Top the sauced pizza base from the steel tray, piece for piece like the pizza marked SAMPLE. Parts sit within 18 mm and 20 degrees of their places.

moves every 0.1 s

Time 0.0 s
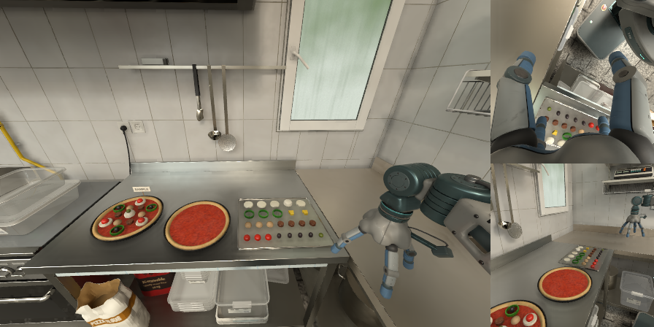C527 R594612326500600500403500524160t500407658i593500658m500593658r407500658e590556256

hold
B500500505
B501500516
B502500533
R499500501 B503500549
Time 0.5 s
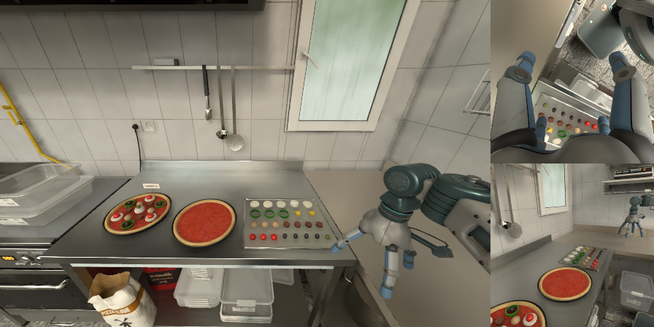C527 R594612326500600500403500524160t500407658i593500658m500593658r407500658e591556255

B504500561
B504500567
R499499500 B504500569
B504500568
B504500563
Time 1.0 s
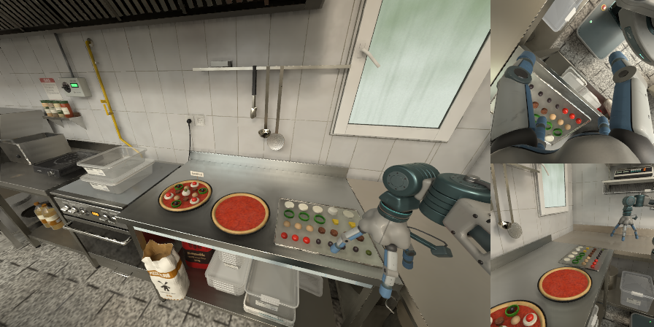C527 R594612326500600500403500524160t500407658i593500658m500593658r407500658e591556254

B503500554
B503500541
B502500525
R501501500 B502500508
R502501499 B509500497
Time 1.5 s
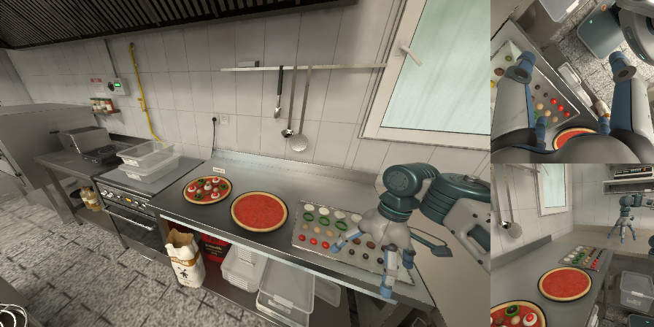C527 R594612326500600500403500524160t500407658i593500658m500593658r407500658e590556256

B522500490
B536500485
B548499482
B556499479
B559499479
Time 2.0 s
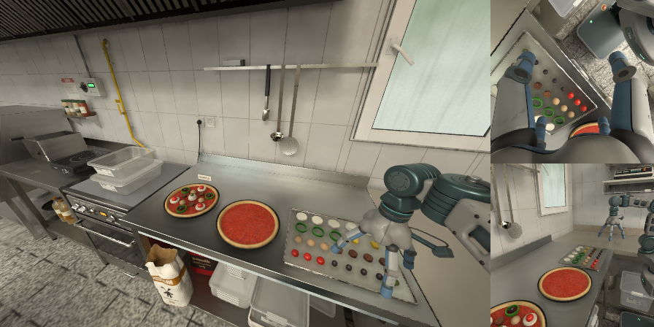C527 R594612326500600500403500524160t500407658i593500658m500593658r407500658e590556256

B557499480
B552499481
B543499485
B530500490
B515500495
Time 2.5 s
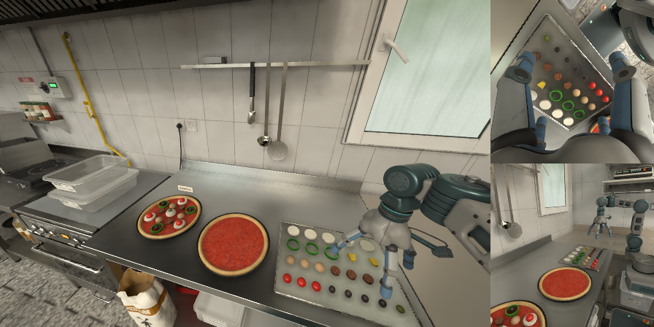C527 R594612326500600500403500524160t500407658i593500658m500593658r407500658e590556254

hold
hold
hold
hold
R497502506500502500500t500507500i493500500m500493500r507500500
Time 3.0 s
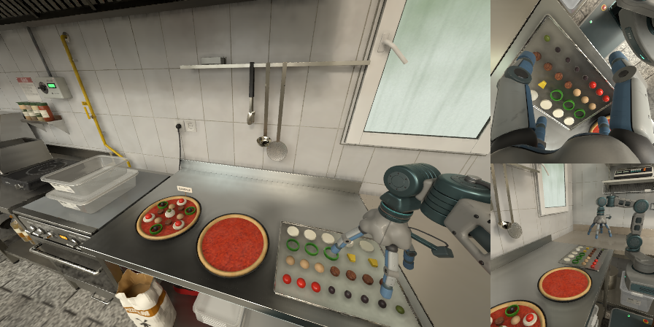C527 R594612326500600500403500525160t500407658i593500658m500593658r407500658e590556256

R493504512500505500500t500512500i488500500m500488500r512500500e494500509
R490507520500508500500t500511500e492500516
R486507526500510500500t500511499i489500499m500489499r511500499
R485508531500511500500t500511500i489500500m500489500r511500500
R483511534500510500500t500511500i489500500m500489500r511500500
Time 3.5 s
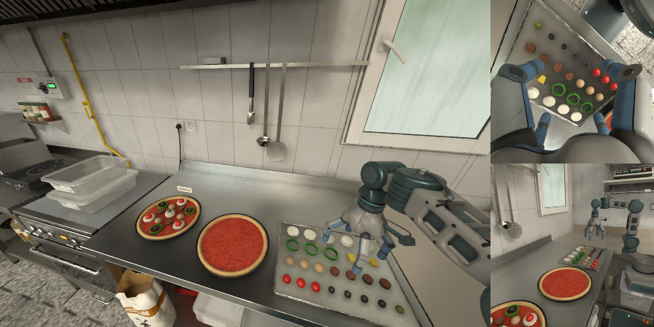C527 R588616339500600499408500540132t500425658i576500658m500576658r424500658e588556266

R481513535501510500500t500512500i488500500m500488500r512500500
R481513535501511500500t500512500i489500500m500489500r511500500
R482513534501511500500t500511500i489500500m500489500r511500500
R482514534500510500500t500512500i489500500m500489500r511500500
R483515534500510500500t500512500i489500500m500489500r511500500
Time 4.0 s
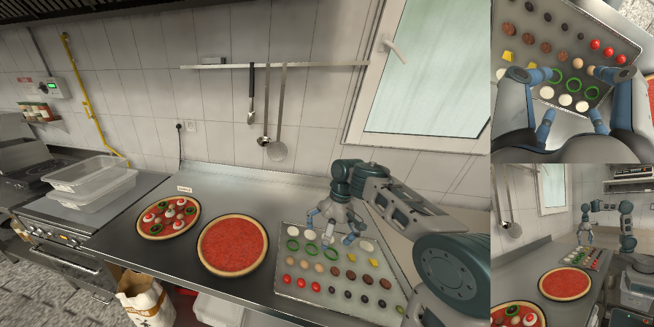C527 R579623355500600499417500555102t500441658i562500658m500562658r438500658e583557283

R483515534501510500500t500512500i488500500m500489500r512500500
R483516534501511499500t500512500i488500500m500488500r512500500
R483517533501511499500t500505500i488500500m500488500r512500500
R482518533500510500500t500505500i495500500m500495500r505500500
R483519532501510500500t500503500i494500500m500494500r506500500
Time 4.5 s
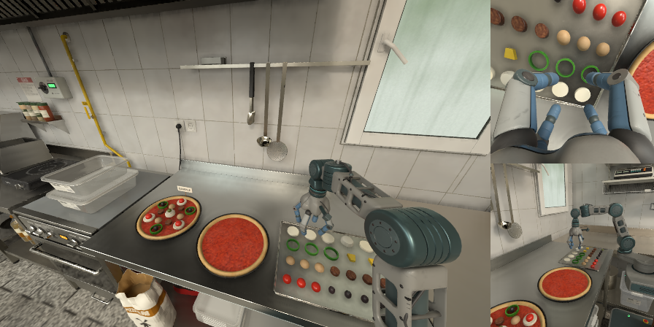C527 R569632375500600499430501572072t500455658i546500658m500546658r454500658e577561302

R484521531501511500500t500504499i496500499m500496499r504500499
R485522529501511500500t500509498i487500497m500487497r513500497
R487522527501510500500t500501500i498500500m500498500r502500500
R489522523501510500500t500498500
R491518516501508500500m500504501
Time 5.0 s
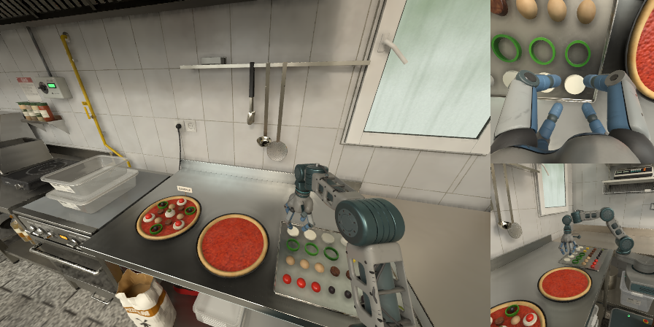C527 R562643388500600500444500583061t500460657i540500657m500540657r460500657e571568317

R494514510501506500500
R497507505501504500500
hold
hold
hold
hold
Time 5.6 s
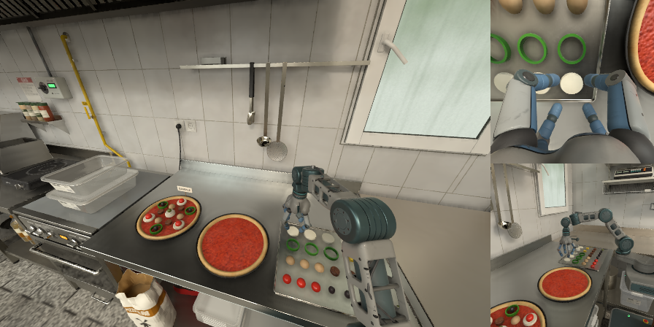C527 R561647390500600500449500586066t500457657i542500658m500542657r458500658e570570320

R502515501
R503528502499499501500
R502529502t500500501
R501521500500500500500
R500513499
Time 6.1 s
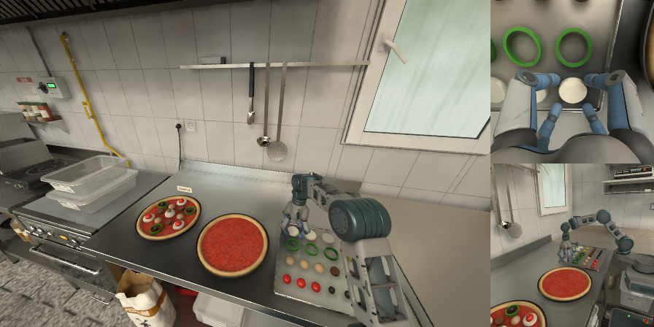C527 R562657391500600499449500586066t500457658i542500658m500542657r458500658e570572322

R500508500
R500505500r499500500
Ri501500500
hold
Rr498500500
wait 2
R500504500t500506500i495500500m500496500r504500500
hold
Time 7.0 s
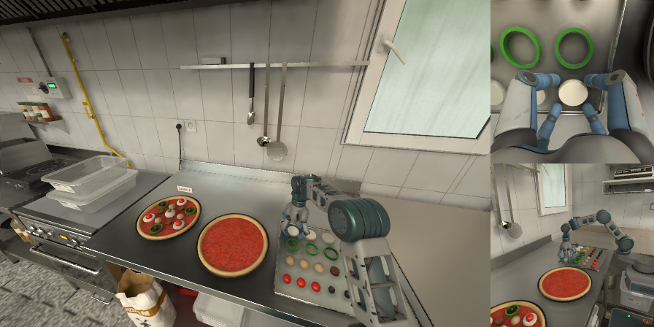C527 R562658391500600499449500586064t500459658i541500657m500541657r459500657e570573323

hold
Rt500506500i495500500m500496500r504500500
Rt500505500i495500500m500496500r504500500
Rt500506500i495500500m500496500r504500500
Rt500506500i495500500m500496500r504500500
Rt500506500i499500500m500496500r499500500
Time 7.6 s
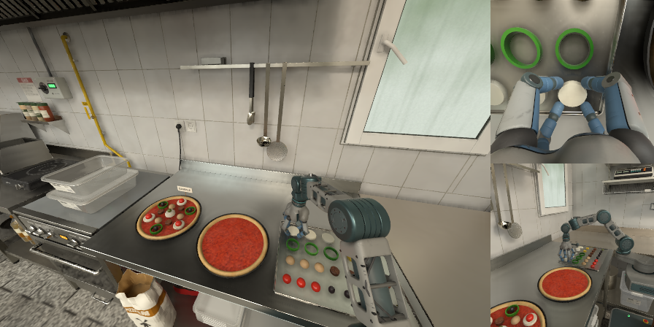C527 R562658391500600499449501586052t500465658i535500658m500537657r464500657e570573323

R499504501t500502499i496500499m500497499r503500499
Rt500503498i495500498m500496498r505500498
hold
Rm500497499r505500499
Rr504500499
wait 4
R500502500
hold
R500501501
hold
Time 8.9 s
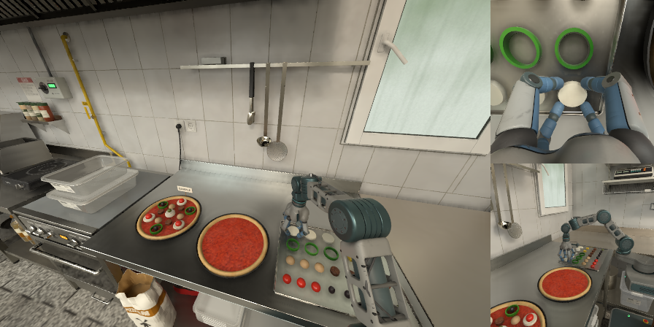C527 R562658391500600500449500586051t500466657i534500657m500536657r464500657e570572323

R499500500
hold
R500499500
R500498500
R500496500
R500495500
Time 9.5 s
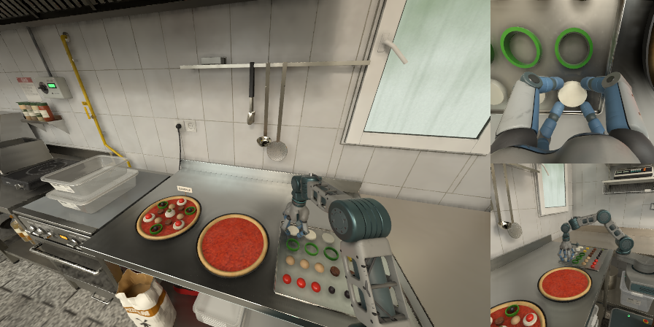C527 R562657391500600500449500586051t500466657i534500657m500536657r464500657e570572322

hold
hold
R500500500
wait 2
R500494500
R498488500
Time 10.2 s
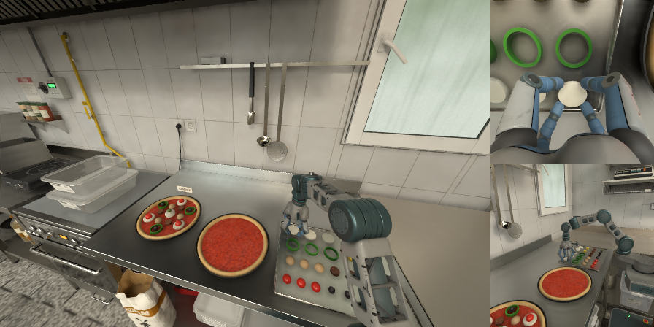C527 R562656391500600500449500586051t500466657i534500657m500536657r464500657e570572322

R488487502
R475489504
R461493506e482505507
R452496508
R447499508
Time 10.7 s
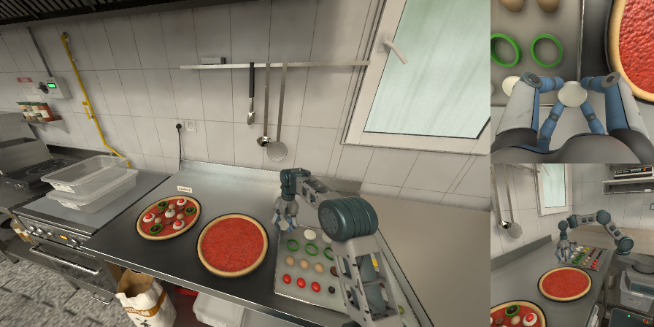C527 R547651393500600500449500586051t500466657i534500657m500536657r464500657e562573324

R444500509
R444500509
R445500509
R445500509
R446500508t500502500i496501499m500495499r504501499
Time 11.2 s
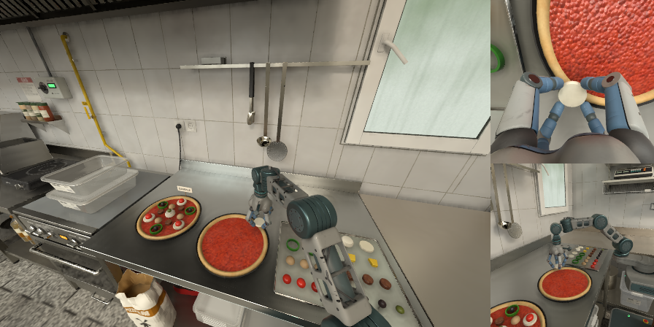C527 R517651398500600499449501586051t500466657i534500657m500536657r464500657e544579331

R451500507
R458501507
R468501506i496501499m500496499r504501499
R477502504i496501499r504501499
R488501502i496501499r504501499
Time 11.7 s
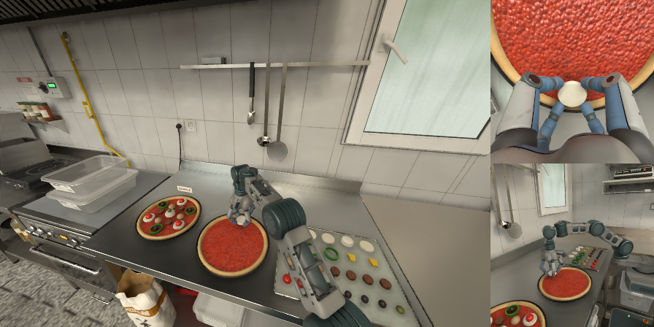C527 R497651401500600499449500586051t500466657i534500657m500536657r464500657e530586336

Ri496501499r504501499
hold
hold
hold
R499507500
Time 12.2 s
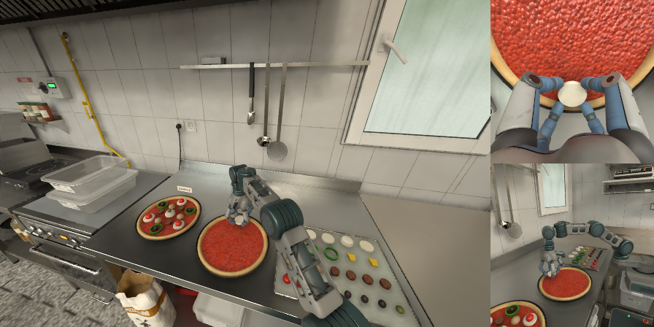C527 R496651401500600500449500586051t500466657i534500657m500536657r464500657e529586337

R498514501
R498514501
R499509500
R500505499
hold
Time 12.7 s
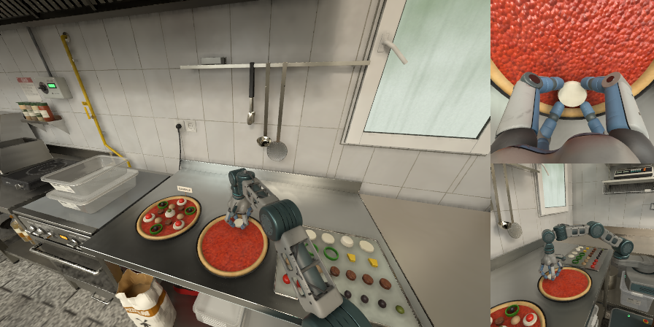C527 R495656401500600500449500586050t500466657i534500657m500536657r464500657e528588337

hold
R500501500
Ri497500499m500497499r503500499
Rt500501500i499500500m500499500r501500500
Rt500499500i501500500m500501500r499500500
Rt500497500i503500500m500502500r498500500
Rm500502500r498500500
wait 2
Rm500501500r499500500
hold
Rm500501500r499500500
hold
R500499500
R500493500
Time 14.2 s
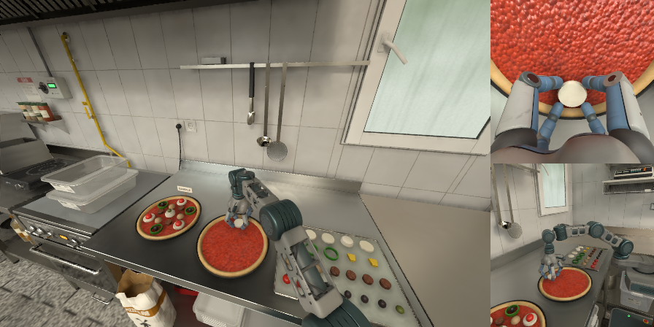C527 R495656401500600500449500586055t500464657i537500657m500538657r462500657e528587337

R502485500t500498500m500499500r501500500
R513477498500501500500i501500500
R525473496500502500500t500494500i505500500m500504500r496500500e519487493
R539479493500503500500e530483489
R547487491500504500500i505500500
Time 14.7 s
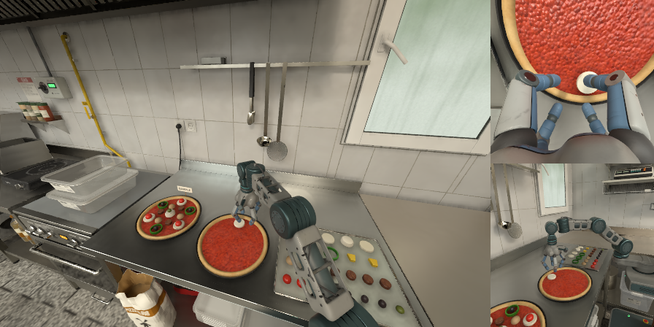C527 R505646400500600500451500587063t500459657i540500657m500540657r460500657e536582334

R551494490500504500500
R552497490500504500500
R552499490499504500500
R552499490499504500500
R552500490499504500500
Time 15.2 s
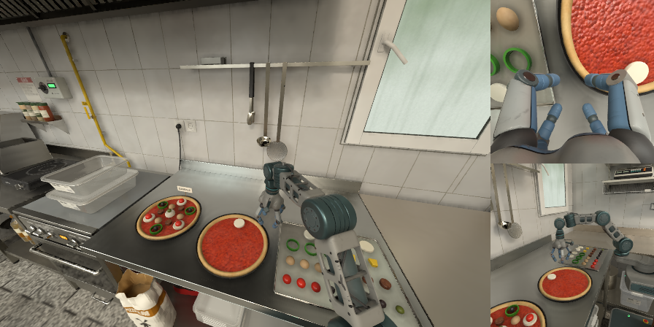C527 R535644394500600500458500591066t500457657i543500657m500542657r458500657e554573326

R552500491500504500500
R552500491500504500500
R551500491500504500500
R551500490500505499500
R551501490500505499500
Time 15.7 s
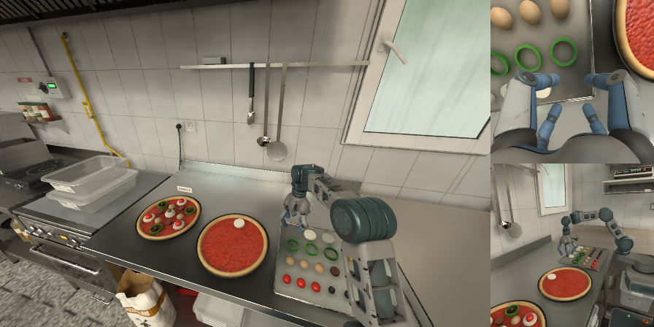C527 R562645389500600500465500594066t500457657i543500657m500542657r458500657e569569319

R550505491500504500500e526500491
R546508492499504500500e525503492
R534512494499503500500e517503496
R520513496500502500500
R508510498
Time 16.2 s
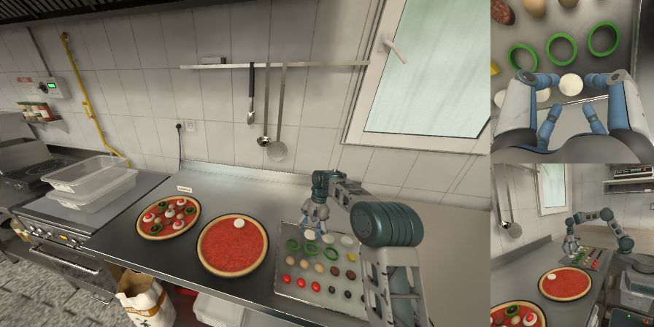C527 R579649386499600500470500596066t500457657i543500657m500542657r458500657e579569316

R503503499
hold
hold
R500513500
R500524499
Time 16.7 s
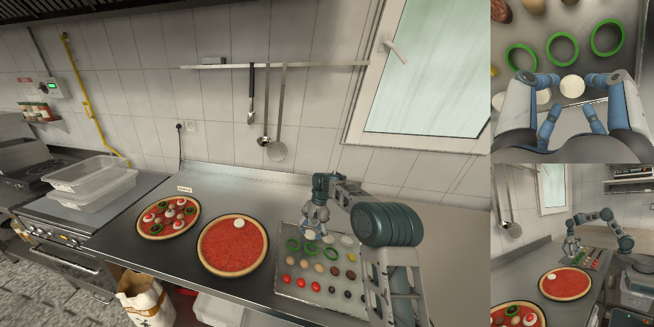C527 R580653386500600500471500596066t500457657i543500657m500542657r458500657e580569316

R500524499
R500514500
R500506500
R500503500
R500503500500501500500r500500501
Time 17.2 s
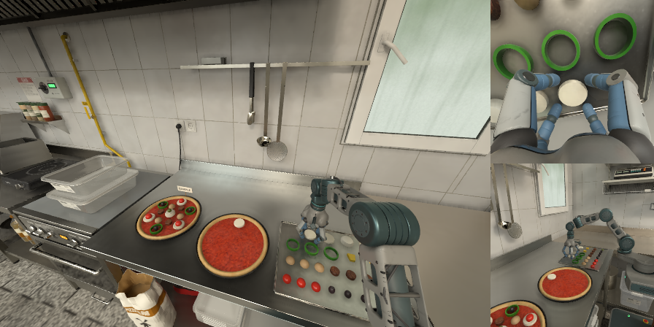C527 R580658386500600500471500596066t500457657i543500657m500542657r458500657e580570317

Rt500504501i496500501m500496501r504500501
hold
Rr504500500
R499504501500500500500t500506500i494500500m500495500r505500500
Rt500506500i494500500m500494500r505500500
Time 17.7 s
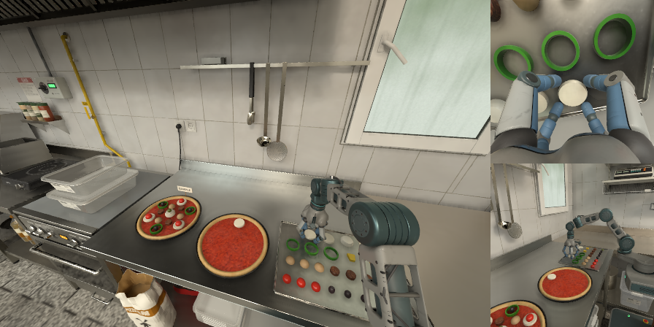C527 R580658386500600500471500596057t500462658i539500658m500538658r463500657e580570318

Rt500506500i494500500r505500500
R501504500t500506500i494500500m500495500r505500500
Rt500501500i497500500m500499500r501500500
Rt500504498i494500498m500494498r505500498
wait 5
R501503500
R501502500
hold
R500501500
hold
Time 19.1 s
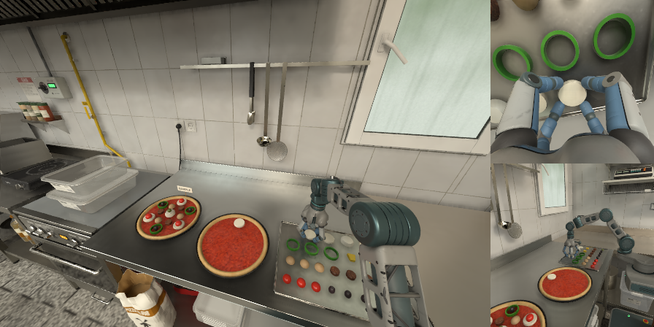C527 R580658386500600500472500596050t500465657i535500657m500535657r466500657e580570317

hold
R500500500
hold
R501499500
R501497500
R500495500
hold
R500498500
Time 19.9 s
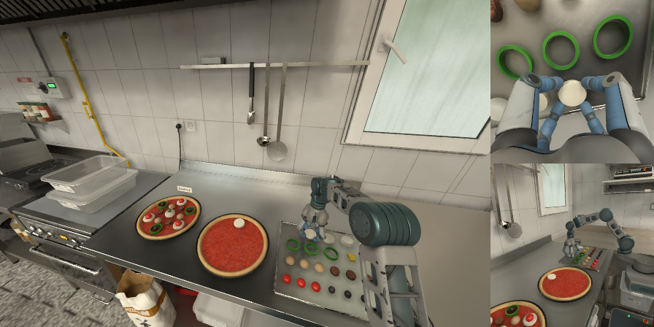C527 R580657386500600500472500596050t500465657i535500657m500535657r466500657e579570317

hold
hold
hold
R500494500500501500500
R498488499500502500500
R489485496500503500500
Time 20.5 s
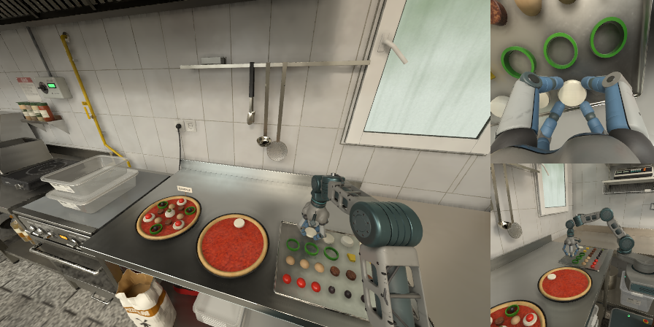C527 R579653385500600500474500596050t500465657i535500657m500535657r466500657e579569316

R477487492500504500500
R463491488500504500500
R454495484500504500500
R449497482500504500500
R448499482499504500500
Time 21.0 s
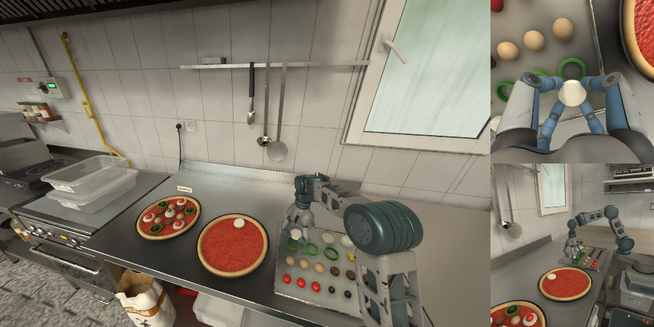C527 R558650378500600501481499598050t500465657i535500657m500535657r466500657e572564310

R447500482499504500500
R447500482500504500500
R447499481500505501500
R447499481499505501500
R447500482499504500500
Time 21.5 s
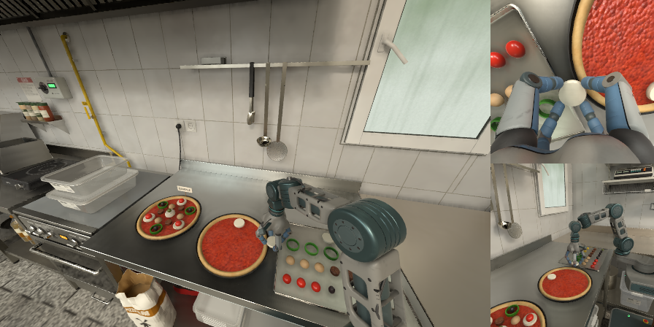C527 R533650369500600500489500599050t500465657i535500657m500535657r466500657e560562306

R449501482500504500500
R454501483500504501500e483501499
R460502486500504501500e485503501
R470503490500503500500
R478504492500502500500
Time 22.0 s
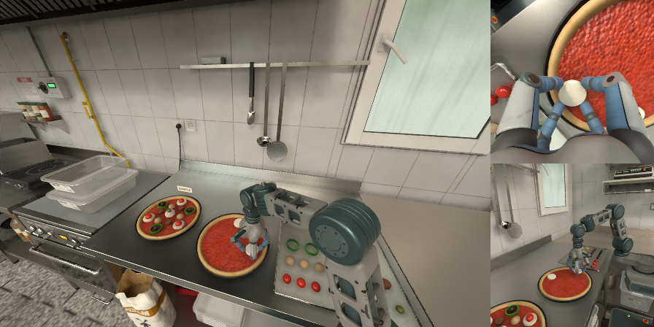C527 R509651360501600500496500600050t500465657i535500657m500535657r466500657e551562306

R489502496
hold
R500500500500500501500
hold
hold
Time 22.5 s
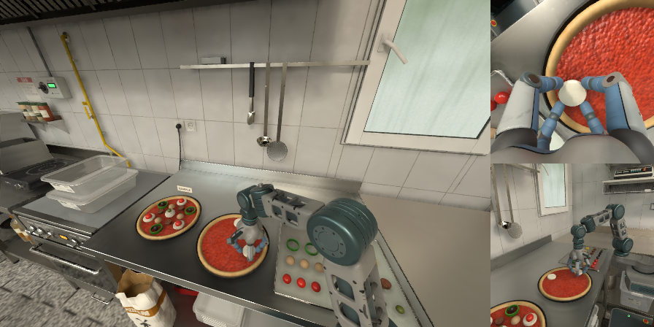C527 R507651360500600500497500600050t500465657i535500657m500535657r466500657e550562306

R500507500
R500513500
R500513500
R500509500t500502500i496500499m499496499
Rt500501500i499500500m500499500r501500500
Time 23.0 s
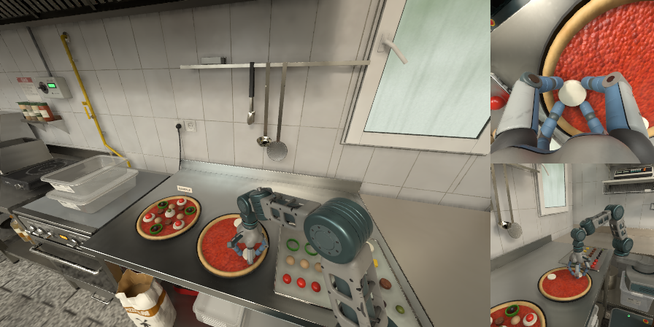C527 R507656360500600500497500600050t500465657i535500657m500535657r466500657e549563307

R500501500t500499500i501500500m500501500r499500500
Rt500498500i503500500m500503500r497500500
Rt500498500i502500500r498500500
hold
Ri501500500
Rt500499500r499500500
hold
Rt500499500i501500500
Rt500499500r499500500
R500499500r499500500
R500493500t500499500i501500500
R502485501m500501500
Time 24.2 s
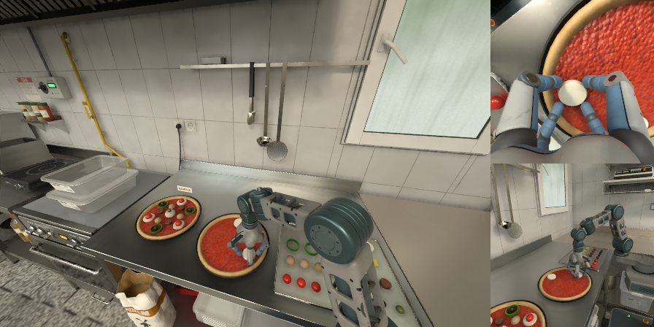C527 R507656360500600500497500600056t500462657i538500657m500537657r463500657e549563307

R514477503500497500500
R528473506500494500500t500496500i504500500m500505500r495500500
R543478510500491500500i504500500
R551487512500489499500
R555495512499487499500
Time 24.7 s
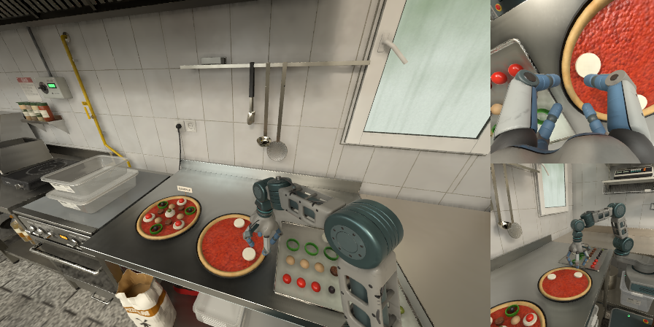C527 R521645363500600500487500599064t500459657i541500657m500541657r459500657e558560303

R556498512500487500500t500499500
R556500513500487500500
R556500513500487500500
R555500513500487499500
R555500512500487499500
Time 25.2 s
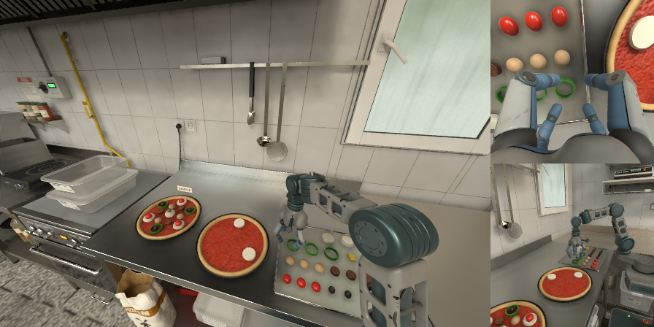C527 R553644370500600500461500592066t500457657i542500657m500542657r458500657e570561303

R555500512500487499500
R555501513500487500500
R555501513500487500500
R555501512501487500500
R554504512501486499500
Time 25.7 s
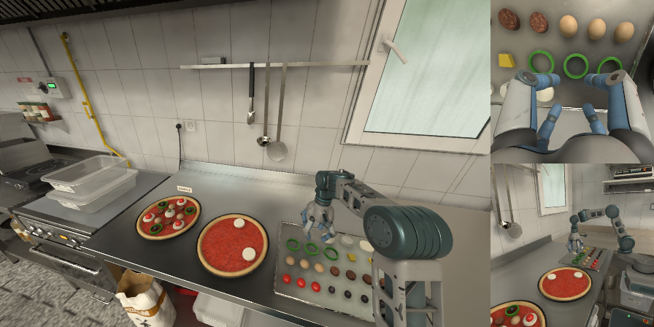C527 R582644377499600500440500580066t500457657i542500657m500542657r458500657e581564307

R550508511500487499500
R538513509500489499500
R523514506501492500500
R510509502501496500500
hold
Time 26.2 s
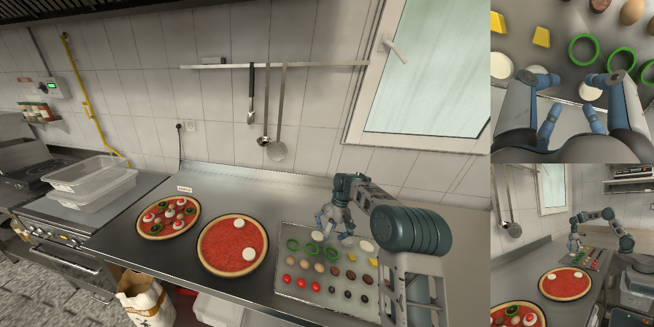C527 R599650381499600500428500569066t500457657i542500657m500542657r458500657e588569312

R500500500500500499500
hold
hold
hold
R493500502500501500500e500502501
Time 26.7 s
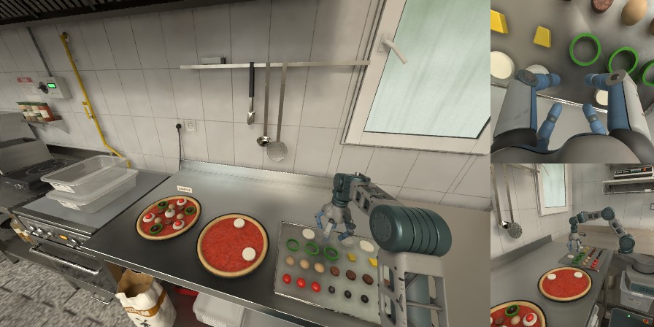C527 R599650381500600500427500569066t500457657i542500657m500542657r458500657e588569312

R485500505500502500500
R477500507500503500500
R473501509500504500500
R476500508500504500500
R482500506500503500500
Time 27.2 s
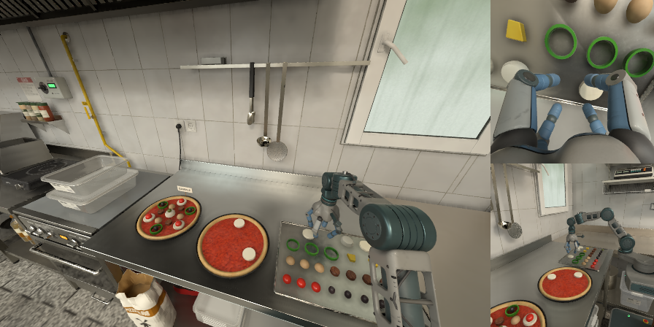C527 R589650385500600500431500573066t500457657i542500657m500542657r458500657e584570314

R490500503
hold
hold
hold
R493500502500498500500
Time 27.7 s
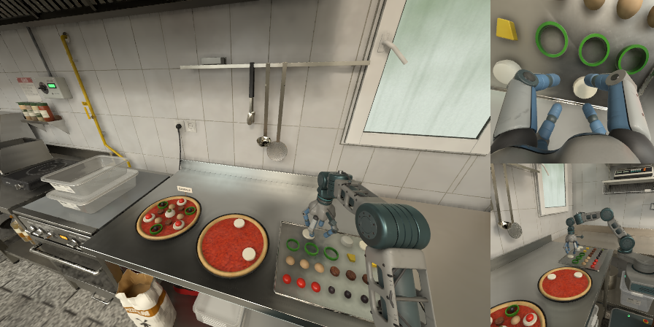C527 R586650385500600500432500573066t500457657i542500657m500542657r458500657e582570315

R486500503500496500500
R482500503500495500500
R484499503500496500500
R491499502
hold
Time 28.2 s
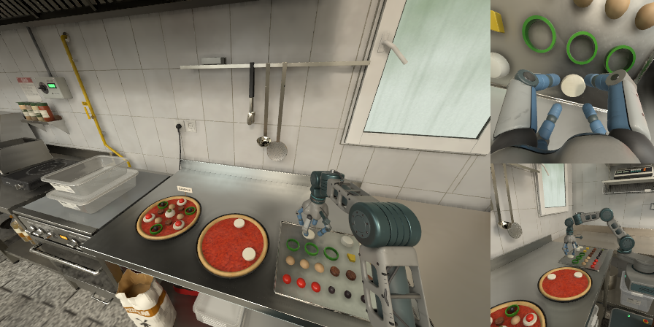C527 R579650387500600500428500569066t500457657i542500657m500542657r458500657e579570316

hold
R500500500
R500502500
R500513500
R500523500501499500500
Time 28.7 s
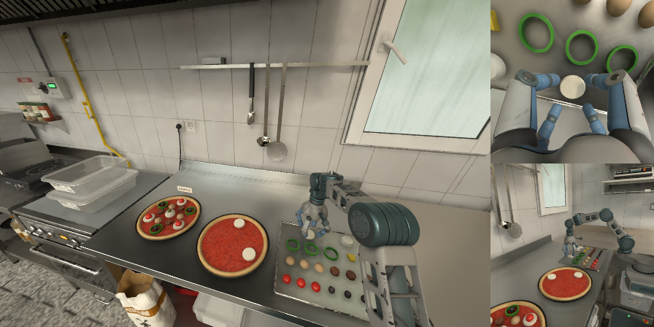C527 R579652387500600500428500569066t500457657i542500657m500542657r458500657e579570317

R500522499
R500515499
R500507500
hold
Rt500504500i496500500m500495500r504500500
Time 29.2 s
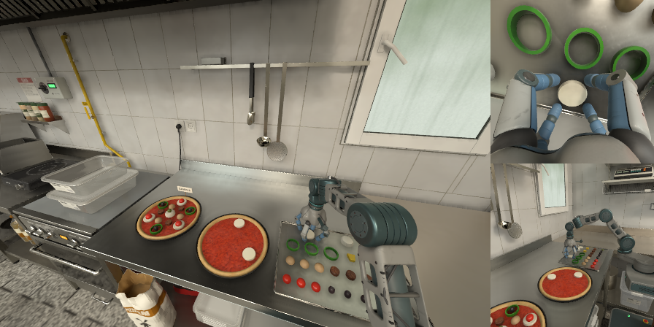C527 R579658387500600500427500568066t500457657i542500657m500542657r458500657e579571318

R500503500
Rr504500500
Rt500504500i496500500m500495500r504500500
Rt500504500i496500500m500495500r504500500
Rt500504500i496500500r504500500
Rt500504500i496500500m500495500r504500500
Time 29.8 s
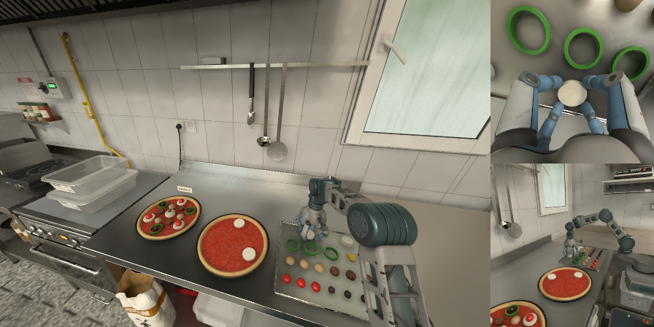C527 R579658387500600500427500568054t500463657i538500657m500536657r464500657e579571318

Rt500504500i496500500r504500500
Rt500499500i496500500m500501500r499500500
Rt500501499i497500499m500497499r503500499
Rt500502499i496500499m500495498r505500498
hold
hold
Rm500496499r504500499
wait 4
R501502500
hold
R501501500
hold
R501500500
hold
R500499500500500500500
R500498500
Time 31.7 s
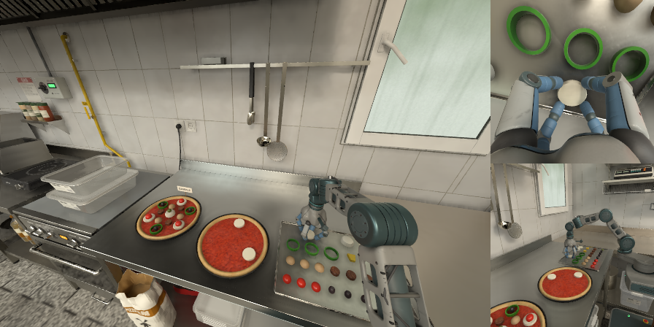C527 R579658387500600500427500568051t500464657i535500657m500534657r465500657e579571318

R500496501
R500495501
hold
hold
hold
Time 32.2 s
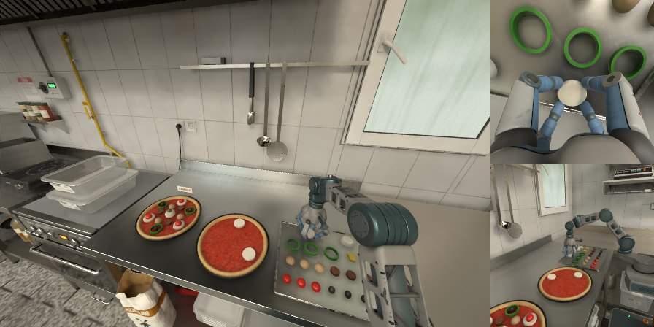C527 R579657387500600500427500568051t500464657i535500657m500534657r465500657e579571317

R500493499
R498488499500499500500
R488486498500498500500
R475489497500497500500
R460492495500496500500
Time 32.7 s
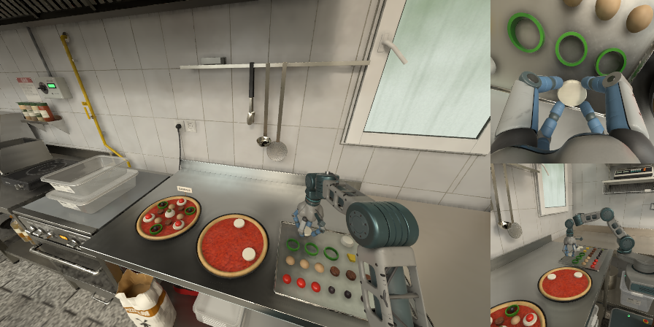C527 R572651386500600501425500566051t500464657i535500657m500534657r465500657e577569316

R451495493499496500500
R446497492499497500500
R444499492500497500500
R443500492500497500500e478501499
R444500492500497500500
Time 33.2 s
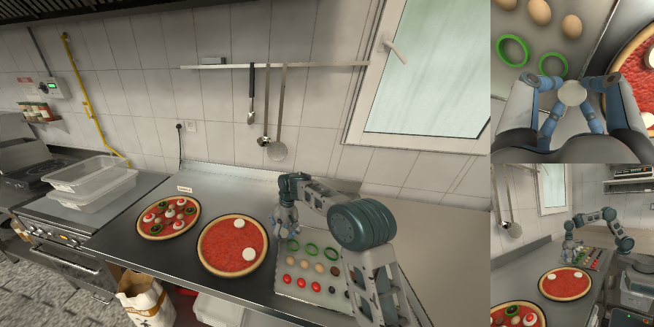C527 R543650381500600500421500562051t500464657i535500657m500534657r465500657e565567315

R444500492500497501500
R443500493500496501500
R443500492500496500500
R444500492500497500500
R444500492500497501500
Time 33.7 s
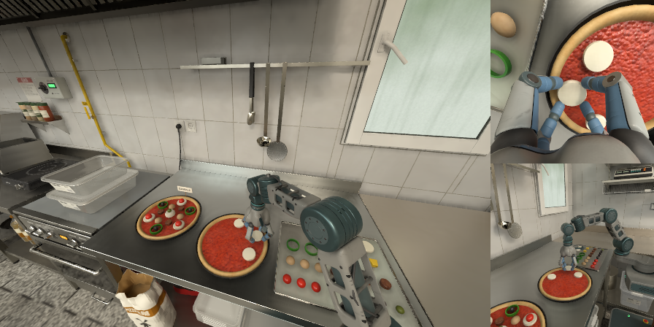C527 R513650377500600500418500557051t500464657i535500657m500534657r465500657e550569316

R444500493500497501500
R445500492500497500500
R444500492500497500500
R444500492500496501500
R446500493500496501500
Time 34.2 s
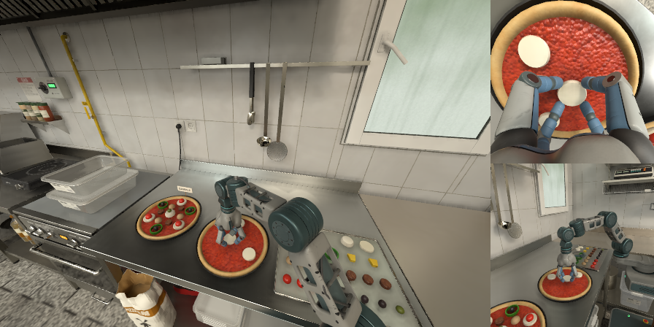C527 R486650373500600500415500552051t500464657i535500657m500534657r465500657e533572319

R451501493500497500500
R457502494500497500500
R466502495
R477502497501498501500
R488501498
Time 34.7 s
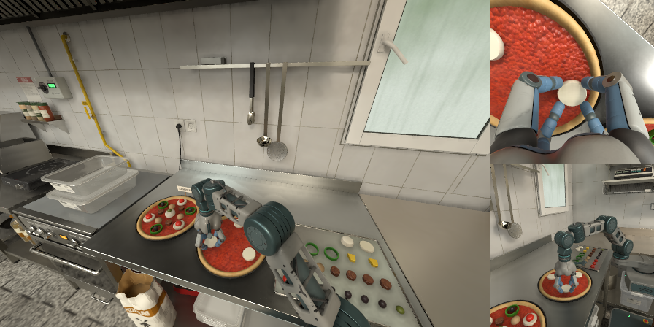C527 R465651370500600500412500548051t500464657i535500657m500534657r466500657e518577321

hold
R501500500500500500500
hold
R501501500
R500507500
R500513500
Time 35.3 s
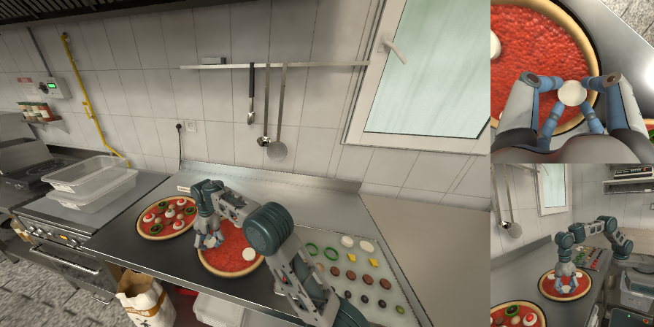C527 R465653370500600500412499548051t500464657i535500657m500534657r466500657e517578321

R501513501
R501509501i497500499m500497500r503499500
Rt500501500i499500500m500499500r501500500
Rt500499500i501500500m500501500r499500500
Rt500498500i502500500m500502500r498500500
Ri502500500
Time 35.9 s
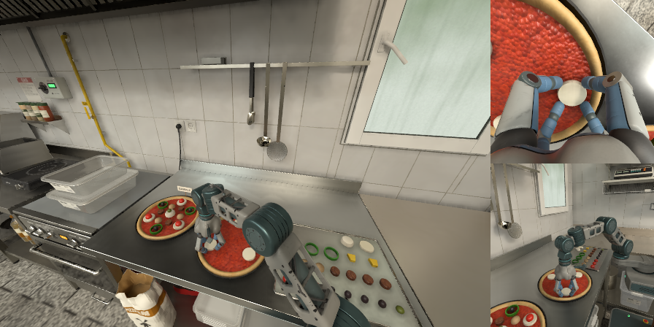C527 R465657370500600500412499548054t500463657i536500657m500536657r464500657e517579321

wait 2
Ri501500500
hold
Ri501500500r499500500
hold
R500499500
R500493500
R502485499m500502500r499500500
R514477494500502500500i501500500e514491494
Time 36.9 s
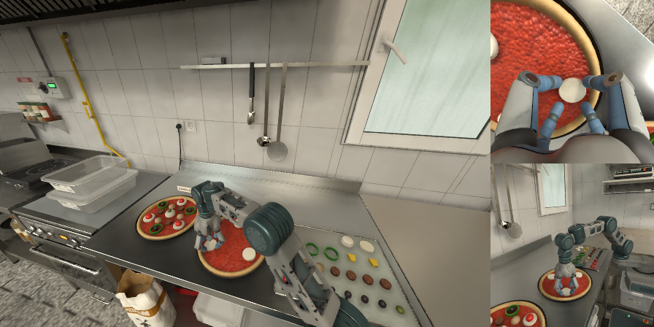C527 R466652370499600500412499548056t500462657i538500657m500537657r463500657e518578321

R528473489500503499500t500505500i495500500m500494500r505500500
R543478484500505500500t500511500i489500500m500488500r511500500
R550487481499507500500i489500500r511500500
R554494480499507500500t500501500i497500499m500497499r503500499
R555497479499507500500t500502499i495500498m500495498r505500498
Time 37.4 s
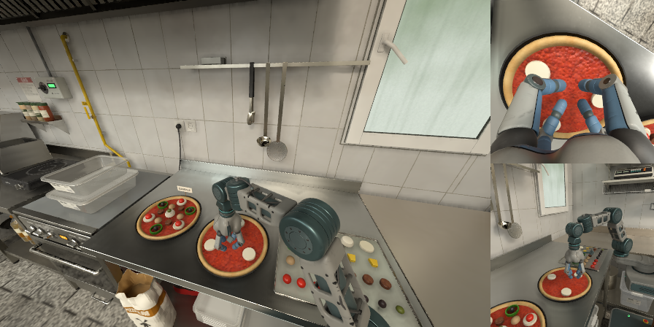C527 R490644361499600501418499557038t500471657i529500657m500528657r472500657e537567311

R555499479499507499500t500501500i499500500m500498500r501500500
R555500479499507499500t500504499i495500499m500495499r505500499
R554500479499507500500i497500500
R554500479500508500500m500497499
R555500480500508499500t500499501i501500501m500500501r499500501
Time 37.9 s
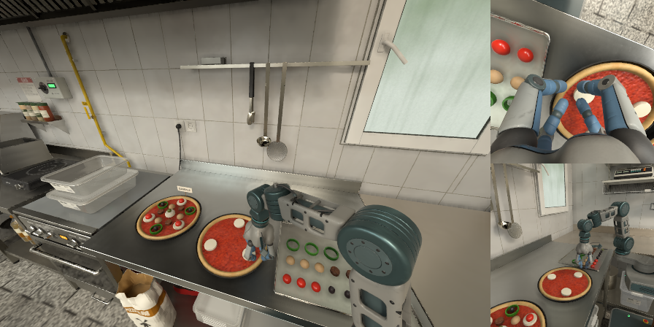C527 R518644350499600501426499568030t500474656i525500656m500523656r476500656e559559297

R554500480499507499500t500500501i499500500m500498500r501500500
R554500480499507500500
R555500479499507500500t500499500i499500500m500499500r500500501
R555499479499507499500t500502499i497500499m500498499r502500499
R554499479499507499500t500501500i500500501m500501500r499500500
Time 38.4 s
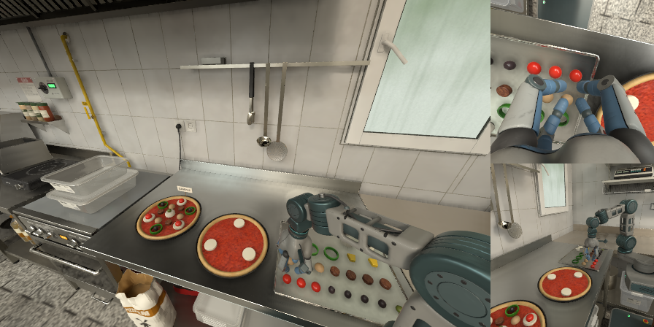C527 R547644340500600500435500576029t500474656i523500656m500522656r476500656e577556280

R554500480499508500500t500502499i498500499m500499499r502500499
R554502480500508500500t500501500i499500500
R553504480500507499500t500501500
R549507481500507499500m500499500
R538512486499506499500
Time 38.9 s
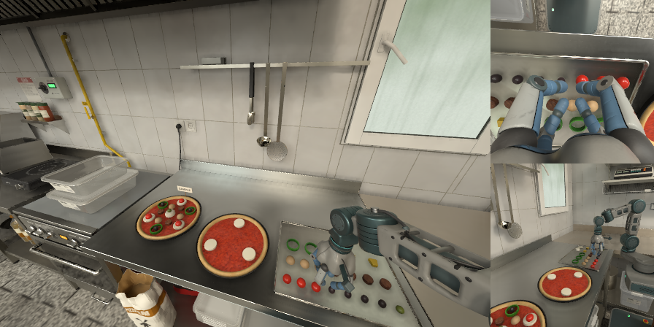C527 R572646330500600501445499584027t500475656i522500656m500521655r478500656e587556264

R524515491499505500500t500499501i503500502m500504502r497500502
R511510496m500505502
Ri503500501
hold
hold
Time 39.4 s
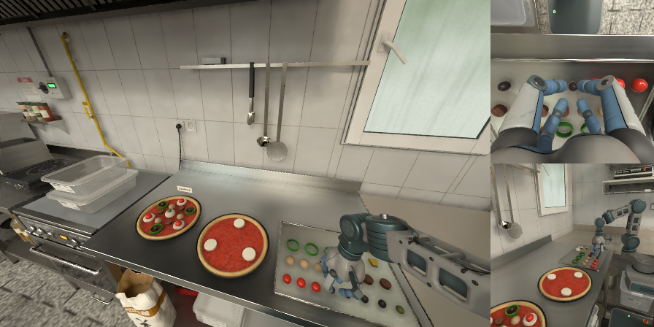C527 R579650328499600500449500586032t500474657i525500657m500525657r475500658e588556262

hold
hold
R498511500
R497521499t500505500i495500500m500495500r505500500
R498520499
R500512499t500505500m500495500r505500500
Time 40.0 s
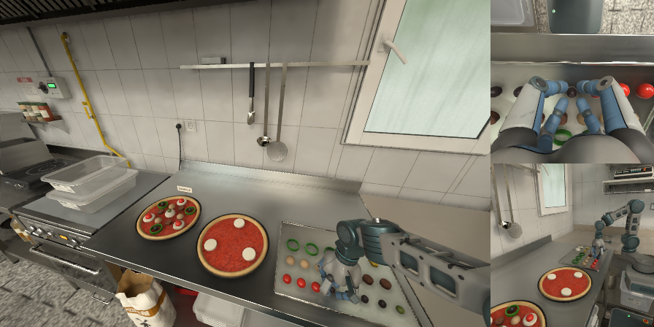C527 R578656328500600500449500586028t500476658i524500657m500524658r477500658e587556265

R500506500t500505500i495500500m500495500r505500500
Rt500505500i495500500m500495500r505500500
R500500500t500505500i495500500m500495500r505500500
Rt500501499i499500499m500498499r502500499
Rt500502498i496500497m500496497r505500497
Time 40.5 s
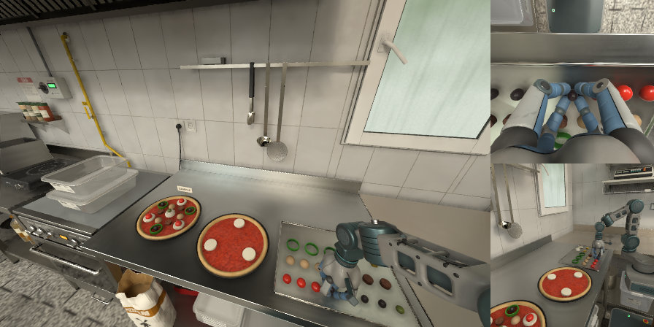C527 R578658328500600500449500586018t500482658i519500658m500519658r482500658e587556266

hold
Ri496500498m500496498r504500498
Ri497500499
R500498500
R500488500
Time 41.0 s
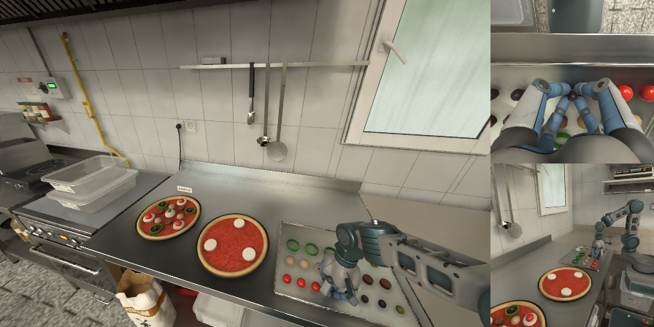C527 R578658327500600500449500586017t500482657i519500657m500518657r482500657e587556266

R498477502
R488472511
R476473521500500499500
R465481531e492500528
R459490536
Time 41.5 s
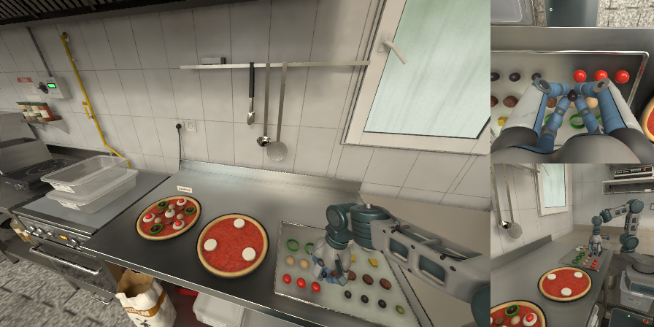C527 R569645335501600500449500586017t500482657i519500657m500518657r482500657e586556269

R457497538
R455499539
R455500539
R457500538
R457501538
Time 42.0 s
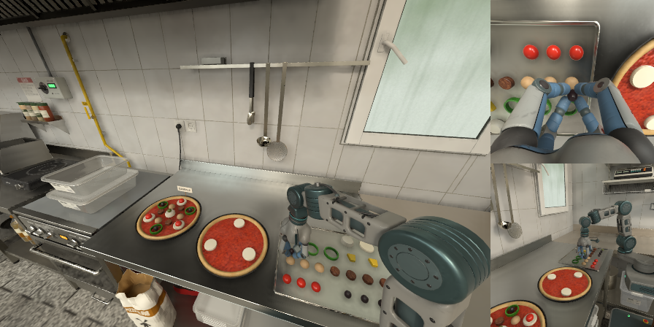C527 R546644355501600499449501586017t500482657i519500657m500518657r482500657e572558292

R456501538
R456500539
R456501539
R457504538
R460507535
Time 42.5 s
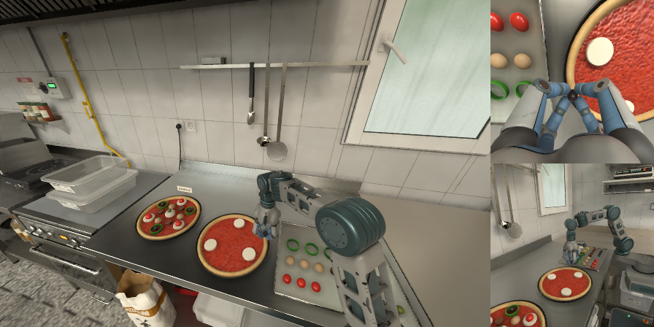C527 R523645375501600499449501586017t500482657i519500657m500518657r482500657e555566313

R470511526
R481513517
R492509508
R497503503
hold
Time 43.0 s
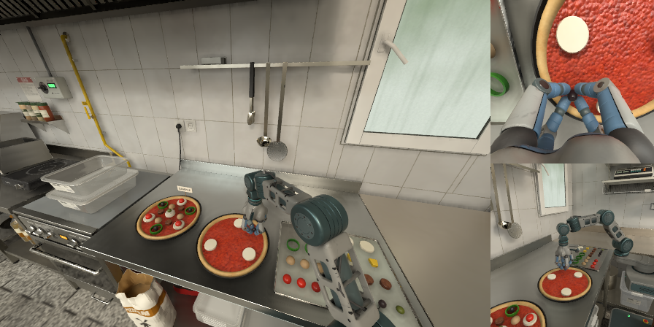C527 R514650384501600500449501586017t500482657i519500657m500518657r482500657e546571321

hold
R501509500
R502518500
R501517500500500501500
R500511500m500497499r503500499
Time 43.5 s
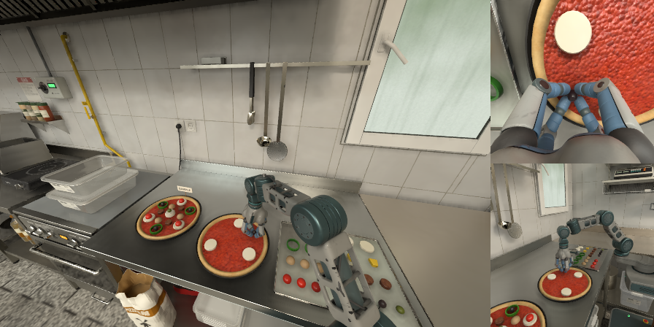C527 R514655384500600500449500586017t500482657i519500657m500518657r482500657e546572322

R500505500t500501500i499500500m500499500r501500500
Rt500499500i501500500m500501500r499500500
Rt500496500i503500500m500503500r497500500
Rt500496500i504500500m500504500r496500500
hold
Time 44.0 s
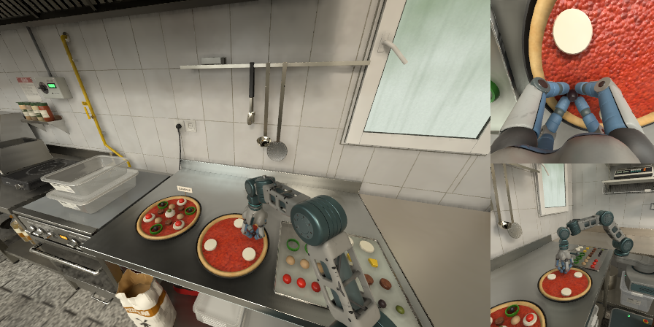C527 R514656384500600500449500586021t500480657i520500657m500520657r481500658e546572322

Rt500498500r497500500
hold
Rt500499500m500501500
Rr499500500
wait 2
R500488500
R503476498
R514473489e514490486
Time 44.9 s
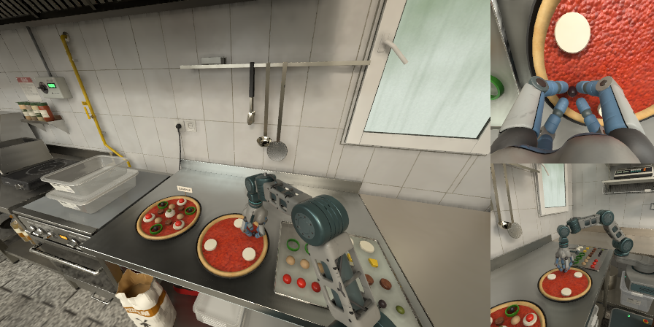C527 R514651384500600500449500586028t500477657i523500657m500523658r477500658e547571321

R528477478t500498500i503500500m500502500r498500500e525485476
R539485470e532483469
R543492466t500498500
R545497465i501500500
R546499465
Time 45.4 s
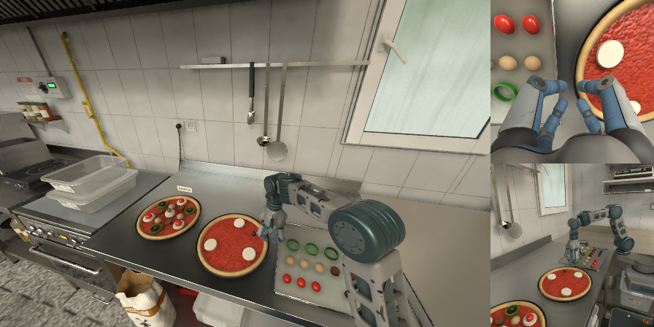C527 R533644369499600501449499586032t500475657i526500657m500525658r475500658e563562305

R546500465
R545500465
R545500465
R546500465
R546500465
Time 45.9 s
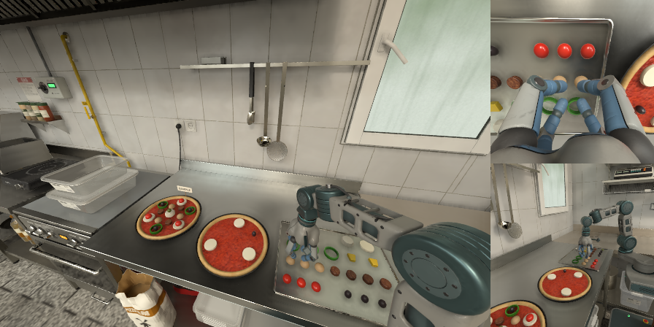C527 R557644351499600501449499586032t500475657i526500657m500525658r475500658e578557284

R545500464
R545500465
R545501465
R544504466
R541507468
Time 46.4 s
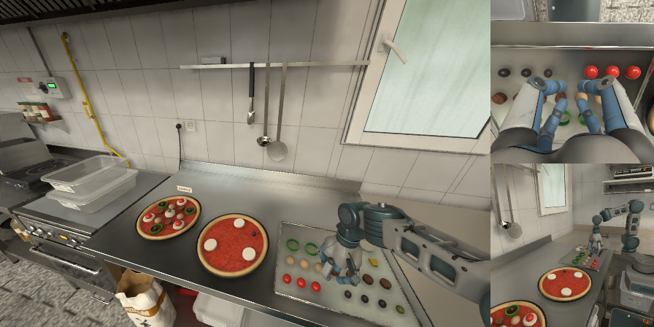C527 R579645334499600501449499586032t500475657i526500657m500525658r475500658e588556264

R532512476
R520514485
R509510493
hold
hold
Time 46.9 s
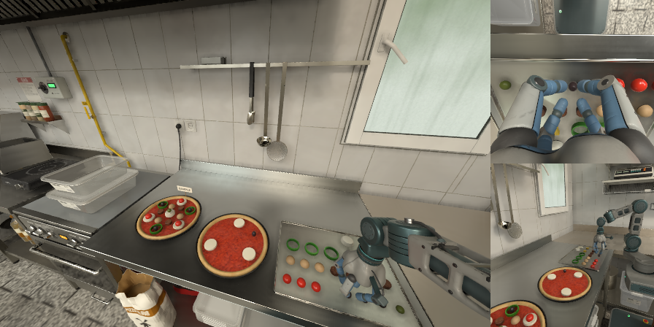C527 R591650325499600500449499586032t500475657i526500657m500525658r475500658e589556258

hold
hold
hold
R499511499
R498521499t500504500i495500500m500494500r506500500
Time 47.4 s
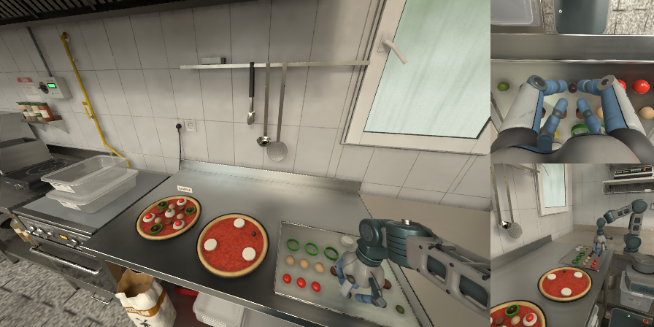C527 R591651325500600500449500586032t500475657i526500657m500525658r475500658e589556259

R498520499
R499513499t500505500i495500500
R500506499t500505500i495500500m500494500r506500500
Rt500505500i495500500m500494500r506500500
Rt500505500i495500500m500494500r506500500
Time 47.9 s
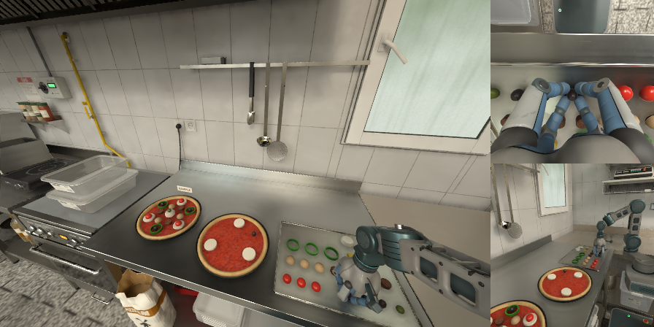C527 R590658324500600500449500586018t500481658i519500658m500518658r482500658e589556262

Rt500501499i497500498m500497498r503500498
Rt500502498i496500497m500495497r505500497
hold
Rm500496498
Ri497500499r504500498
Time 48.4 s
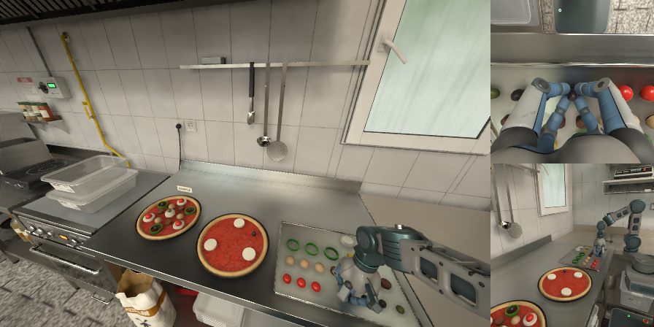C527 R590658324500600500449500586017t500481657i519500657m500517658r483500658e589556262

R500498500
R500488500
R498477502
R487472508
R475474515
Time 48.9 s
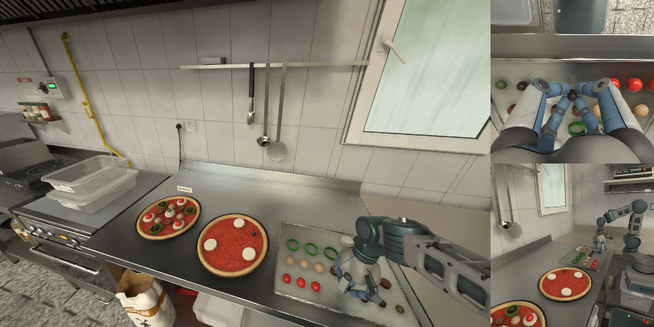C527 R587648326500600500449499586017t500481657i519500657m500517658r483500658e589556259

R463481523
R456489527
R453496528
R453499529500500500500
R453500528e485501536
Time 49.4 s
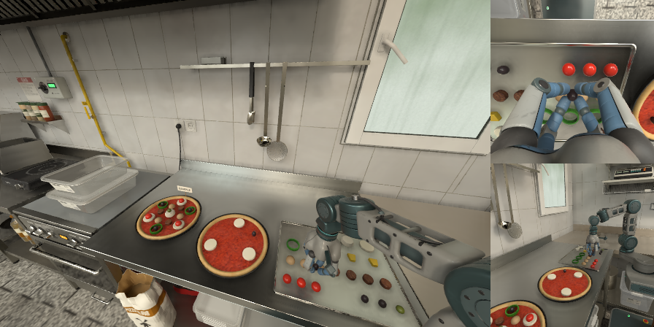C527 R564644340500600500449500586017t500481657i519500657m500517658r483500658e583556273

R453500528e483503536
R454500528
R453500529
R453501529
R453501528
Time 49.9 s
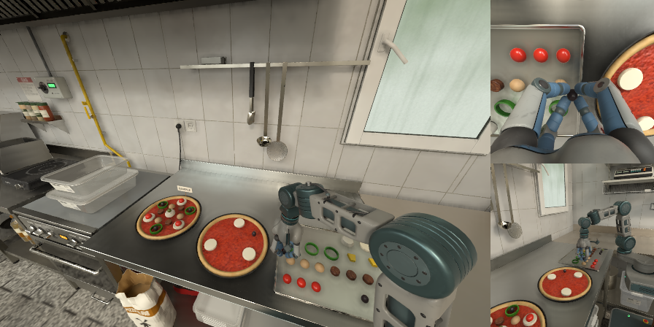C527 R541644354500600499449501586017t500481657i519500657m500517658r483500658e571558292

R453500528
R453500529
R454500528
R454500528
R453500528
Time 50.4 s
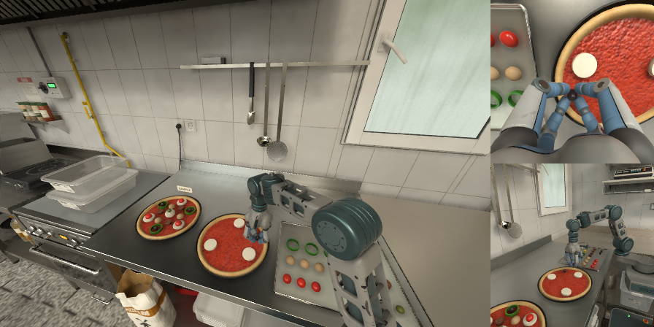C527 R514644370500600499449501586017t500481657i519500657m500517658r483500658e553564309

R453500529
R453500528
R453500528
R453501528
R453502528
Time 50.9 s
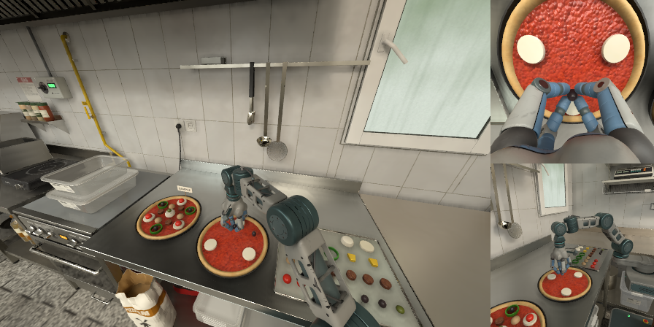C527 R489644385500600499449501586017t500481657i519500657m500517658r483500658e532574324

R454504528
R458507526
R468511520
R479513513
R491508506
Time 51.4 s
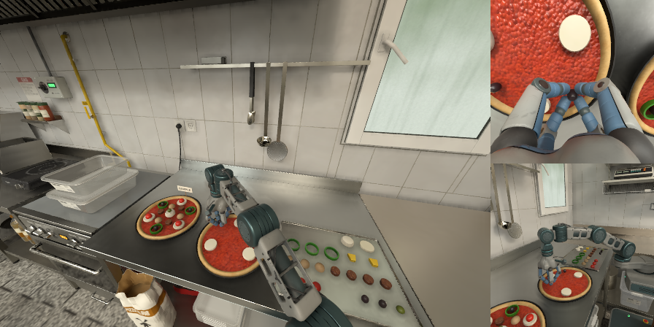C527 R472649395500600499449501586017t500481657i519500657m500517658r483500658e512590335

R497503502
hold
hold
R500509500
R501517500
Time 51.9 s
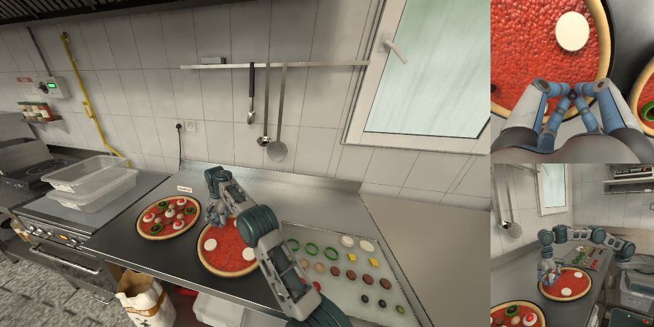C527 R472652395500600500449500586017t500481657i519500657m500517658r483500658e512591335

R501517500
R500510500t500501500m501497498r503500499
R500505500i499500500m500499500r501500500
Rt500499500i501500500m500501500r499500500
Rt500497500i503500500m500503500r497500500
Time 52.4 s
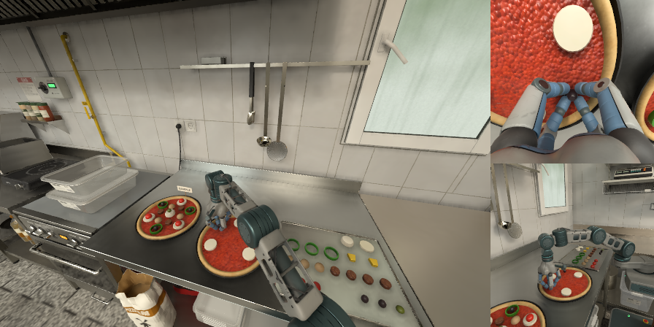C527 R472656395500600500449500586019t500480657i520500658m500518658r482500658e512592335

Rt500496500i504500500m500504500r496500500
hold
Rt500499500i502500500r497500500
Rm500502500r497500500
Rr498500500
Rr499500500
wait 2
R500487500
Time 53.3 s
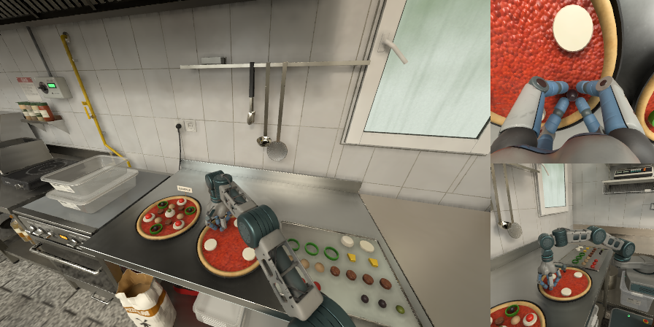C527 R472656395500600500449500586026t500477657i523500657m500522658r478500658e512592335

R502476499
R514472492m500502500r498500500e510476490
R528478483t500497500i502500500m500504500r496500500
R541484477m500503500r497500500
R547491474i502500500
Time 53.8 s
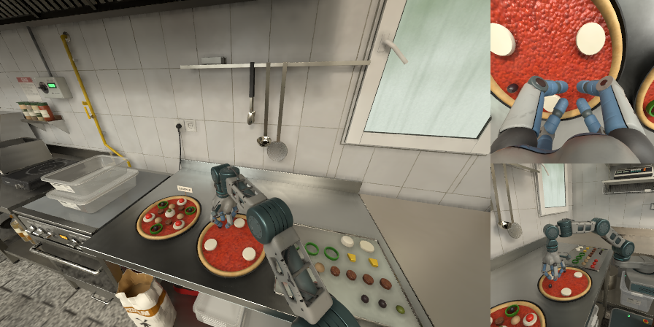C527 R482645390500600501449499586031t500475657i524500658m500525658r475500658e522579329

R548497473
R548499472
R548500472
R548500472
R548500472
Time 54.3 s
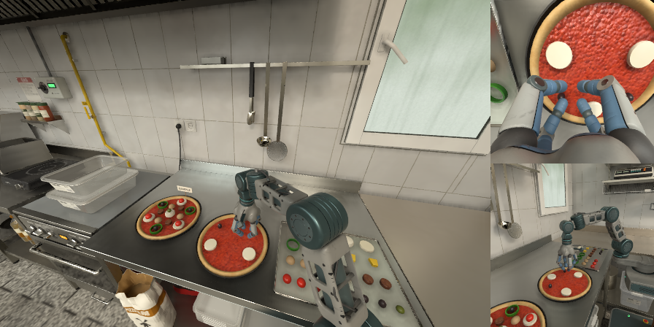C527 R507644375500600501449499586032t500475657i525500658m500525658r475500658e544564314

R548500473
R548500473
R548500473
R548499473
R548499472
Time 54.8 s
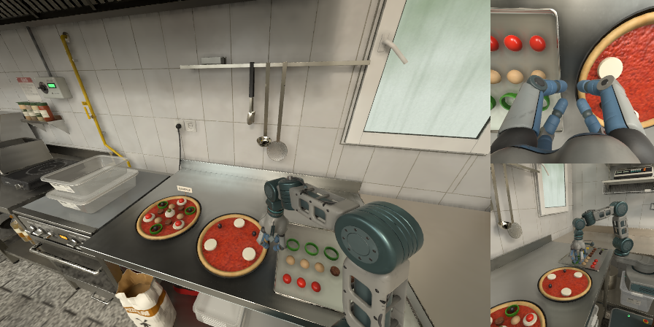C527 R533644361499600501449499586032t500475657i525500658m500525658r475500658e562558298

R547500473
R548500473
R548500473
R548500473
R547500473
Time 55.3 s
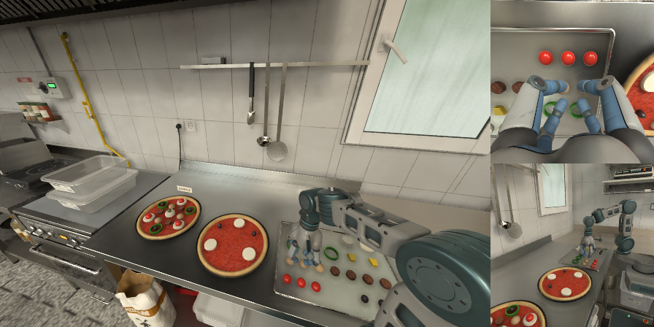C527 R558644347499600501449499586032t500475657i525500658m500526658r475500658e576556280

R547500473
R548500473e518500470
R548500473e516500471
R548500473
R547501473
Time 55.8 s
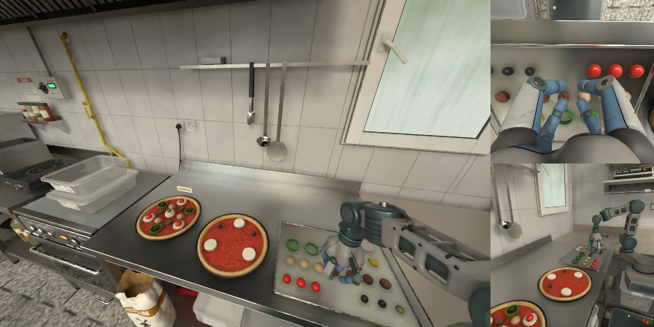C527 R583644333499600501449499586032t500475657i525500658m500526658r475500658e584556264

R546504474
R543508476
R532512482
R519514488
R509510495
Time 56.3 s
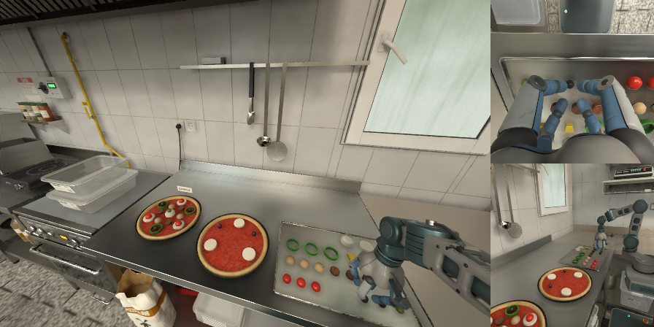C527 R602649322499600500449500586032t500474657i525500658m500526658r475500658e587556257

hold
hold
hold
hold
R498504499
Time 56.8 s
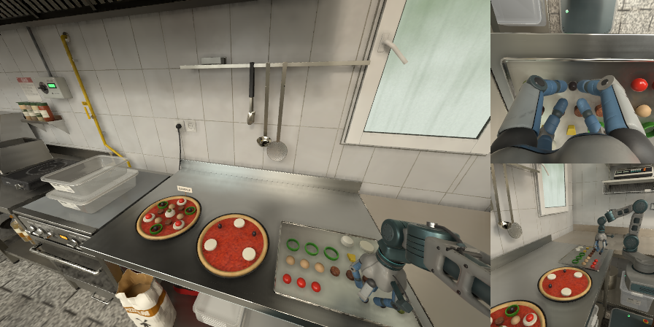C527 R603650322500600500449500586032t500474657i525500658m500526658r475500658e587556257

R497509498
R498514498
R500516499t500505500i495500500m500494500r505500500
R500514500
R500509501i495500500r505500500
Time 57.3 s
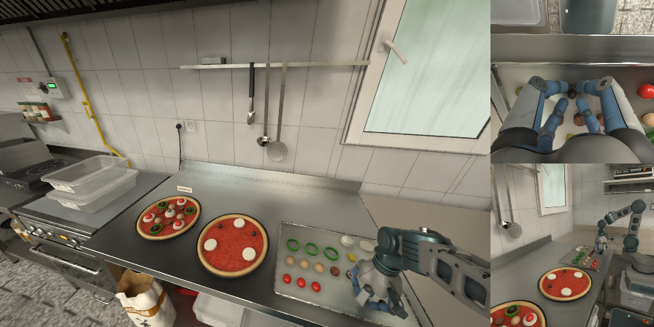C527 R602657321500600500449500586025t500478657i523500658m500522658r478500658e588556260

R500504500t500505500i495500500m500494500r505500500
Rt500505500i495500500m500494500r505500500
Rt500505500i495500500m500494500r505500500
Rt500501500i498500499m500498499r502500499
Rt500502498i496500497m500494496r505500497
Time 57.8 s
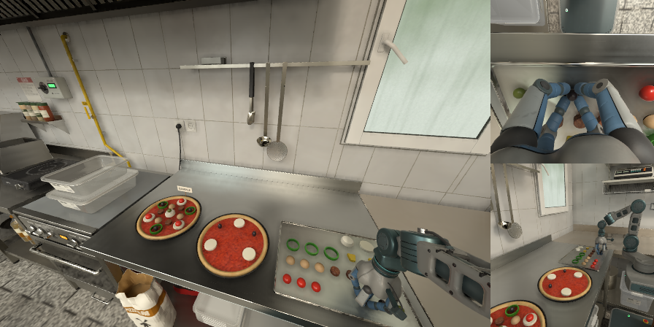C527 R602658321500600500449500586017t500482658i518500658m500518659r481500659e588556261

Rm500495496
Rt500503498i496500498m500495497
Rm500496498r504500498
R500498500
R500488500
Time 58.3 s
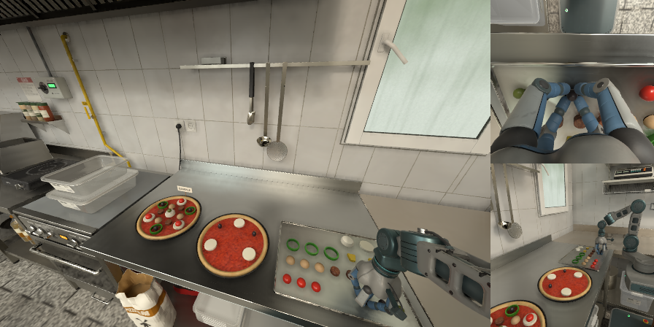C527 R602657321500600500449500586017t500482657i518500657m500517657r482500657e588556260

R497477501
R484472504
R469473509
R456481512
R448490515
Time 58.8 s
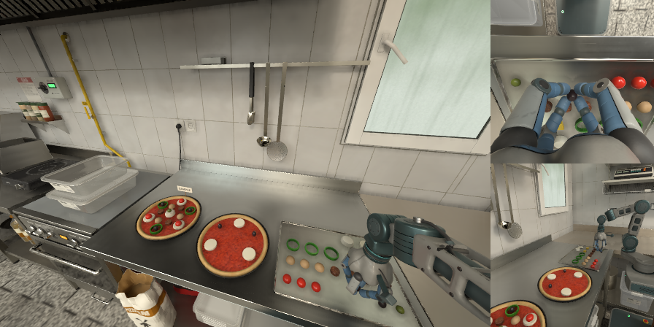C527 R591645324500600500449500586017t500482657i518500657m500517657r482500657e585557256

R444496515
R443499516
R444500515
R444500516
R444500516
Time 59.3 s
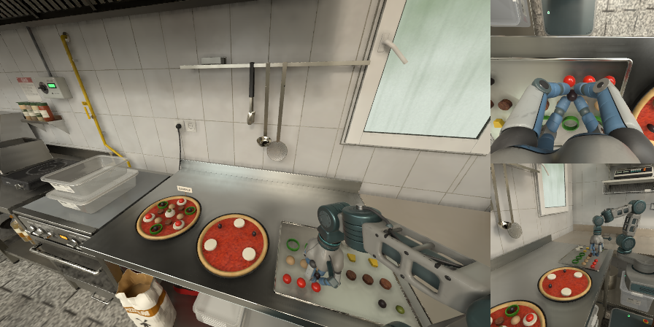C527 R561644332500600500449500586017t500482657i518500657m500517657r482500657e581557266

R443500515
R444500515
R444500515
R444500516e474499533
R444500516
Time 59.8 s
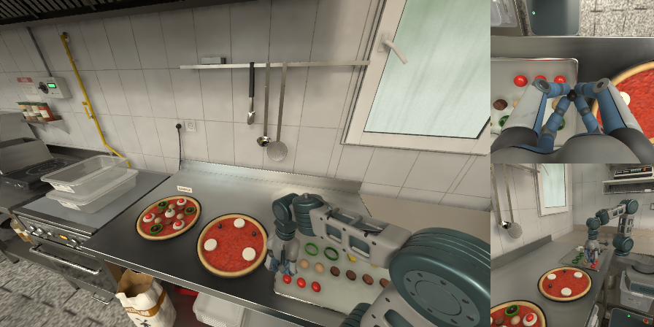C527 R534644339500600500449500586017t500482657i518500657m500517657r482500657e569556283

R445500515
R444500515
R443500516
R444501516
R445504515
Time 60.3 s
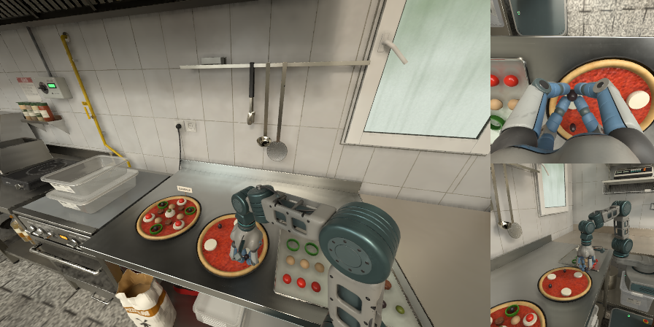C527 R502644348500600499449501586017t500482657i518500657m500517657r482500657e549558298

R449507514
R461511511
R475513507
R489509503
R497503501
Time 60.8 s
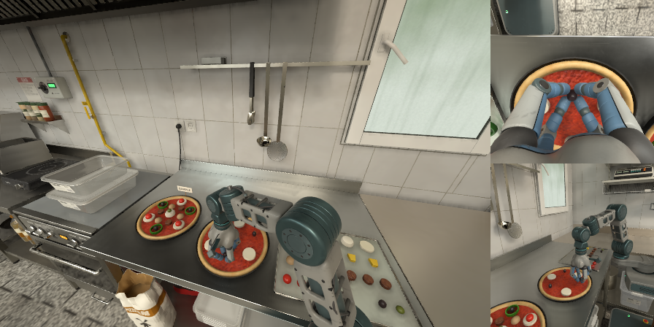C527 R484649353500600500449501586017t500482657i518500657m500517657r482500657e534562306

hold
hold
hold
R500509500
R500517500
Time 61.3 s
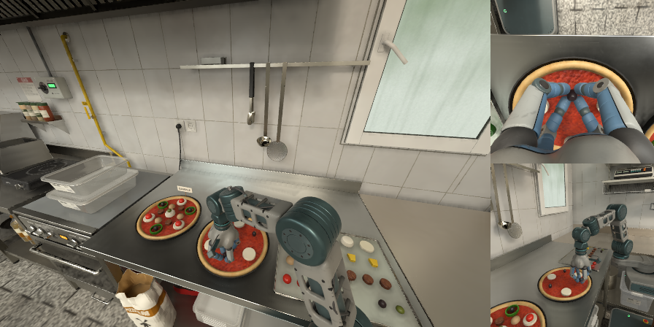C527 R484650353500600500449500586017t500482657i518500657m500517657r482500657e534562306

R500517500
R501511500t500502500i497500499m500497500r503500499
R501505500t500501500i499500500m500499500r501500500
R500502500t500499500i501500500m500501500r499500500
Rt500497500i503500500m500503500r497500500
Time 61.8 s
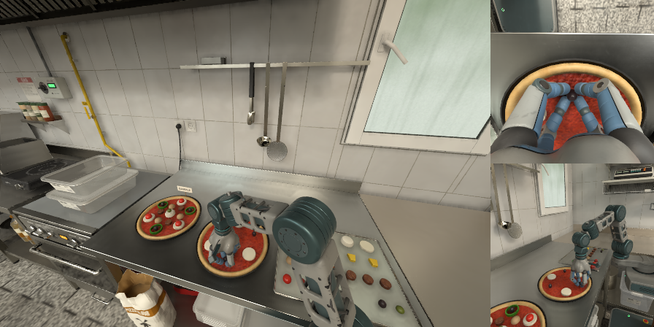C527 R484656353500600500449500586018t500481658i519500658m500518658r481500658e532563307

Rt500496499i504500499m500504499r496500499
Ri504500500
Rt500498500m500503500r497500500
Rm500502500
hold
Rm500501500
Rt500499500
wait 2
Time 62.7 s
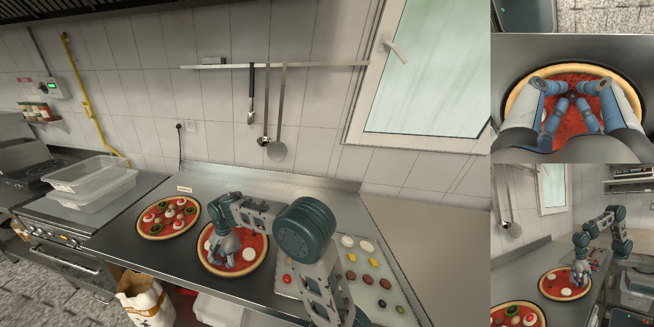C527 R484656353500600500449500586028t500476657i523500657m500523657r477500657e532563307

R500487500
R502476500
R515473503500499500500
R530478508500498499500t500494500i507500500m500507500r494500500
R543486512500497499500t500482500i518500500m500518500r482500500
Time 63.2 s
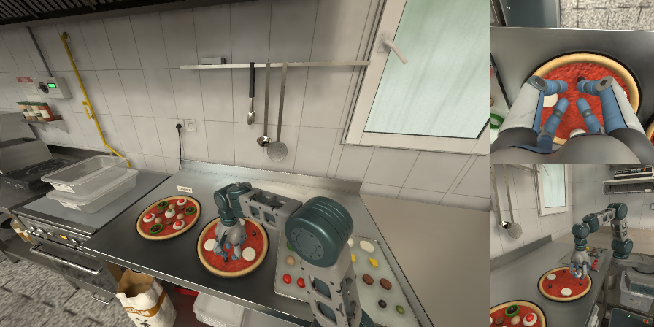C527 R492645355500600501447500585034t500473657i526500658m500526657r474500657e538561305

R548492512500496500500t500482500i519500500m500519500r481500500
R550497512500495500500i514500500m500514500
R551499513500495500500r493500500
R551500513499495500500
R550500513499496500500
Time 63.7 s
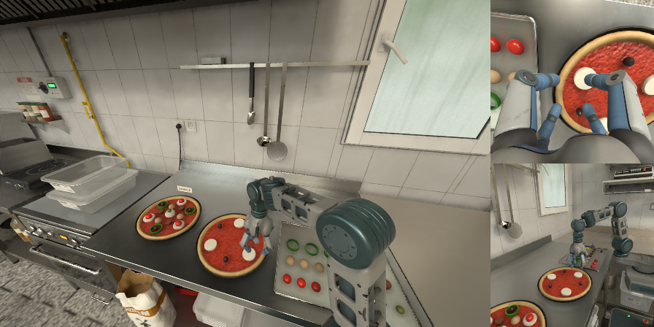C527 R518644362499600500440500580066t500457657i542500658m500542658r458500658e553559302

R550500513500496499500
R550500513500495499500
R551500513500495499500
R551502514500496500500
R548505513501496500500
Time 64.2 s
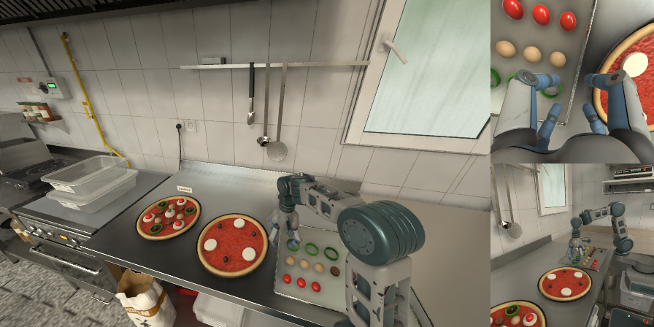C527 R545645369500600500434500575066t500457657i543500658m500543658r457500658e563559303

R544508512501496500500
R533512508500496499500
R520513505500497499500
R508509502
R503503501
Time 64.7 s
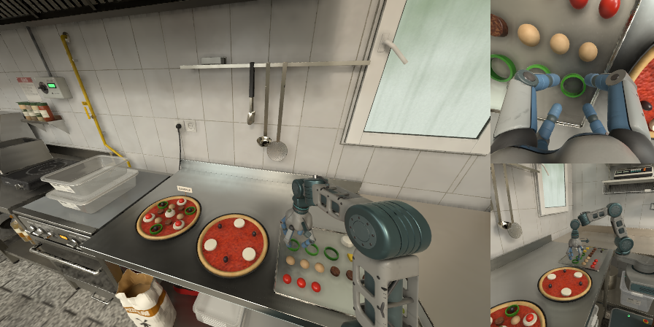C527 R557650372500600500430500571066t500457657i543500658m500543658r457500658e569561305

hold
hold
R498511499
R498520499t500505500i495500500m500495500r505500500
R499520499
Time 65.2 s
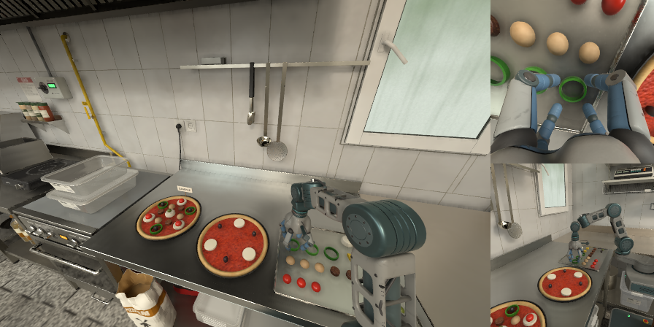C527 R557655372500600500430500571063t500459657i541500658m500541658r459500658e568561307

R500513499i495500500m500495500r505500500
R500506499t500505500i495500500m500495500r505500500
Rt500505500i495500500m500495500r505500500
Ri495500500m500495500r505500500
Rt500501499i498500499m500498499r502500499
Rt500503499i494500498m500494498r505500498
hold
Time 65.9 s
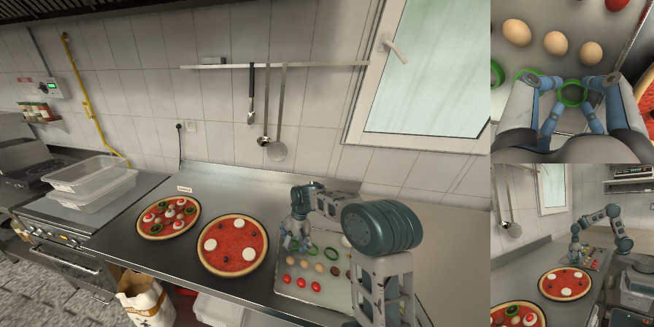C527 R557658372500600500430500571053t500464657i536500658m500536658r465500657e568562308

Ri495500498
hold
R500499500
R500490500
R498479501e504499493
R487472503500498500500e499499495
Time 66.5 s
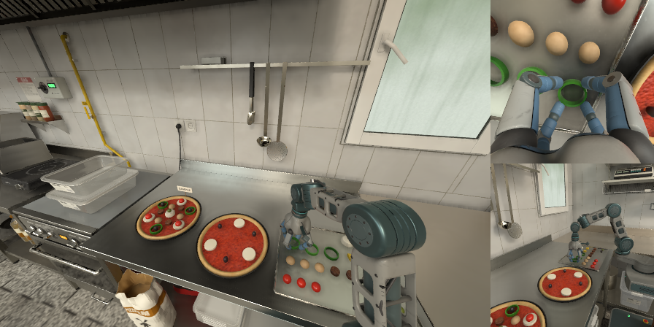C527 R556653372500600500430500571052t500464657i535500657m500536658r465500657e569561306

R474472507500496500500e490499501
R460479511500493500500e481501509
R452489514500492500500
R449496514500492500500
R447500514500491500500
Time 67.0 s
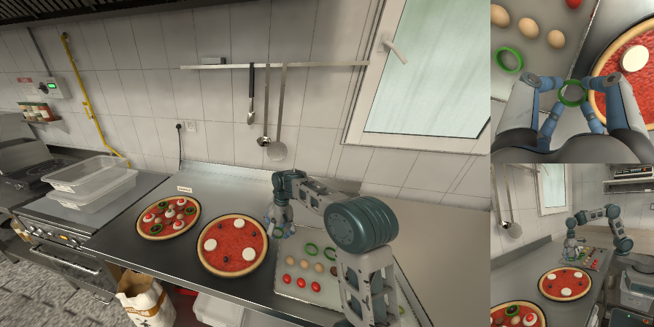C527 R536644378500600500422500563052t500464657i535500657m500536657r465500657e559563311

R448503514500491500500
R453505513500492501500
R464509510500493501500
R476510506500494500500
R489507503
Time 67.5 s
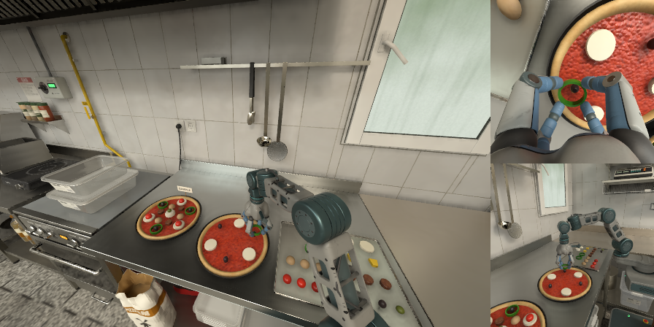C527 R515647383500600500414500552052t500464657i535500657m500536657r465500657e545568320

hold
R501500500501500501500
hold
hold
R499510500
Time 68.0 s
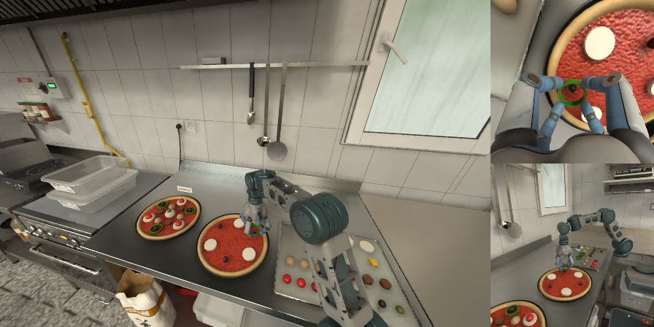C527 R514649384500600500414500550052t500464657i535500657m500536657r465500657e545568320

R499520500
R500520500
R500513500t500502499i497500499m500496499r503500499
R500506499t500501500i499500500m500499500r501500500
Rt500499500i501500500m500501500r499500500
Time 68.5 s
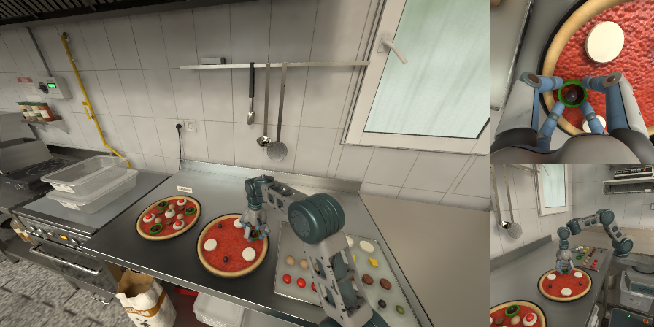C527 R513656383500600500414500551053t500464657i536500657m500536658r465500657e544570322

Rt500497500i503500500m500503500r497500500
Rt500496500i503500500m500503500r497500500
Rt500497500r497500500
Rm500502500
Ri501500500
Rr499500500
hold
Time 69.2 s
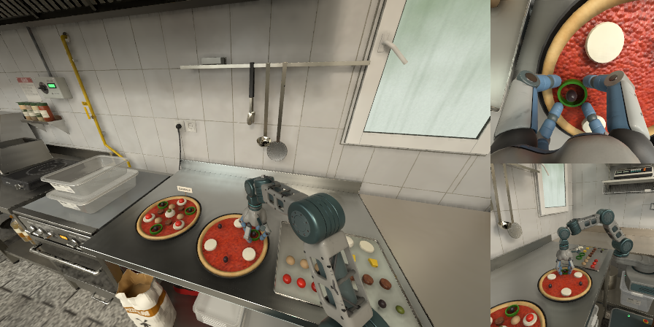C527 R513656383500600500414500551061t500460657i539500657m500540658r461500657e545570322

hold
R500488500
R503476500500501500500
R515473496500504500500
R529478492499508500500t500497500i503500500m500503500r497500500
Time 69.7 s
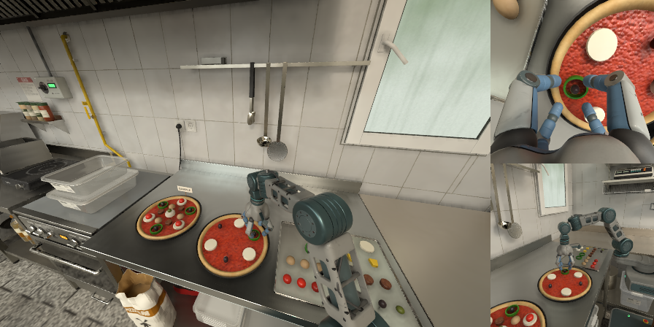C527 R516649383500600501415499553061t500460657i539500657m500540658r460500658e547568319

R541486489499512500500
R547492488500515500500i503500500
R550497487500517500500
R551499486500518500500
R550500486499517500500
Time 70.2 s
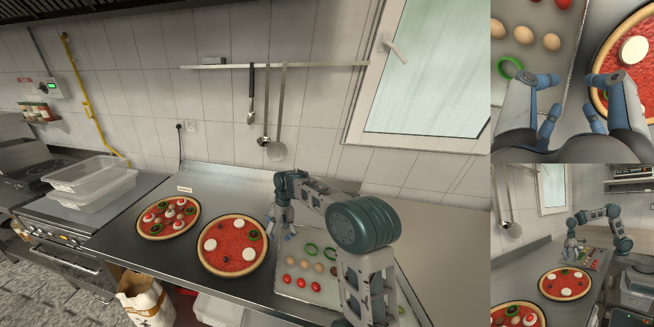C527 R540645377499600501432499574066t500457658i543500658m500543658r458500658e561562309

R549500487499517499500
R549500487499517499500
R549502487500517500500
R548505487500517500500
R544508488500517500500
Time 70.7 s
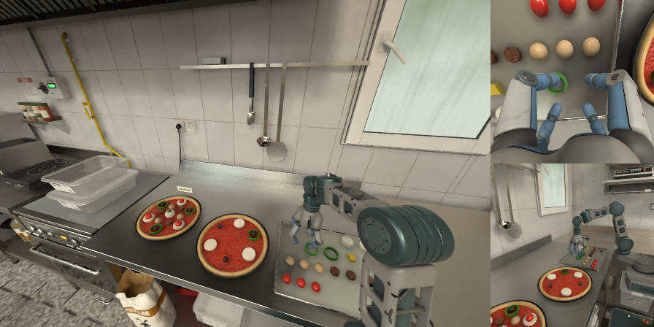C527 R568646369500600500461500592067t500457658i543500658m500543658r458500658e572559301

R532512491500514500500
R520513495500510499500
R509509498499505499500
hold
R500500500500501500500
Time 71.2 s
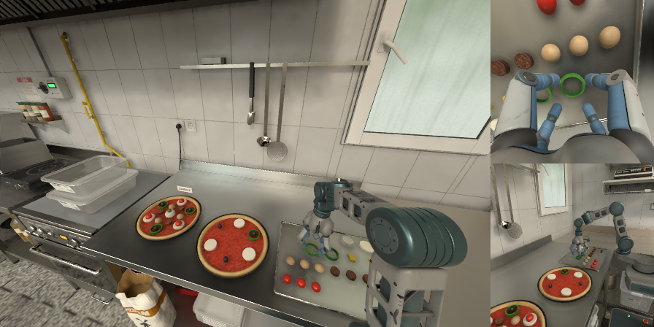C527 R575650367500600500473500596067t500457658i543500658m500543658r458500658e576559300

hold
hold
R500511500e504503502
R500520499t500505500i495500500m500494500r505500500
R500520498
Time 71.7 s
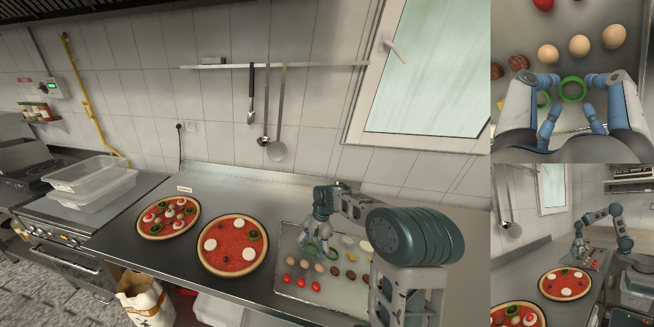C527 R575655367500600500474500596062t500459658i541500658m500541658r459500658e576560301

R499513500t500505500i495500500r505500500
R499506500t500505500i495500500m500494500r505500500
Rt500505500i495500500m500494500r505500500
Rt500505500i495500500m500494500r505500500
R500500500t500502499i496500499m500496498r504500499
Rt500503499i495500498m500495498r505500498
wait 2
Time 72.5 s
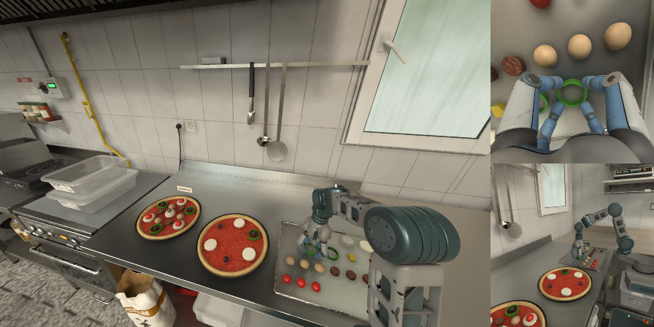C527 R575658367500600500474500596052t500465658i536500657m500535658r464500658e577561302

R500489500
R498478501
R486472503
R472473507500501500500
R457479512500503500500
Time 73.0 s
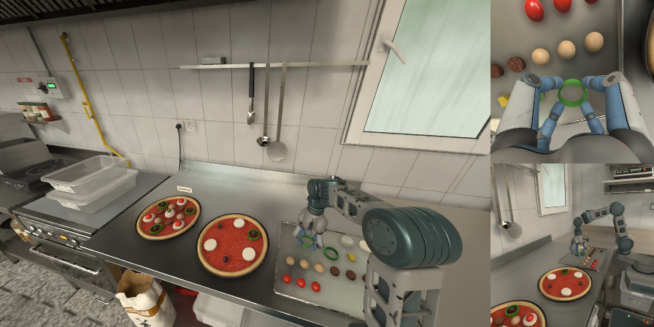C527 R567646369500600501475499597051t500465658i536500657m500535658r464500657e574559300

R449488515500504500500
R446495515500504500500
R445499515500504500500
R445500515500504500500
R445500515500504500500
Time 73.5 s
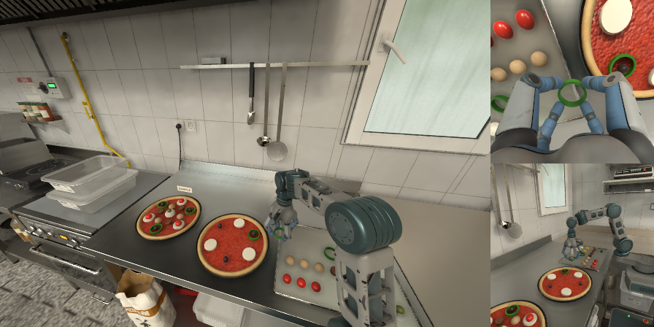C527 R539644377501600500482500598051t500465658i536500657m500535658r464500657e560561309

R445500515500503501500
R446500515500503501500
R446500515500504500500
R446500516501504500500
R445500515501504500500
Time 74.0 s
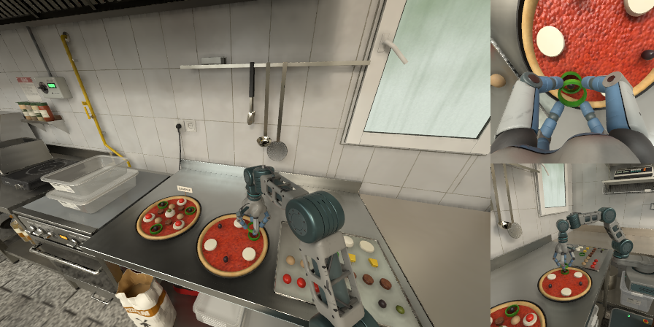C527 R510644385501600500489500599051t500465658i536500657m500535658r464500657e542567320

R446501515501504500500
R445501515500504501500
R445501515500504501500
R447503515501504500500
R450505514501503500500
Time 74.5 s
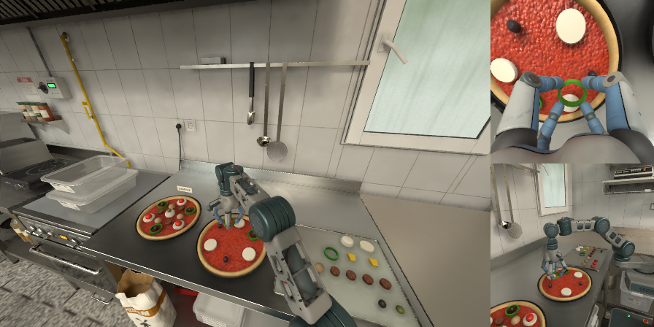C527 R481645392501600499496501600051t500465658i536500657m500535658r464500657e521579330

R461509511501503500500
R474511508
R488507504501501501500
R496502501
hold
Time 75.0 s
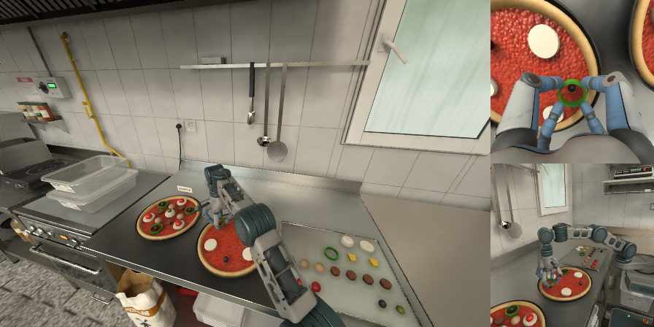C527 R472648395500600500499500600051t500465658i536500657m500535658r464500657e510589334

hold
R499510500
R500520500
R501520499
R501513500t500502499i497500499m500497499r503500499
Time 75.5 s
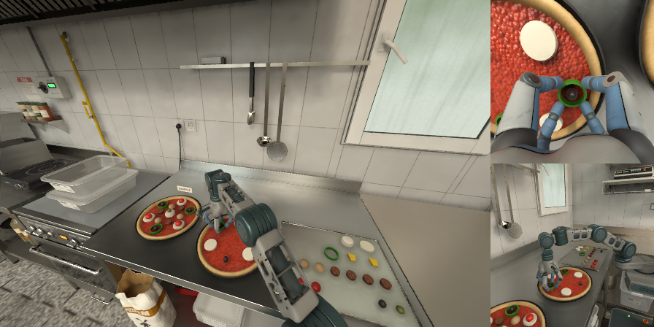C527 R472655395500600500499500600051t500465658i536500657m500535658r464500657e511589334

Rt500501500i499500500m500499500r501500500
R500502500t500499500i501500500m500501500r499500500
Rt500497500i503500500m500503500r497500500
Rt500496500i504500500m500504500r496500500
hold
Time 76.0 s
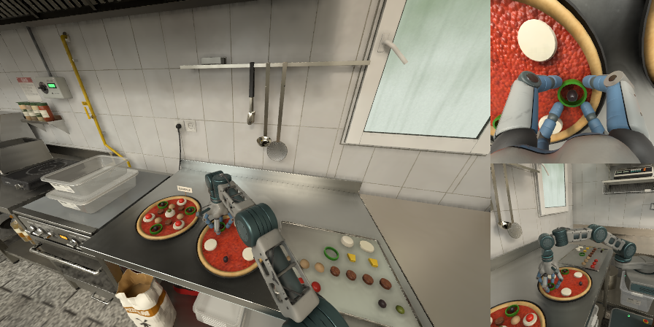C527 R472656395500600500499500600058t500462658i539500658m500538658r461500658e511589334

Rt500498500i501500500
hold
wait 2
R500487500
R503475499
R516473495500498500500
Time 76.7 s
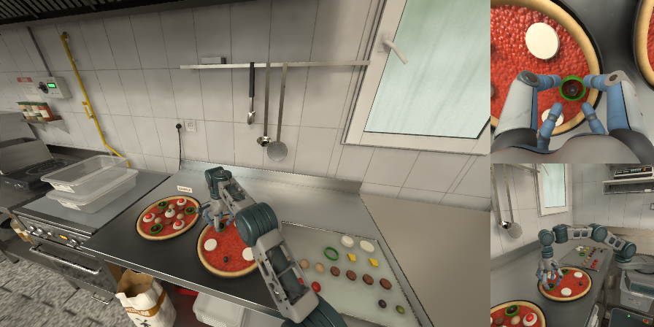C527 R473650394500600500498500600060t500460658i540500658m500539658r460500658e511588334

R532478492500497500500t500497500i503500500m500503500r497500500
R545485489500496500500
R550491486500494500500e543472484
R552497485499493500500
R554499485499494500500
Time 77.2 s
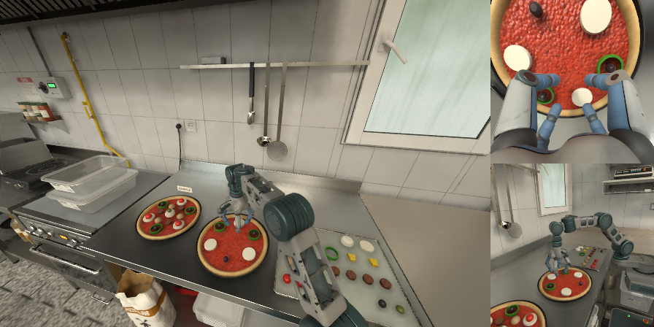C527 R497644388500600501489499599066t500457658i542500658m500542658r457500658e530574326

R553499485499494500500
R553499485499494499500
R553500486499494499500
R553500486500494500500
R553499486500493500500
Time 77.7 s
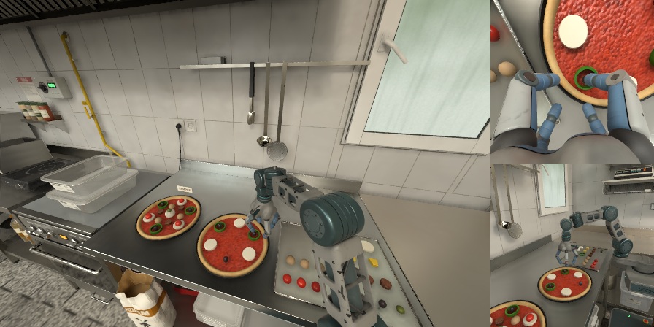C527 R522644381500600501479499598066t500457658i543500658m500542658r457500658e549565316

R553499486499493500500
R553500486499494500500
R553500486500494499500
R553500485500494499500
R552500485499494500500
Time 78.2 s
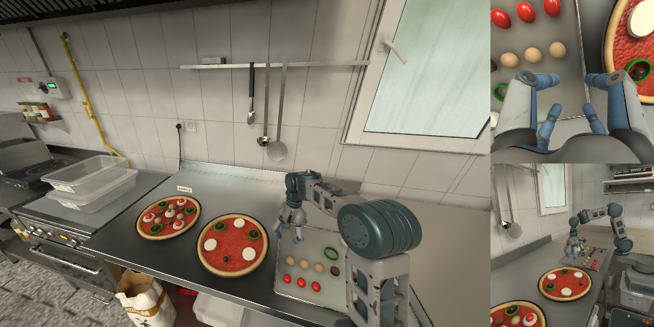C527 R553644373500600501466499594066t500457658i543500658m500542658r457500658e565560306

R553500486499494500500
R553500486500494500500
R553500486500494499500
R552501486500494499500e524499487
R551505486499494500500
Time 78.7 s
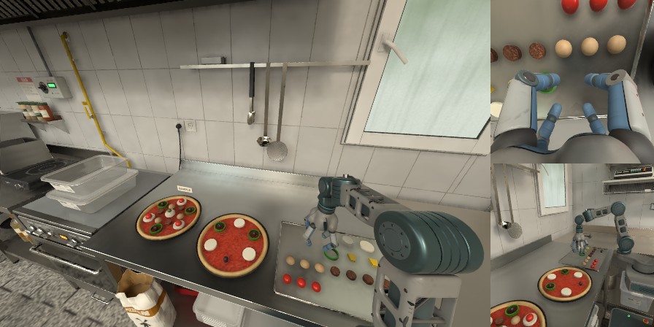C527 R581645366500600500455500590066t500457658i543500658m500542658r457500658e578559297

R548508487500494500500
R535512491500495500500
R521513494500496499500
R510510497
hold
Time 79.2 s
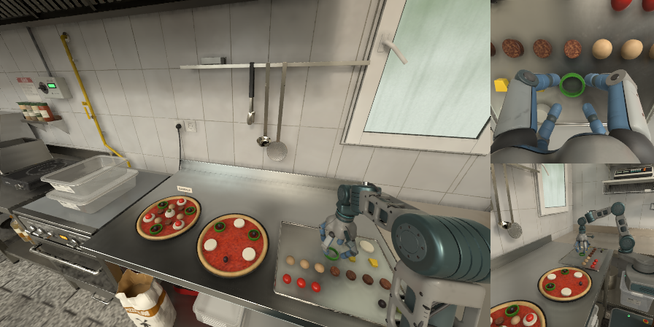C527 R594650362500600500449500586066t500457658i543500658m500542658r457500658e585560295

R500500500500500500500
hold
hold
R499510499
R499520499t500505500i495500500m500494500r506500500
R500520499
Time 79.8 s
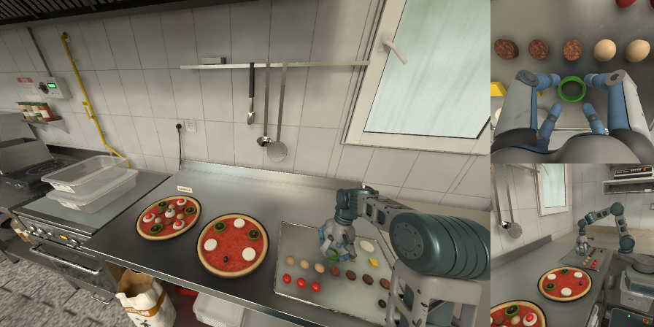C527 R594654362500600500449500586065t500458658i542500658m500542658r458500658e585560297

R500513500t500505500i495500500m500494500
R500506500t500505500i495500500m500494500r506500500
Rt500505500i495500500m500494500r506500500
Rt500501500i495500500m500499500
Rt500503499i496500499m500495498r504500499
Ri495500498m500493497r505500498
hold
Rt500503499m500494498
hold
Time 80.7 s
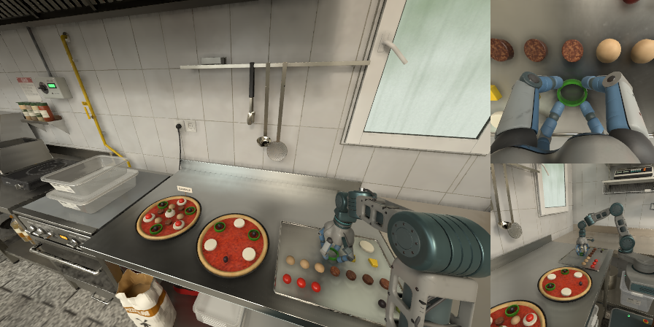C527 R594658362500600500449500586052t500464658i536500657m500535658r465500658e585561298

R500499500
R500491500
R498482500
R487474499
R475472498
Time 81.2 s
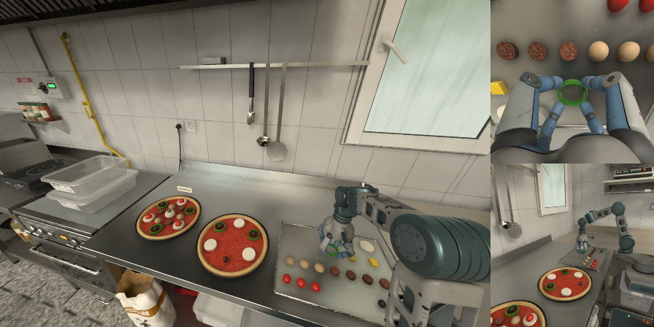C527 R590650362500600500449500586051t500464658i536500657m500535658r465500658e584559295

R461477497
R452486496
R447494496
R447498496
R447499496
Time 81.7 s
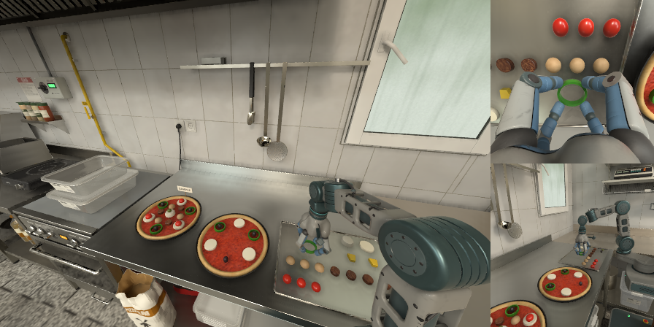C527 R565644360500600500449500586051t500464657i536500657m500535658r465500658e575557291

R447500496
R447500496500499500500
R447500496
R447500496
R446500496
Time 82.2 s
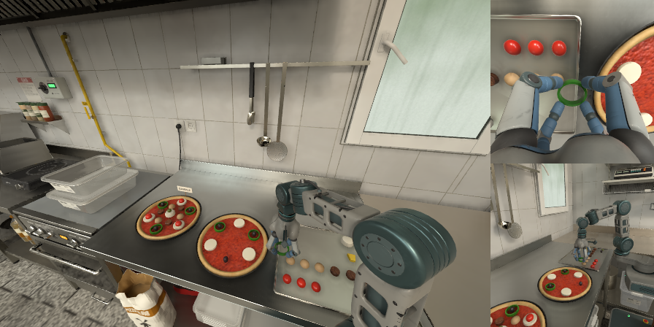C527 R540644358501600500449500586051t500464657i536500657m500535658r465500658e565557294

R447500496
R447500496
R447500496500499501500
R447500496
R447500496e474506513
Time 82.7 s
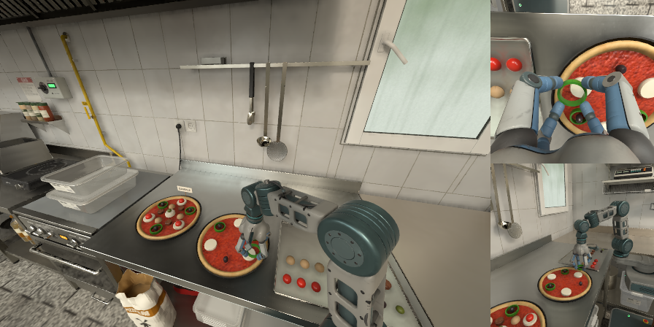C527 R509644355500600500448500585051t500464657i536500657m500535658r465500658e552558299

R447501496
R449503496
R452505497
R463508497
R477510498
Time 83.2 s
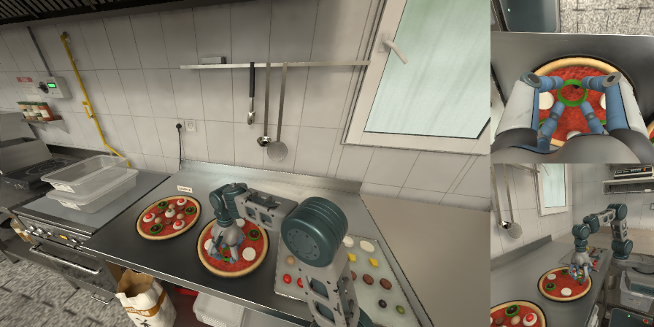C527 R487646353501600500448500585051t500464657i536500657m500535658r465500658e536561305

R489507499
hold
hold
hold
hold
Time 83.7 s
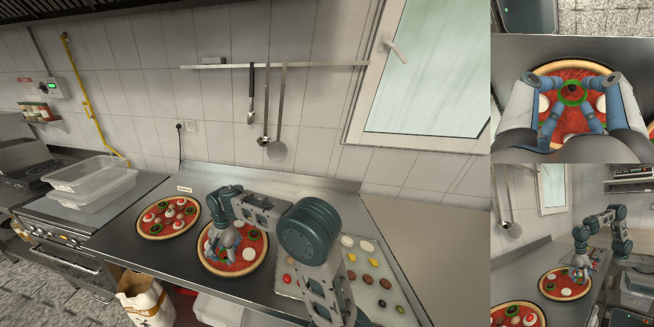C527 R484648353500600500448500585051t500464657i536500657m500535658r465500658e534562306

R500511500
R500520500
R500520500
R501513500i497500499m500497499r503500499
R501506500t500501500i499500500m500499500r501500500
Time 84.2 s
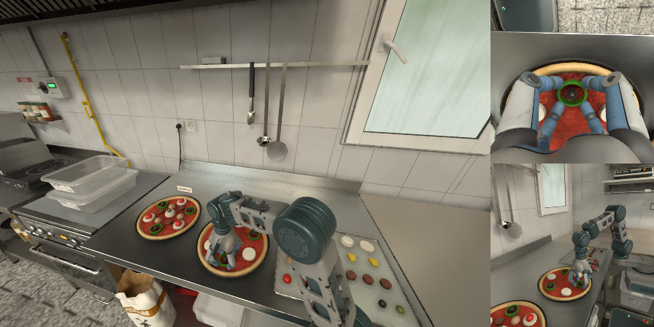C527 R484656353500600500448500585052t500464657i536500657m500535658r465500658e533563307

Rt500499500i501500500m500501500r499500500
Rt500496500i503500500m500503500r497500500
Rt500496500i504500500m500504500r496500500
hold
Ri501500500
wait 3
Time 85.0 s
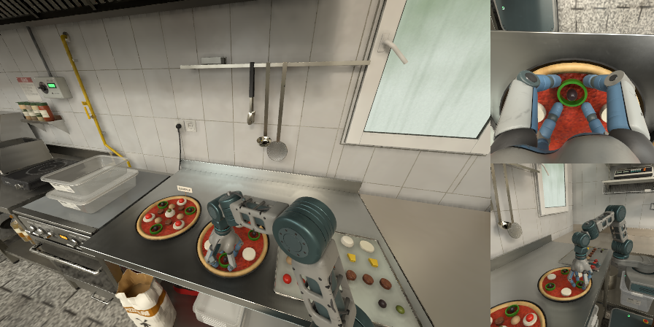C527 R484656353500600500448500585060t500460658i540500658m500539658r461500658e533563307

R500488500
R503476500
R517473498
R533478497t500505500i495500500m500494500r506500500
R546485496
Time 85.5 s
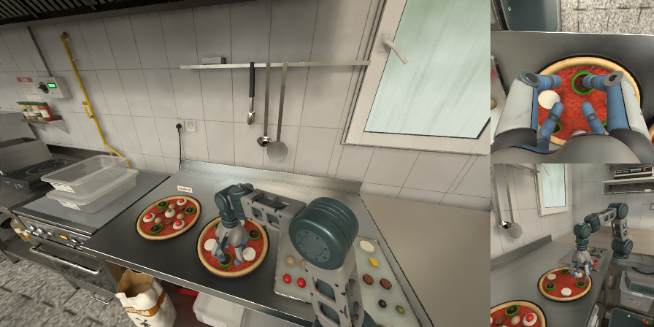C527 R493645352500600501448499585056t500462658i538500658m500537658r463500658e540560303

R553492495t500505500i495500500m500494500r506500500
R556497495t500505500i495500500m500496500r505500500
R556499495t500504499i495500499m500494498r506500498
R555500495t500503500i497500500m500498500r502500500
R556500495
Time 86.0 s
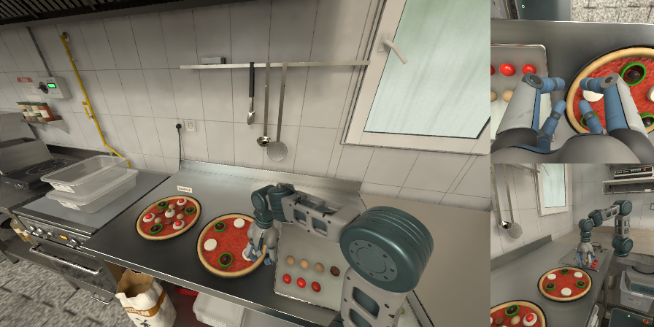C527 R522644350499600501448499585043t500468657i531500657m500530657r470500657e559557293

R556500495
R556500495
R555500495
R555500495
R556500495
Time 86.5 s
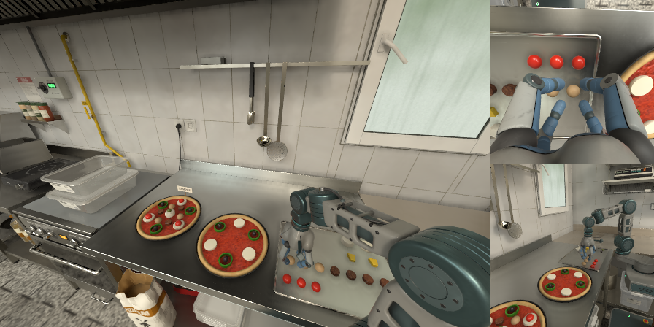C527 R548644348499600500448499585044t500469658i531500658m500531658r469500658e572556283

R556500495
R555500495
R555501495
R554504495
R550508496e516500498
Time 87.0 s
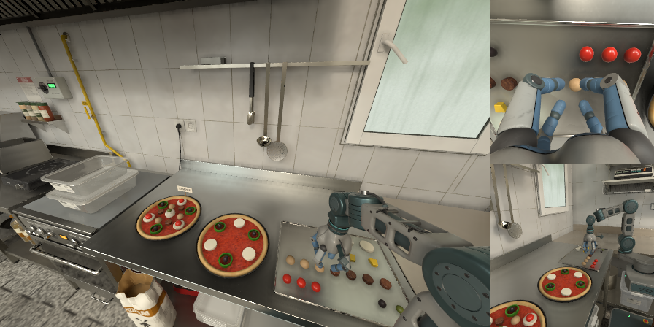C527 R580645345499600500448500585044t500469658i531500657m500531658r469500658e581556277

R537512497
R524514497
R511510499
hold
hold
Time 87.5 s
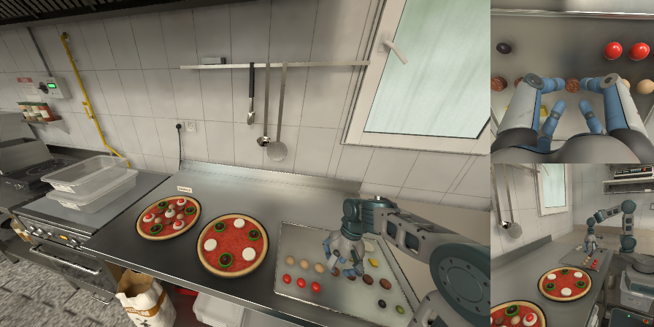C527 R589650344500600500448500585044t500469658i531500657m500531658r469500658e585556278

hold
hold
hold
R499510499
R499520498t500505500i495500500m500494500r506500500
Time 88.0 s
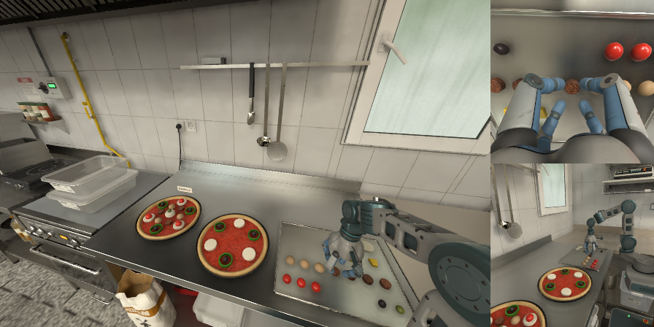C527 R589653344500600500448500585044t500469658i531500658m500531658r469500658e585556279

R500520499
R500513500t500505500i495500500m500494500r506500500
R500506500t500505500i495500500m500494500r506500500
Rt500505500i495500500m500494500r506500500
R500500500t500505500i495500500m500494500r506500500
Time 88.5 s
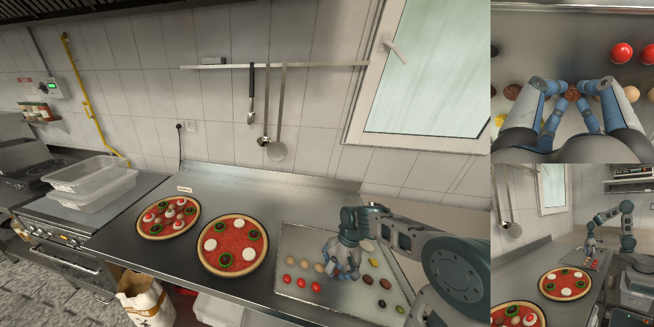C527 R589658344500600500448500585027t500477658i524500658m500523658r477500658e585557281

Rt500501500i495500500m500499500r501500500
Rt500503498i496500498m500495497r505500497
Rt500504498i495500498m500494497r506500497
Ri496500497
hold
R500498500
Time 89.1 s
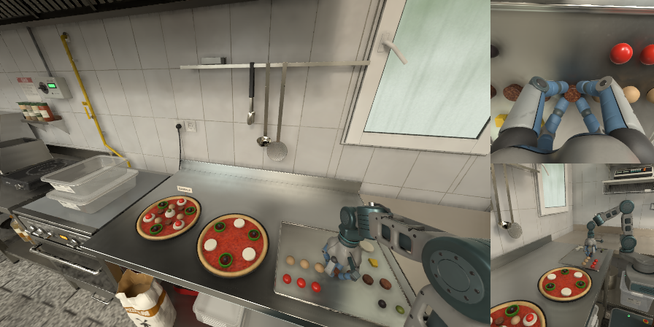C527 R589658344500600500448500585026t500477657i523500657m500522658r478500658e585557281

R500489500t500503499
R498479501
R488474506500499500500
R476473512
R464480518499498500500
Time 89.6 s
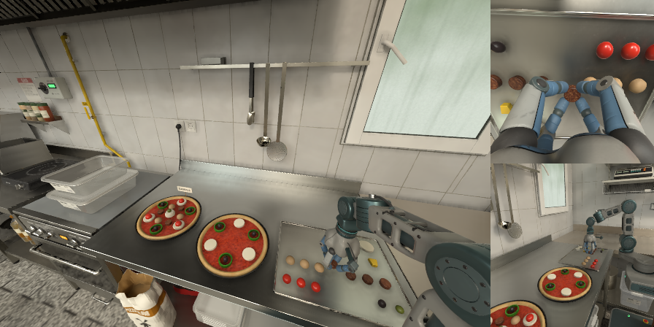C527 R584648346500600501447500585026t500477658i523500657m500522658r478500658e583556279

R456488522499497500500
R453495524500497500500
R452498524500497500500
R452500523
R452500523500498501500
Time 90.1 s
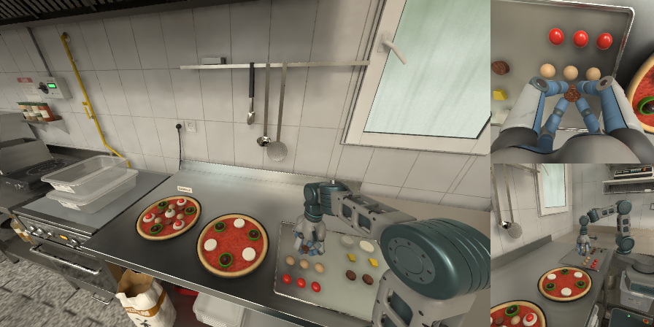C527 R563644357501600500443501582026t500477658i523500657m500522658r478500658e573557291

R452500524501497501500
R453500524501497500500
R453501524500497500500
R452500523500497500500
R452500523
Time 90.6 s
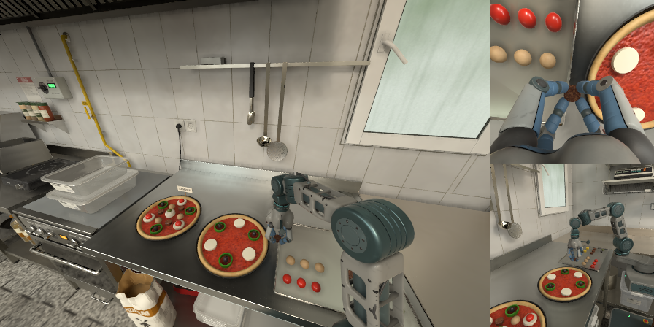C527 R535644370500600499439501579026t500477657i523500657m500522658r478500658e559560306

R453500523501498500500
R453501524501497501500
R453501524501497501500
R454503523501497500500
R457505521500497500500
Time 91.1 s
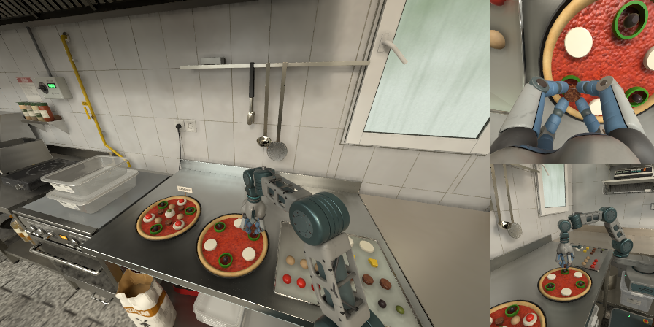C527 R510645383500600500435500576026t500477657i523500657m500522658r478500658e542568319

R467509516
R479511511501499501500
R490507505
R497502501501499500500
hold
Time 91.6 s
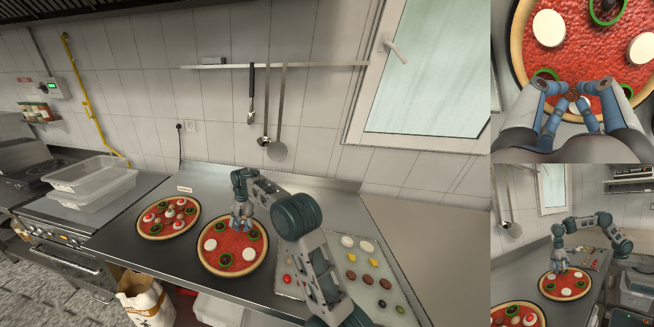C527 R499649387500600500434500575026t500477657i523500657m500522658r478500658e534573325

hold
hold
hold
R500510500
R500520500
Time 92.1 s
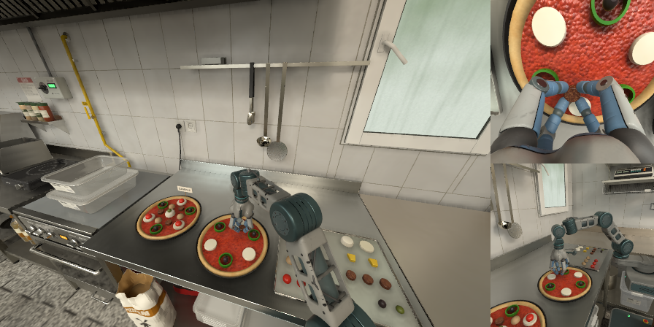C527 R499651388500600500433500575026t500477657i523500657m500522658r478500658e534573325

R501520500
R500513500t500502499i497500499m500496498r504500498
R500506500t500501500i499500500m500499500r501500500
Rt500499500i501500500m500501500r499500500
Rt500497500i503500500m500503500r497500500
Rt500497500m500503500
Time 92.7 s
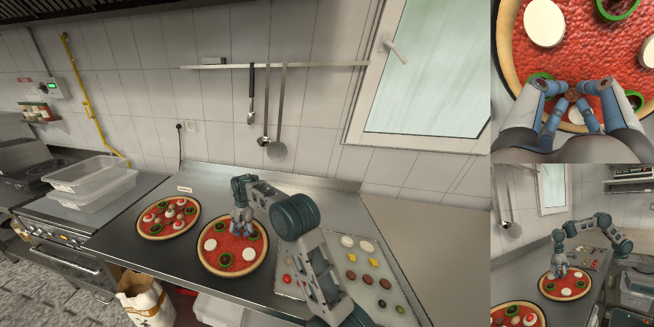C527 R499656388500600500433500575028t500476658i525500657m500523658r476500658e534574326

hold
Ri499500500m500502500r498500500
Ri499500500
hold
hold
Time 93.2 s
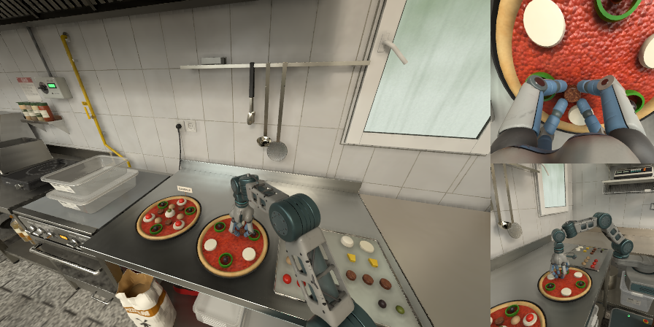C527 R499656388500600500433500575033t500474658i525500657m500526658r474500658e534574326

R500487500i501500500
R503476499
R515473493e515491490
R529478486500499500500t500495500i506500500m500505500r495500500
R541485481500498500500
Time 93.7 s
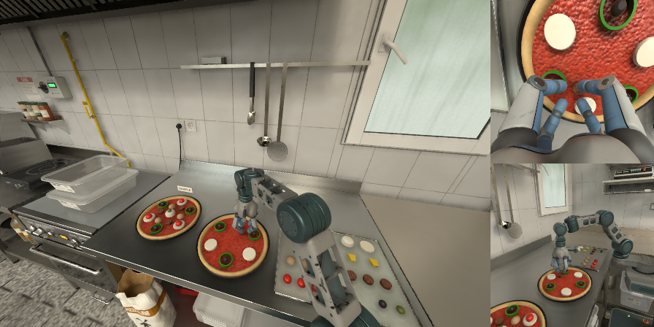C527 R506646385500600501433500574035t500473658i527500657m500527658r473500658e540570322

R546492478499498500500
R548497478499498500500i502500500
R549499478499497500500
R549499477500497500500
R549500477499497500500
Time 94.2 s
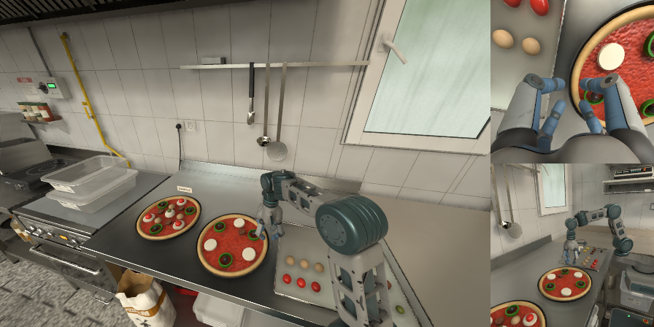C527 R530644373500600501430499571043t500469658i531500657m500531658r469500658e558562308

R549500477499498500500
R549500478499498500500
R549499477500497500500
R549499477
R549500477499498499500
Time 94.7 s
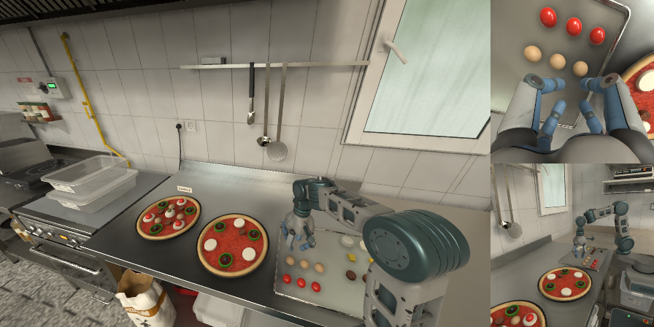C527 R556644362499600501426499568043t500469658i531500657m500531658r469500658e572558294

R548500478499497499500
R548500478
R549500477500498500500
R549501477500497500500
R548502478
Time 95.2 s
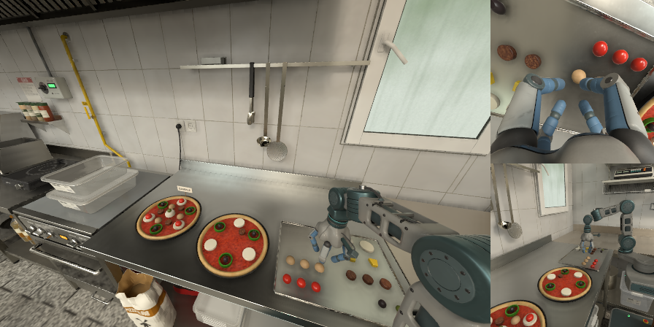C527 R582644350499600501423499564043t500469658i531500657m500531658r469500658e582556281

R547504479499498499500
R543507480499497499500
R532512485
R520514491500499500500
R509510496
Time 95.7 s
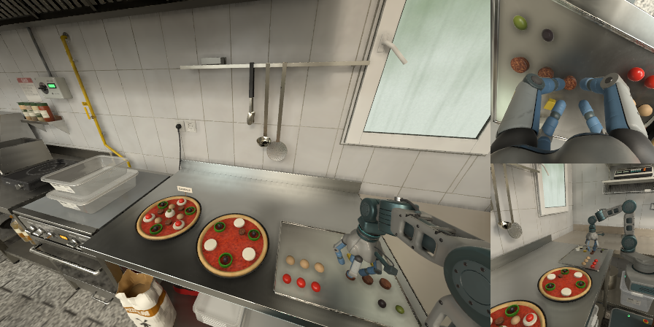C527 R601648341500600500421500561043t500469658i531500657m500531658r469500658e588556276

R503503499
hold
hold
R500511499
R501520497t500506500i495500500m500494500r506500500
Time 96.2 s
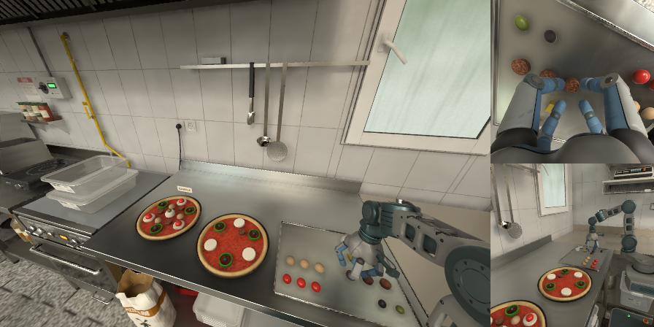C527 R602651341500600500421500561043t500469658i531500657m500531658r469500658e588556277

R501520498
R500512499t500506500m500494500r506500500
R500506500t500506499i495500500m500494499r506500499
R500502500t500506499i495500500m500494499r506500499
Rt500505500i495500500m500494500r506500500
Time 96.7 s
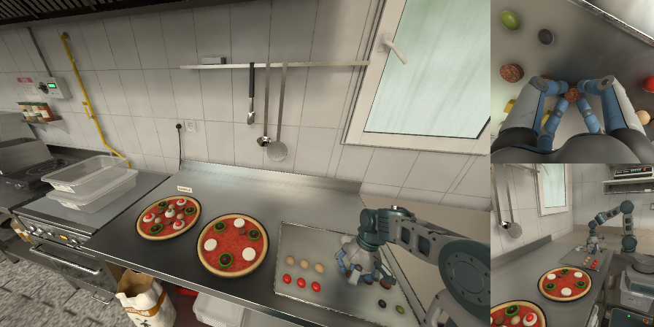C527 R602658340500600500421500561027t500477657i525500657m500524658r477500658e589557279

Rt500499500i495500500m500499500r501500500
Rt500502499i498500499m500497499r503500499
Rt500504498i496500498m500494497r506500497
Rr506500497
hold
R500499500
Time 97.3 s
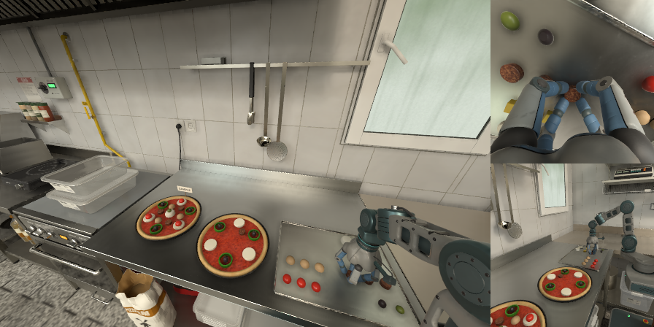C527 R602658340500600500421500561026t500478657i523500657m500523658r478500658e589557279

R500491500t500503499
R498482501m500495498
R487474504500499499500
R473471509500498500500e493499493
R459477514500497500500e491500501
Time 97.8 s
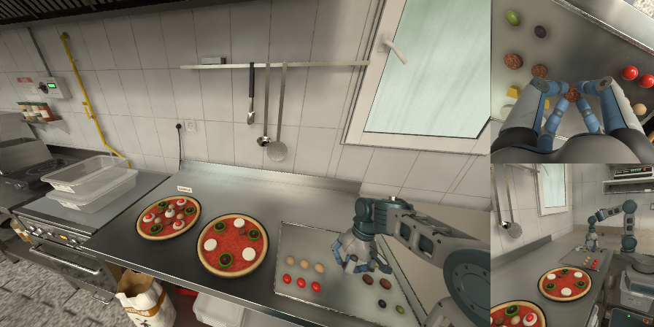C527 R595646343500600500420500560026t500478658i523500657m500523658r478500658e587556275

R451487516500497500500e488500509
R445495518500497500500e486500516
R444498519500497500500
R445500518500497501500
R445500518500496501500
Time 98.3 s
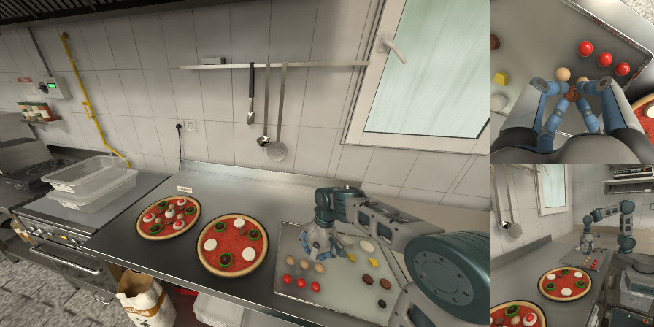C527 R566644352500600500417500555026t500478658i523500657m500523658r478500658e579556283

R445500518500496500500
R445500518500497500500
R445500518500497501500
R446500518500497501500
R446500518500497500500
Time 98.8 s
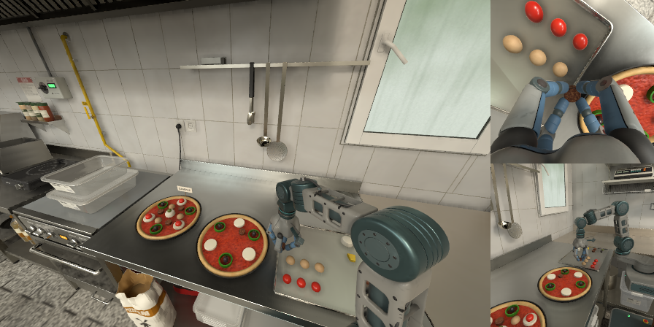C527 R537644361500600500413501550026t500478658i523500657m500523658r478500658e566558296

R445500518501497500500
R445500518501497501500
R446500518500496501500
R446500518500496500500
R445501519501497500500
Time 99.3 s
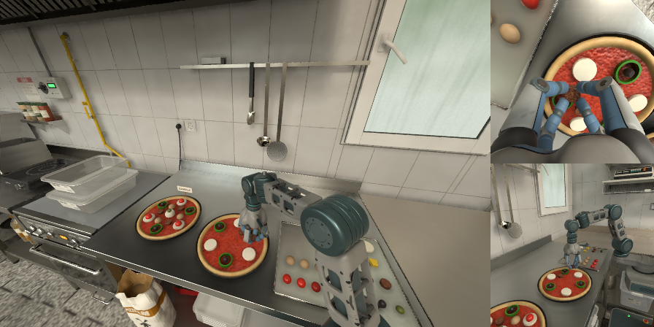C527 R511644369500600499411501545026t500478658i523500657m500523658r478500658e548563310

R445501518501497500500
R446501518501497501500
R447502518501497501500
R450505516501497500500
R461509513500497500500
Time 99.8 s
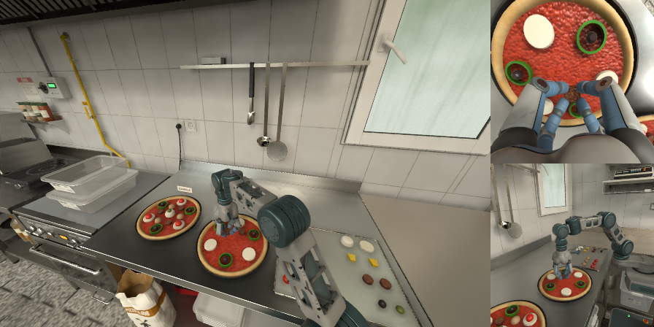C527 R483645379501600500408501540026t500478658i523500657m500523658r478500658e526572322

R473511509
R488507505501499501500
hold
hold
hold
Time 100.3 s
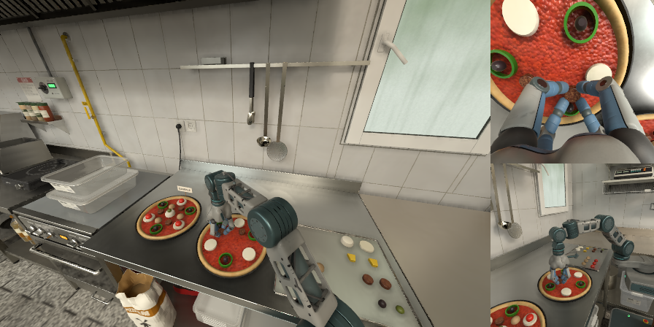C527 R476648381500600500408500538026t500478658i523500657m500523658r478500658e520576324

R500511500
R501520500
R501520501
R501512501t500502499i497499499m500496499r503499499
R500506499t500501500i499500500m500499500r501500500
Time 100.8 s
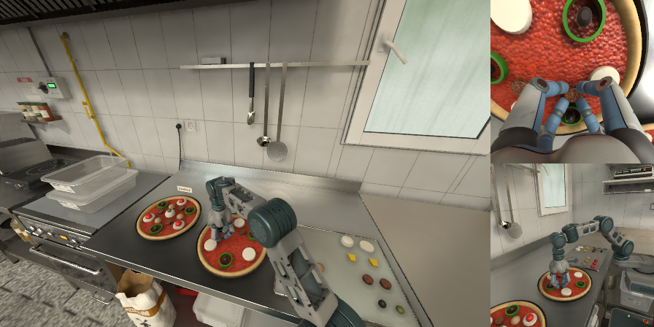C527 R476656381500600500408500538026t500478658i523500657m500523658r477500658e520578325

R500502499t500499500i501500500m500501500r499500500
Rt500497500i503500500m500503500r497500500
Rt500497500i504500500m500503500
Ri503500500r498500500
Rt500498500i501500500
hold
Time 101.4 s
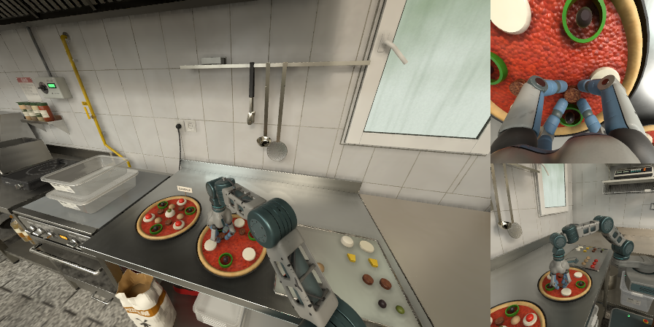C527 R476656381500600500408500538033t500474658i527500658m500526658r474500658e520578325

hold
hold
R500488500
R503476499
R517473495500502500500
R533477490500504500500t500495500i505500500m500505500r494500500e529483487
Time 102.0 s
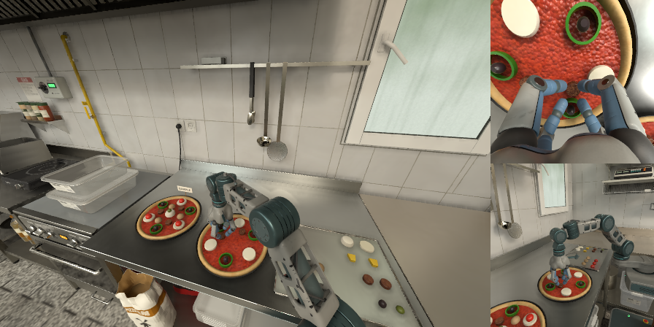C527 R477650381500600500408500538034t500474658i527500658m500526658r474500658e523575323

R547485485500506500500m500505499
R553492483499507500500
R555497482499508500500
R555499482499508500500
R556499482500508500500
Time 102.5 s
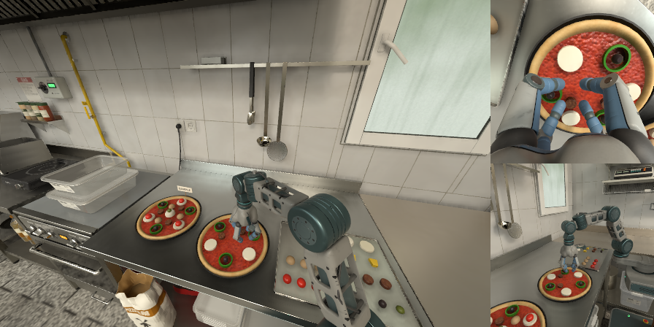C527 R505644372500600500414499551043t500469658i531500658m500531657r468500658e544564312

R555500483499508500500
R555500483499509499500
R555500482499509499500
R555499482500508500500
R556500482500508500500
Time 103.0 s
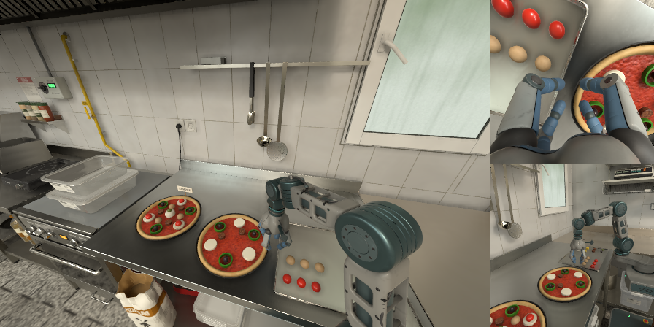C527 R534644363500600501423499563044t500469658i532500658m500531657r468500658e563558299

R556500483499508499500
R555500483499508499500
R555500483499508500500
R555500482500509500500
R555499482500508500500
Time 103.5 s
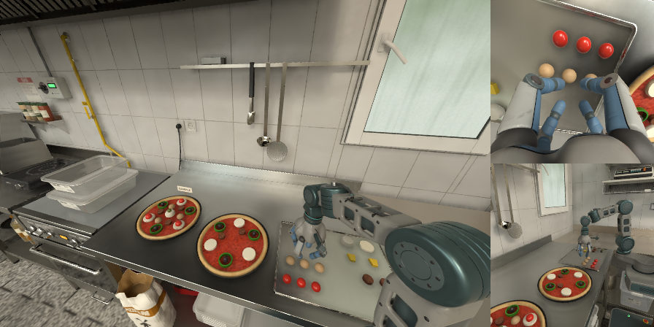C527 R564644354499600501433499574044t500469658i532500658m500531657r468500658e576556286

R554499482499508499500
R555500483499508499500e519500483
R555501483500509499500
R555500482500509500500
R554501482500508500500
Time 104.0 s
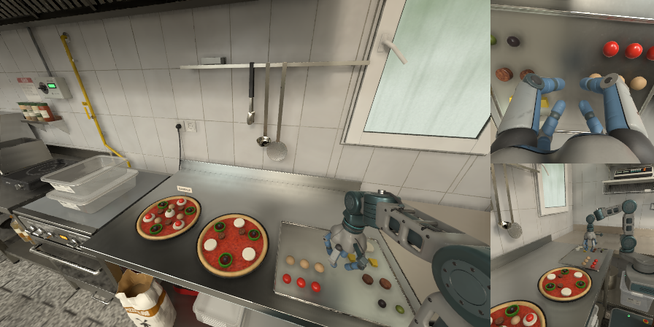C527 R593644345500600500445500584044t500469658i532500658m500531657r468500658e585556277

R553504483500508500500
R551508484500508499500
R538512488500507499500
R524514493500505499500
R511510497
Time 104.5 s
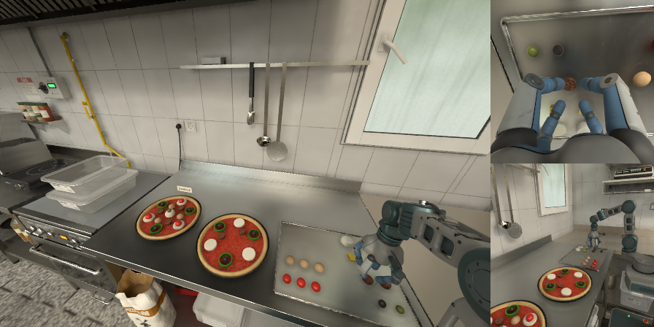C527 R615649338500600500456500590044t500469658i532500658m500531657r468500658e591557275

hold
hold
hold
hold
R499511499
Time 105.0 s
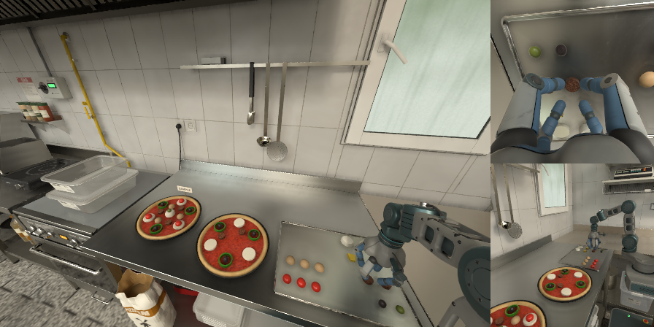C527 R616650337500600500457500590044t500469658i532500658m500531657r468500658e592557275

R499520497t500506500i494500500m500495500r506500500
R499520498
R500512499r506500500
R500506500t500506500i494500500m500495501r506500500
R500502500t500506500i494500500m500495501r506500500
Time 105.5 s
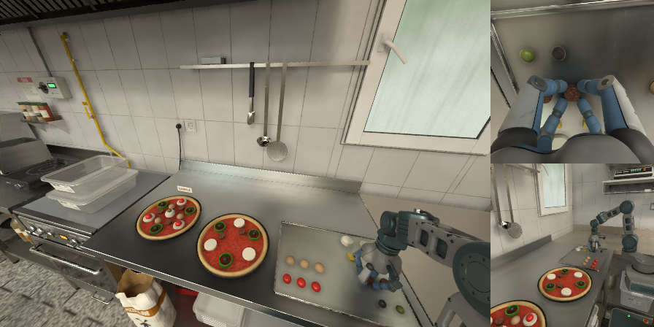C527 R616657337500600500457500590033t500474658i526500658m500527657r474500658e593557278

Rt500506500i494500500m500495500r506500500
Rt500501499i498500499m500498499r502500499
Rt500504498i494500497m500494497r506500497
hold
hold
R500488500i495500498
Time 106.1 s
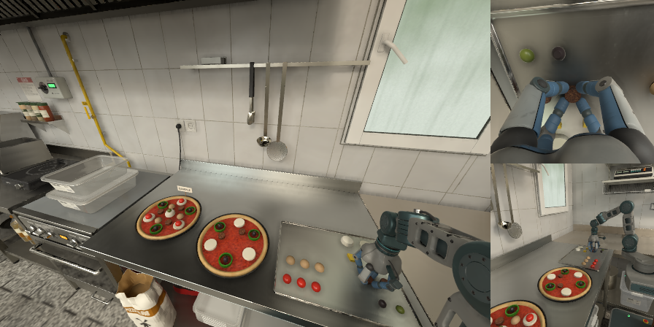C527 R616658337500600500457500590026t500479658i523500658m500524658r478500658e593557278

R498476500
R486471503500501500500
R472474507499502501500
R458482510499503501500
R451490511500503500500
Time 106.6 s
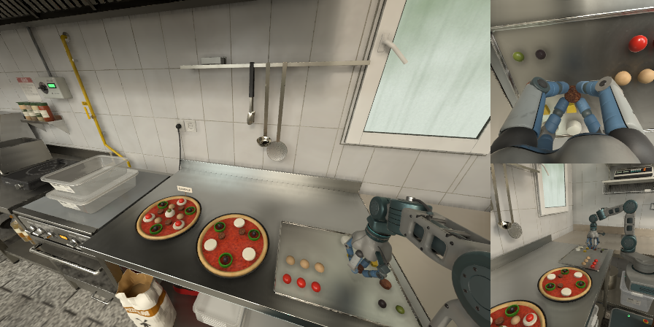C527 R603645340500600500460500591026t500479658i523500658m500524658r478500658e588556273

R447495511500503500500
R447498512500503500500
R447500512499503500500
R447500512500503501500
R447500512500503501500
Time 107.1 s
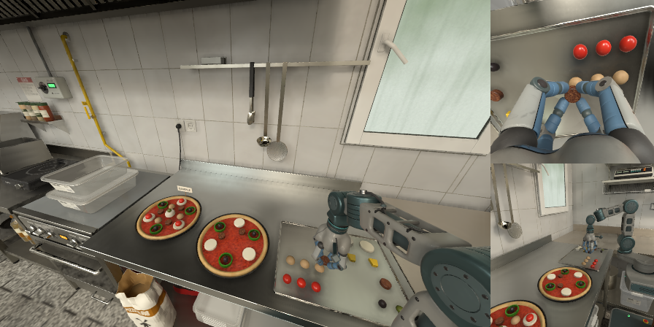C527 R575644346500600500465500594026t500479658i523500658m500524658r478500658e580556277

R447500511500503501500e488500516
R447500512500503500500e487500518
R447500512500503500500
R447500512500503501500
R447500511500503501500
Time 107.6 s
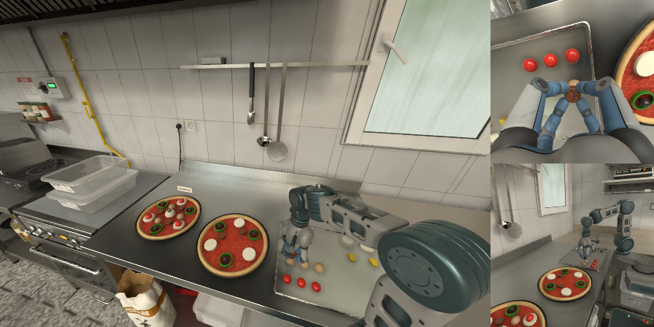C527 R549644351501600499470501595026t500479658i523500658m500524658r478500658e571556287

R448500511501503501500
R447500512501503500500
R447500512500503500500
R447500512500503501500
R448500512500503501500
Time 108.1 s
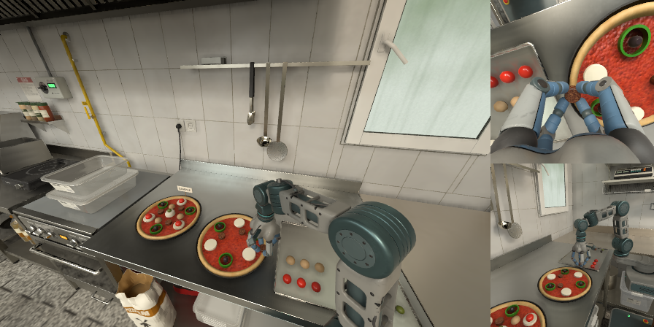C527 R518644358500600500476500597026t500479658i523500658m500524658r478500658e556558298

R448501512500503501500
R449503511501503500500
R452505510501503500500
R463508508
R476511506500502501500
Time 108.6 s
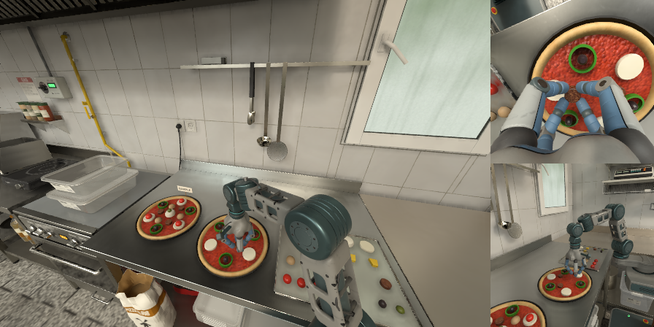C527 R495647363501600499481501598026t500479658i523500658m500524658r478500658e539562308

R489507503
hold
R500500500
hold
hold
hold
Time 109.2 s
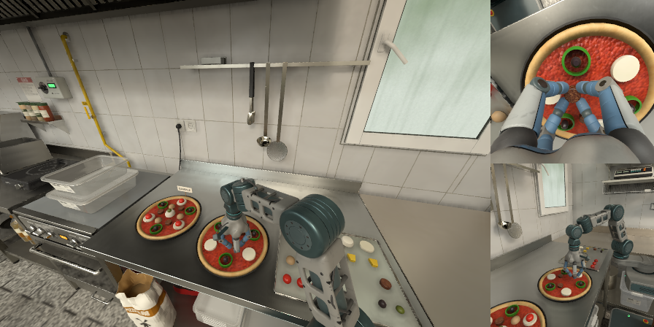C527 R493649363500600500482500598026t500479658i523500658m500524658r478500658e537563310

R501510499
R500520499
R500520500
R500512500501500500500t500502499i496500499m500496499r504500499
R501506499t500501500i499500500m500499500r501500500
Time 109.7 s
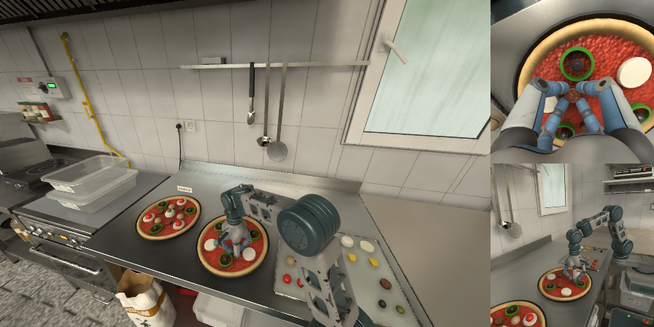C527 R493656363500600500482500598026t500479658i523500658m500524658r478500658e536564311

Rt500499500i501500500m500501500r499500500
Rt500497500i503500500m500503500r497500500
Rt500496500i504500500m500504500r496500500
hold
Ri501500500m500501500
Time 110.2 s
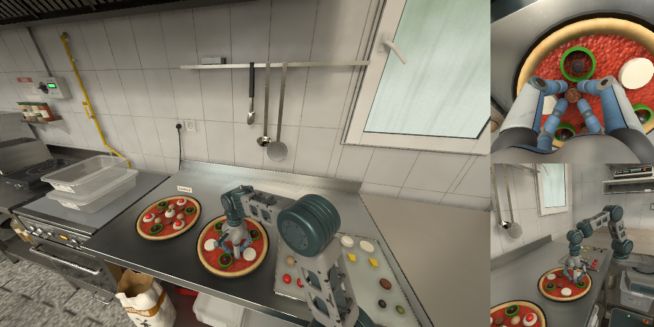C527 R493656363500600500482500598034t500475658i526500658m500527658r474500658e536564311

Rm500499500
hold
Rr500500499
Rr501500499
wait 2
R500488500
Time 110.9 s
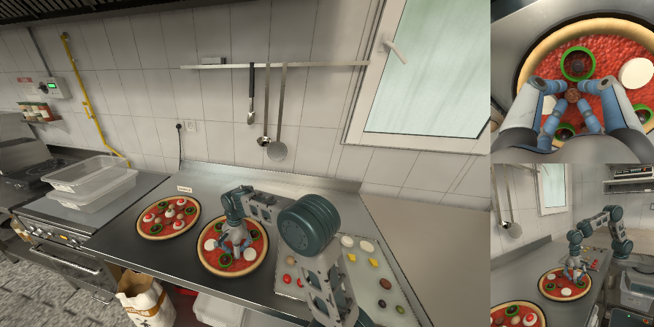C527 R493656363500600500482500598033t500474658i526500658m500526658r474500657e536564311

R503476500
R516473498500499500500
R532478495500498500500t500495499i505500499m500505499r495500500
R545485493500497500500t500493499i507500499m500507499r493500500
R552492492499496500500t500493500
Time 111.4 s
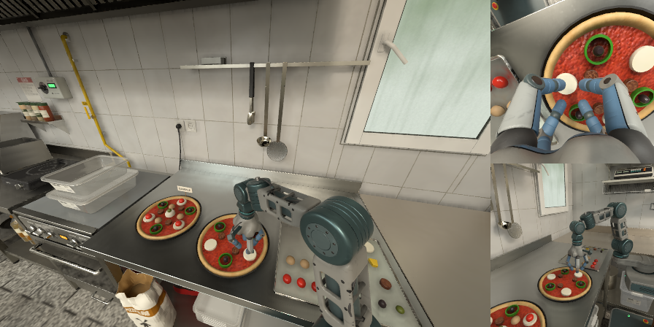C527 R507645361500600501478499598043t500469657i531500657m500531657r469500657e545560304

R554497492499496500500i504500500m500504500
R554499492500496499500
R554500492500496499500
R554502492500496500500
R553505493499496500500e529499486
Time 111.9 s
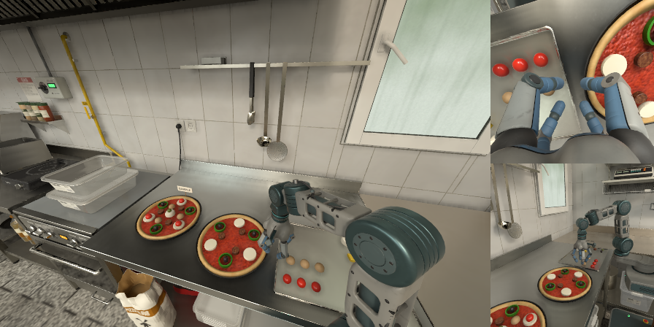C527 R536645357499600501471499596048t500467658i533500657m500533657r467500657e562557294

R549507493499496499500
R536512494500496499500
R522514497
R510510499500499500500
hold
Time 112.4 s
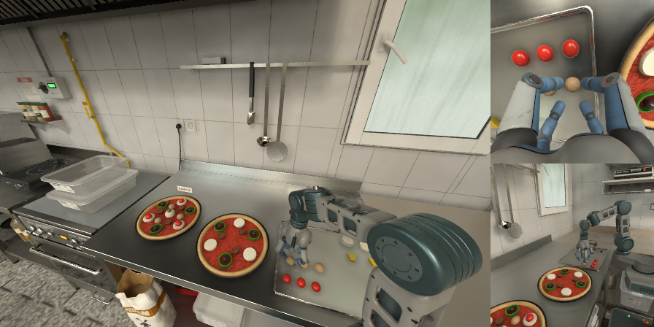C527 R550650355500600500467500594048t500467658i533500657m500533657r467500657e570557291

hold
hold
hold
R499511499
R498520498t500505500i495500500m500495500r505500500
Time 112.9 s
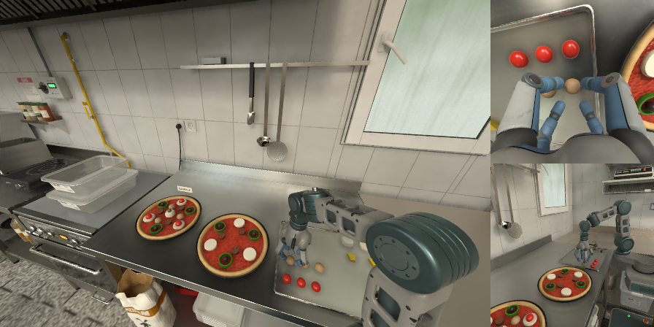C527 R550653355500600500467500594048t500467658i533500657m500533657r467500657e570557292

R498520498
R499513499t500506500
R500506499t500506500i495500500m500495500r505500500
Rt500505500i495500500m500495500r505500500
Rt500506500r505500500
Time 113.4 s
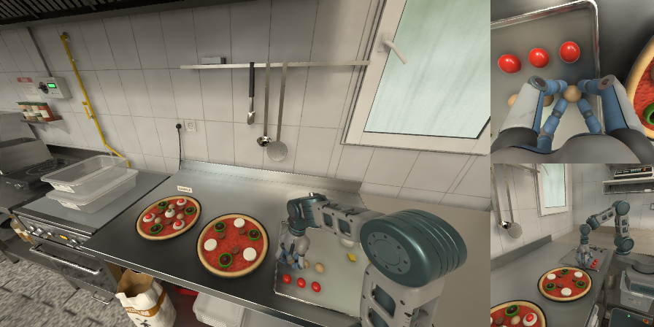C527 R549658354500600500467500594033t500475658i526500657m500527657r474500657e569557294

Rt500506500i495500500m500495500r505500500
Rt500501500i499500500m500499500r501500500
Rt500503498i495500498m500494498r505500498
Rm500494497
hold
R500498500m500495498
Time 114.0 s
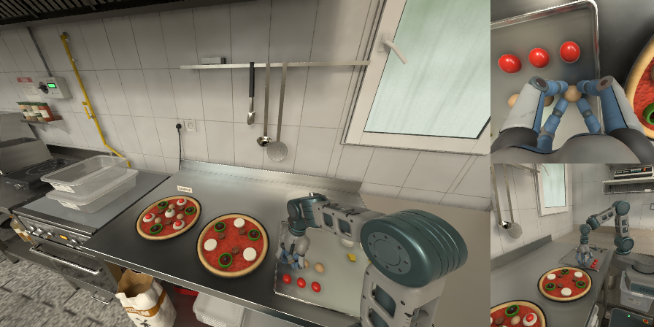C527 R549658354500600500467500594029t500477658i524500657m500525657r476500658e569557294

R500489500
R498479502
R487473508
R473472515
R460480523
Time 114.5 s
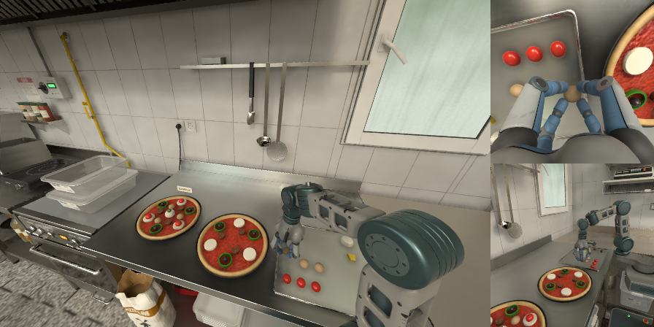C527 R542646359500600501467499594029t500477657i524500657m500525657r476500658e567557293

R453489527
R450496529
R449499529
R449500529500500500500
R449500529
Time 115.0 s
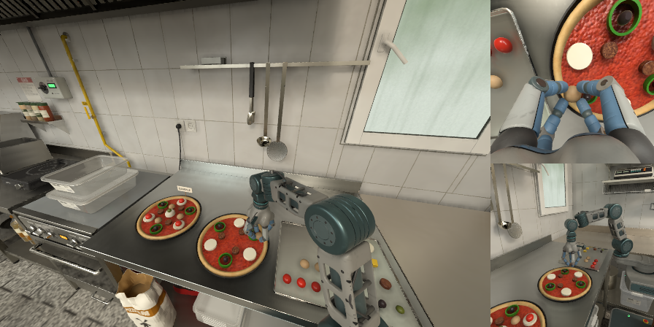C527 R515644374500600499467501594029t500477657i524500657m500525657r476500658e550562310

R449501529
R449501529
R451503529
R454505527
R463509521
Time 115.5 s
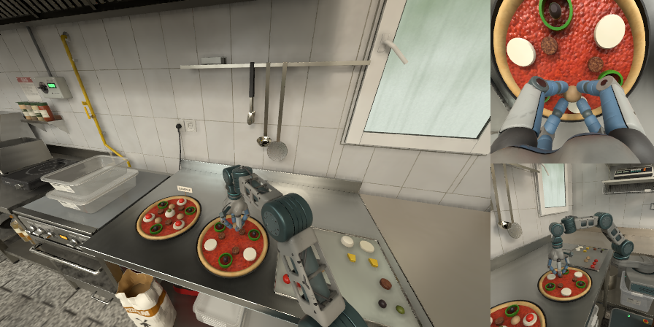C527 R492645387500600499467501594029t500477657i524500657m500525657r476500658e529573326

R475511514
R488507507
hold
hold
R501500500
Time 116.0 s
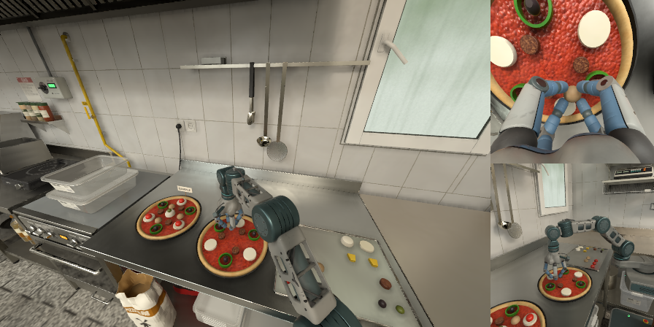C527 R485648391500600500467500594029t500477657i524500657m500525657r476500658e523578329

hold
hold
R500510500
R500519500
R500520500
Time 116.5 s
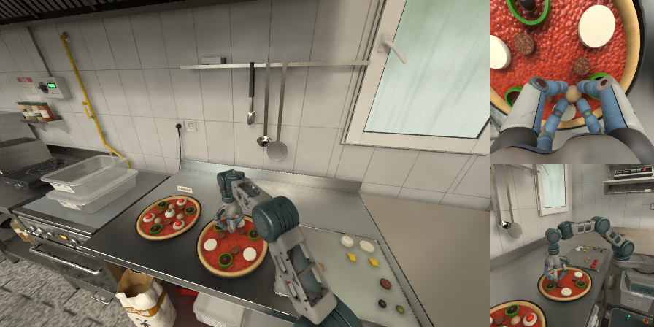C527 R485654390500600500467500594029t500477657i524500657m500525657r476500658e523579330

R501513500t500502499i497500499m500497498r503500498
R501506500t500501500i499500500m500499500r501500500
Rt500499500i501500500m500501500r499500500
Rt500497500i503500500m500503500r497500500
Rt500496500i504500500m500504500r496500500
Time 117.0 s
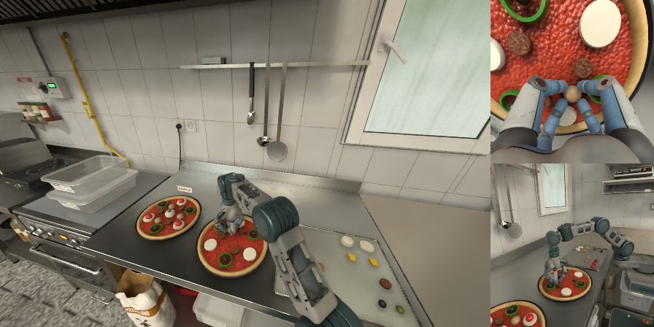C527 R485656391500600500467500594033t500475658i526500657m500527658r474500658e523580330

Rm500503500r497500500
Rm500501500
hold
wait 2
R500488500
R502476498
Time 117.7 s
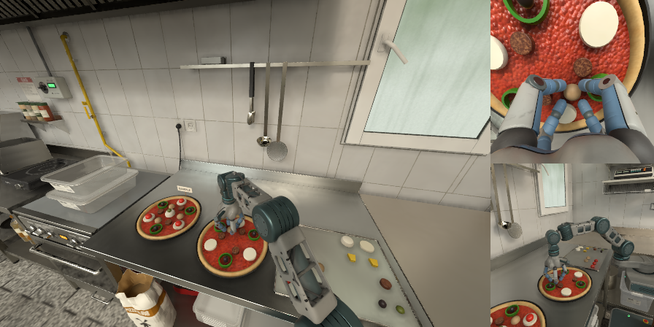C527 R485653391500600500467500594038t500472658i528500658m500529658r471500658e523579330

R513473492500499500500
R527477486500498500500t500494500i505500500m500505500r495500500
R540485481500497500500
R545492477500495500500m500504500
R546497476500495500500e539481476
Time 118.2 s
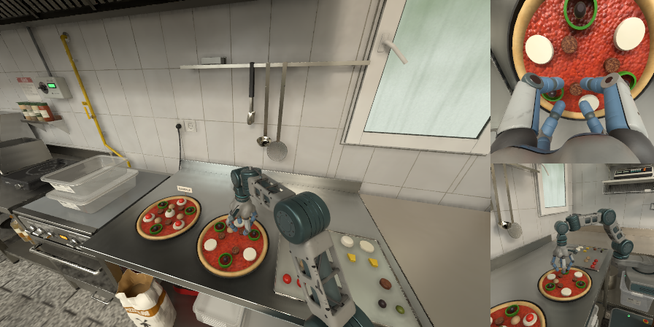C527 R500645383500600501462499593047t500467658i532500658m500533658r467500658e536569321

R546498476499495500500e538484477
R547499476499495500500e536486476
R547500476499496499500e534487475
R547500476499496499500
R547499476499495500500
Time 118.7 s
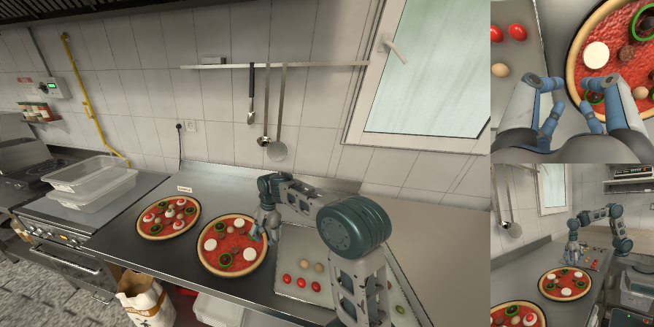C527 R527644369500600501454500589048t500466658i533500658m500533658r467500658e555561307

R546500476499495500500
R546500476500496500500
R546501476499496500500
R547501476499495500500
R545505477499495499500
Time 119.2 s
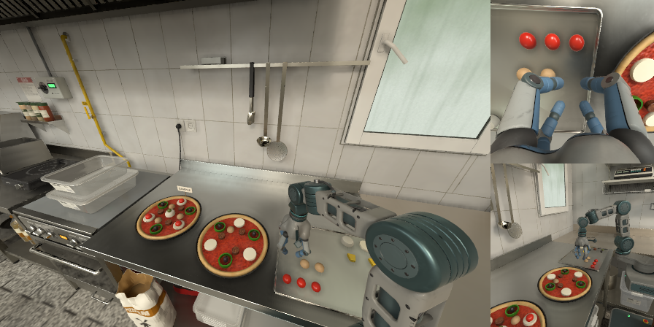C527 R549645358499600500447499585048t500466658i533500658m500533658r466500658e570557292

R540508479500495499500
R530512484500496499500
R519513490
R509509496499499500500
hold
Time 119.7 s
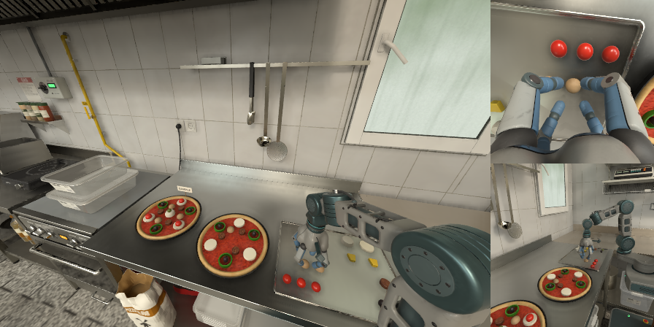C527 R563650351500600500442500581048t500466658i533500658m500533658r466500658e576556286

hold
hold
R499511500
R498521499t500506500i495500500m500495500r506500500
R498520499
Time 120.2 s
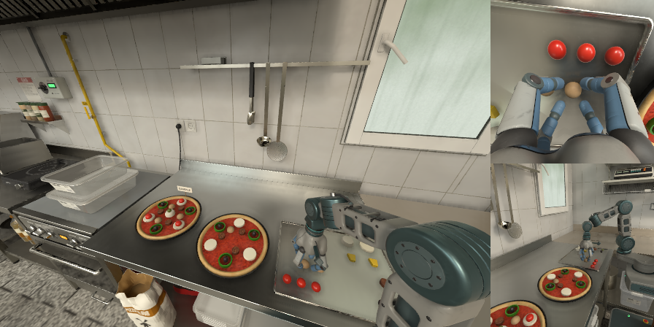C527 R563654351500600500442500581047t500467658i533500658m500533658r467500658e576557288

R499512500t500506500i495500500m500495500
R500506500t500506500i495500500m500494500r506500500
Rt500506500i495500500m500495500r506500500
R500500500t500506500i495500500m500495500r506500500
Rt500501500i495500500m500499500r506500500
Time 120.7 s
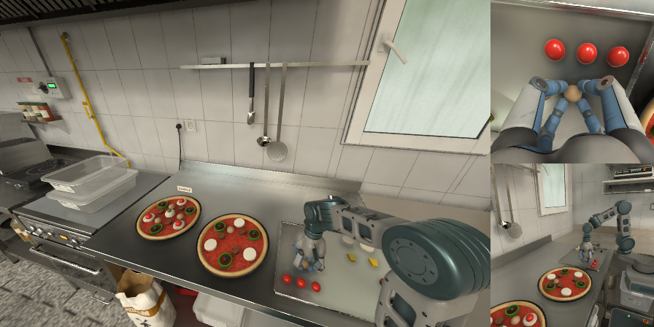C527 R563658351500600500442500581031t500476658i526500658m500526658r476500658e575557289

Rt500503498i496500498m500495498r504500498
Rt500504497i495500497m500494497r505500497
hold
Rt500504499
R500498500
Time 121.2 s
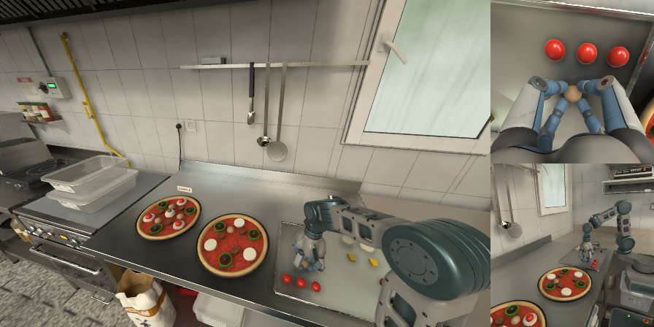C527 R563658351500600500442500581029t500477657i525500657m500525657r476500657e575557289

R500489500
R498479500
R486473503500499500500
R471472506500498500500
R456480509500496500500
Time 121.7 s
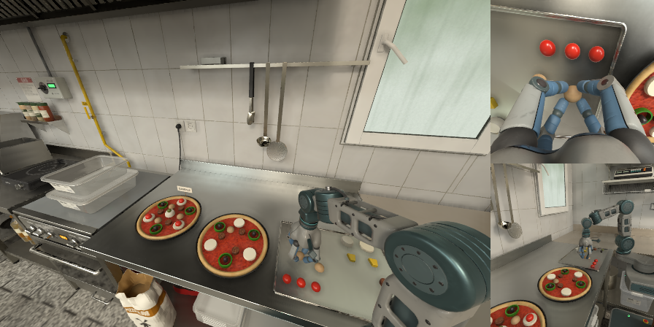C527 R555646352500600500440500580029t500477658i525500657m500525657r476500657e574556287

R447488510500495500500
R444495511500495500500
R443499511500495500500
R444500511500495500500
R444500511500495500500
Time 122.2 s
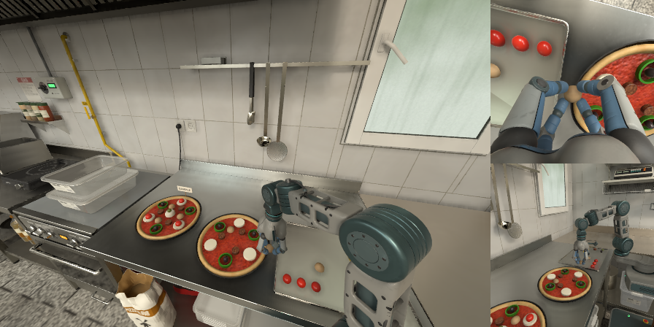C527 R525644358501600500433500574029t500477658i525500657m500525657r476500657e560557297

R444500511500495501500
R443500511500495501500
R444501512501495500500
R444502511501495500500
R445503511500495501500
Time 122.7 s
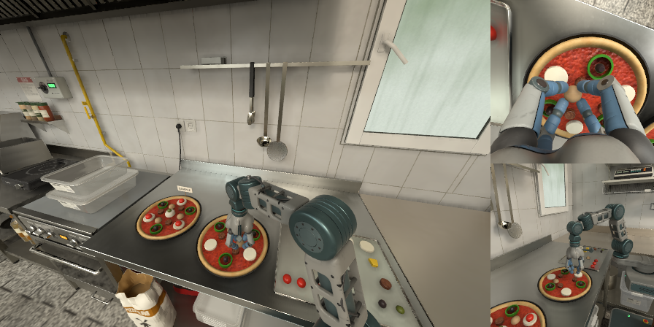C527 R495645364501600500427501568029t500477658i525500657m500525657r476500657e541562308

R449505510500495501500
R460509508501496500500
R473511505501497500500
R488507502
R497503501
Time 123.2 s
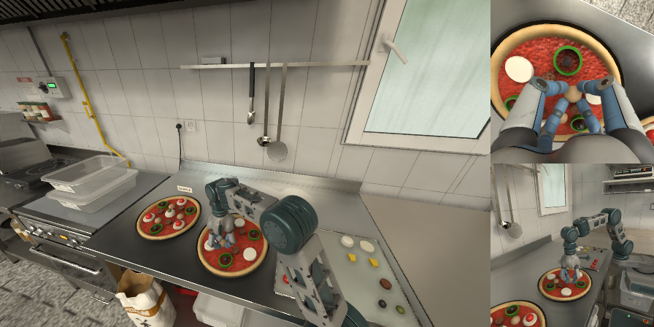C527 R480649366501600500423501564029t500477658i525500657m500525657r476500657e527567314

R500500500
hold
R500501500
R501510500500500501500
R501519500
R501519501
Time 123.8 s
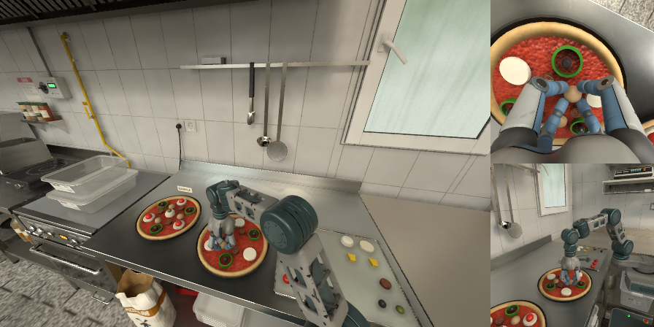C527 R480653367500600500423500564029t500477658i525500657m500525657r476500657e527568315

R500513500t500502499i497500499m500497499r504500499
Rt500501500i499500500m500499500r501500500
R500501500t500499500i501500500m500501500r499500500
Rt500497500i503500500m500503500r497500500
Rt500496500i504500500m500504500r496500500
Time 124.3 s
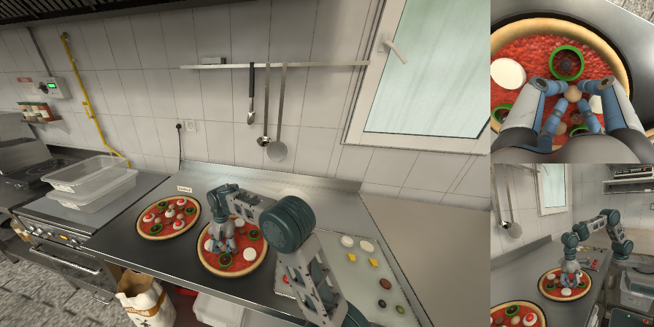C527 R480656367500600500423500564031t500476658i526500657m500526658r475500658e527569316

hold
Rt500497500i501500500m500501500
Ri499500500
Ri499500500
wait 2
R500488500
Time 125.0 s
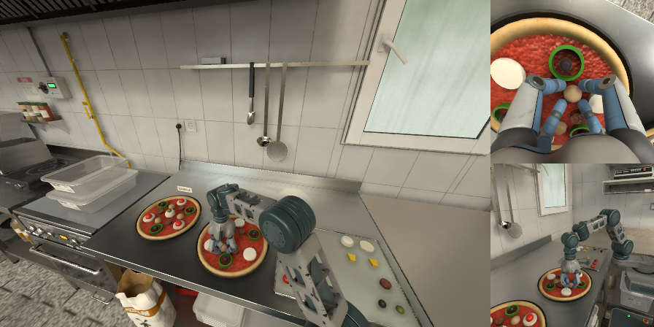C527 R480656367500600500423500564038t500471658i528500657m500529658r472500658e527569316

R503476499500499500500
R518472496
R535477493500498500500t500495500i505500500m500505500r495500500e531489487
R548485491500497500500
R555493489500496500500
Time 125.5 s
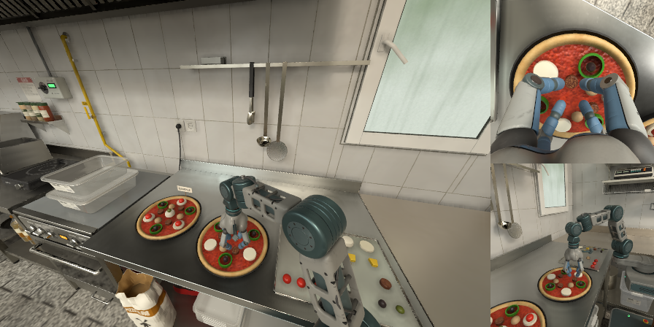C527 R495644364499600501421499561046t500467658i532500657m500532658r468500658e538564310

R556498488499495499500
R557499488499495499500i501500500
R557499488499496500500
R557500488500496500500
R557500488500496500500
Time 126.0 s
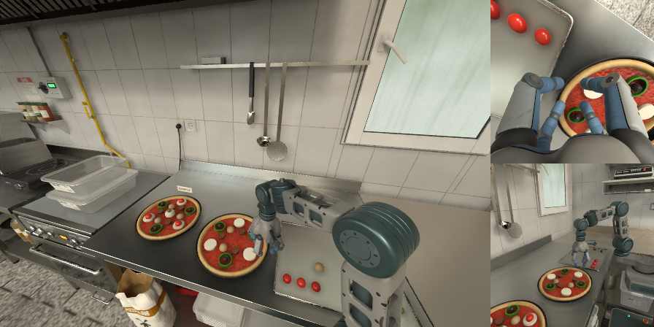C527 R525644358499600501416499554048t500467658i533500658m500533658r467500658e558558299

R557500489500496499500
R557500489499496499500
R557500488499496499500
R557500488499496500500
R557501488500495500500
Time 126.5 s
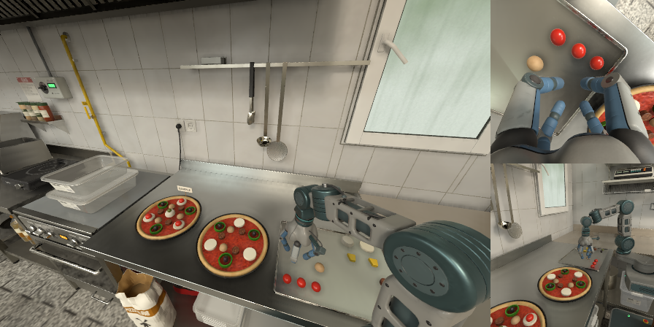C527 R556644352499600500412499547048t500467658i533500658m500533658r467500658e573556287

R555504489500495499500
R551507490500496499500
R539512492500497499500
R525514495500498500500
R511510498
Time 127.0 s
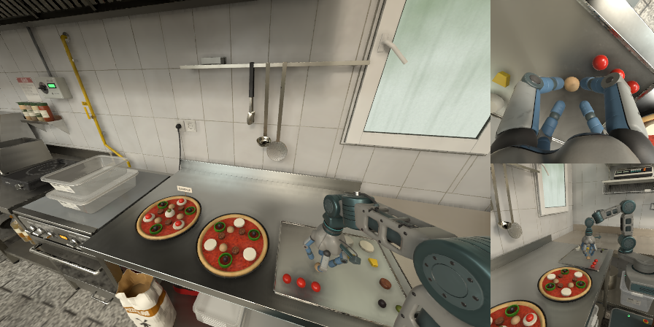C527 R576649348499600500409499542048t500466658i533500658m500533658r467500658e581556281

hold
R500500500500500499500
R500500500
hold
R500502500
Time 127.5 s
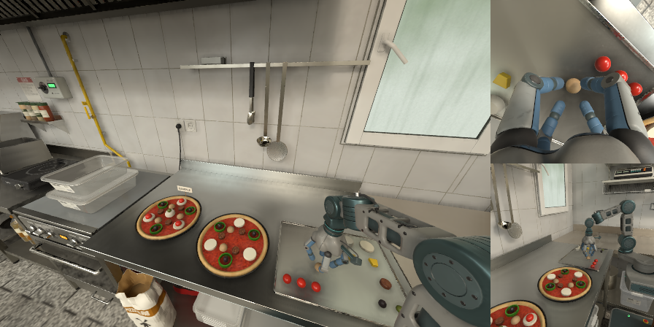C527 R576650348500600500409500542048t500466658i533500658m500533658r467500658e581556281

R499511499
R498519498t500506500i495500500m500495500r506500500
R498519499
R499513500t500506500i495500500m500495500r506500500
R500506500t500506500i495500500m500495500r506500500
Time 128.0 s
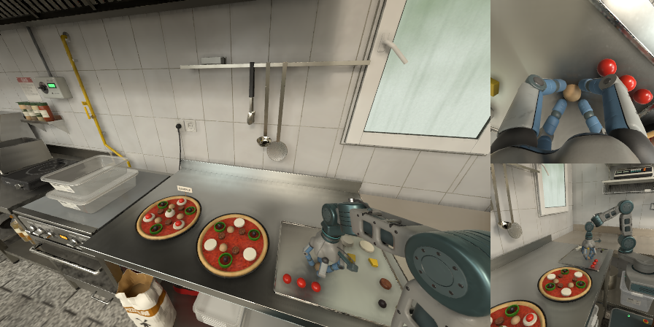C527 R576657347500600500409500542037t500473658i528500657m500529658r472500658e581557284

Rt500506500i495500500m500495500r506500500
Rt500506500i495500500m500495500r506500500
R500500500t500506500i495500500m500494500r506500500
Rt500503499i497500499m500496499r505500498
Rt500504497i495500497m500494497r506500496
Rr506500496
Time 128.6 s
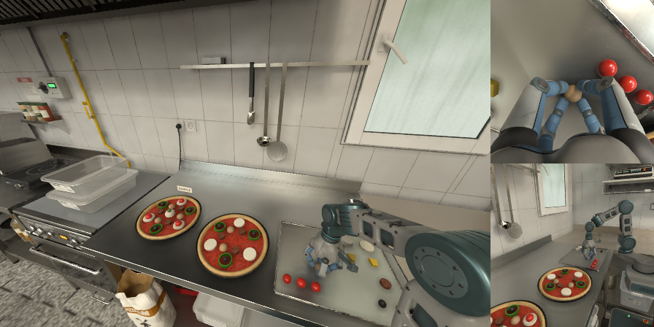C527 R576658347500600500409500542029t500477658i525500658m500525658r476500658e581557284

Rm500495497r506500497
R500498500t500503499
R500490500
R498481501500499500500
R488474504
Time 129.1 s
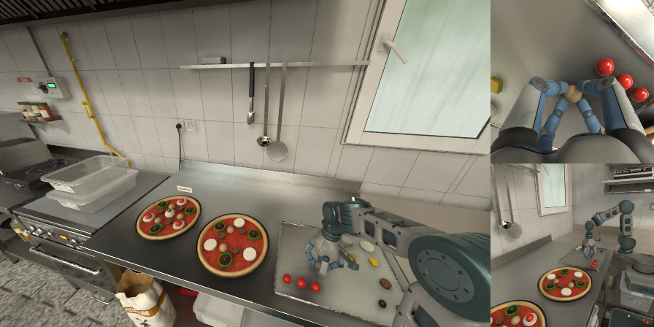C527 R576654347500600500409500541029t500477658i525500657m500525657r477500658e581556282

R476472509499498500500
R463479515499496500500
R455488518500495500500
R451494519500495500500
R450497519500495500500
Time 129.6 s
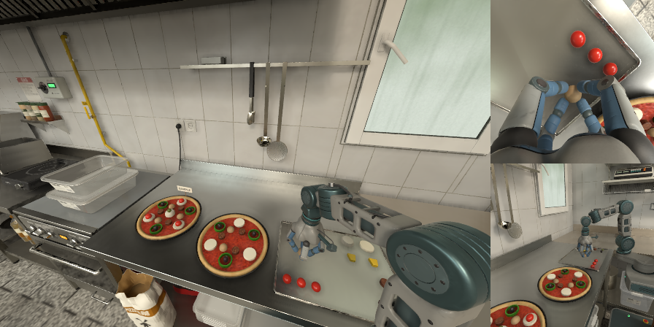C527 R556644354500600500406500535029t500477658i525500657m500525657r477500658e574557288

R450500519500495500500
R450500519500495501500
R450500519500495501500
R451500519500495500500
R450501519501495500500
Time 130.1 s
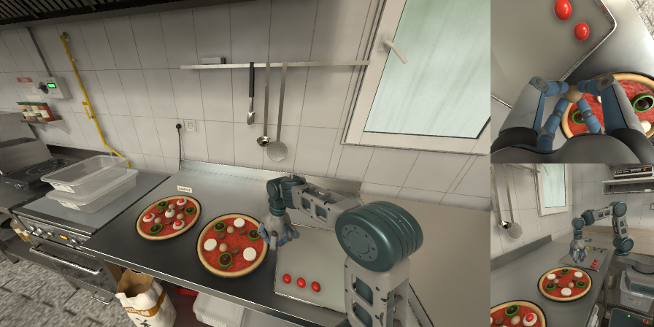C527 R533644363500600499404500527029t500477658i525500657m500525657r477500658e559559302

R450501518501495501500
R452503518501495501500e472512524
R456506517501495500500
R466509513500496500500
R477510508500497501500
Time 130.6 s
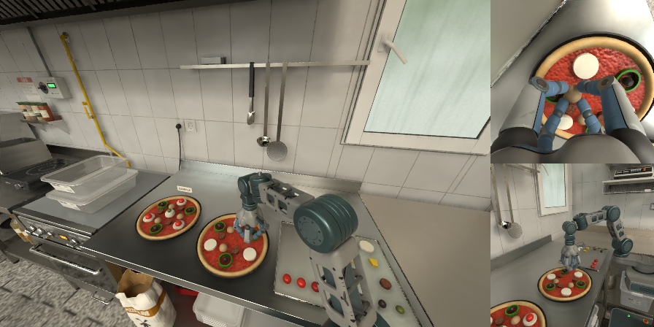C527 R508646372500600500402501518029t500477658i525500657m500525657r477500658e544565314

R490507504
hold
R500500500
hold
R501502500
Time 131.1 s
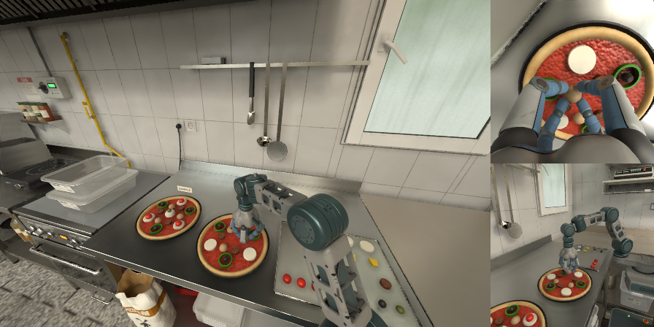C527 R504649374500600500401500517029t500477658i525500657m500525657r477500658e542566316

R501510500
R500519500
R500519501
R500513500i497500499m500497499r504500499
R500505500501500500500t500501500i499500500m500499500r501500500
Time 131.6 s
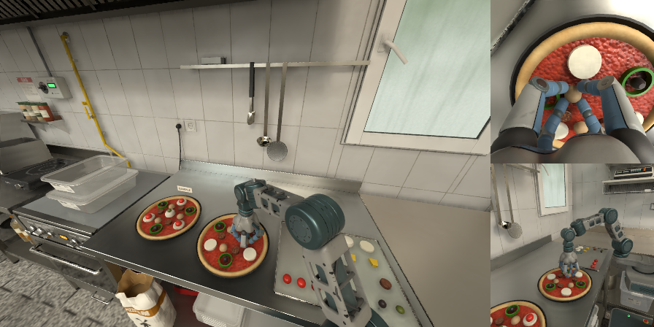C527 R504656374500600500401500517029t500477658i525500657m500525657r476500658e542568317

Rt500499500i501500500m500501500r499500500
R500500500t500497500i503500500m500503500r497500500
Rt500496500i504500500m500504500r496500500
hold
Rt500497500i501500500m500501500
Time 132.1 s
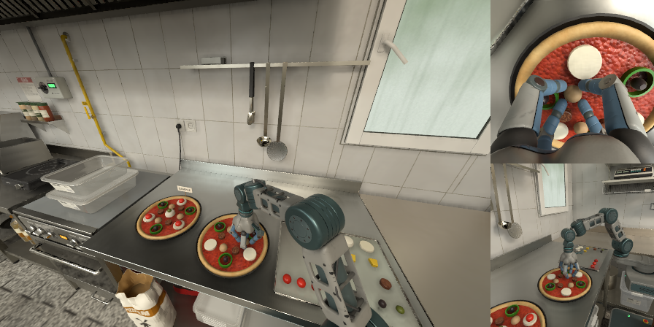C527 R504656374500600500401500517037t500473658i529500657m500529658r473500658e542568317

Ri499500500m500499500
Ri499500500
Rr500500499
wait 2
R500488500
R503476500
R516472500500502500500
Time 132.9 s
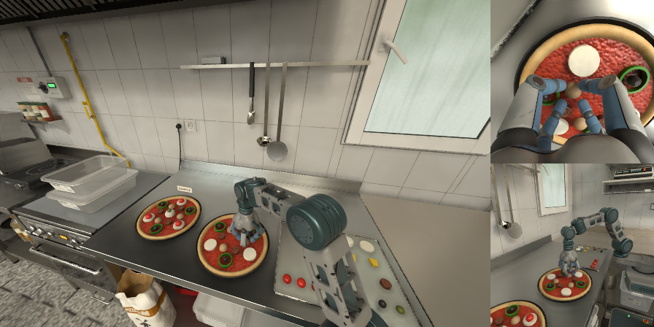C527 R504651374500600500401500517037t500472658i528500657m500528658r472500657e542567316

R532478500500505500500t500494500i506500500m500506500r494500500
R546486500499509500500t500488500i512500500m500512500r488500500
R552492501499511500500
R554497501500511499500
R555499500500511499500
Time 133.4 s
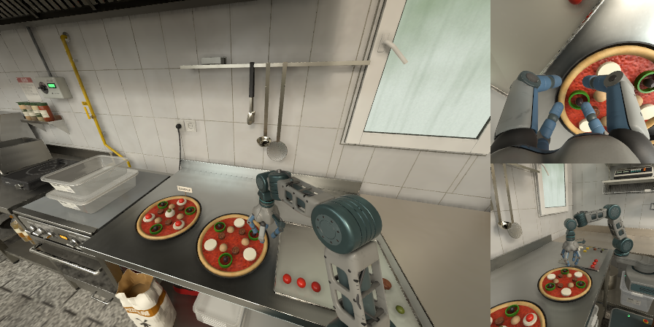C527 R527644375500600500405500531059t500460658i539500657m500539658r461500657e555563310

R555499500500512500500
R555500501500512500500
R555500501500511500500
R554500501500511500500
R554500500500512499500
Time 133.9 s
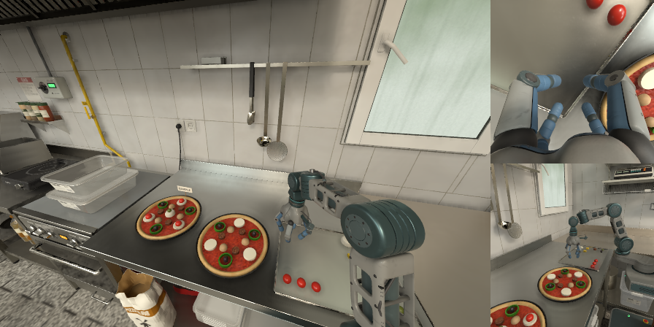C527 R555644375499600501414499550061t500460658i540500657m500540658r460500657e568561306

R554500500499512499500
R554500501500511500500
R555500501500511500500
R555500501500512500500e523505500
R554500501500512499500e523506502
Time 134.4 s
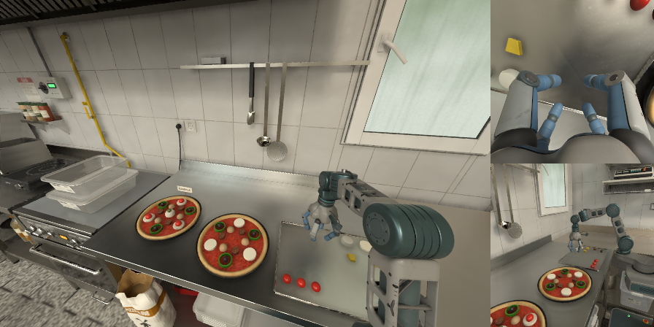C527 R581644376500600500425500566061t500460658i540500657m500540658r460500657e580562306

R554501501500511499500
R554502500500511500500
R552504501500512500500
R549507501500512499500
R536512500500509499500
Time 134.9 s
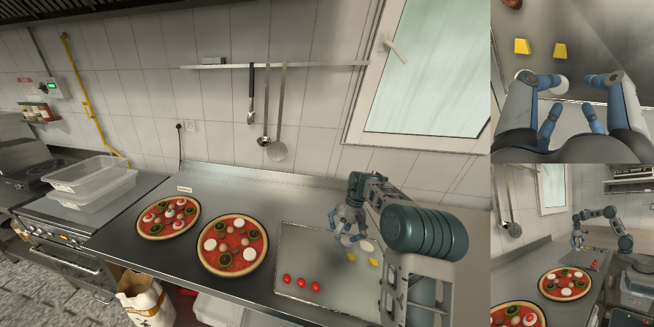C527 R612646376500600499442500582061t500460658i540500657m500540658r460500657e591566309

R522514500501507499500
R510509500
R503503500
R500501500500500500500
hold
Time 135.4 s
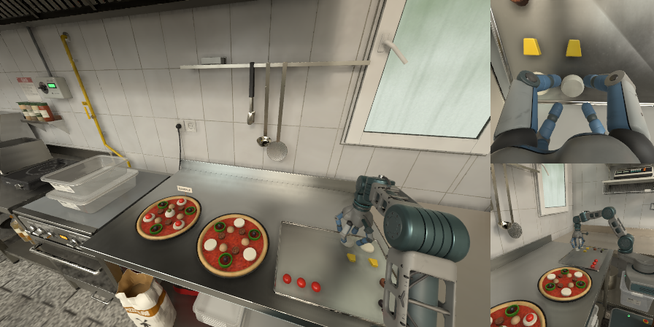C527 R618650376500600500447500585061t500460658i540500657m500540658r460500657e594568310

hold
R499509499
R499518497t500506500i495500500m500495500r504500500
R499518497
R500511499t500506500m500495500r504500500
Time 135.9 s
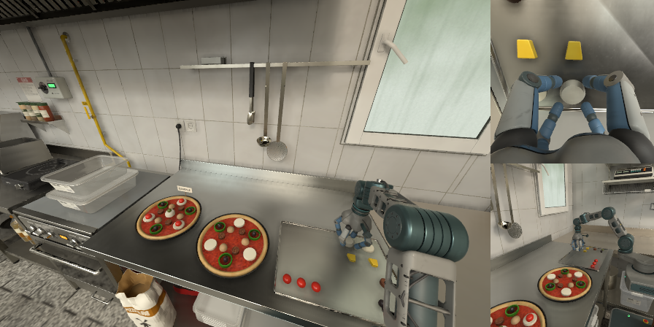C527 R618655375500600500448500585057t500462658i538500657m500538658r462500657e595569310

R500505500t500506500i495500500m500495500r504500500
R500502500t500506500i495500500m500495500r504500500
Rt500506500m500495500r504500500
Rt500500499i500500501m500500499r504500500
Rt500503499i498500500m500496499r501500500
Rt500506497i493500497m500491497r506500498
Rt500507498i492500497m500491498r505500498
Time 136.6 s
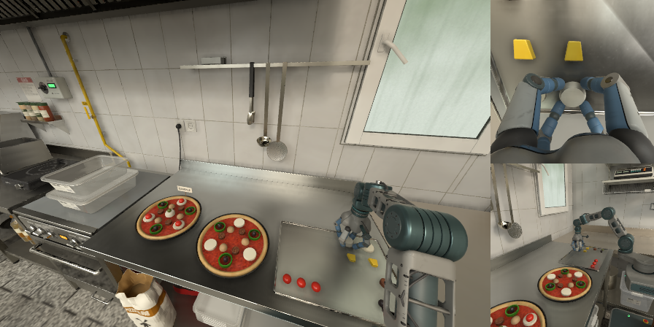C527 R618657375500600500448500585045t500469658i533500658m500533658r467500657e595569311

hold
R500499500r505500498
R500493500
R498485500
R487475500
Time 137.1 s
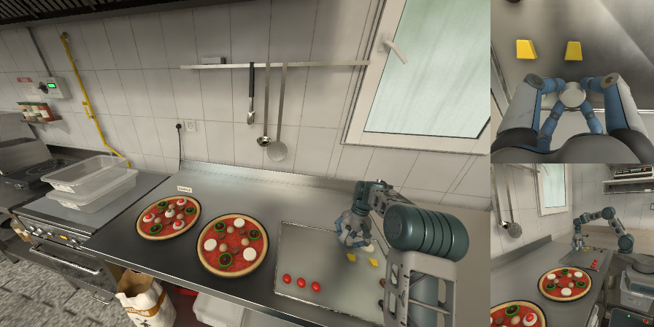C527 R618654375500600500448500585044t500470657i532500657m500533658r467500657e594568310

R473471501
R458477501
R449486501
R445494501
R444498501
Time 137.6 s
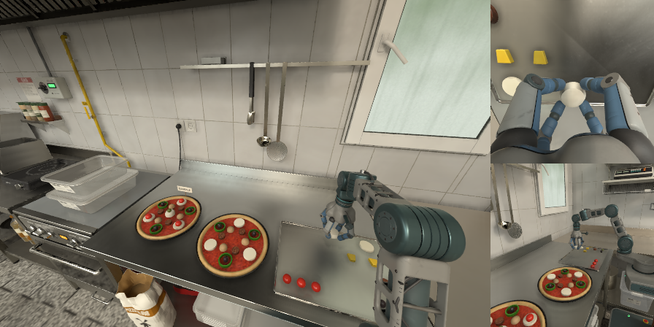C527 R599644376500600501448500585044t500470657i532500657m500532658r467500657e583563306

R444499501
R444500501
R444500501
R444500501
R444500501
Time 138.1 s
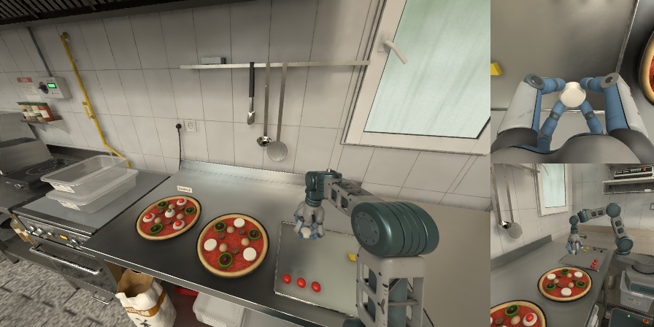C527 R567644376501600500448500585044t500470657i532500657m500532658r467500657e571561306

R444500501
R444500501e480502507
R444499501
R445499501
R444500501
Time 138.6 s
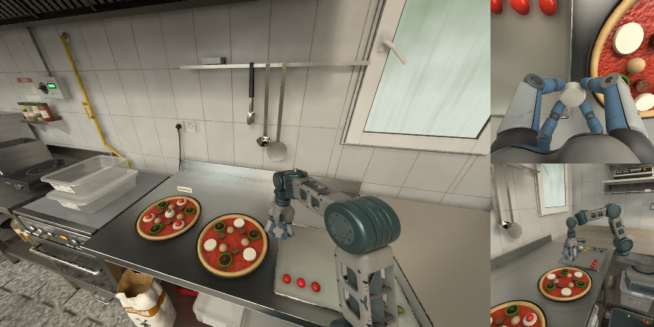C527 R540644376501600500448500585044t500470657i532500657m500532658r467500657e558562310

R444501501
R445500501
R445500501
R444501501
R446503501t500504499m500493497
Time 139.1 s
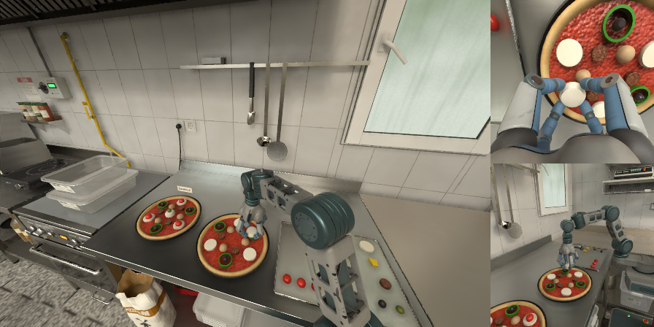C527 R507644377500600500448500585044t500470657i532500657m500532658r467500657e542565315

R449505501
R461508501
R474510500
R488507500
hold
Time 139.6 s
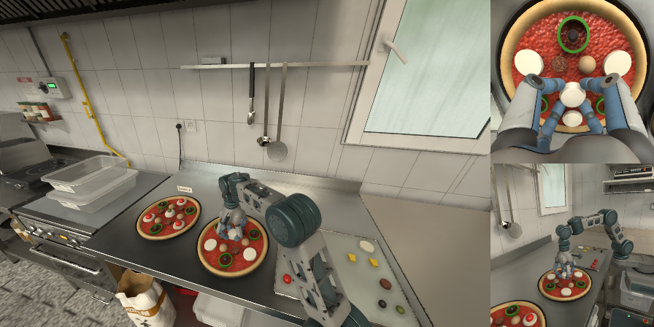C527 R490648377501600500448500585044t500470658i532500657m500532657r467500657e530569319

R500500500
hold
R500502500
R500510500
R501517500
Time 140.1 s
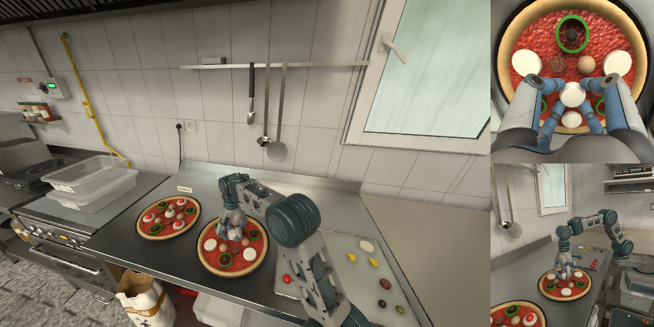C527 R489650377500600500448500585044t500470658i532500657m500532657r467500657e530569320

R501517500
R500511500t500503499i495500498m500495499r504500499
R500505500t500501500i498500500m500498500r501500500
Rt500499500i501500500m500501500r499500500
R501500500t500497500i503500500m500503500r497500500
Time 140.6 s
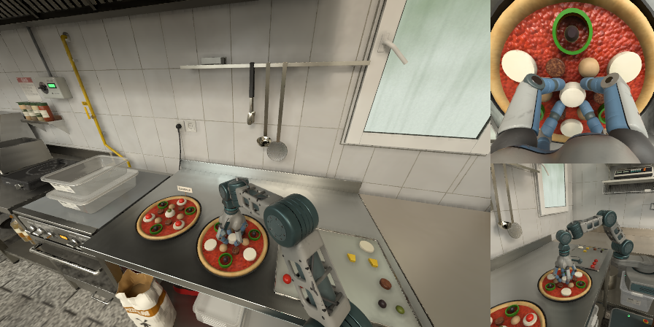C527 R489655377500600500447500585045t500469658i533500658m500533658r467500657e530570320

Rt500496500i504500500m500503500r496500500
Rt500497500i503500500
Rt500497500i501500500m500501500r501500500
Rr501500500
hold
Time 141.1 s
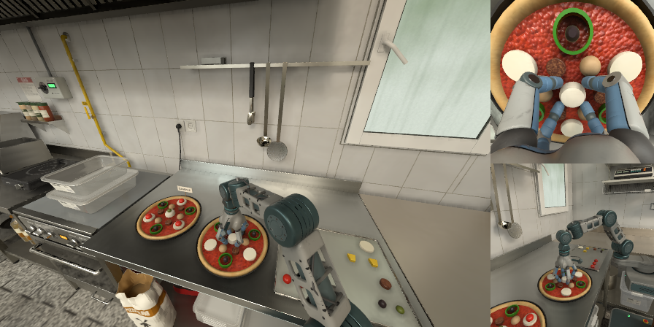C527 R490655377500600500447500585053t500464658i536500658m500536658r465500657e530570320

hold
R500488500
R502477498
R513474490
R525479481t500505500i495500500m500495500r504500501
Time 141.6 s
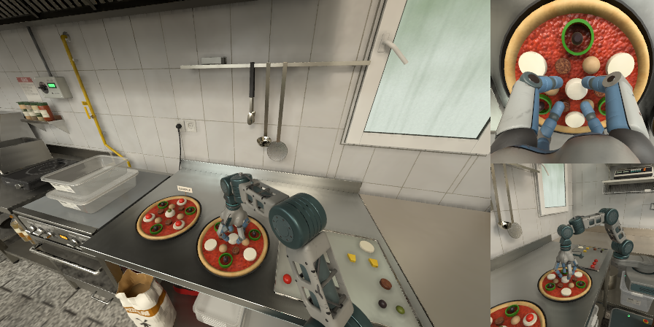C527 R493647374500600500447500585053t500464658i536500658m500536658r465500657e533568317

R536487474t500504499i495500499m500494499r504500499
R540493470t500504500i496500500m500496500r503500500
R542497468499501500500t500504499i495500499m500495499r505500499
R543499468t500500501i501500500m500499500r499500500
R543500468t500499500i500500501m500501500r500500501
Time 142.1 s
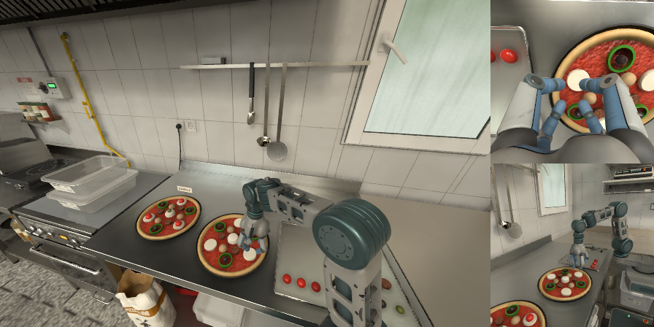C527 R512644360500600501448499586041t500470657i530500657m500530657r470500657e551559302

R543500468t500499500i501500500
R542500468m500501500
R542501468
R541505469
R538508472499501500500e529500473
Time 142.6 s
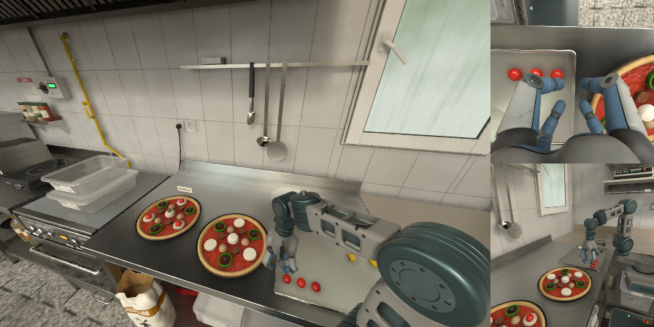C527 R534645344500600501448499586044t500469657i531500657m500531657r468500658e568556284

R528512479r500500499
R518513487
R507509494
R502503499
hold
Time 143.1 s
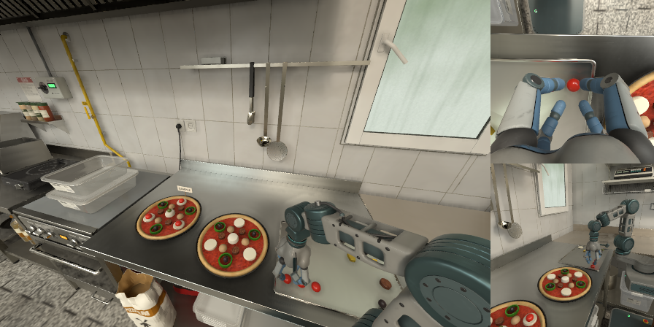C527 R543650337499600500449500586044t500469657i531500657m500531657r469500657e574556279

hold
R498511500
R497521499t500505500i496500500m500495500r504500500
R498520500
R499513500t500505500
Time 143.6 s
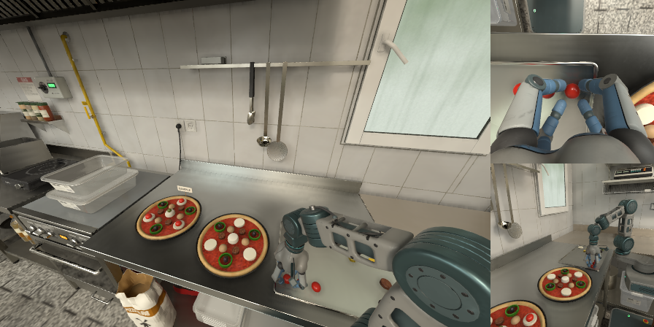C527 R542656337500600500449500586037t500472657i529500657m500528657r471500657e572556282

R500506500t500505500i496500500m500495500r504500500
R500502500t500505500i496500500m500495500r504500500
Rt500505500i496500500r504500500
Rt500505500i496500500m500495500r504500500
Rt500503500i496500500m500498500r504500500
Rt500499500i496500501m500500499r504500501
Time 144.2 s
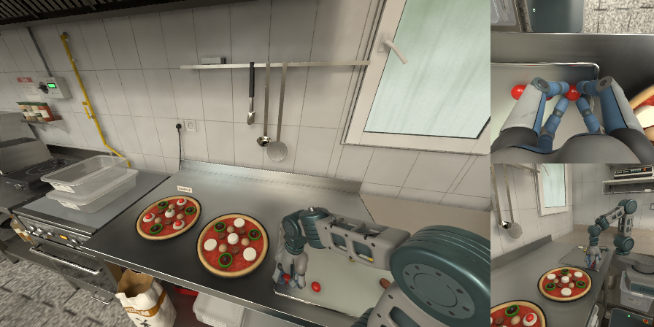C527 R542658337500600500449500586026t500479658i523500658m500523658r478500657e572556283

Ri501500500m500500499r504500500
Rt500503499i498500499m500496499r501500499
R500499500t500506498i495500497m500493498r504500497
R500491500
R499481502r504500498
R493474510
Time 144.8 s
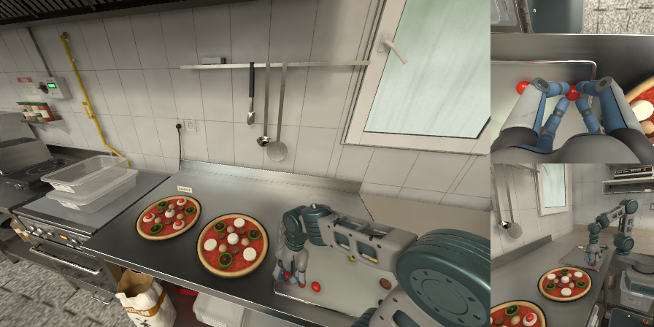C527 R542654337500600500449500586023t500480657i522500657m500522658r479500657e573556281

R485472521
R476478533500500499500r503500499
R471487541
R468495544
R468499544
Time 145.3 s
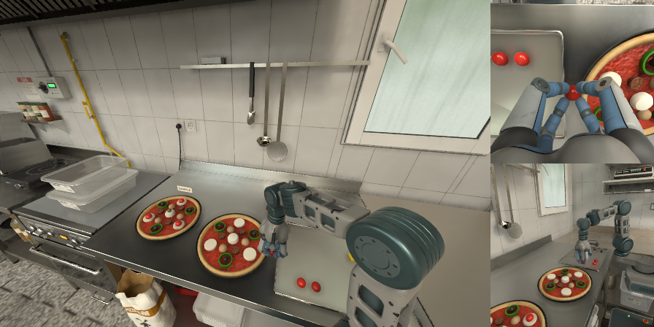C527 R530644354500600499449501586023t500480657i522500657m500522658r479500657e562557294

R468500544
R468500545
R468500545
R468501544
R468501544
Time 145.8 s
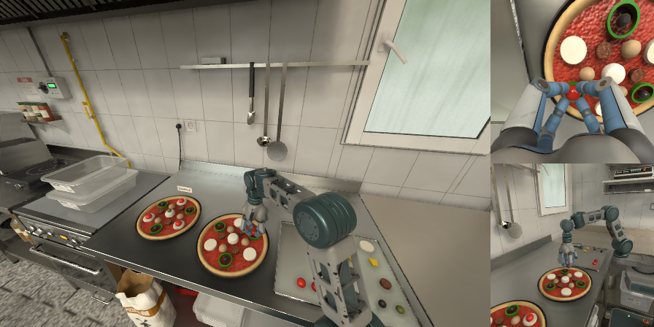C527 R511644380500600499449501586023t500480657i522500657m500522658r479500657e545565315

R468501545
R469502544
R471504540
R477506532
R484507523m499494497
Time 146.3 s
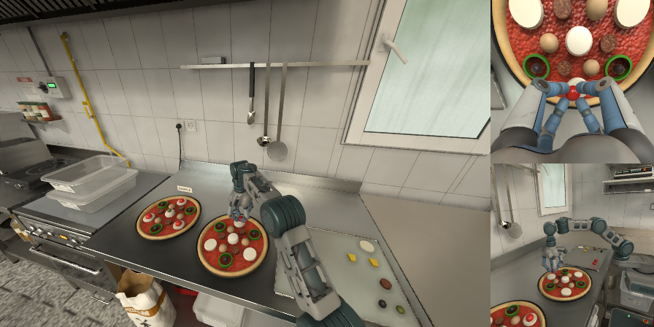C527 R498646398500600499449501586023t500480657i522500657m500522658r479500657e529581333

R492504512
R497501504
hold
hold
R500510500
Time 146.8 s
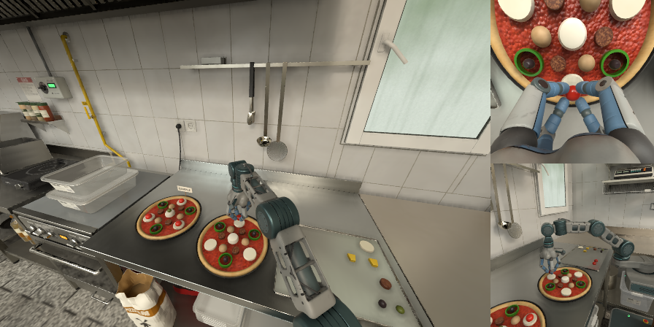C527 R496647401500600500449500586023t500480657i522500657m500522657r479500657e526584336

R501518500
R501517500
R500511500t500503499i497500499m499495498r502500499
R499505499t500501500i499500500m500498500r501500500
Rt500499500i501500500m500501500r499500500
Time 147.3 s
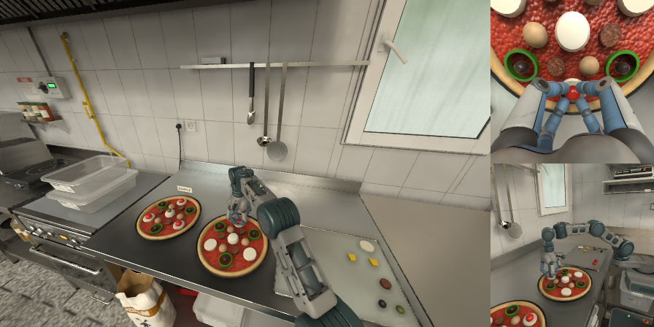C527 R496653401500600500449500586024t500479658i522500657m500522657r478500657e526585336

Rt500497500i503500500m500503500r497500500
Rt500495500i505500500m500505500r495500500
hold
Rt500496500i502500500m500502500r498500500
Rm500501500r499500500
Rr499500500
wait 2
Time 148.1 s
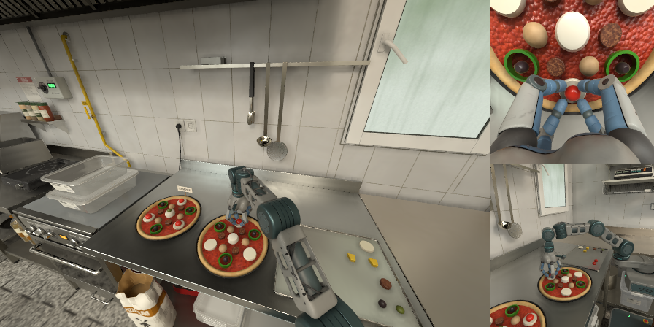C527 R496653401500600500449500586035t500473658i527500657m500527658r473500657e526585336

R500490500
R502481498i501500500
R511479487
R522483475t500496500i504500500m500504500r496500500
R531488465i504500500
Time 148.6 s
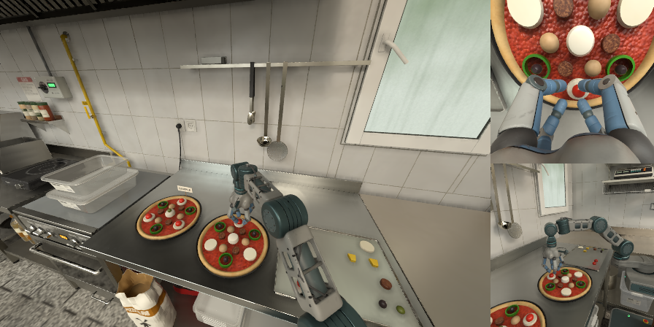C527 R500646396500600500449500586036t500473658i528500657m500527658r473500657e531577331

R534494461t500496500m500504500
R534498460
R535499460
R536499459e536481466
R535500459e535484465
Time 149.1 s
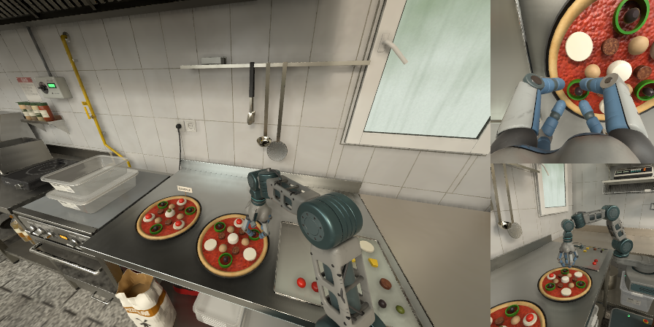C527 R518644376500600501449499586044t500469658i531500657m500531658r469500657e550563312

R536500459
R534500460
R534500460
R535500460
R535500460
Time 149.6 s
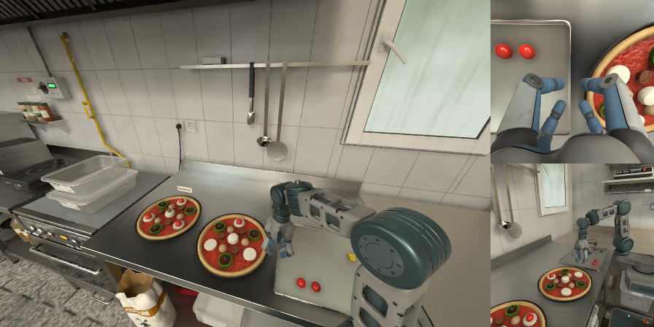C527 R537644355500600501449499586044t500469658i531500657m500531658r469500657e566557292

R535502460
R534505461
R531508464
R523511474
R514513484
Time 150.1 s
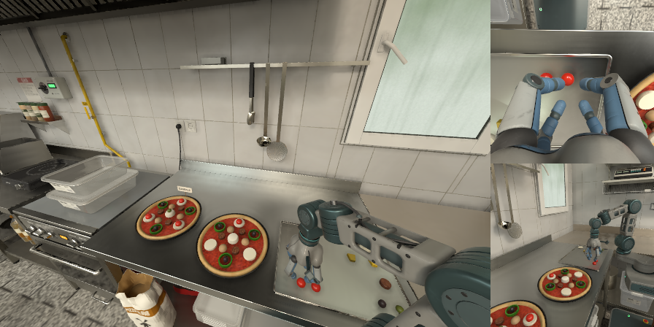C527 R553648336500600501449499586044t500469658i531500657m500531658r469500657e578556274

R506509493
R502503498
hold
hold
R499511500
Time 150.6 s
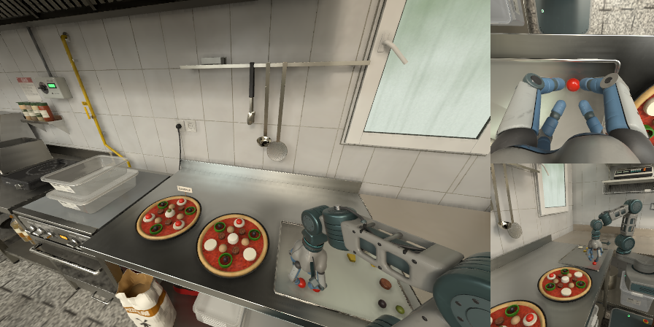C527 R555650334500600500449500586044t500469658i531500657m500531658r469500657e579556272

R498521499t500506500i495500500m500495500r504500500
R498521499
R499513499m500495500r504500500
R500506499t500506500i495500500m500495500r504500500
Rt500506500i495500500m500495500r504500500
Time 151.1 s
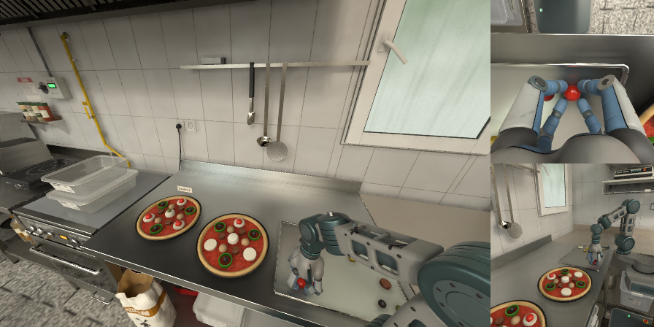C527 R554658334500600500449500586030t500476658i525500657m500525658r474500657e577556276

Rt500506500i495500500m500495500r504500500
Rt500506500i495500500m500495500r504500500
Rt500500499i495500500m500500499r504500500
Rt500500499i499500500m500500499r504500500
Rt500504498i497500498m500494498r503500499
Rt500506498i495500497m500492497r503500498
R500499500m500493498r503500498
R500491500r504500498
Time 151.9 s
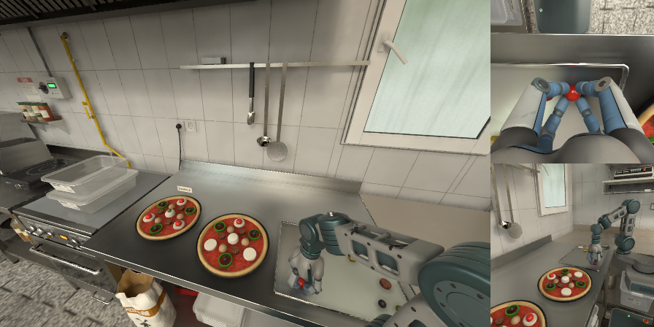C527 R554658334500600500449500586024t500480658i521500657m500523658r478500657e577556276

R499481502
R490474506t500504499
R478472512
R466479519
R459487523
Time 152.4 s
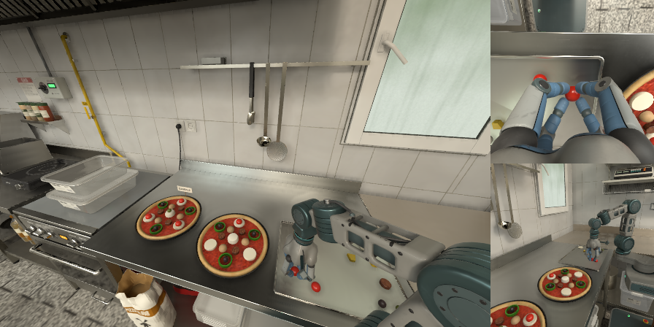C527 R546646338500600500449500586023t500481658i521500657m500523658r478500657e575556277

R456494525
R455498525
R455500525
R455500525
R456502524
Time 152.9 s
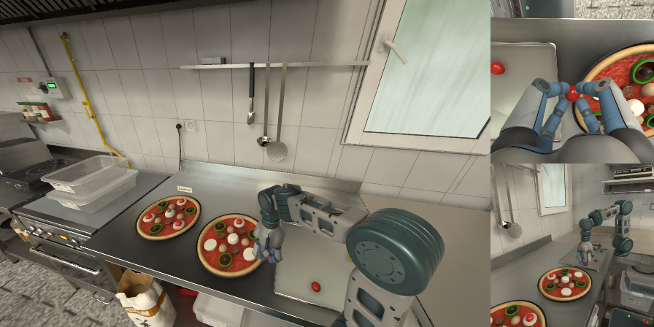C527 R525644350501600500449501586023t500481658i521500657m500523658r478500657e559557294

R459503523
R468505518
R478506512
R489505506
hold
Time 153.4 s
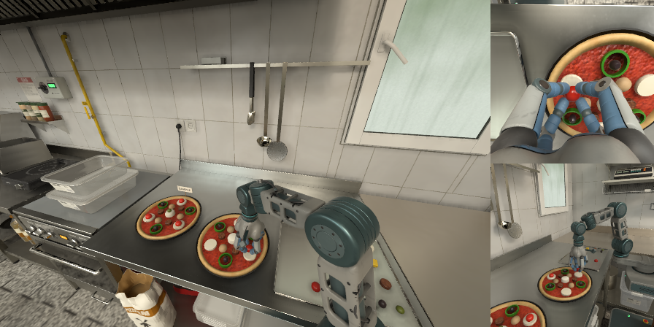C527 R508647359501600500449501586023t500481658i521500657m500523658r478500657e547560304

hold
hold
R501509499
R500517499500500501500
R500516499
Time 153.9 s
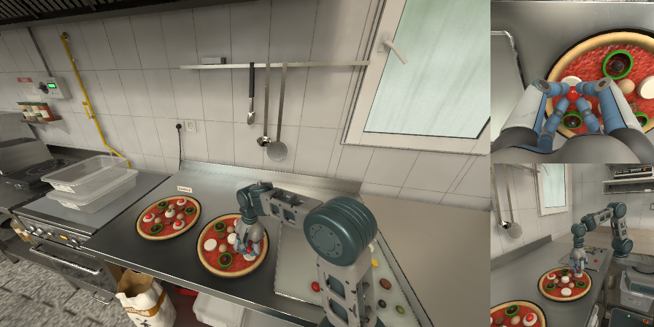C527 R507651359500600500449500586023t500481658i521500657m500523658r478500657e547560305

R501511500t500503499i497500499m500496499
Rt500501500i499500500m500499500r501500500
R500502500t500499500i501500500m500501500r499500500
Rt500497500i503500500m500503500r496500500
Rt500495500i505500500m500505500r495500500
Rt500491499i506500500m500506499r493500500
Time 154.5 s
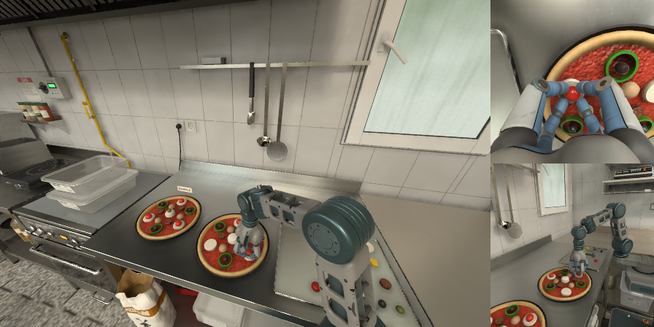C527 R507653359499600500449500586028t500478658i524500658m500525658r475500657e547560305

Ri504500500m500503499r498500500
Rt500493499m500500499
Rt500499500m500499500
Rt500502500
hold
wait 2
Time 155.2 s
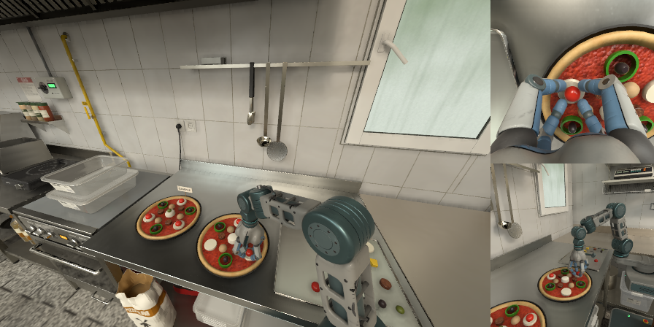C527 R507654359499600500449500586036t500472657i528500658m500528657r473500657e547560305

R500490500
R502481499
R515479493
R529483486t500496500i504500500m500504500r496500500
R541488480
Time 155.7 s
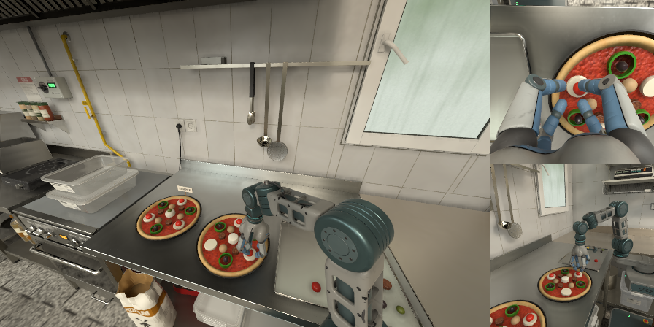C527 R513646356499600500449499586037t500472657i528500658m500528658r472500657e553558300

R545494478
R547498477
R547499477
R547499477
R547500477e529500471
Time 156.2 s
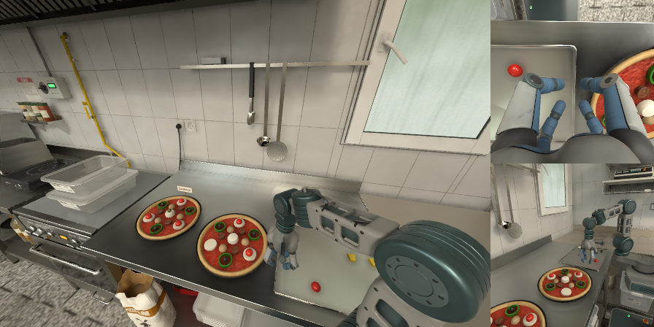C527 R538644345499600501449499586044t500469657i531500658m500532658r469500657e569556283

R546501477e527500471
R547502477e523501471
R544505479
R541508480
R531511485
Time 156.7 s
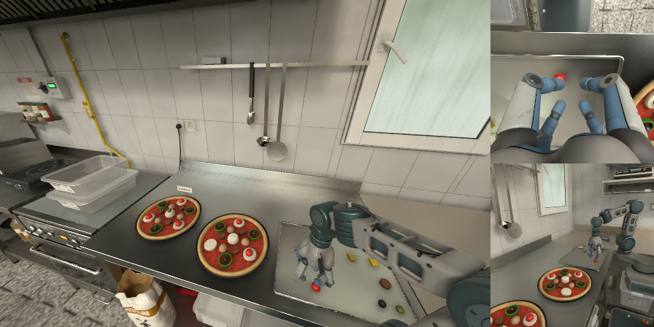C527 R561646333499600500449499586044t500469657i531500658m500532658r469500657e581556268

R519513491
R508510496
hold
hold
hold
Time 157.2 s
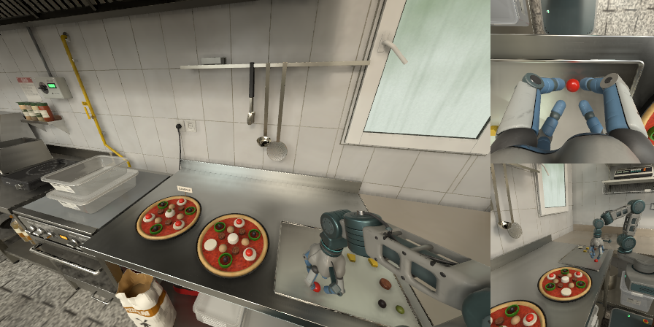C527 R567650331499600500449500586044t500469657i531500658m500532658r469500657e582556266

hold
hold
R499511500
R499521500500501499500t500504500i495500500m500495500r504500500
R499520500
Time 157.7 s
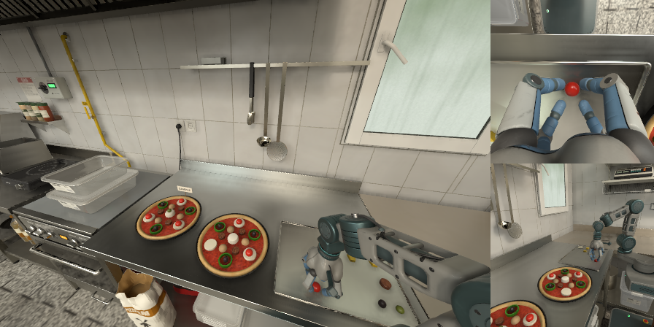C527 R566656331500600500450500586041t500470657i530500658m500530658r470500657e581556269

R500513500500500500500t500504500i495500500m500495500r504500500
Rt500504500i495500500m500495500r505500500
R500502500t500504500i495500500m500495500
R500500500t500504500i495500500m500495500r504500500
Rt500504500i495500500m500495500r505500500
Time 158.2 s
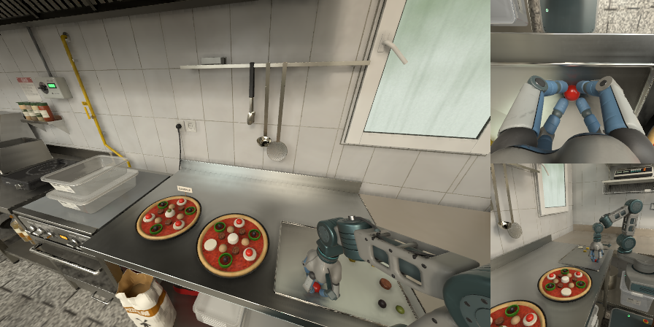C527 R566658331500600500449500586027t500476657i523500658m500523658r476500657e581556271

Rt500504500i495500500m500495500
Rt500499500i499500500m500499500r505500500
Rt500502499i495500498m500495498r504500498
Ri494500497m500495497
R500499500
R500491500i495500498r504500498
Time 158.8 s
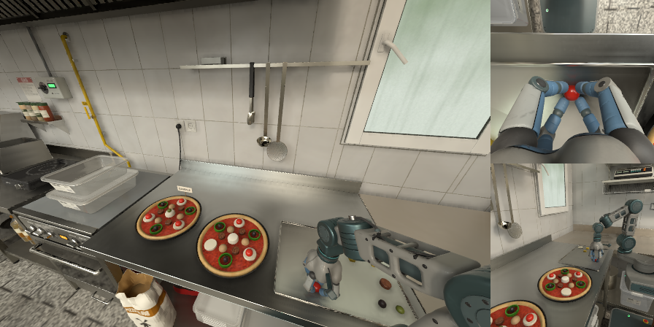C527 R566657331500600500449500586025t500477657i521500658m500521657r478500657e581556270

R498482501
R487474505
R474471510
R460477516
R452487520
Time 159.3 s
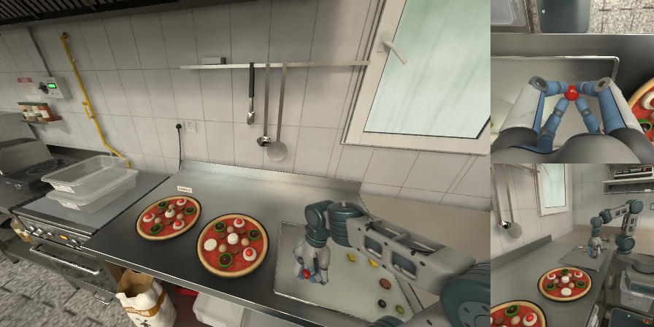C527 R554645336500600500449500586025t500477657i521500658m500521657r478500657e579556271

R447495521
R446498521e477499535
R447499521
R447500521
R446501522
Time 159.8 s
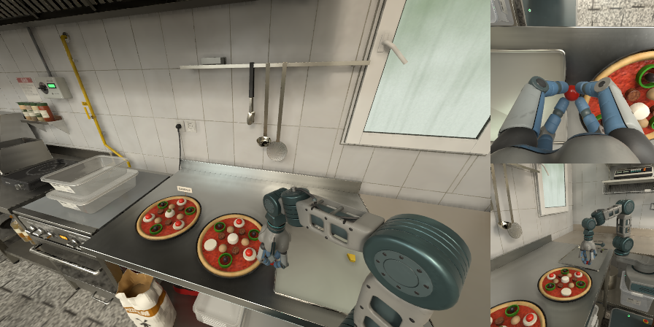C527 R525644347500600499449501586025t500477657i521500658m500521657r478500657e565556288

R447500521
R448500521
R447500521
R447500521
R447500521
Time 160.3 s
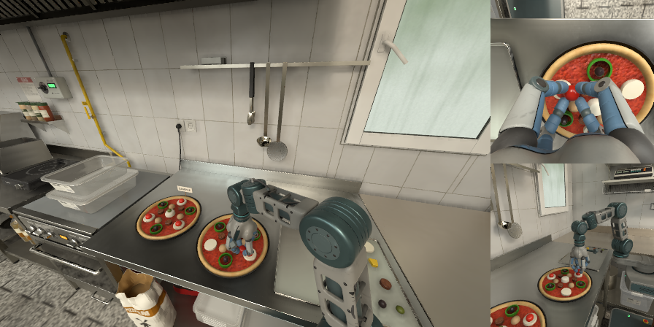C527 R498644358500600499449501586025t500477657i521500658m500521657r478500657e545560304

R447500521
R447501522
R448502521
R452503519
R461505515
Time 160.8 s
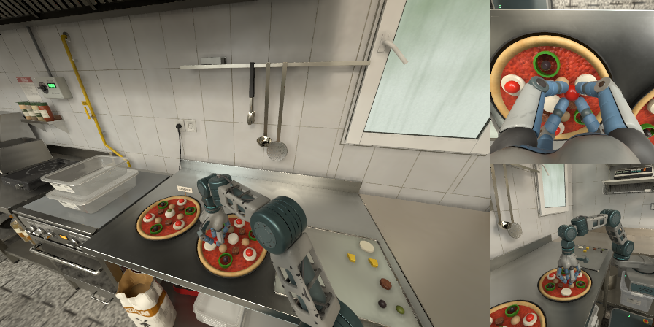C527 R471645368500600499449501586025t500477657i521500658m500521657r478500657e522569316

R473506511t500503499m499497499
R486504506
hold
hold
hold
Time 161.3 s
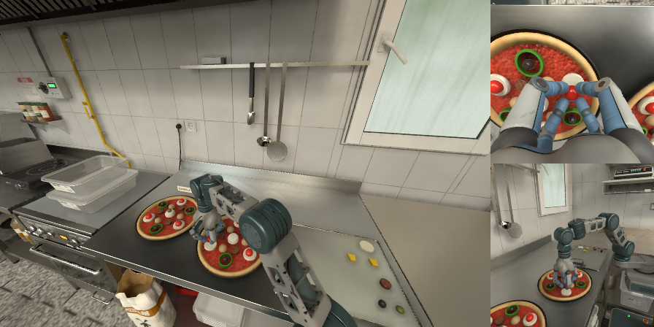C527 R465647370500600500449500586024t500478657i521500658m500521657r478500657e515573319

hold
Rm499496499
R500505500
R499514500
R499518500
R500514500m499496498
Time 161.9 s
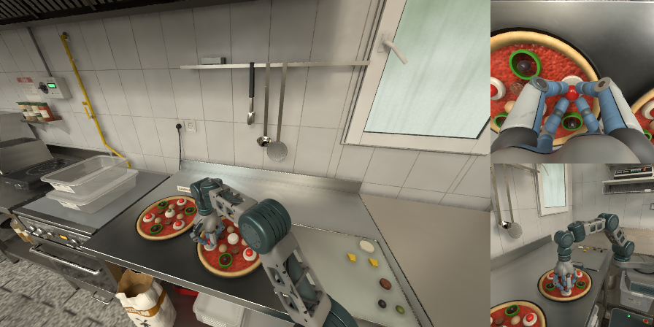C527 R465651370500600500449500586024t500478657i521500658m500521658r478500657e515574319

R500508499t500501499i498500499m499498499r502500499
Rt500499500i499500500m500501500r501500500
Rt500498500i502500500m500502500r498500500
Rt500496500i504500500m500504500r496500500
Rt500496500i504500500m500504500r496500500
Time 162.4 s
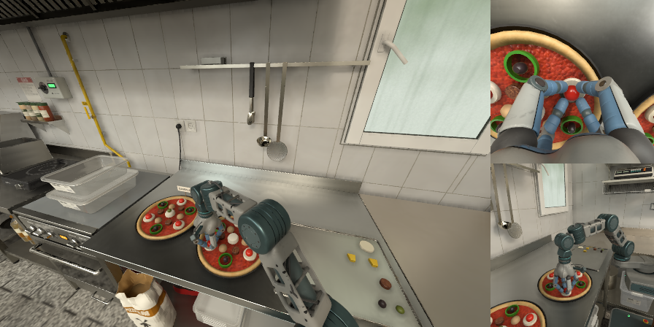C527 R465653370500600500449500586030t500475657i523500658m500524658r475500657e515574320

Rt500498500i505500500m500505500
Rt500499500
hold
hold
hold
R501490500
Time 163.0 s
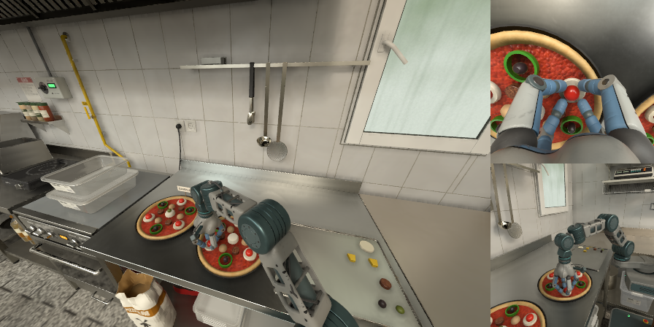C527 R465653370500600500449500586035t500473657i528500658m500528658r473500658e515574320

R503481499
R517479494
R534483488i498500499m500498499r501500499
R548488484t500502499i494500498m500494498r505500498
R553493482t500499501i499500500m500499500r501500500
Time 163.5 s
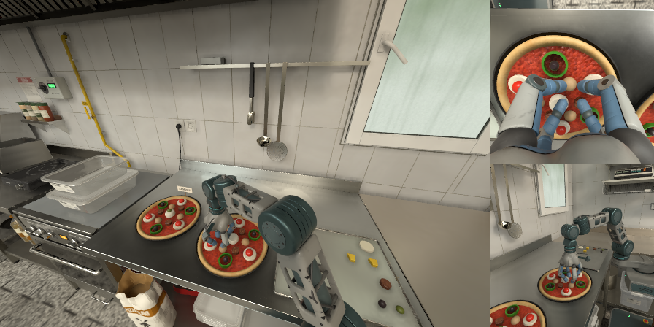C527 R480645365500600500449499586032t500474657i525500657m500525657r475500657e526567314

R554498481t500502500i495500499m500496499r504500499
R555499481i497500499e546486478
R555500481t500501500i501500500m500501500r499500500
R555500481m500502501r497500501
R554500481
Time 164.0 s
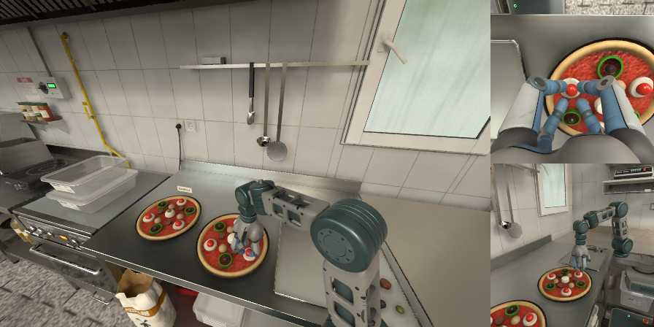C527 R509644355499600501449499586031t500475657i524500657m500525657r475500657e549559301

R554499481
R554499481
R554500481
R554500481
R554500481
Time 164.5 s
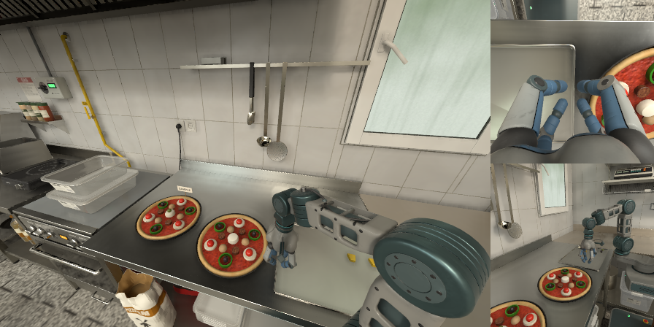C527 R538644345499600500449499586032t500475657i525500657m500526658r474500657e568556286

R554500482
R554500482
R554500481
R554500481
R554499481
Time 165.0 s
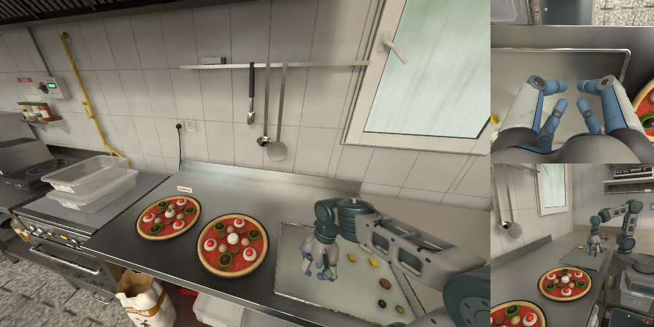C527 R563644337499600500449499586032t500475657i525500657m500526658r474500657e580556270

R554500481
R554500481
R554500481
R554500482
R554500481e509499487
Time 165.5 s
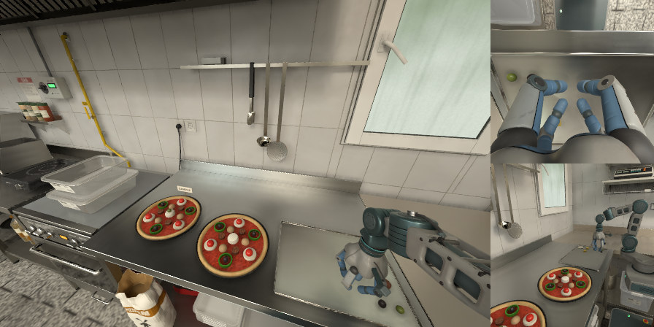C527 R595644326499600500449500586032t500475657i525500657m500526658r474500657e585556259

R554500481
R554501481
R552504483
R549508484
R538512487
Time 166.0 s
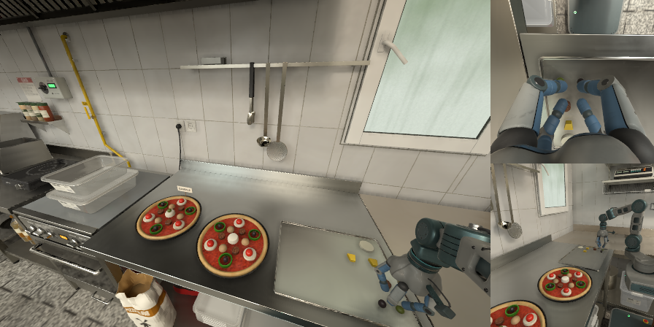C527 R622647317499600500449500586032t500475657i525500657m500526658r474500657e590556257

R524514491
R510510497
hold
hold
hold
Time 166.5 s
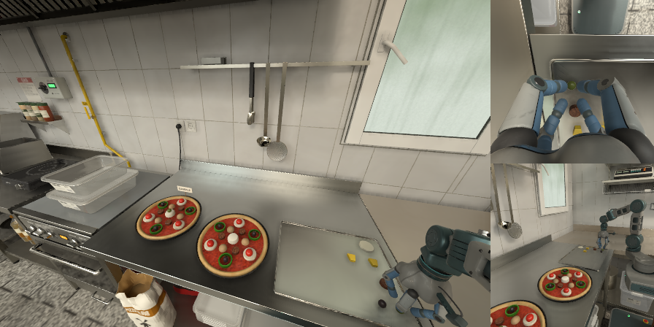C527 R626650315500600500449500586032t500475657i525500657m500526658r474500657e593556259

R500500500
hold
R500506499
R501517498
R501522497
R501517499
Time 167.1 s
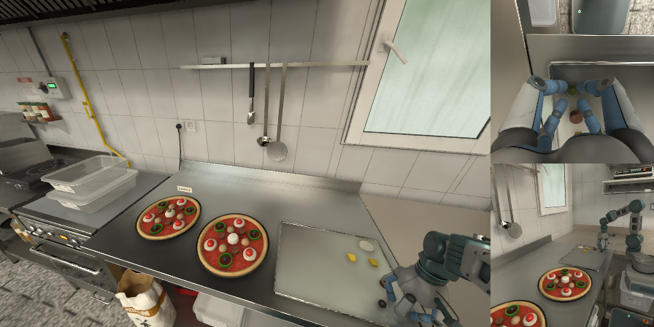C527 R627656314500600500449500586032t500475657i525500657m500526658r474500657e594556260

R500510500
hold
hold
hold
Rt500504500i496500500m500496500r504500500
hold
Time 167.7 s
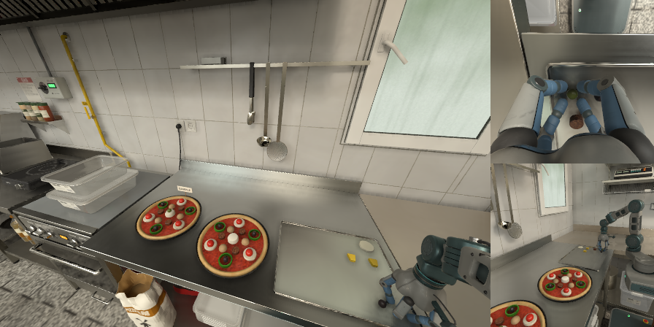C527 R627658315500600500449500586029t500476657i524500657m500524657r475500657e595556262

Rt500504500m500495500r504500500
Rt500504500i496500500m500495500r504500500
Rt500504500i496500500m500496500r504500500
Rt500504500m500495500r504500500
Rt500505500i496500500m500495500r504500500
Rt500499500i501500500m500501500r504500500
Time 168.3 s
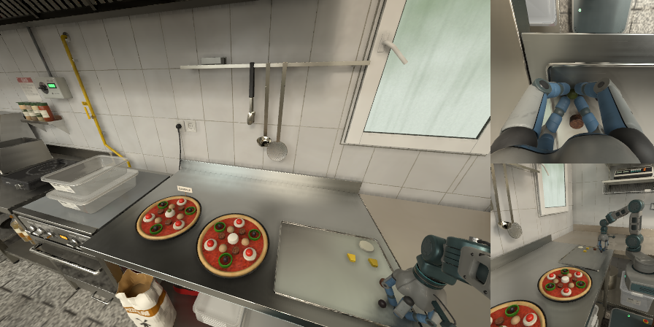C527 R627658315500600500449500586017t500482658i519500658m500518658r481500658e595556261

Rt500501500i499500500m500498500r501500500
Rt500503498i495500498m500494497r504500498
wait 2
R500488499m500495498
R498475500
R487468506
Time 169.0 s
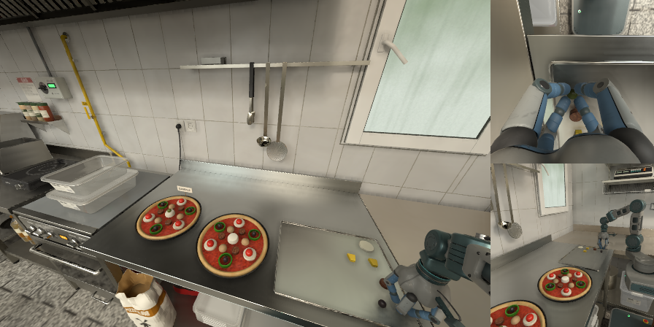C527 R626651315500600500450500586017t500482657i518500657m500518657r482500657e593556259

R474471512
R462480518
R454489521
R451495523
R450498524
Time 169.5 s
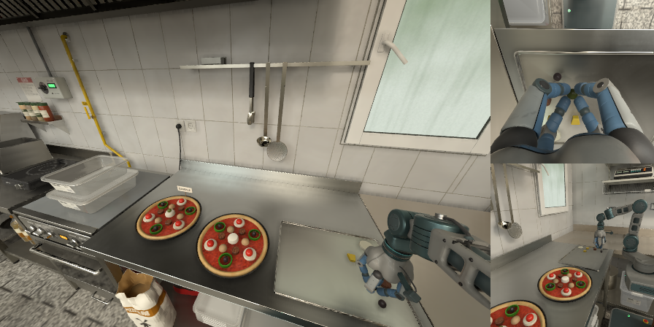C527 R607644324501600500449500586017t500482657i518500657m500518657r482500657e587556258

R450500523
R450500523
R450500524e496500519
R450500524e495499522
R451500523
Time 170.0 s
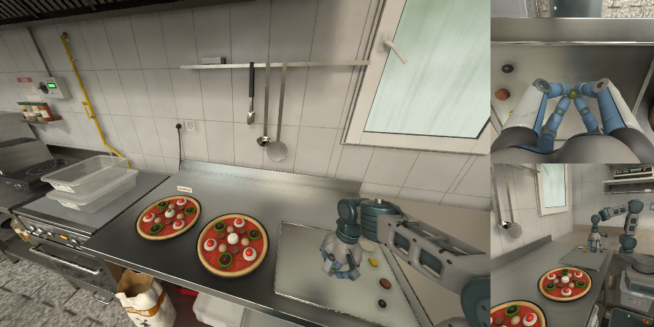C527 R580643336501600500449501586016t500482657i518500657m500518657r482500657e584556268

R451500523
R450500523
R450500523
R450500524
R451500524
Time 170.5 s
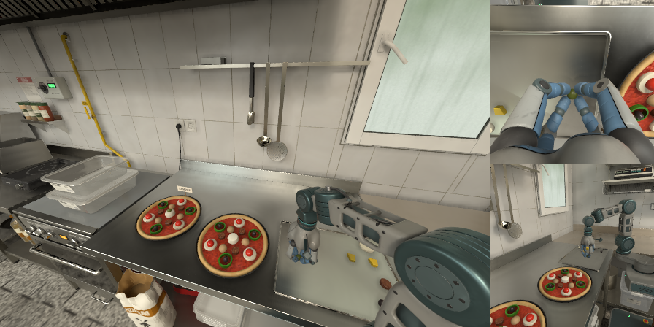C527 R551644349500600499449501586016t500482657i518500657m500518657r482500657e575556283

R451500523
R451500523
R450500523
R450500523
R451500523
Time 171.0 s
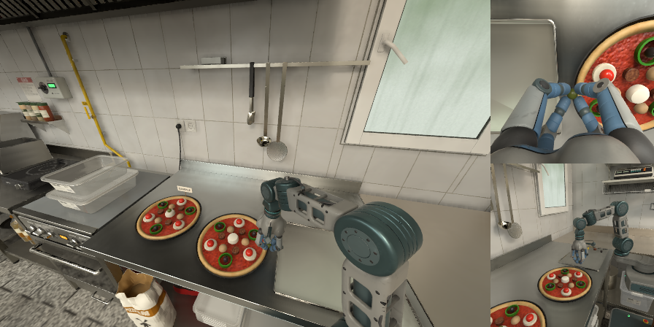C527 R525643361500600499449501586016t500482657i518500657m500518657r482500657e559558299

R451500523
R450500523
R450500523
R452500523
R455500521
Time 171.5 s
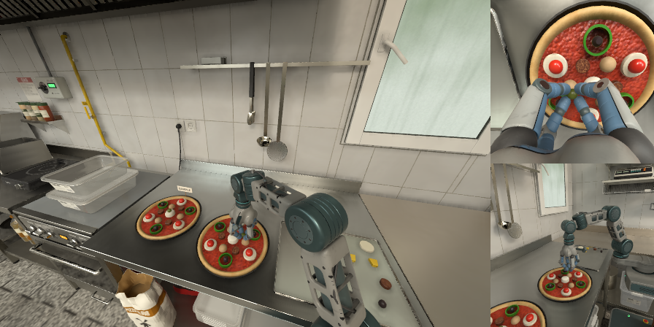C527 R501643372500600499449501586016t500482657i518500657m500518657r482500657e540564313

R463500517
R473501512
R487500507
R496500502
hold
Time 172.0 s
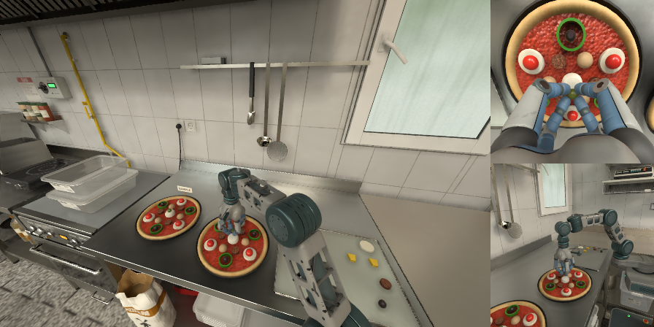C527 R489644377500600500449500586016t500482657i518500657m500518657r482500657e531569319

hold
R500509500
R501517499501500500500
R501517499
R500511500t500502499i496500498m501497498
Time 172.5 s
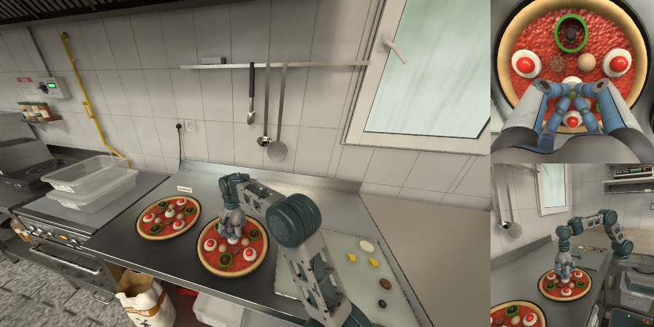C527 R489649377500600501449500586016t500482657i518500657m500518657r482500657e531569319

R500505500t500501500i499500500m500499500r501500500
Rt500499500i501500500m500501500r499500500
Rt500497500i504500500m500503500r496500500
Rt500495500i505500500m500504500r495500500
Rm500504500
Ri502500500
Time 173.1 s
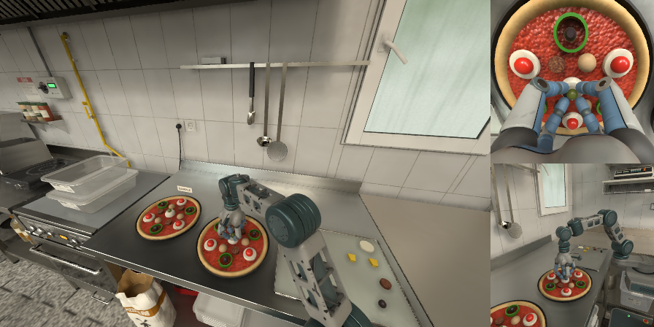C527 R489650377500600501449499586025t500478657i523500658m500522658r478500657e531570319

Rm500502500
hold
hold
R500490500
R501479500
R504467499
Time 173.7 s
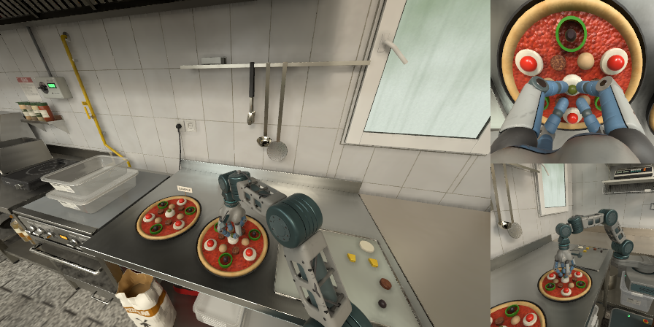C527 R489646377500600501449499586028t500477658i523500657m500523658r477500658e531569319

R509461498t500494500i506500500m500506500r494500500
R518459496t500482500i518500500m500517500r482500500
R529463493t500472500i528500500m500528500r472500500
R541472491
R547482489e534490484
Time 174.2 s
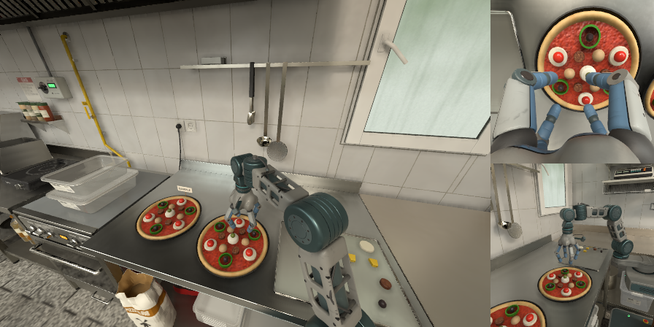C527 R501627375500600501449499586075t500452658i546500658m500546658r454500658e540563312

R550491488
R551497488
R550499488
R550500488
R551500489
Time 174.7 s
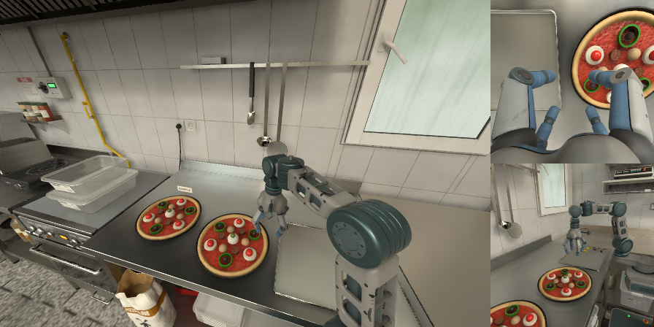C527 R531625368500600501449499586085t500448658i552500658m500552658r448500658e557559302

R551500488
R551500488
R551500488
R549500489
R545500490
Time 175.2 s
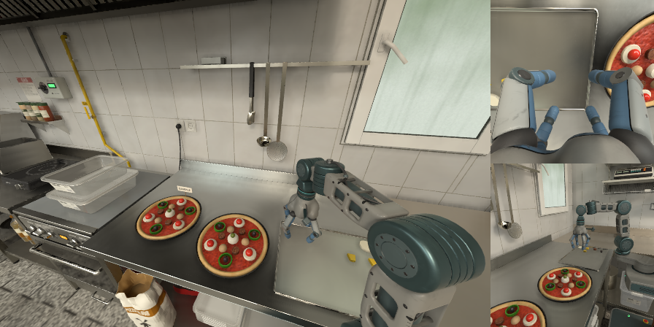C527 R557625362500600501449499586085t500448658i552500658m500552658r448500658e570557291

R536500491
R526499494
R514500497
hold
R500500500
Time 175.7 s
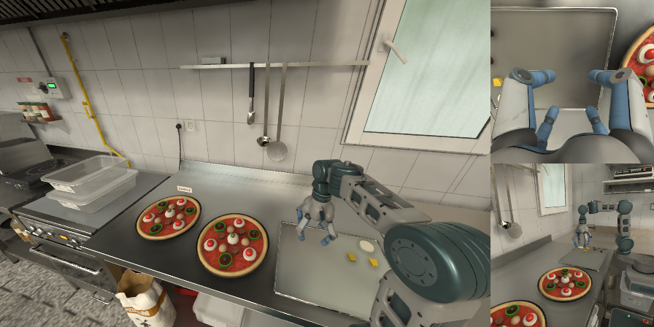C527 R566625360500600501449499586085t500448658i552500658m500552658r448500658e575556288

hold
hold
hold
hold
hold
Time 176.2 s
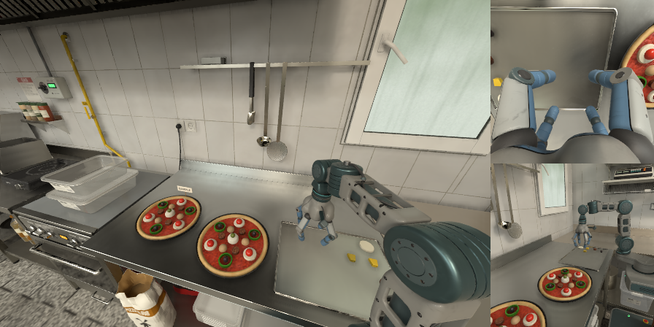C527 R566625360500600501449499586085t500448658i552500658m500552658r448500658e574556288

hold
hold
hold
hold
hold
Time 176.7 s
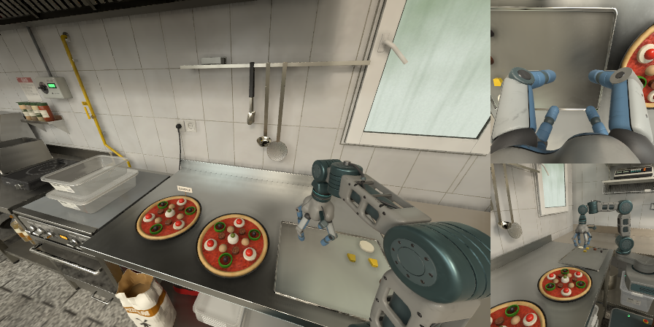C527 R566625360500600501449499586085t500448658i552500658m500552658r448500658e574556288

done
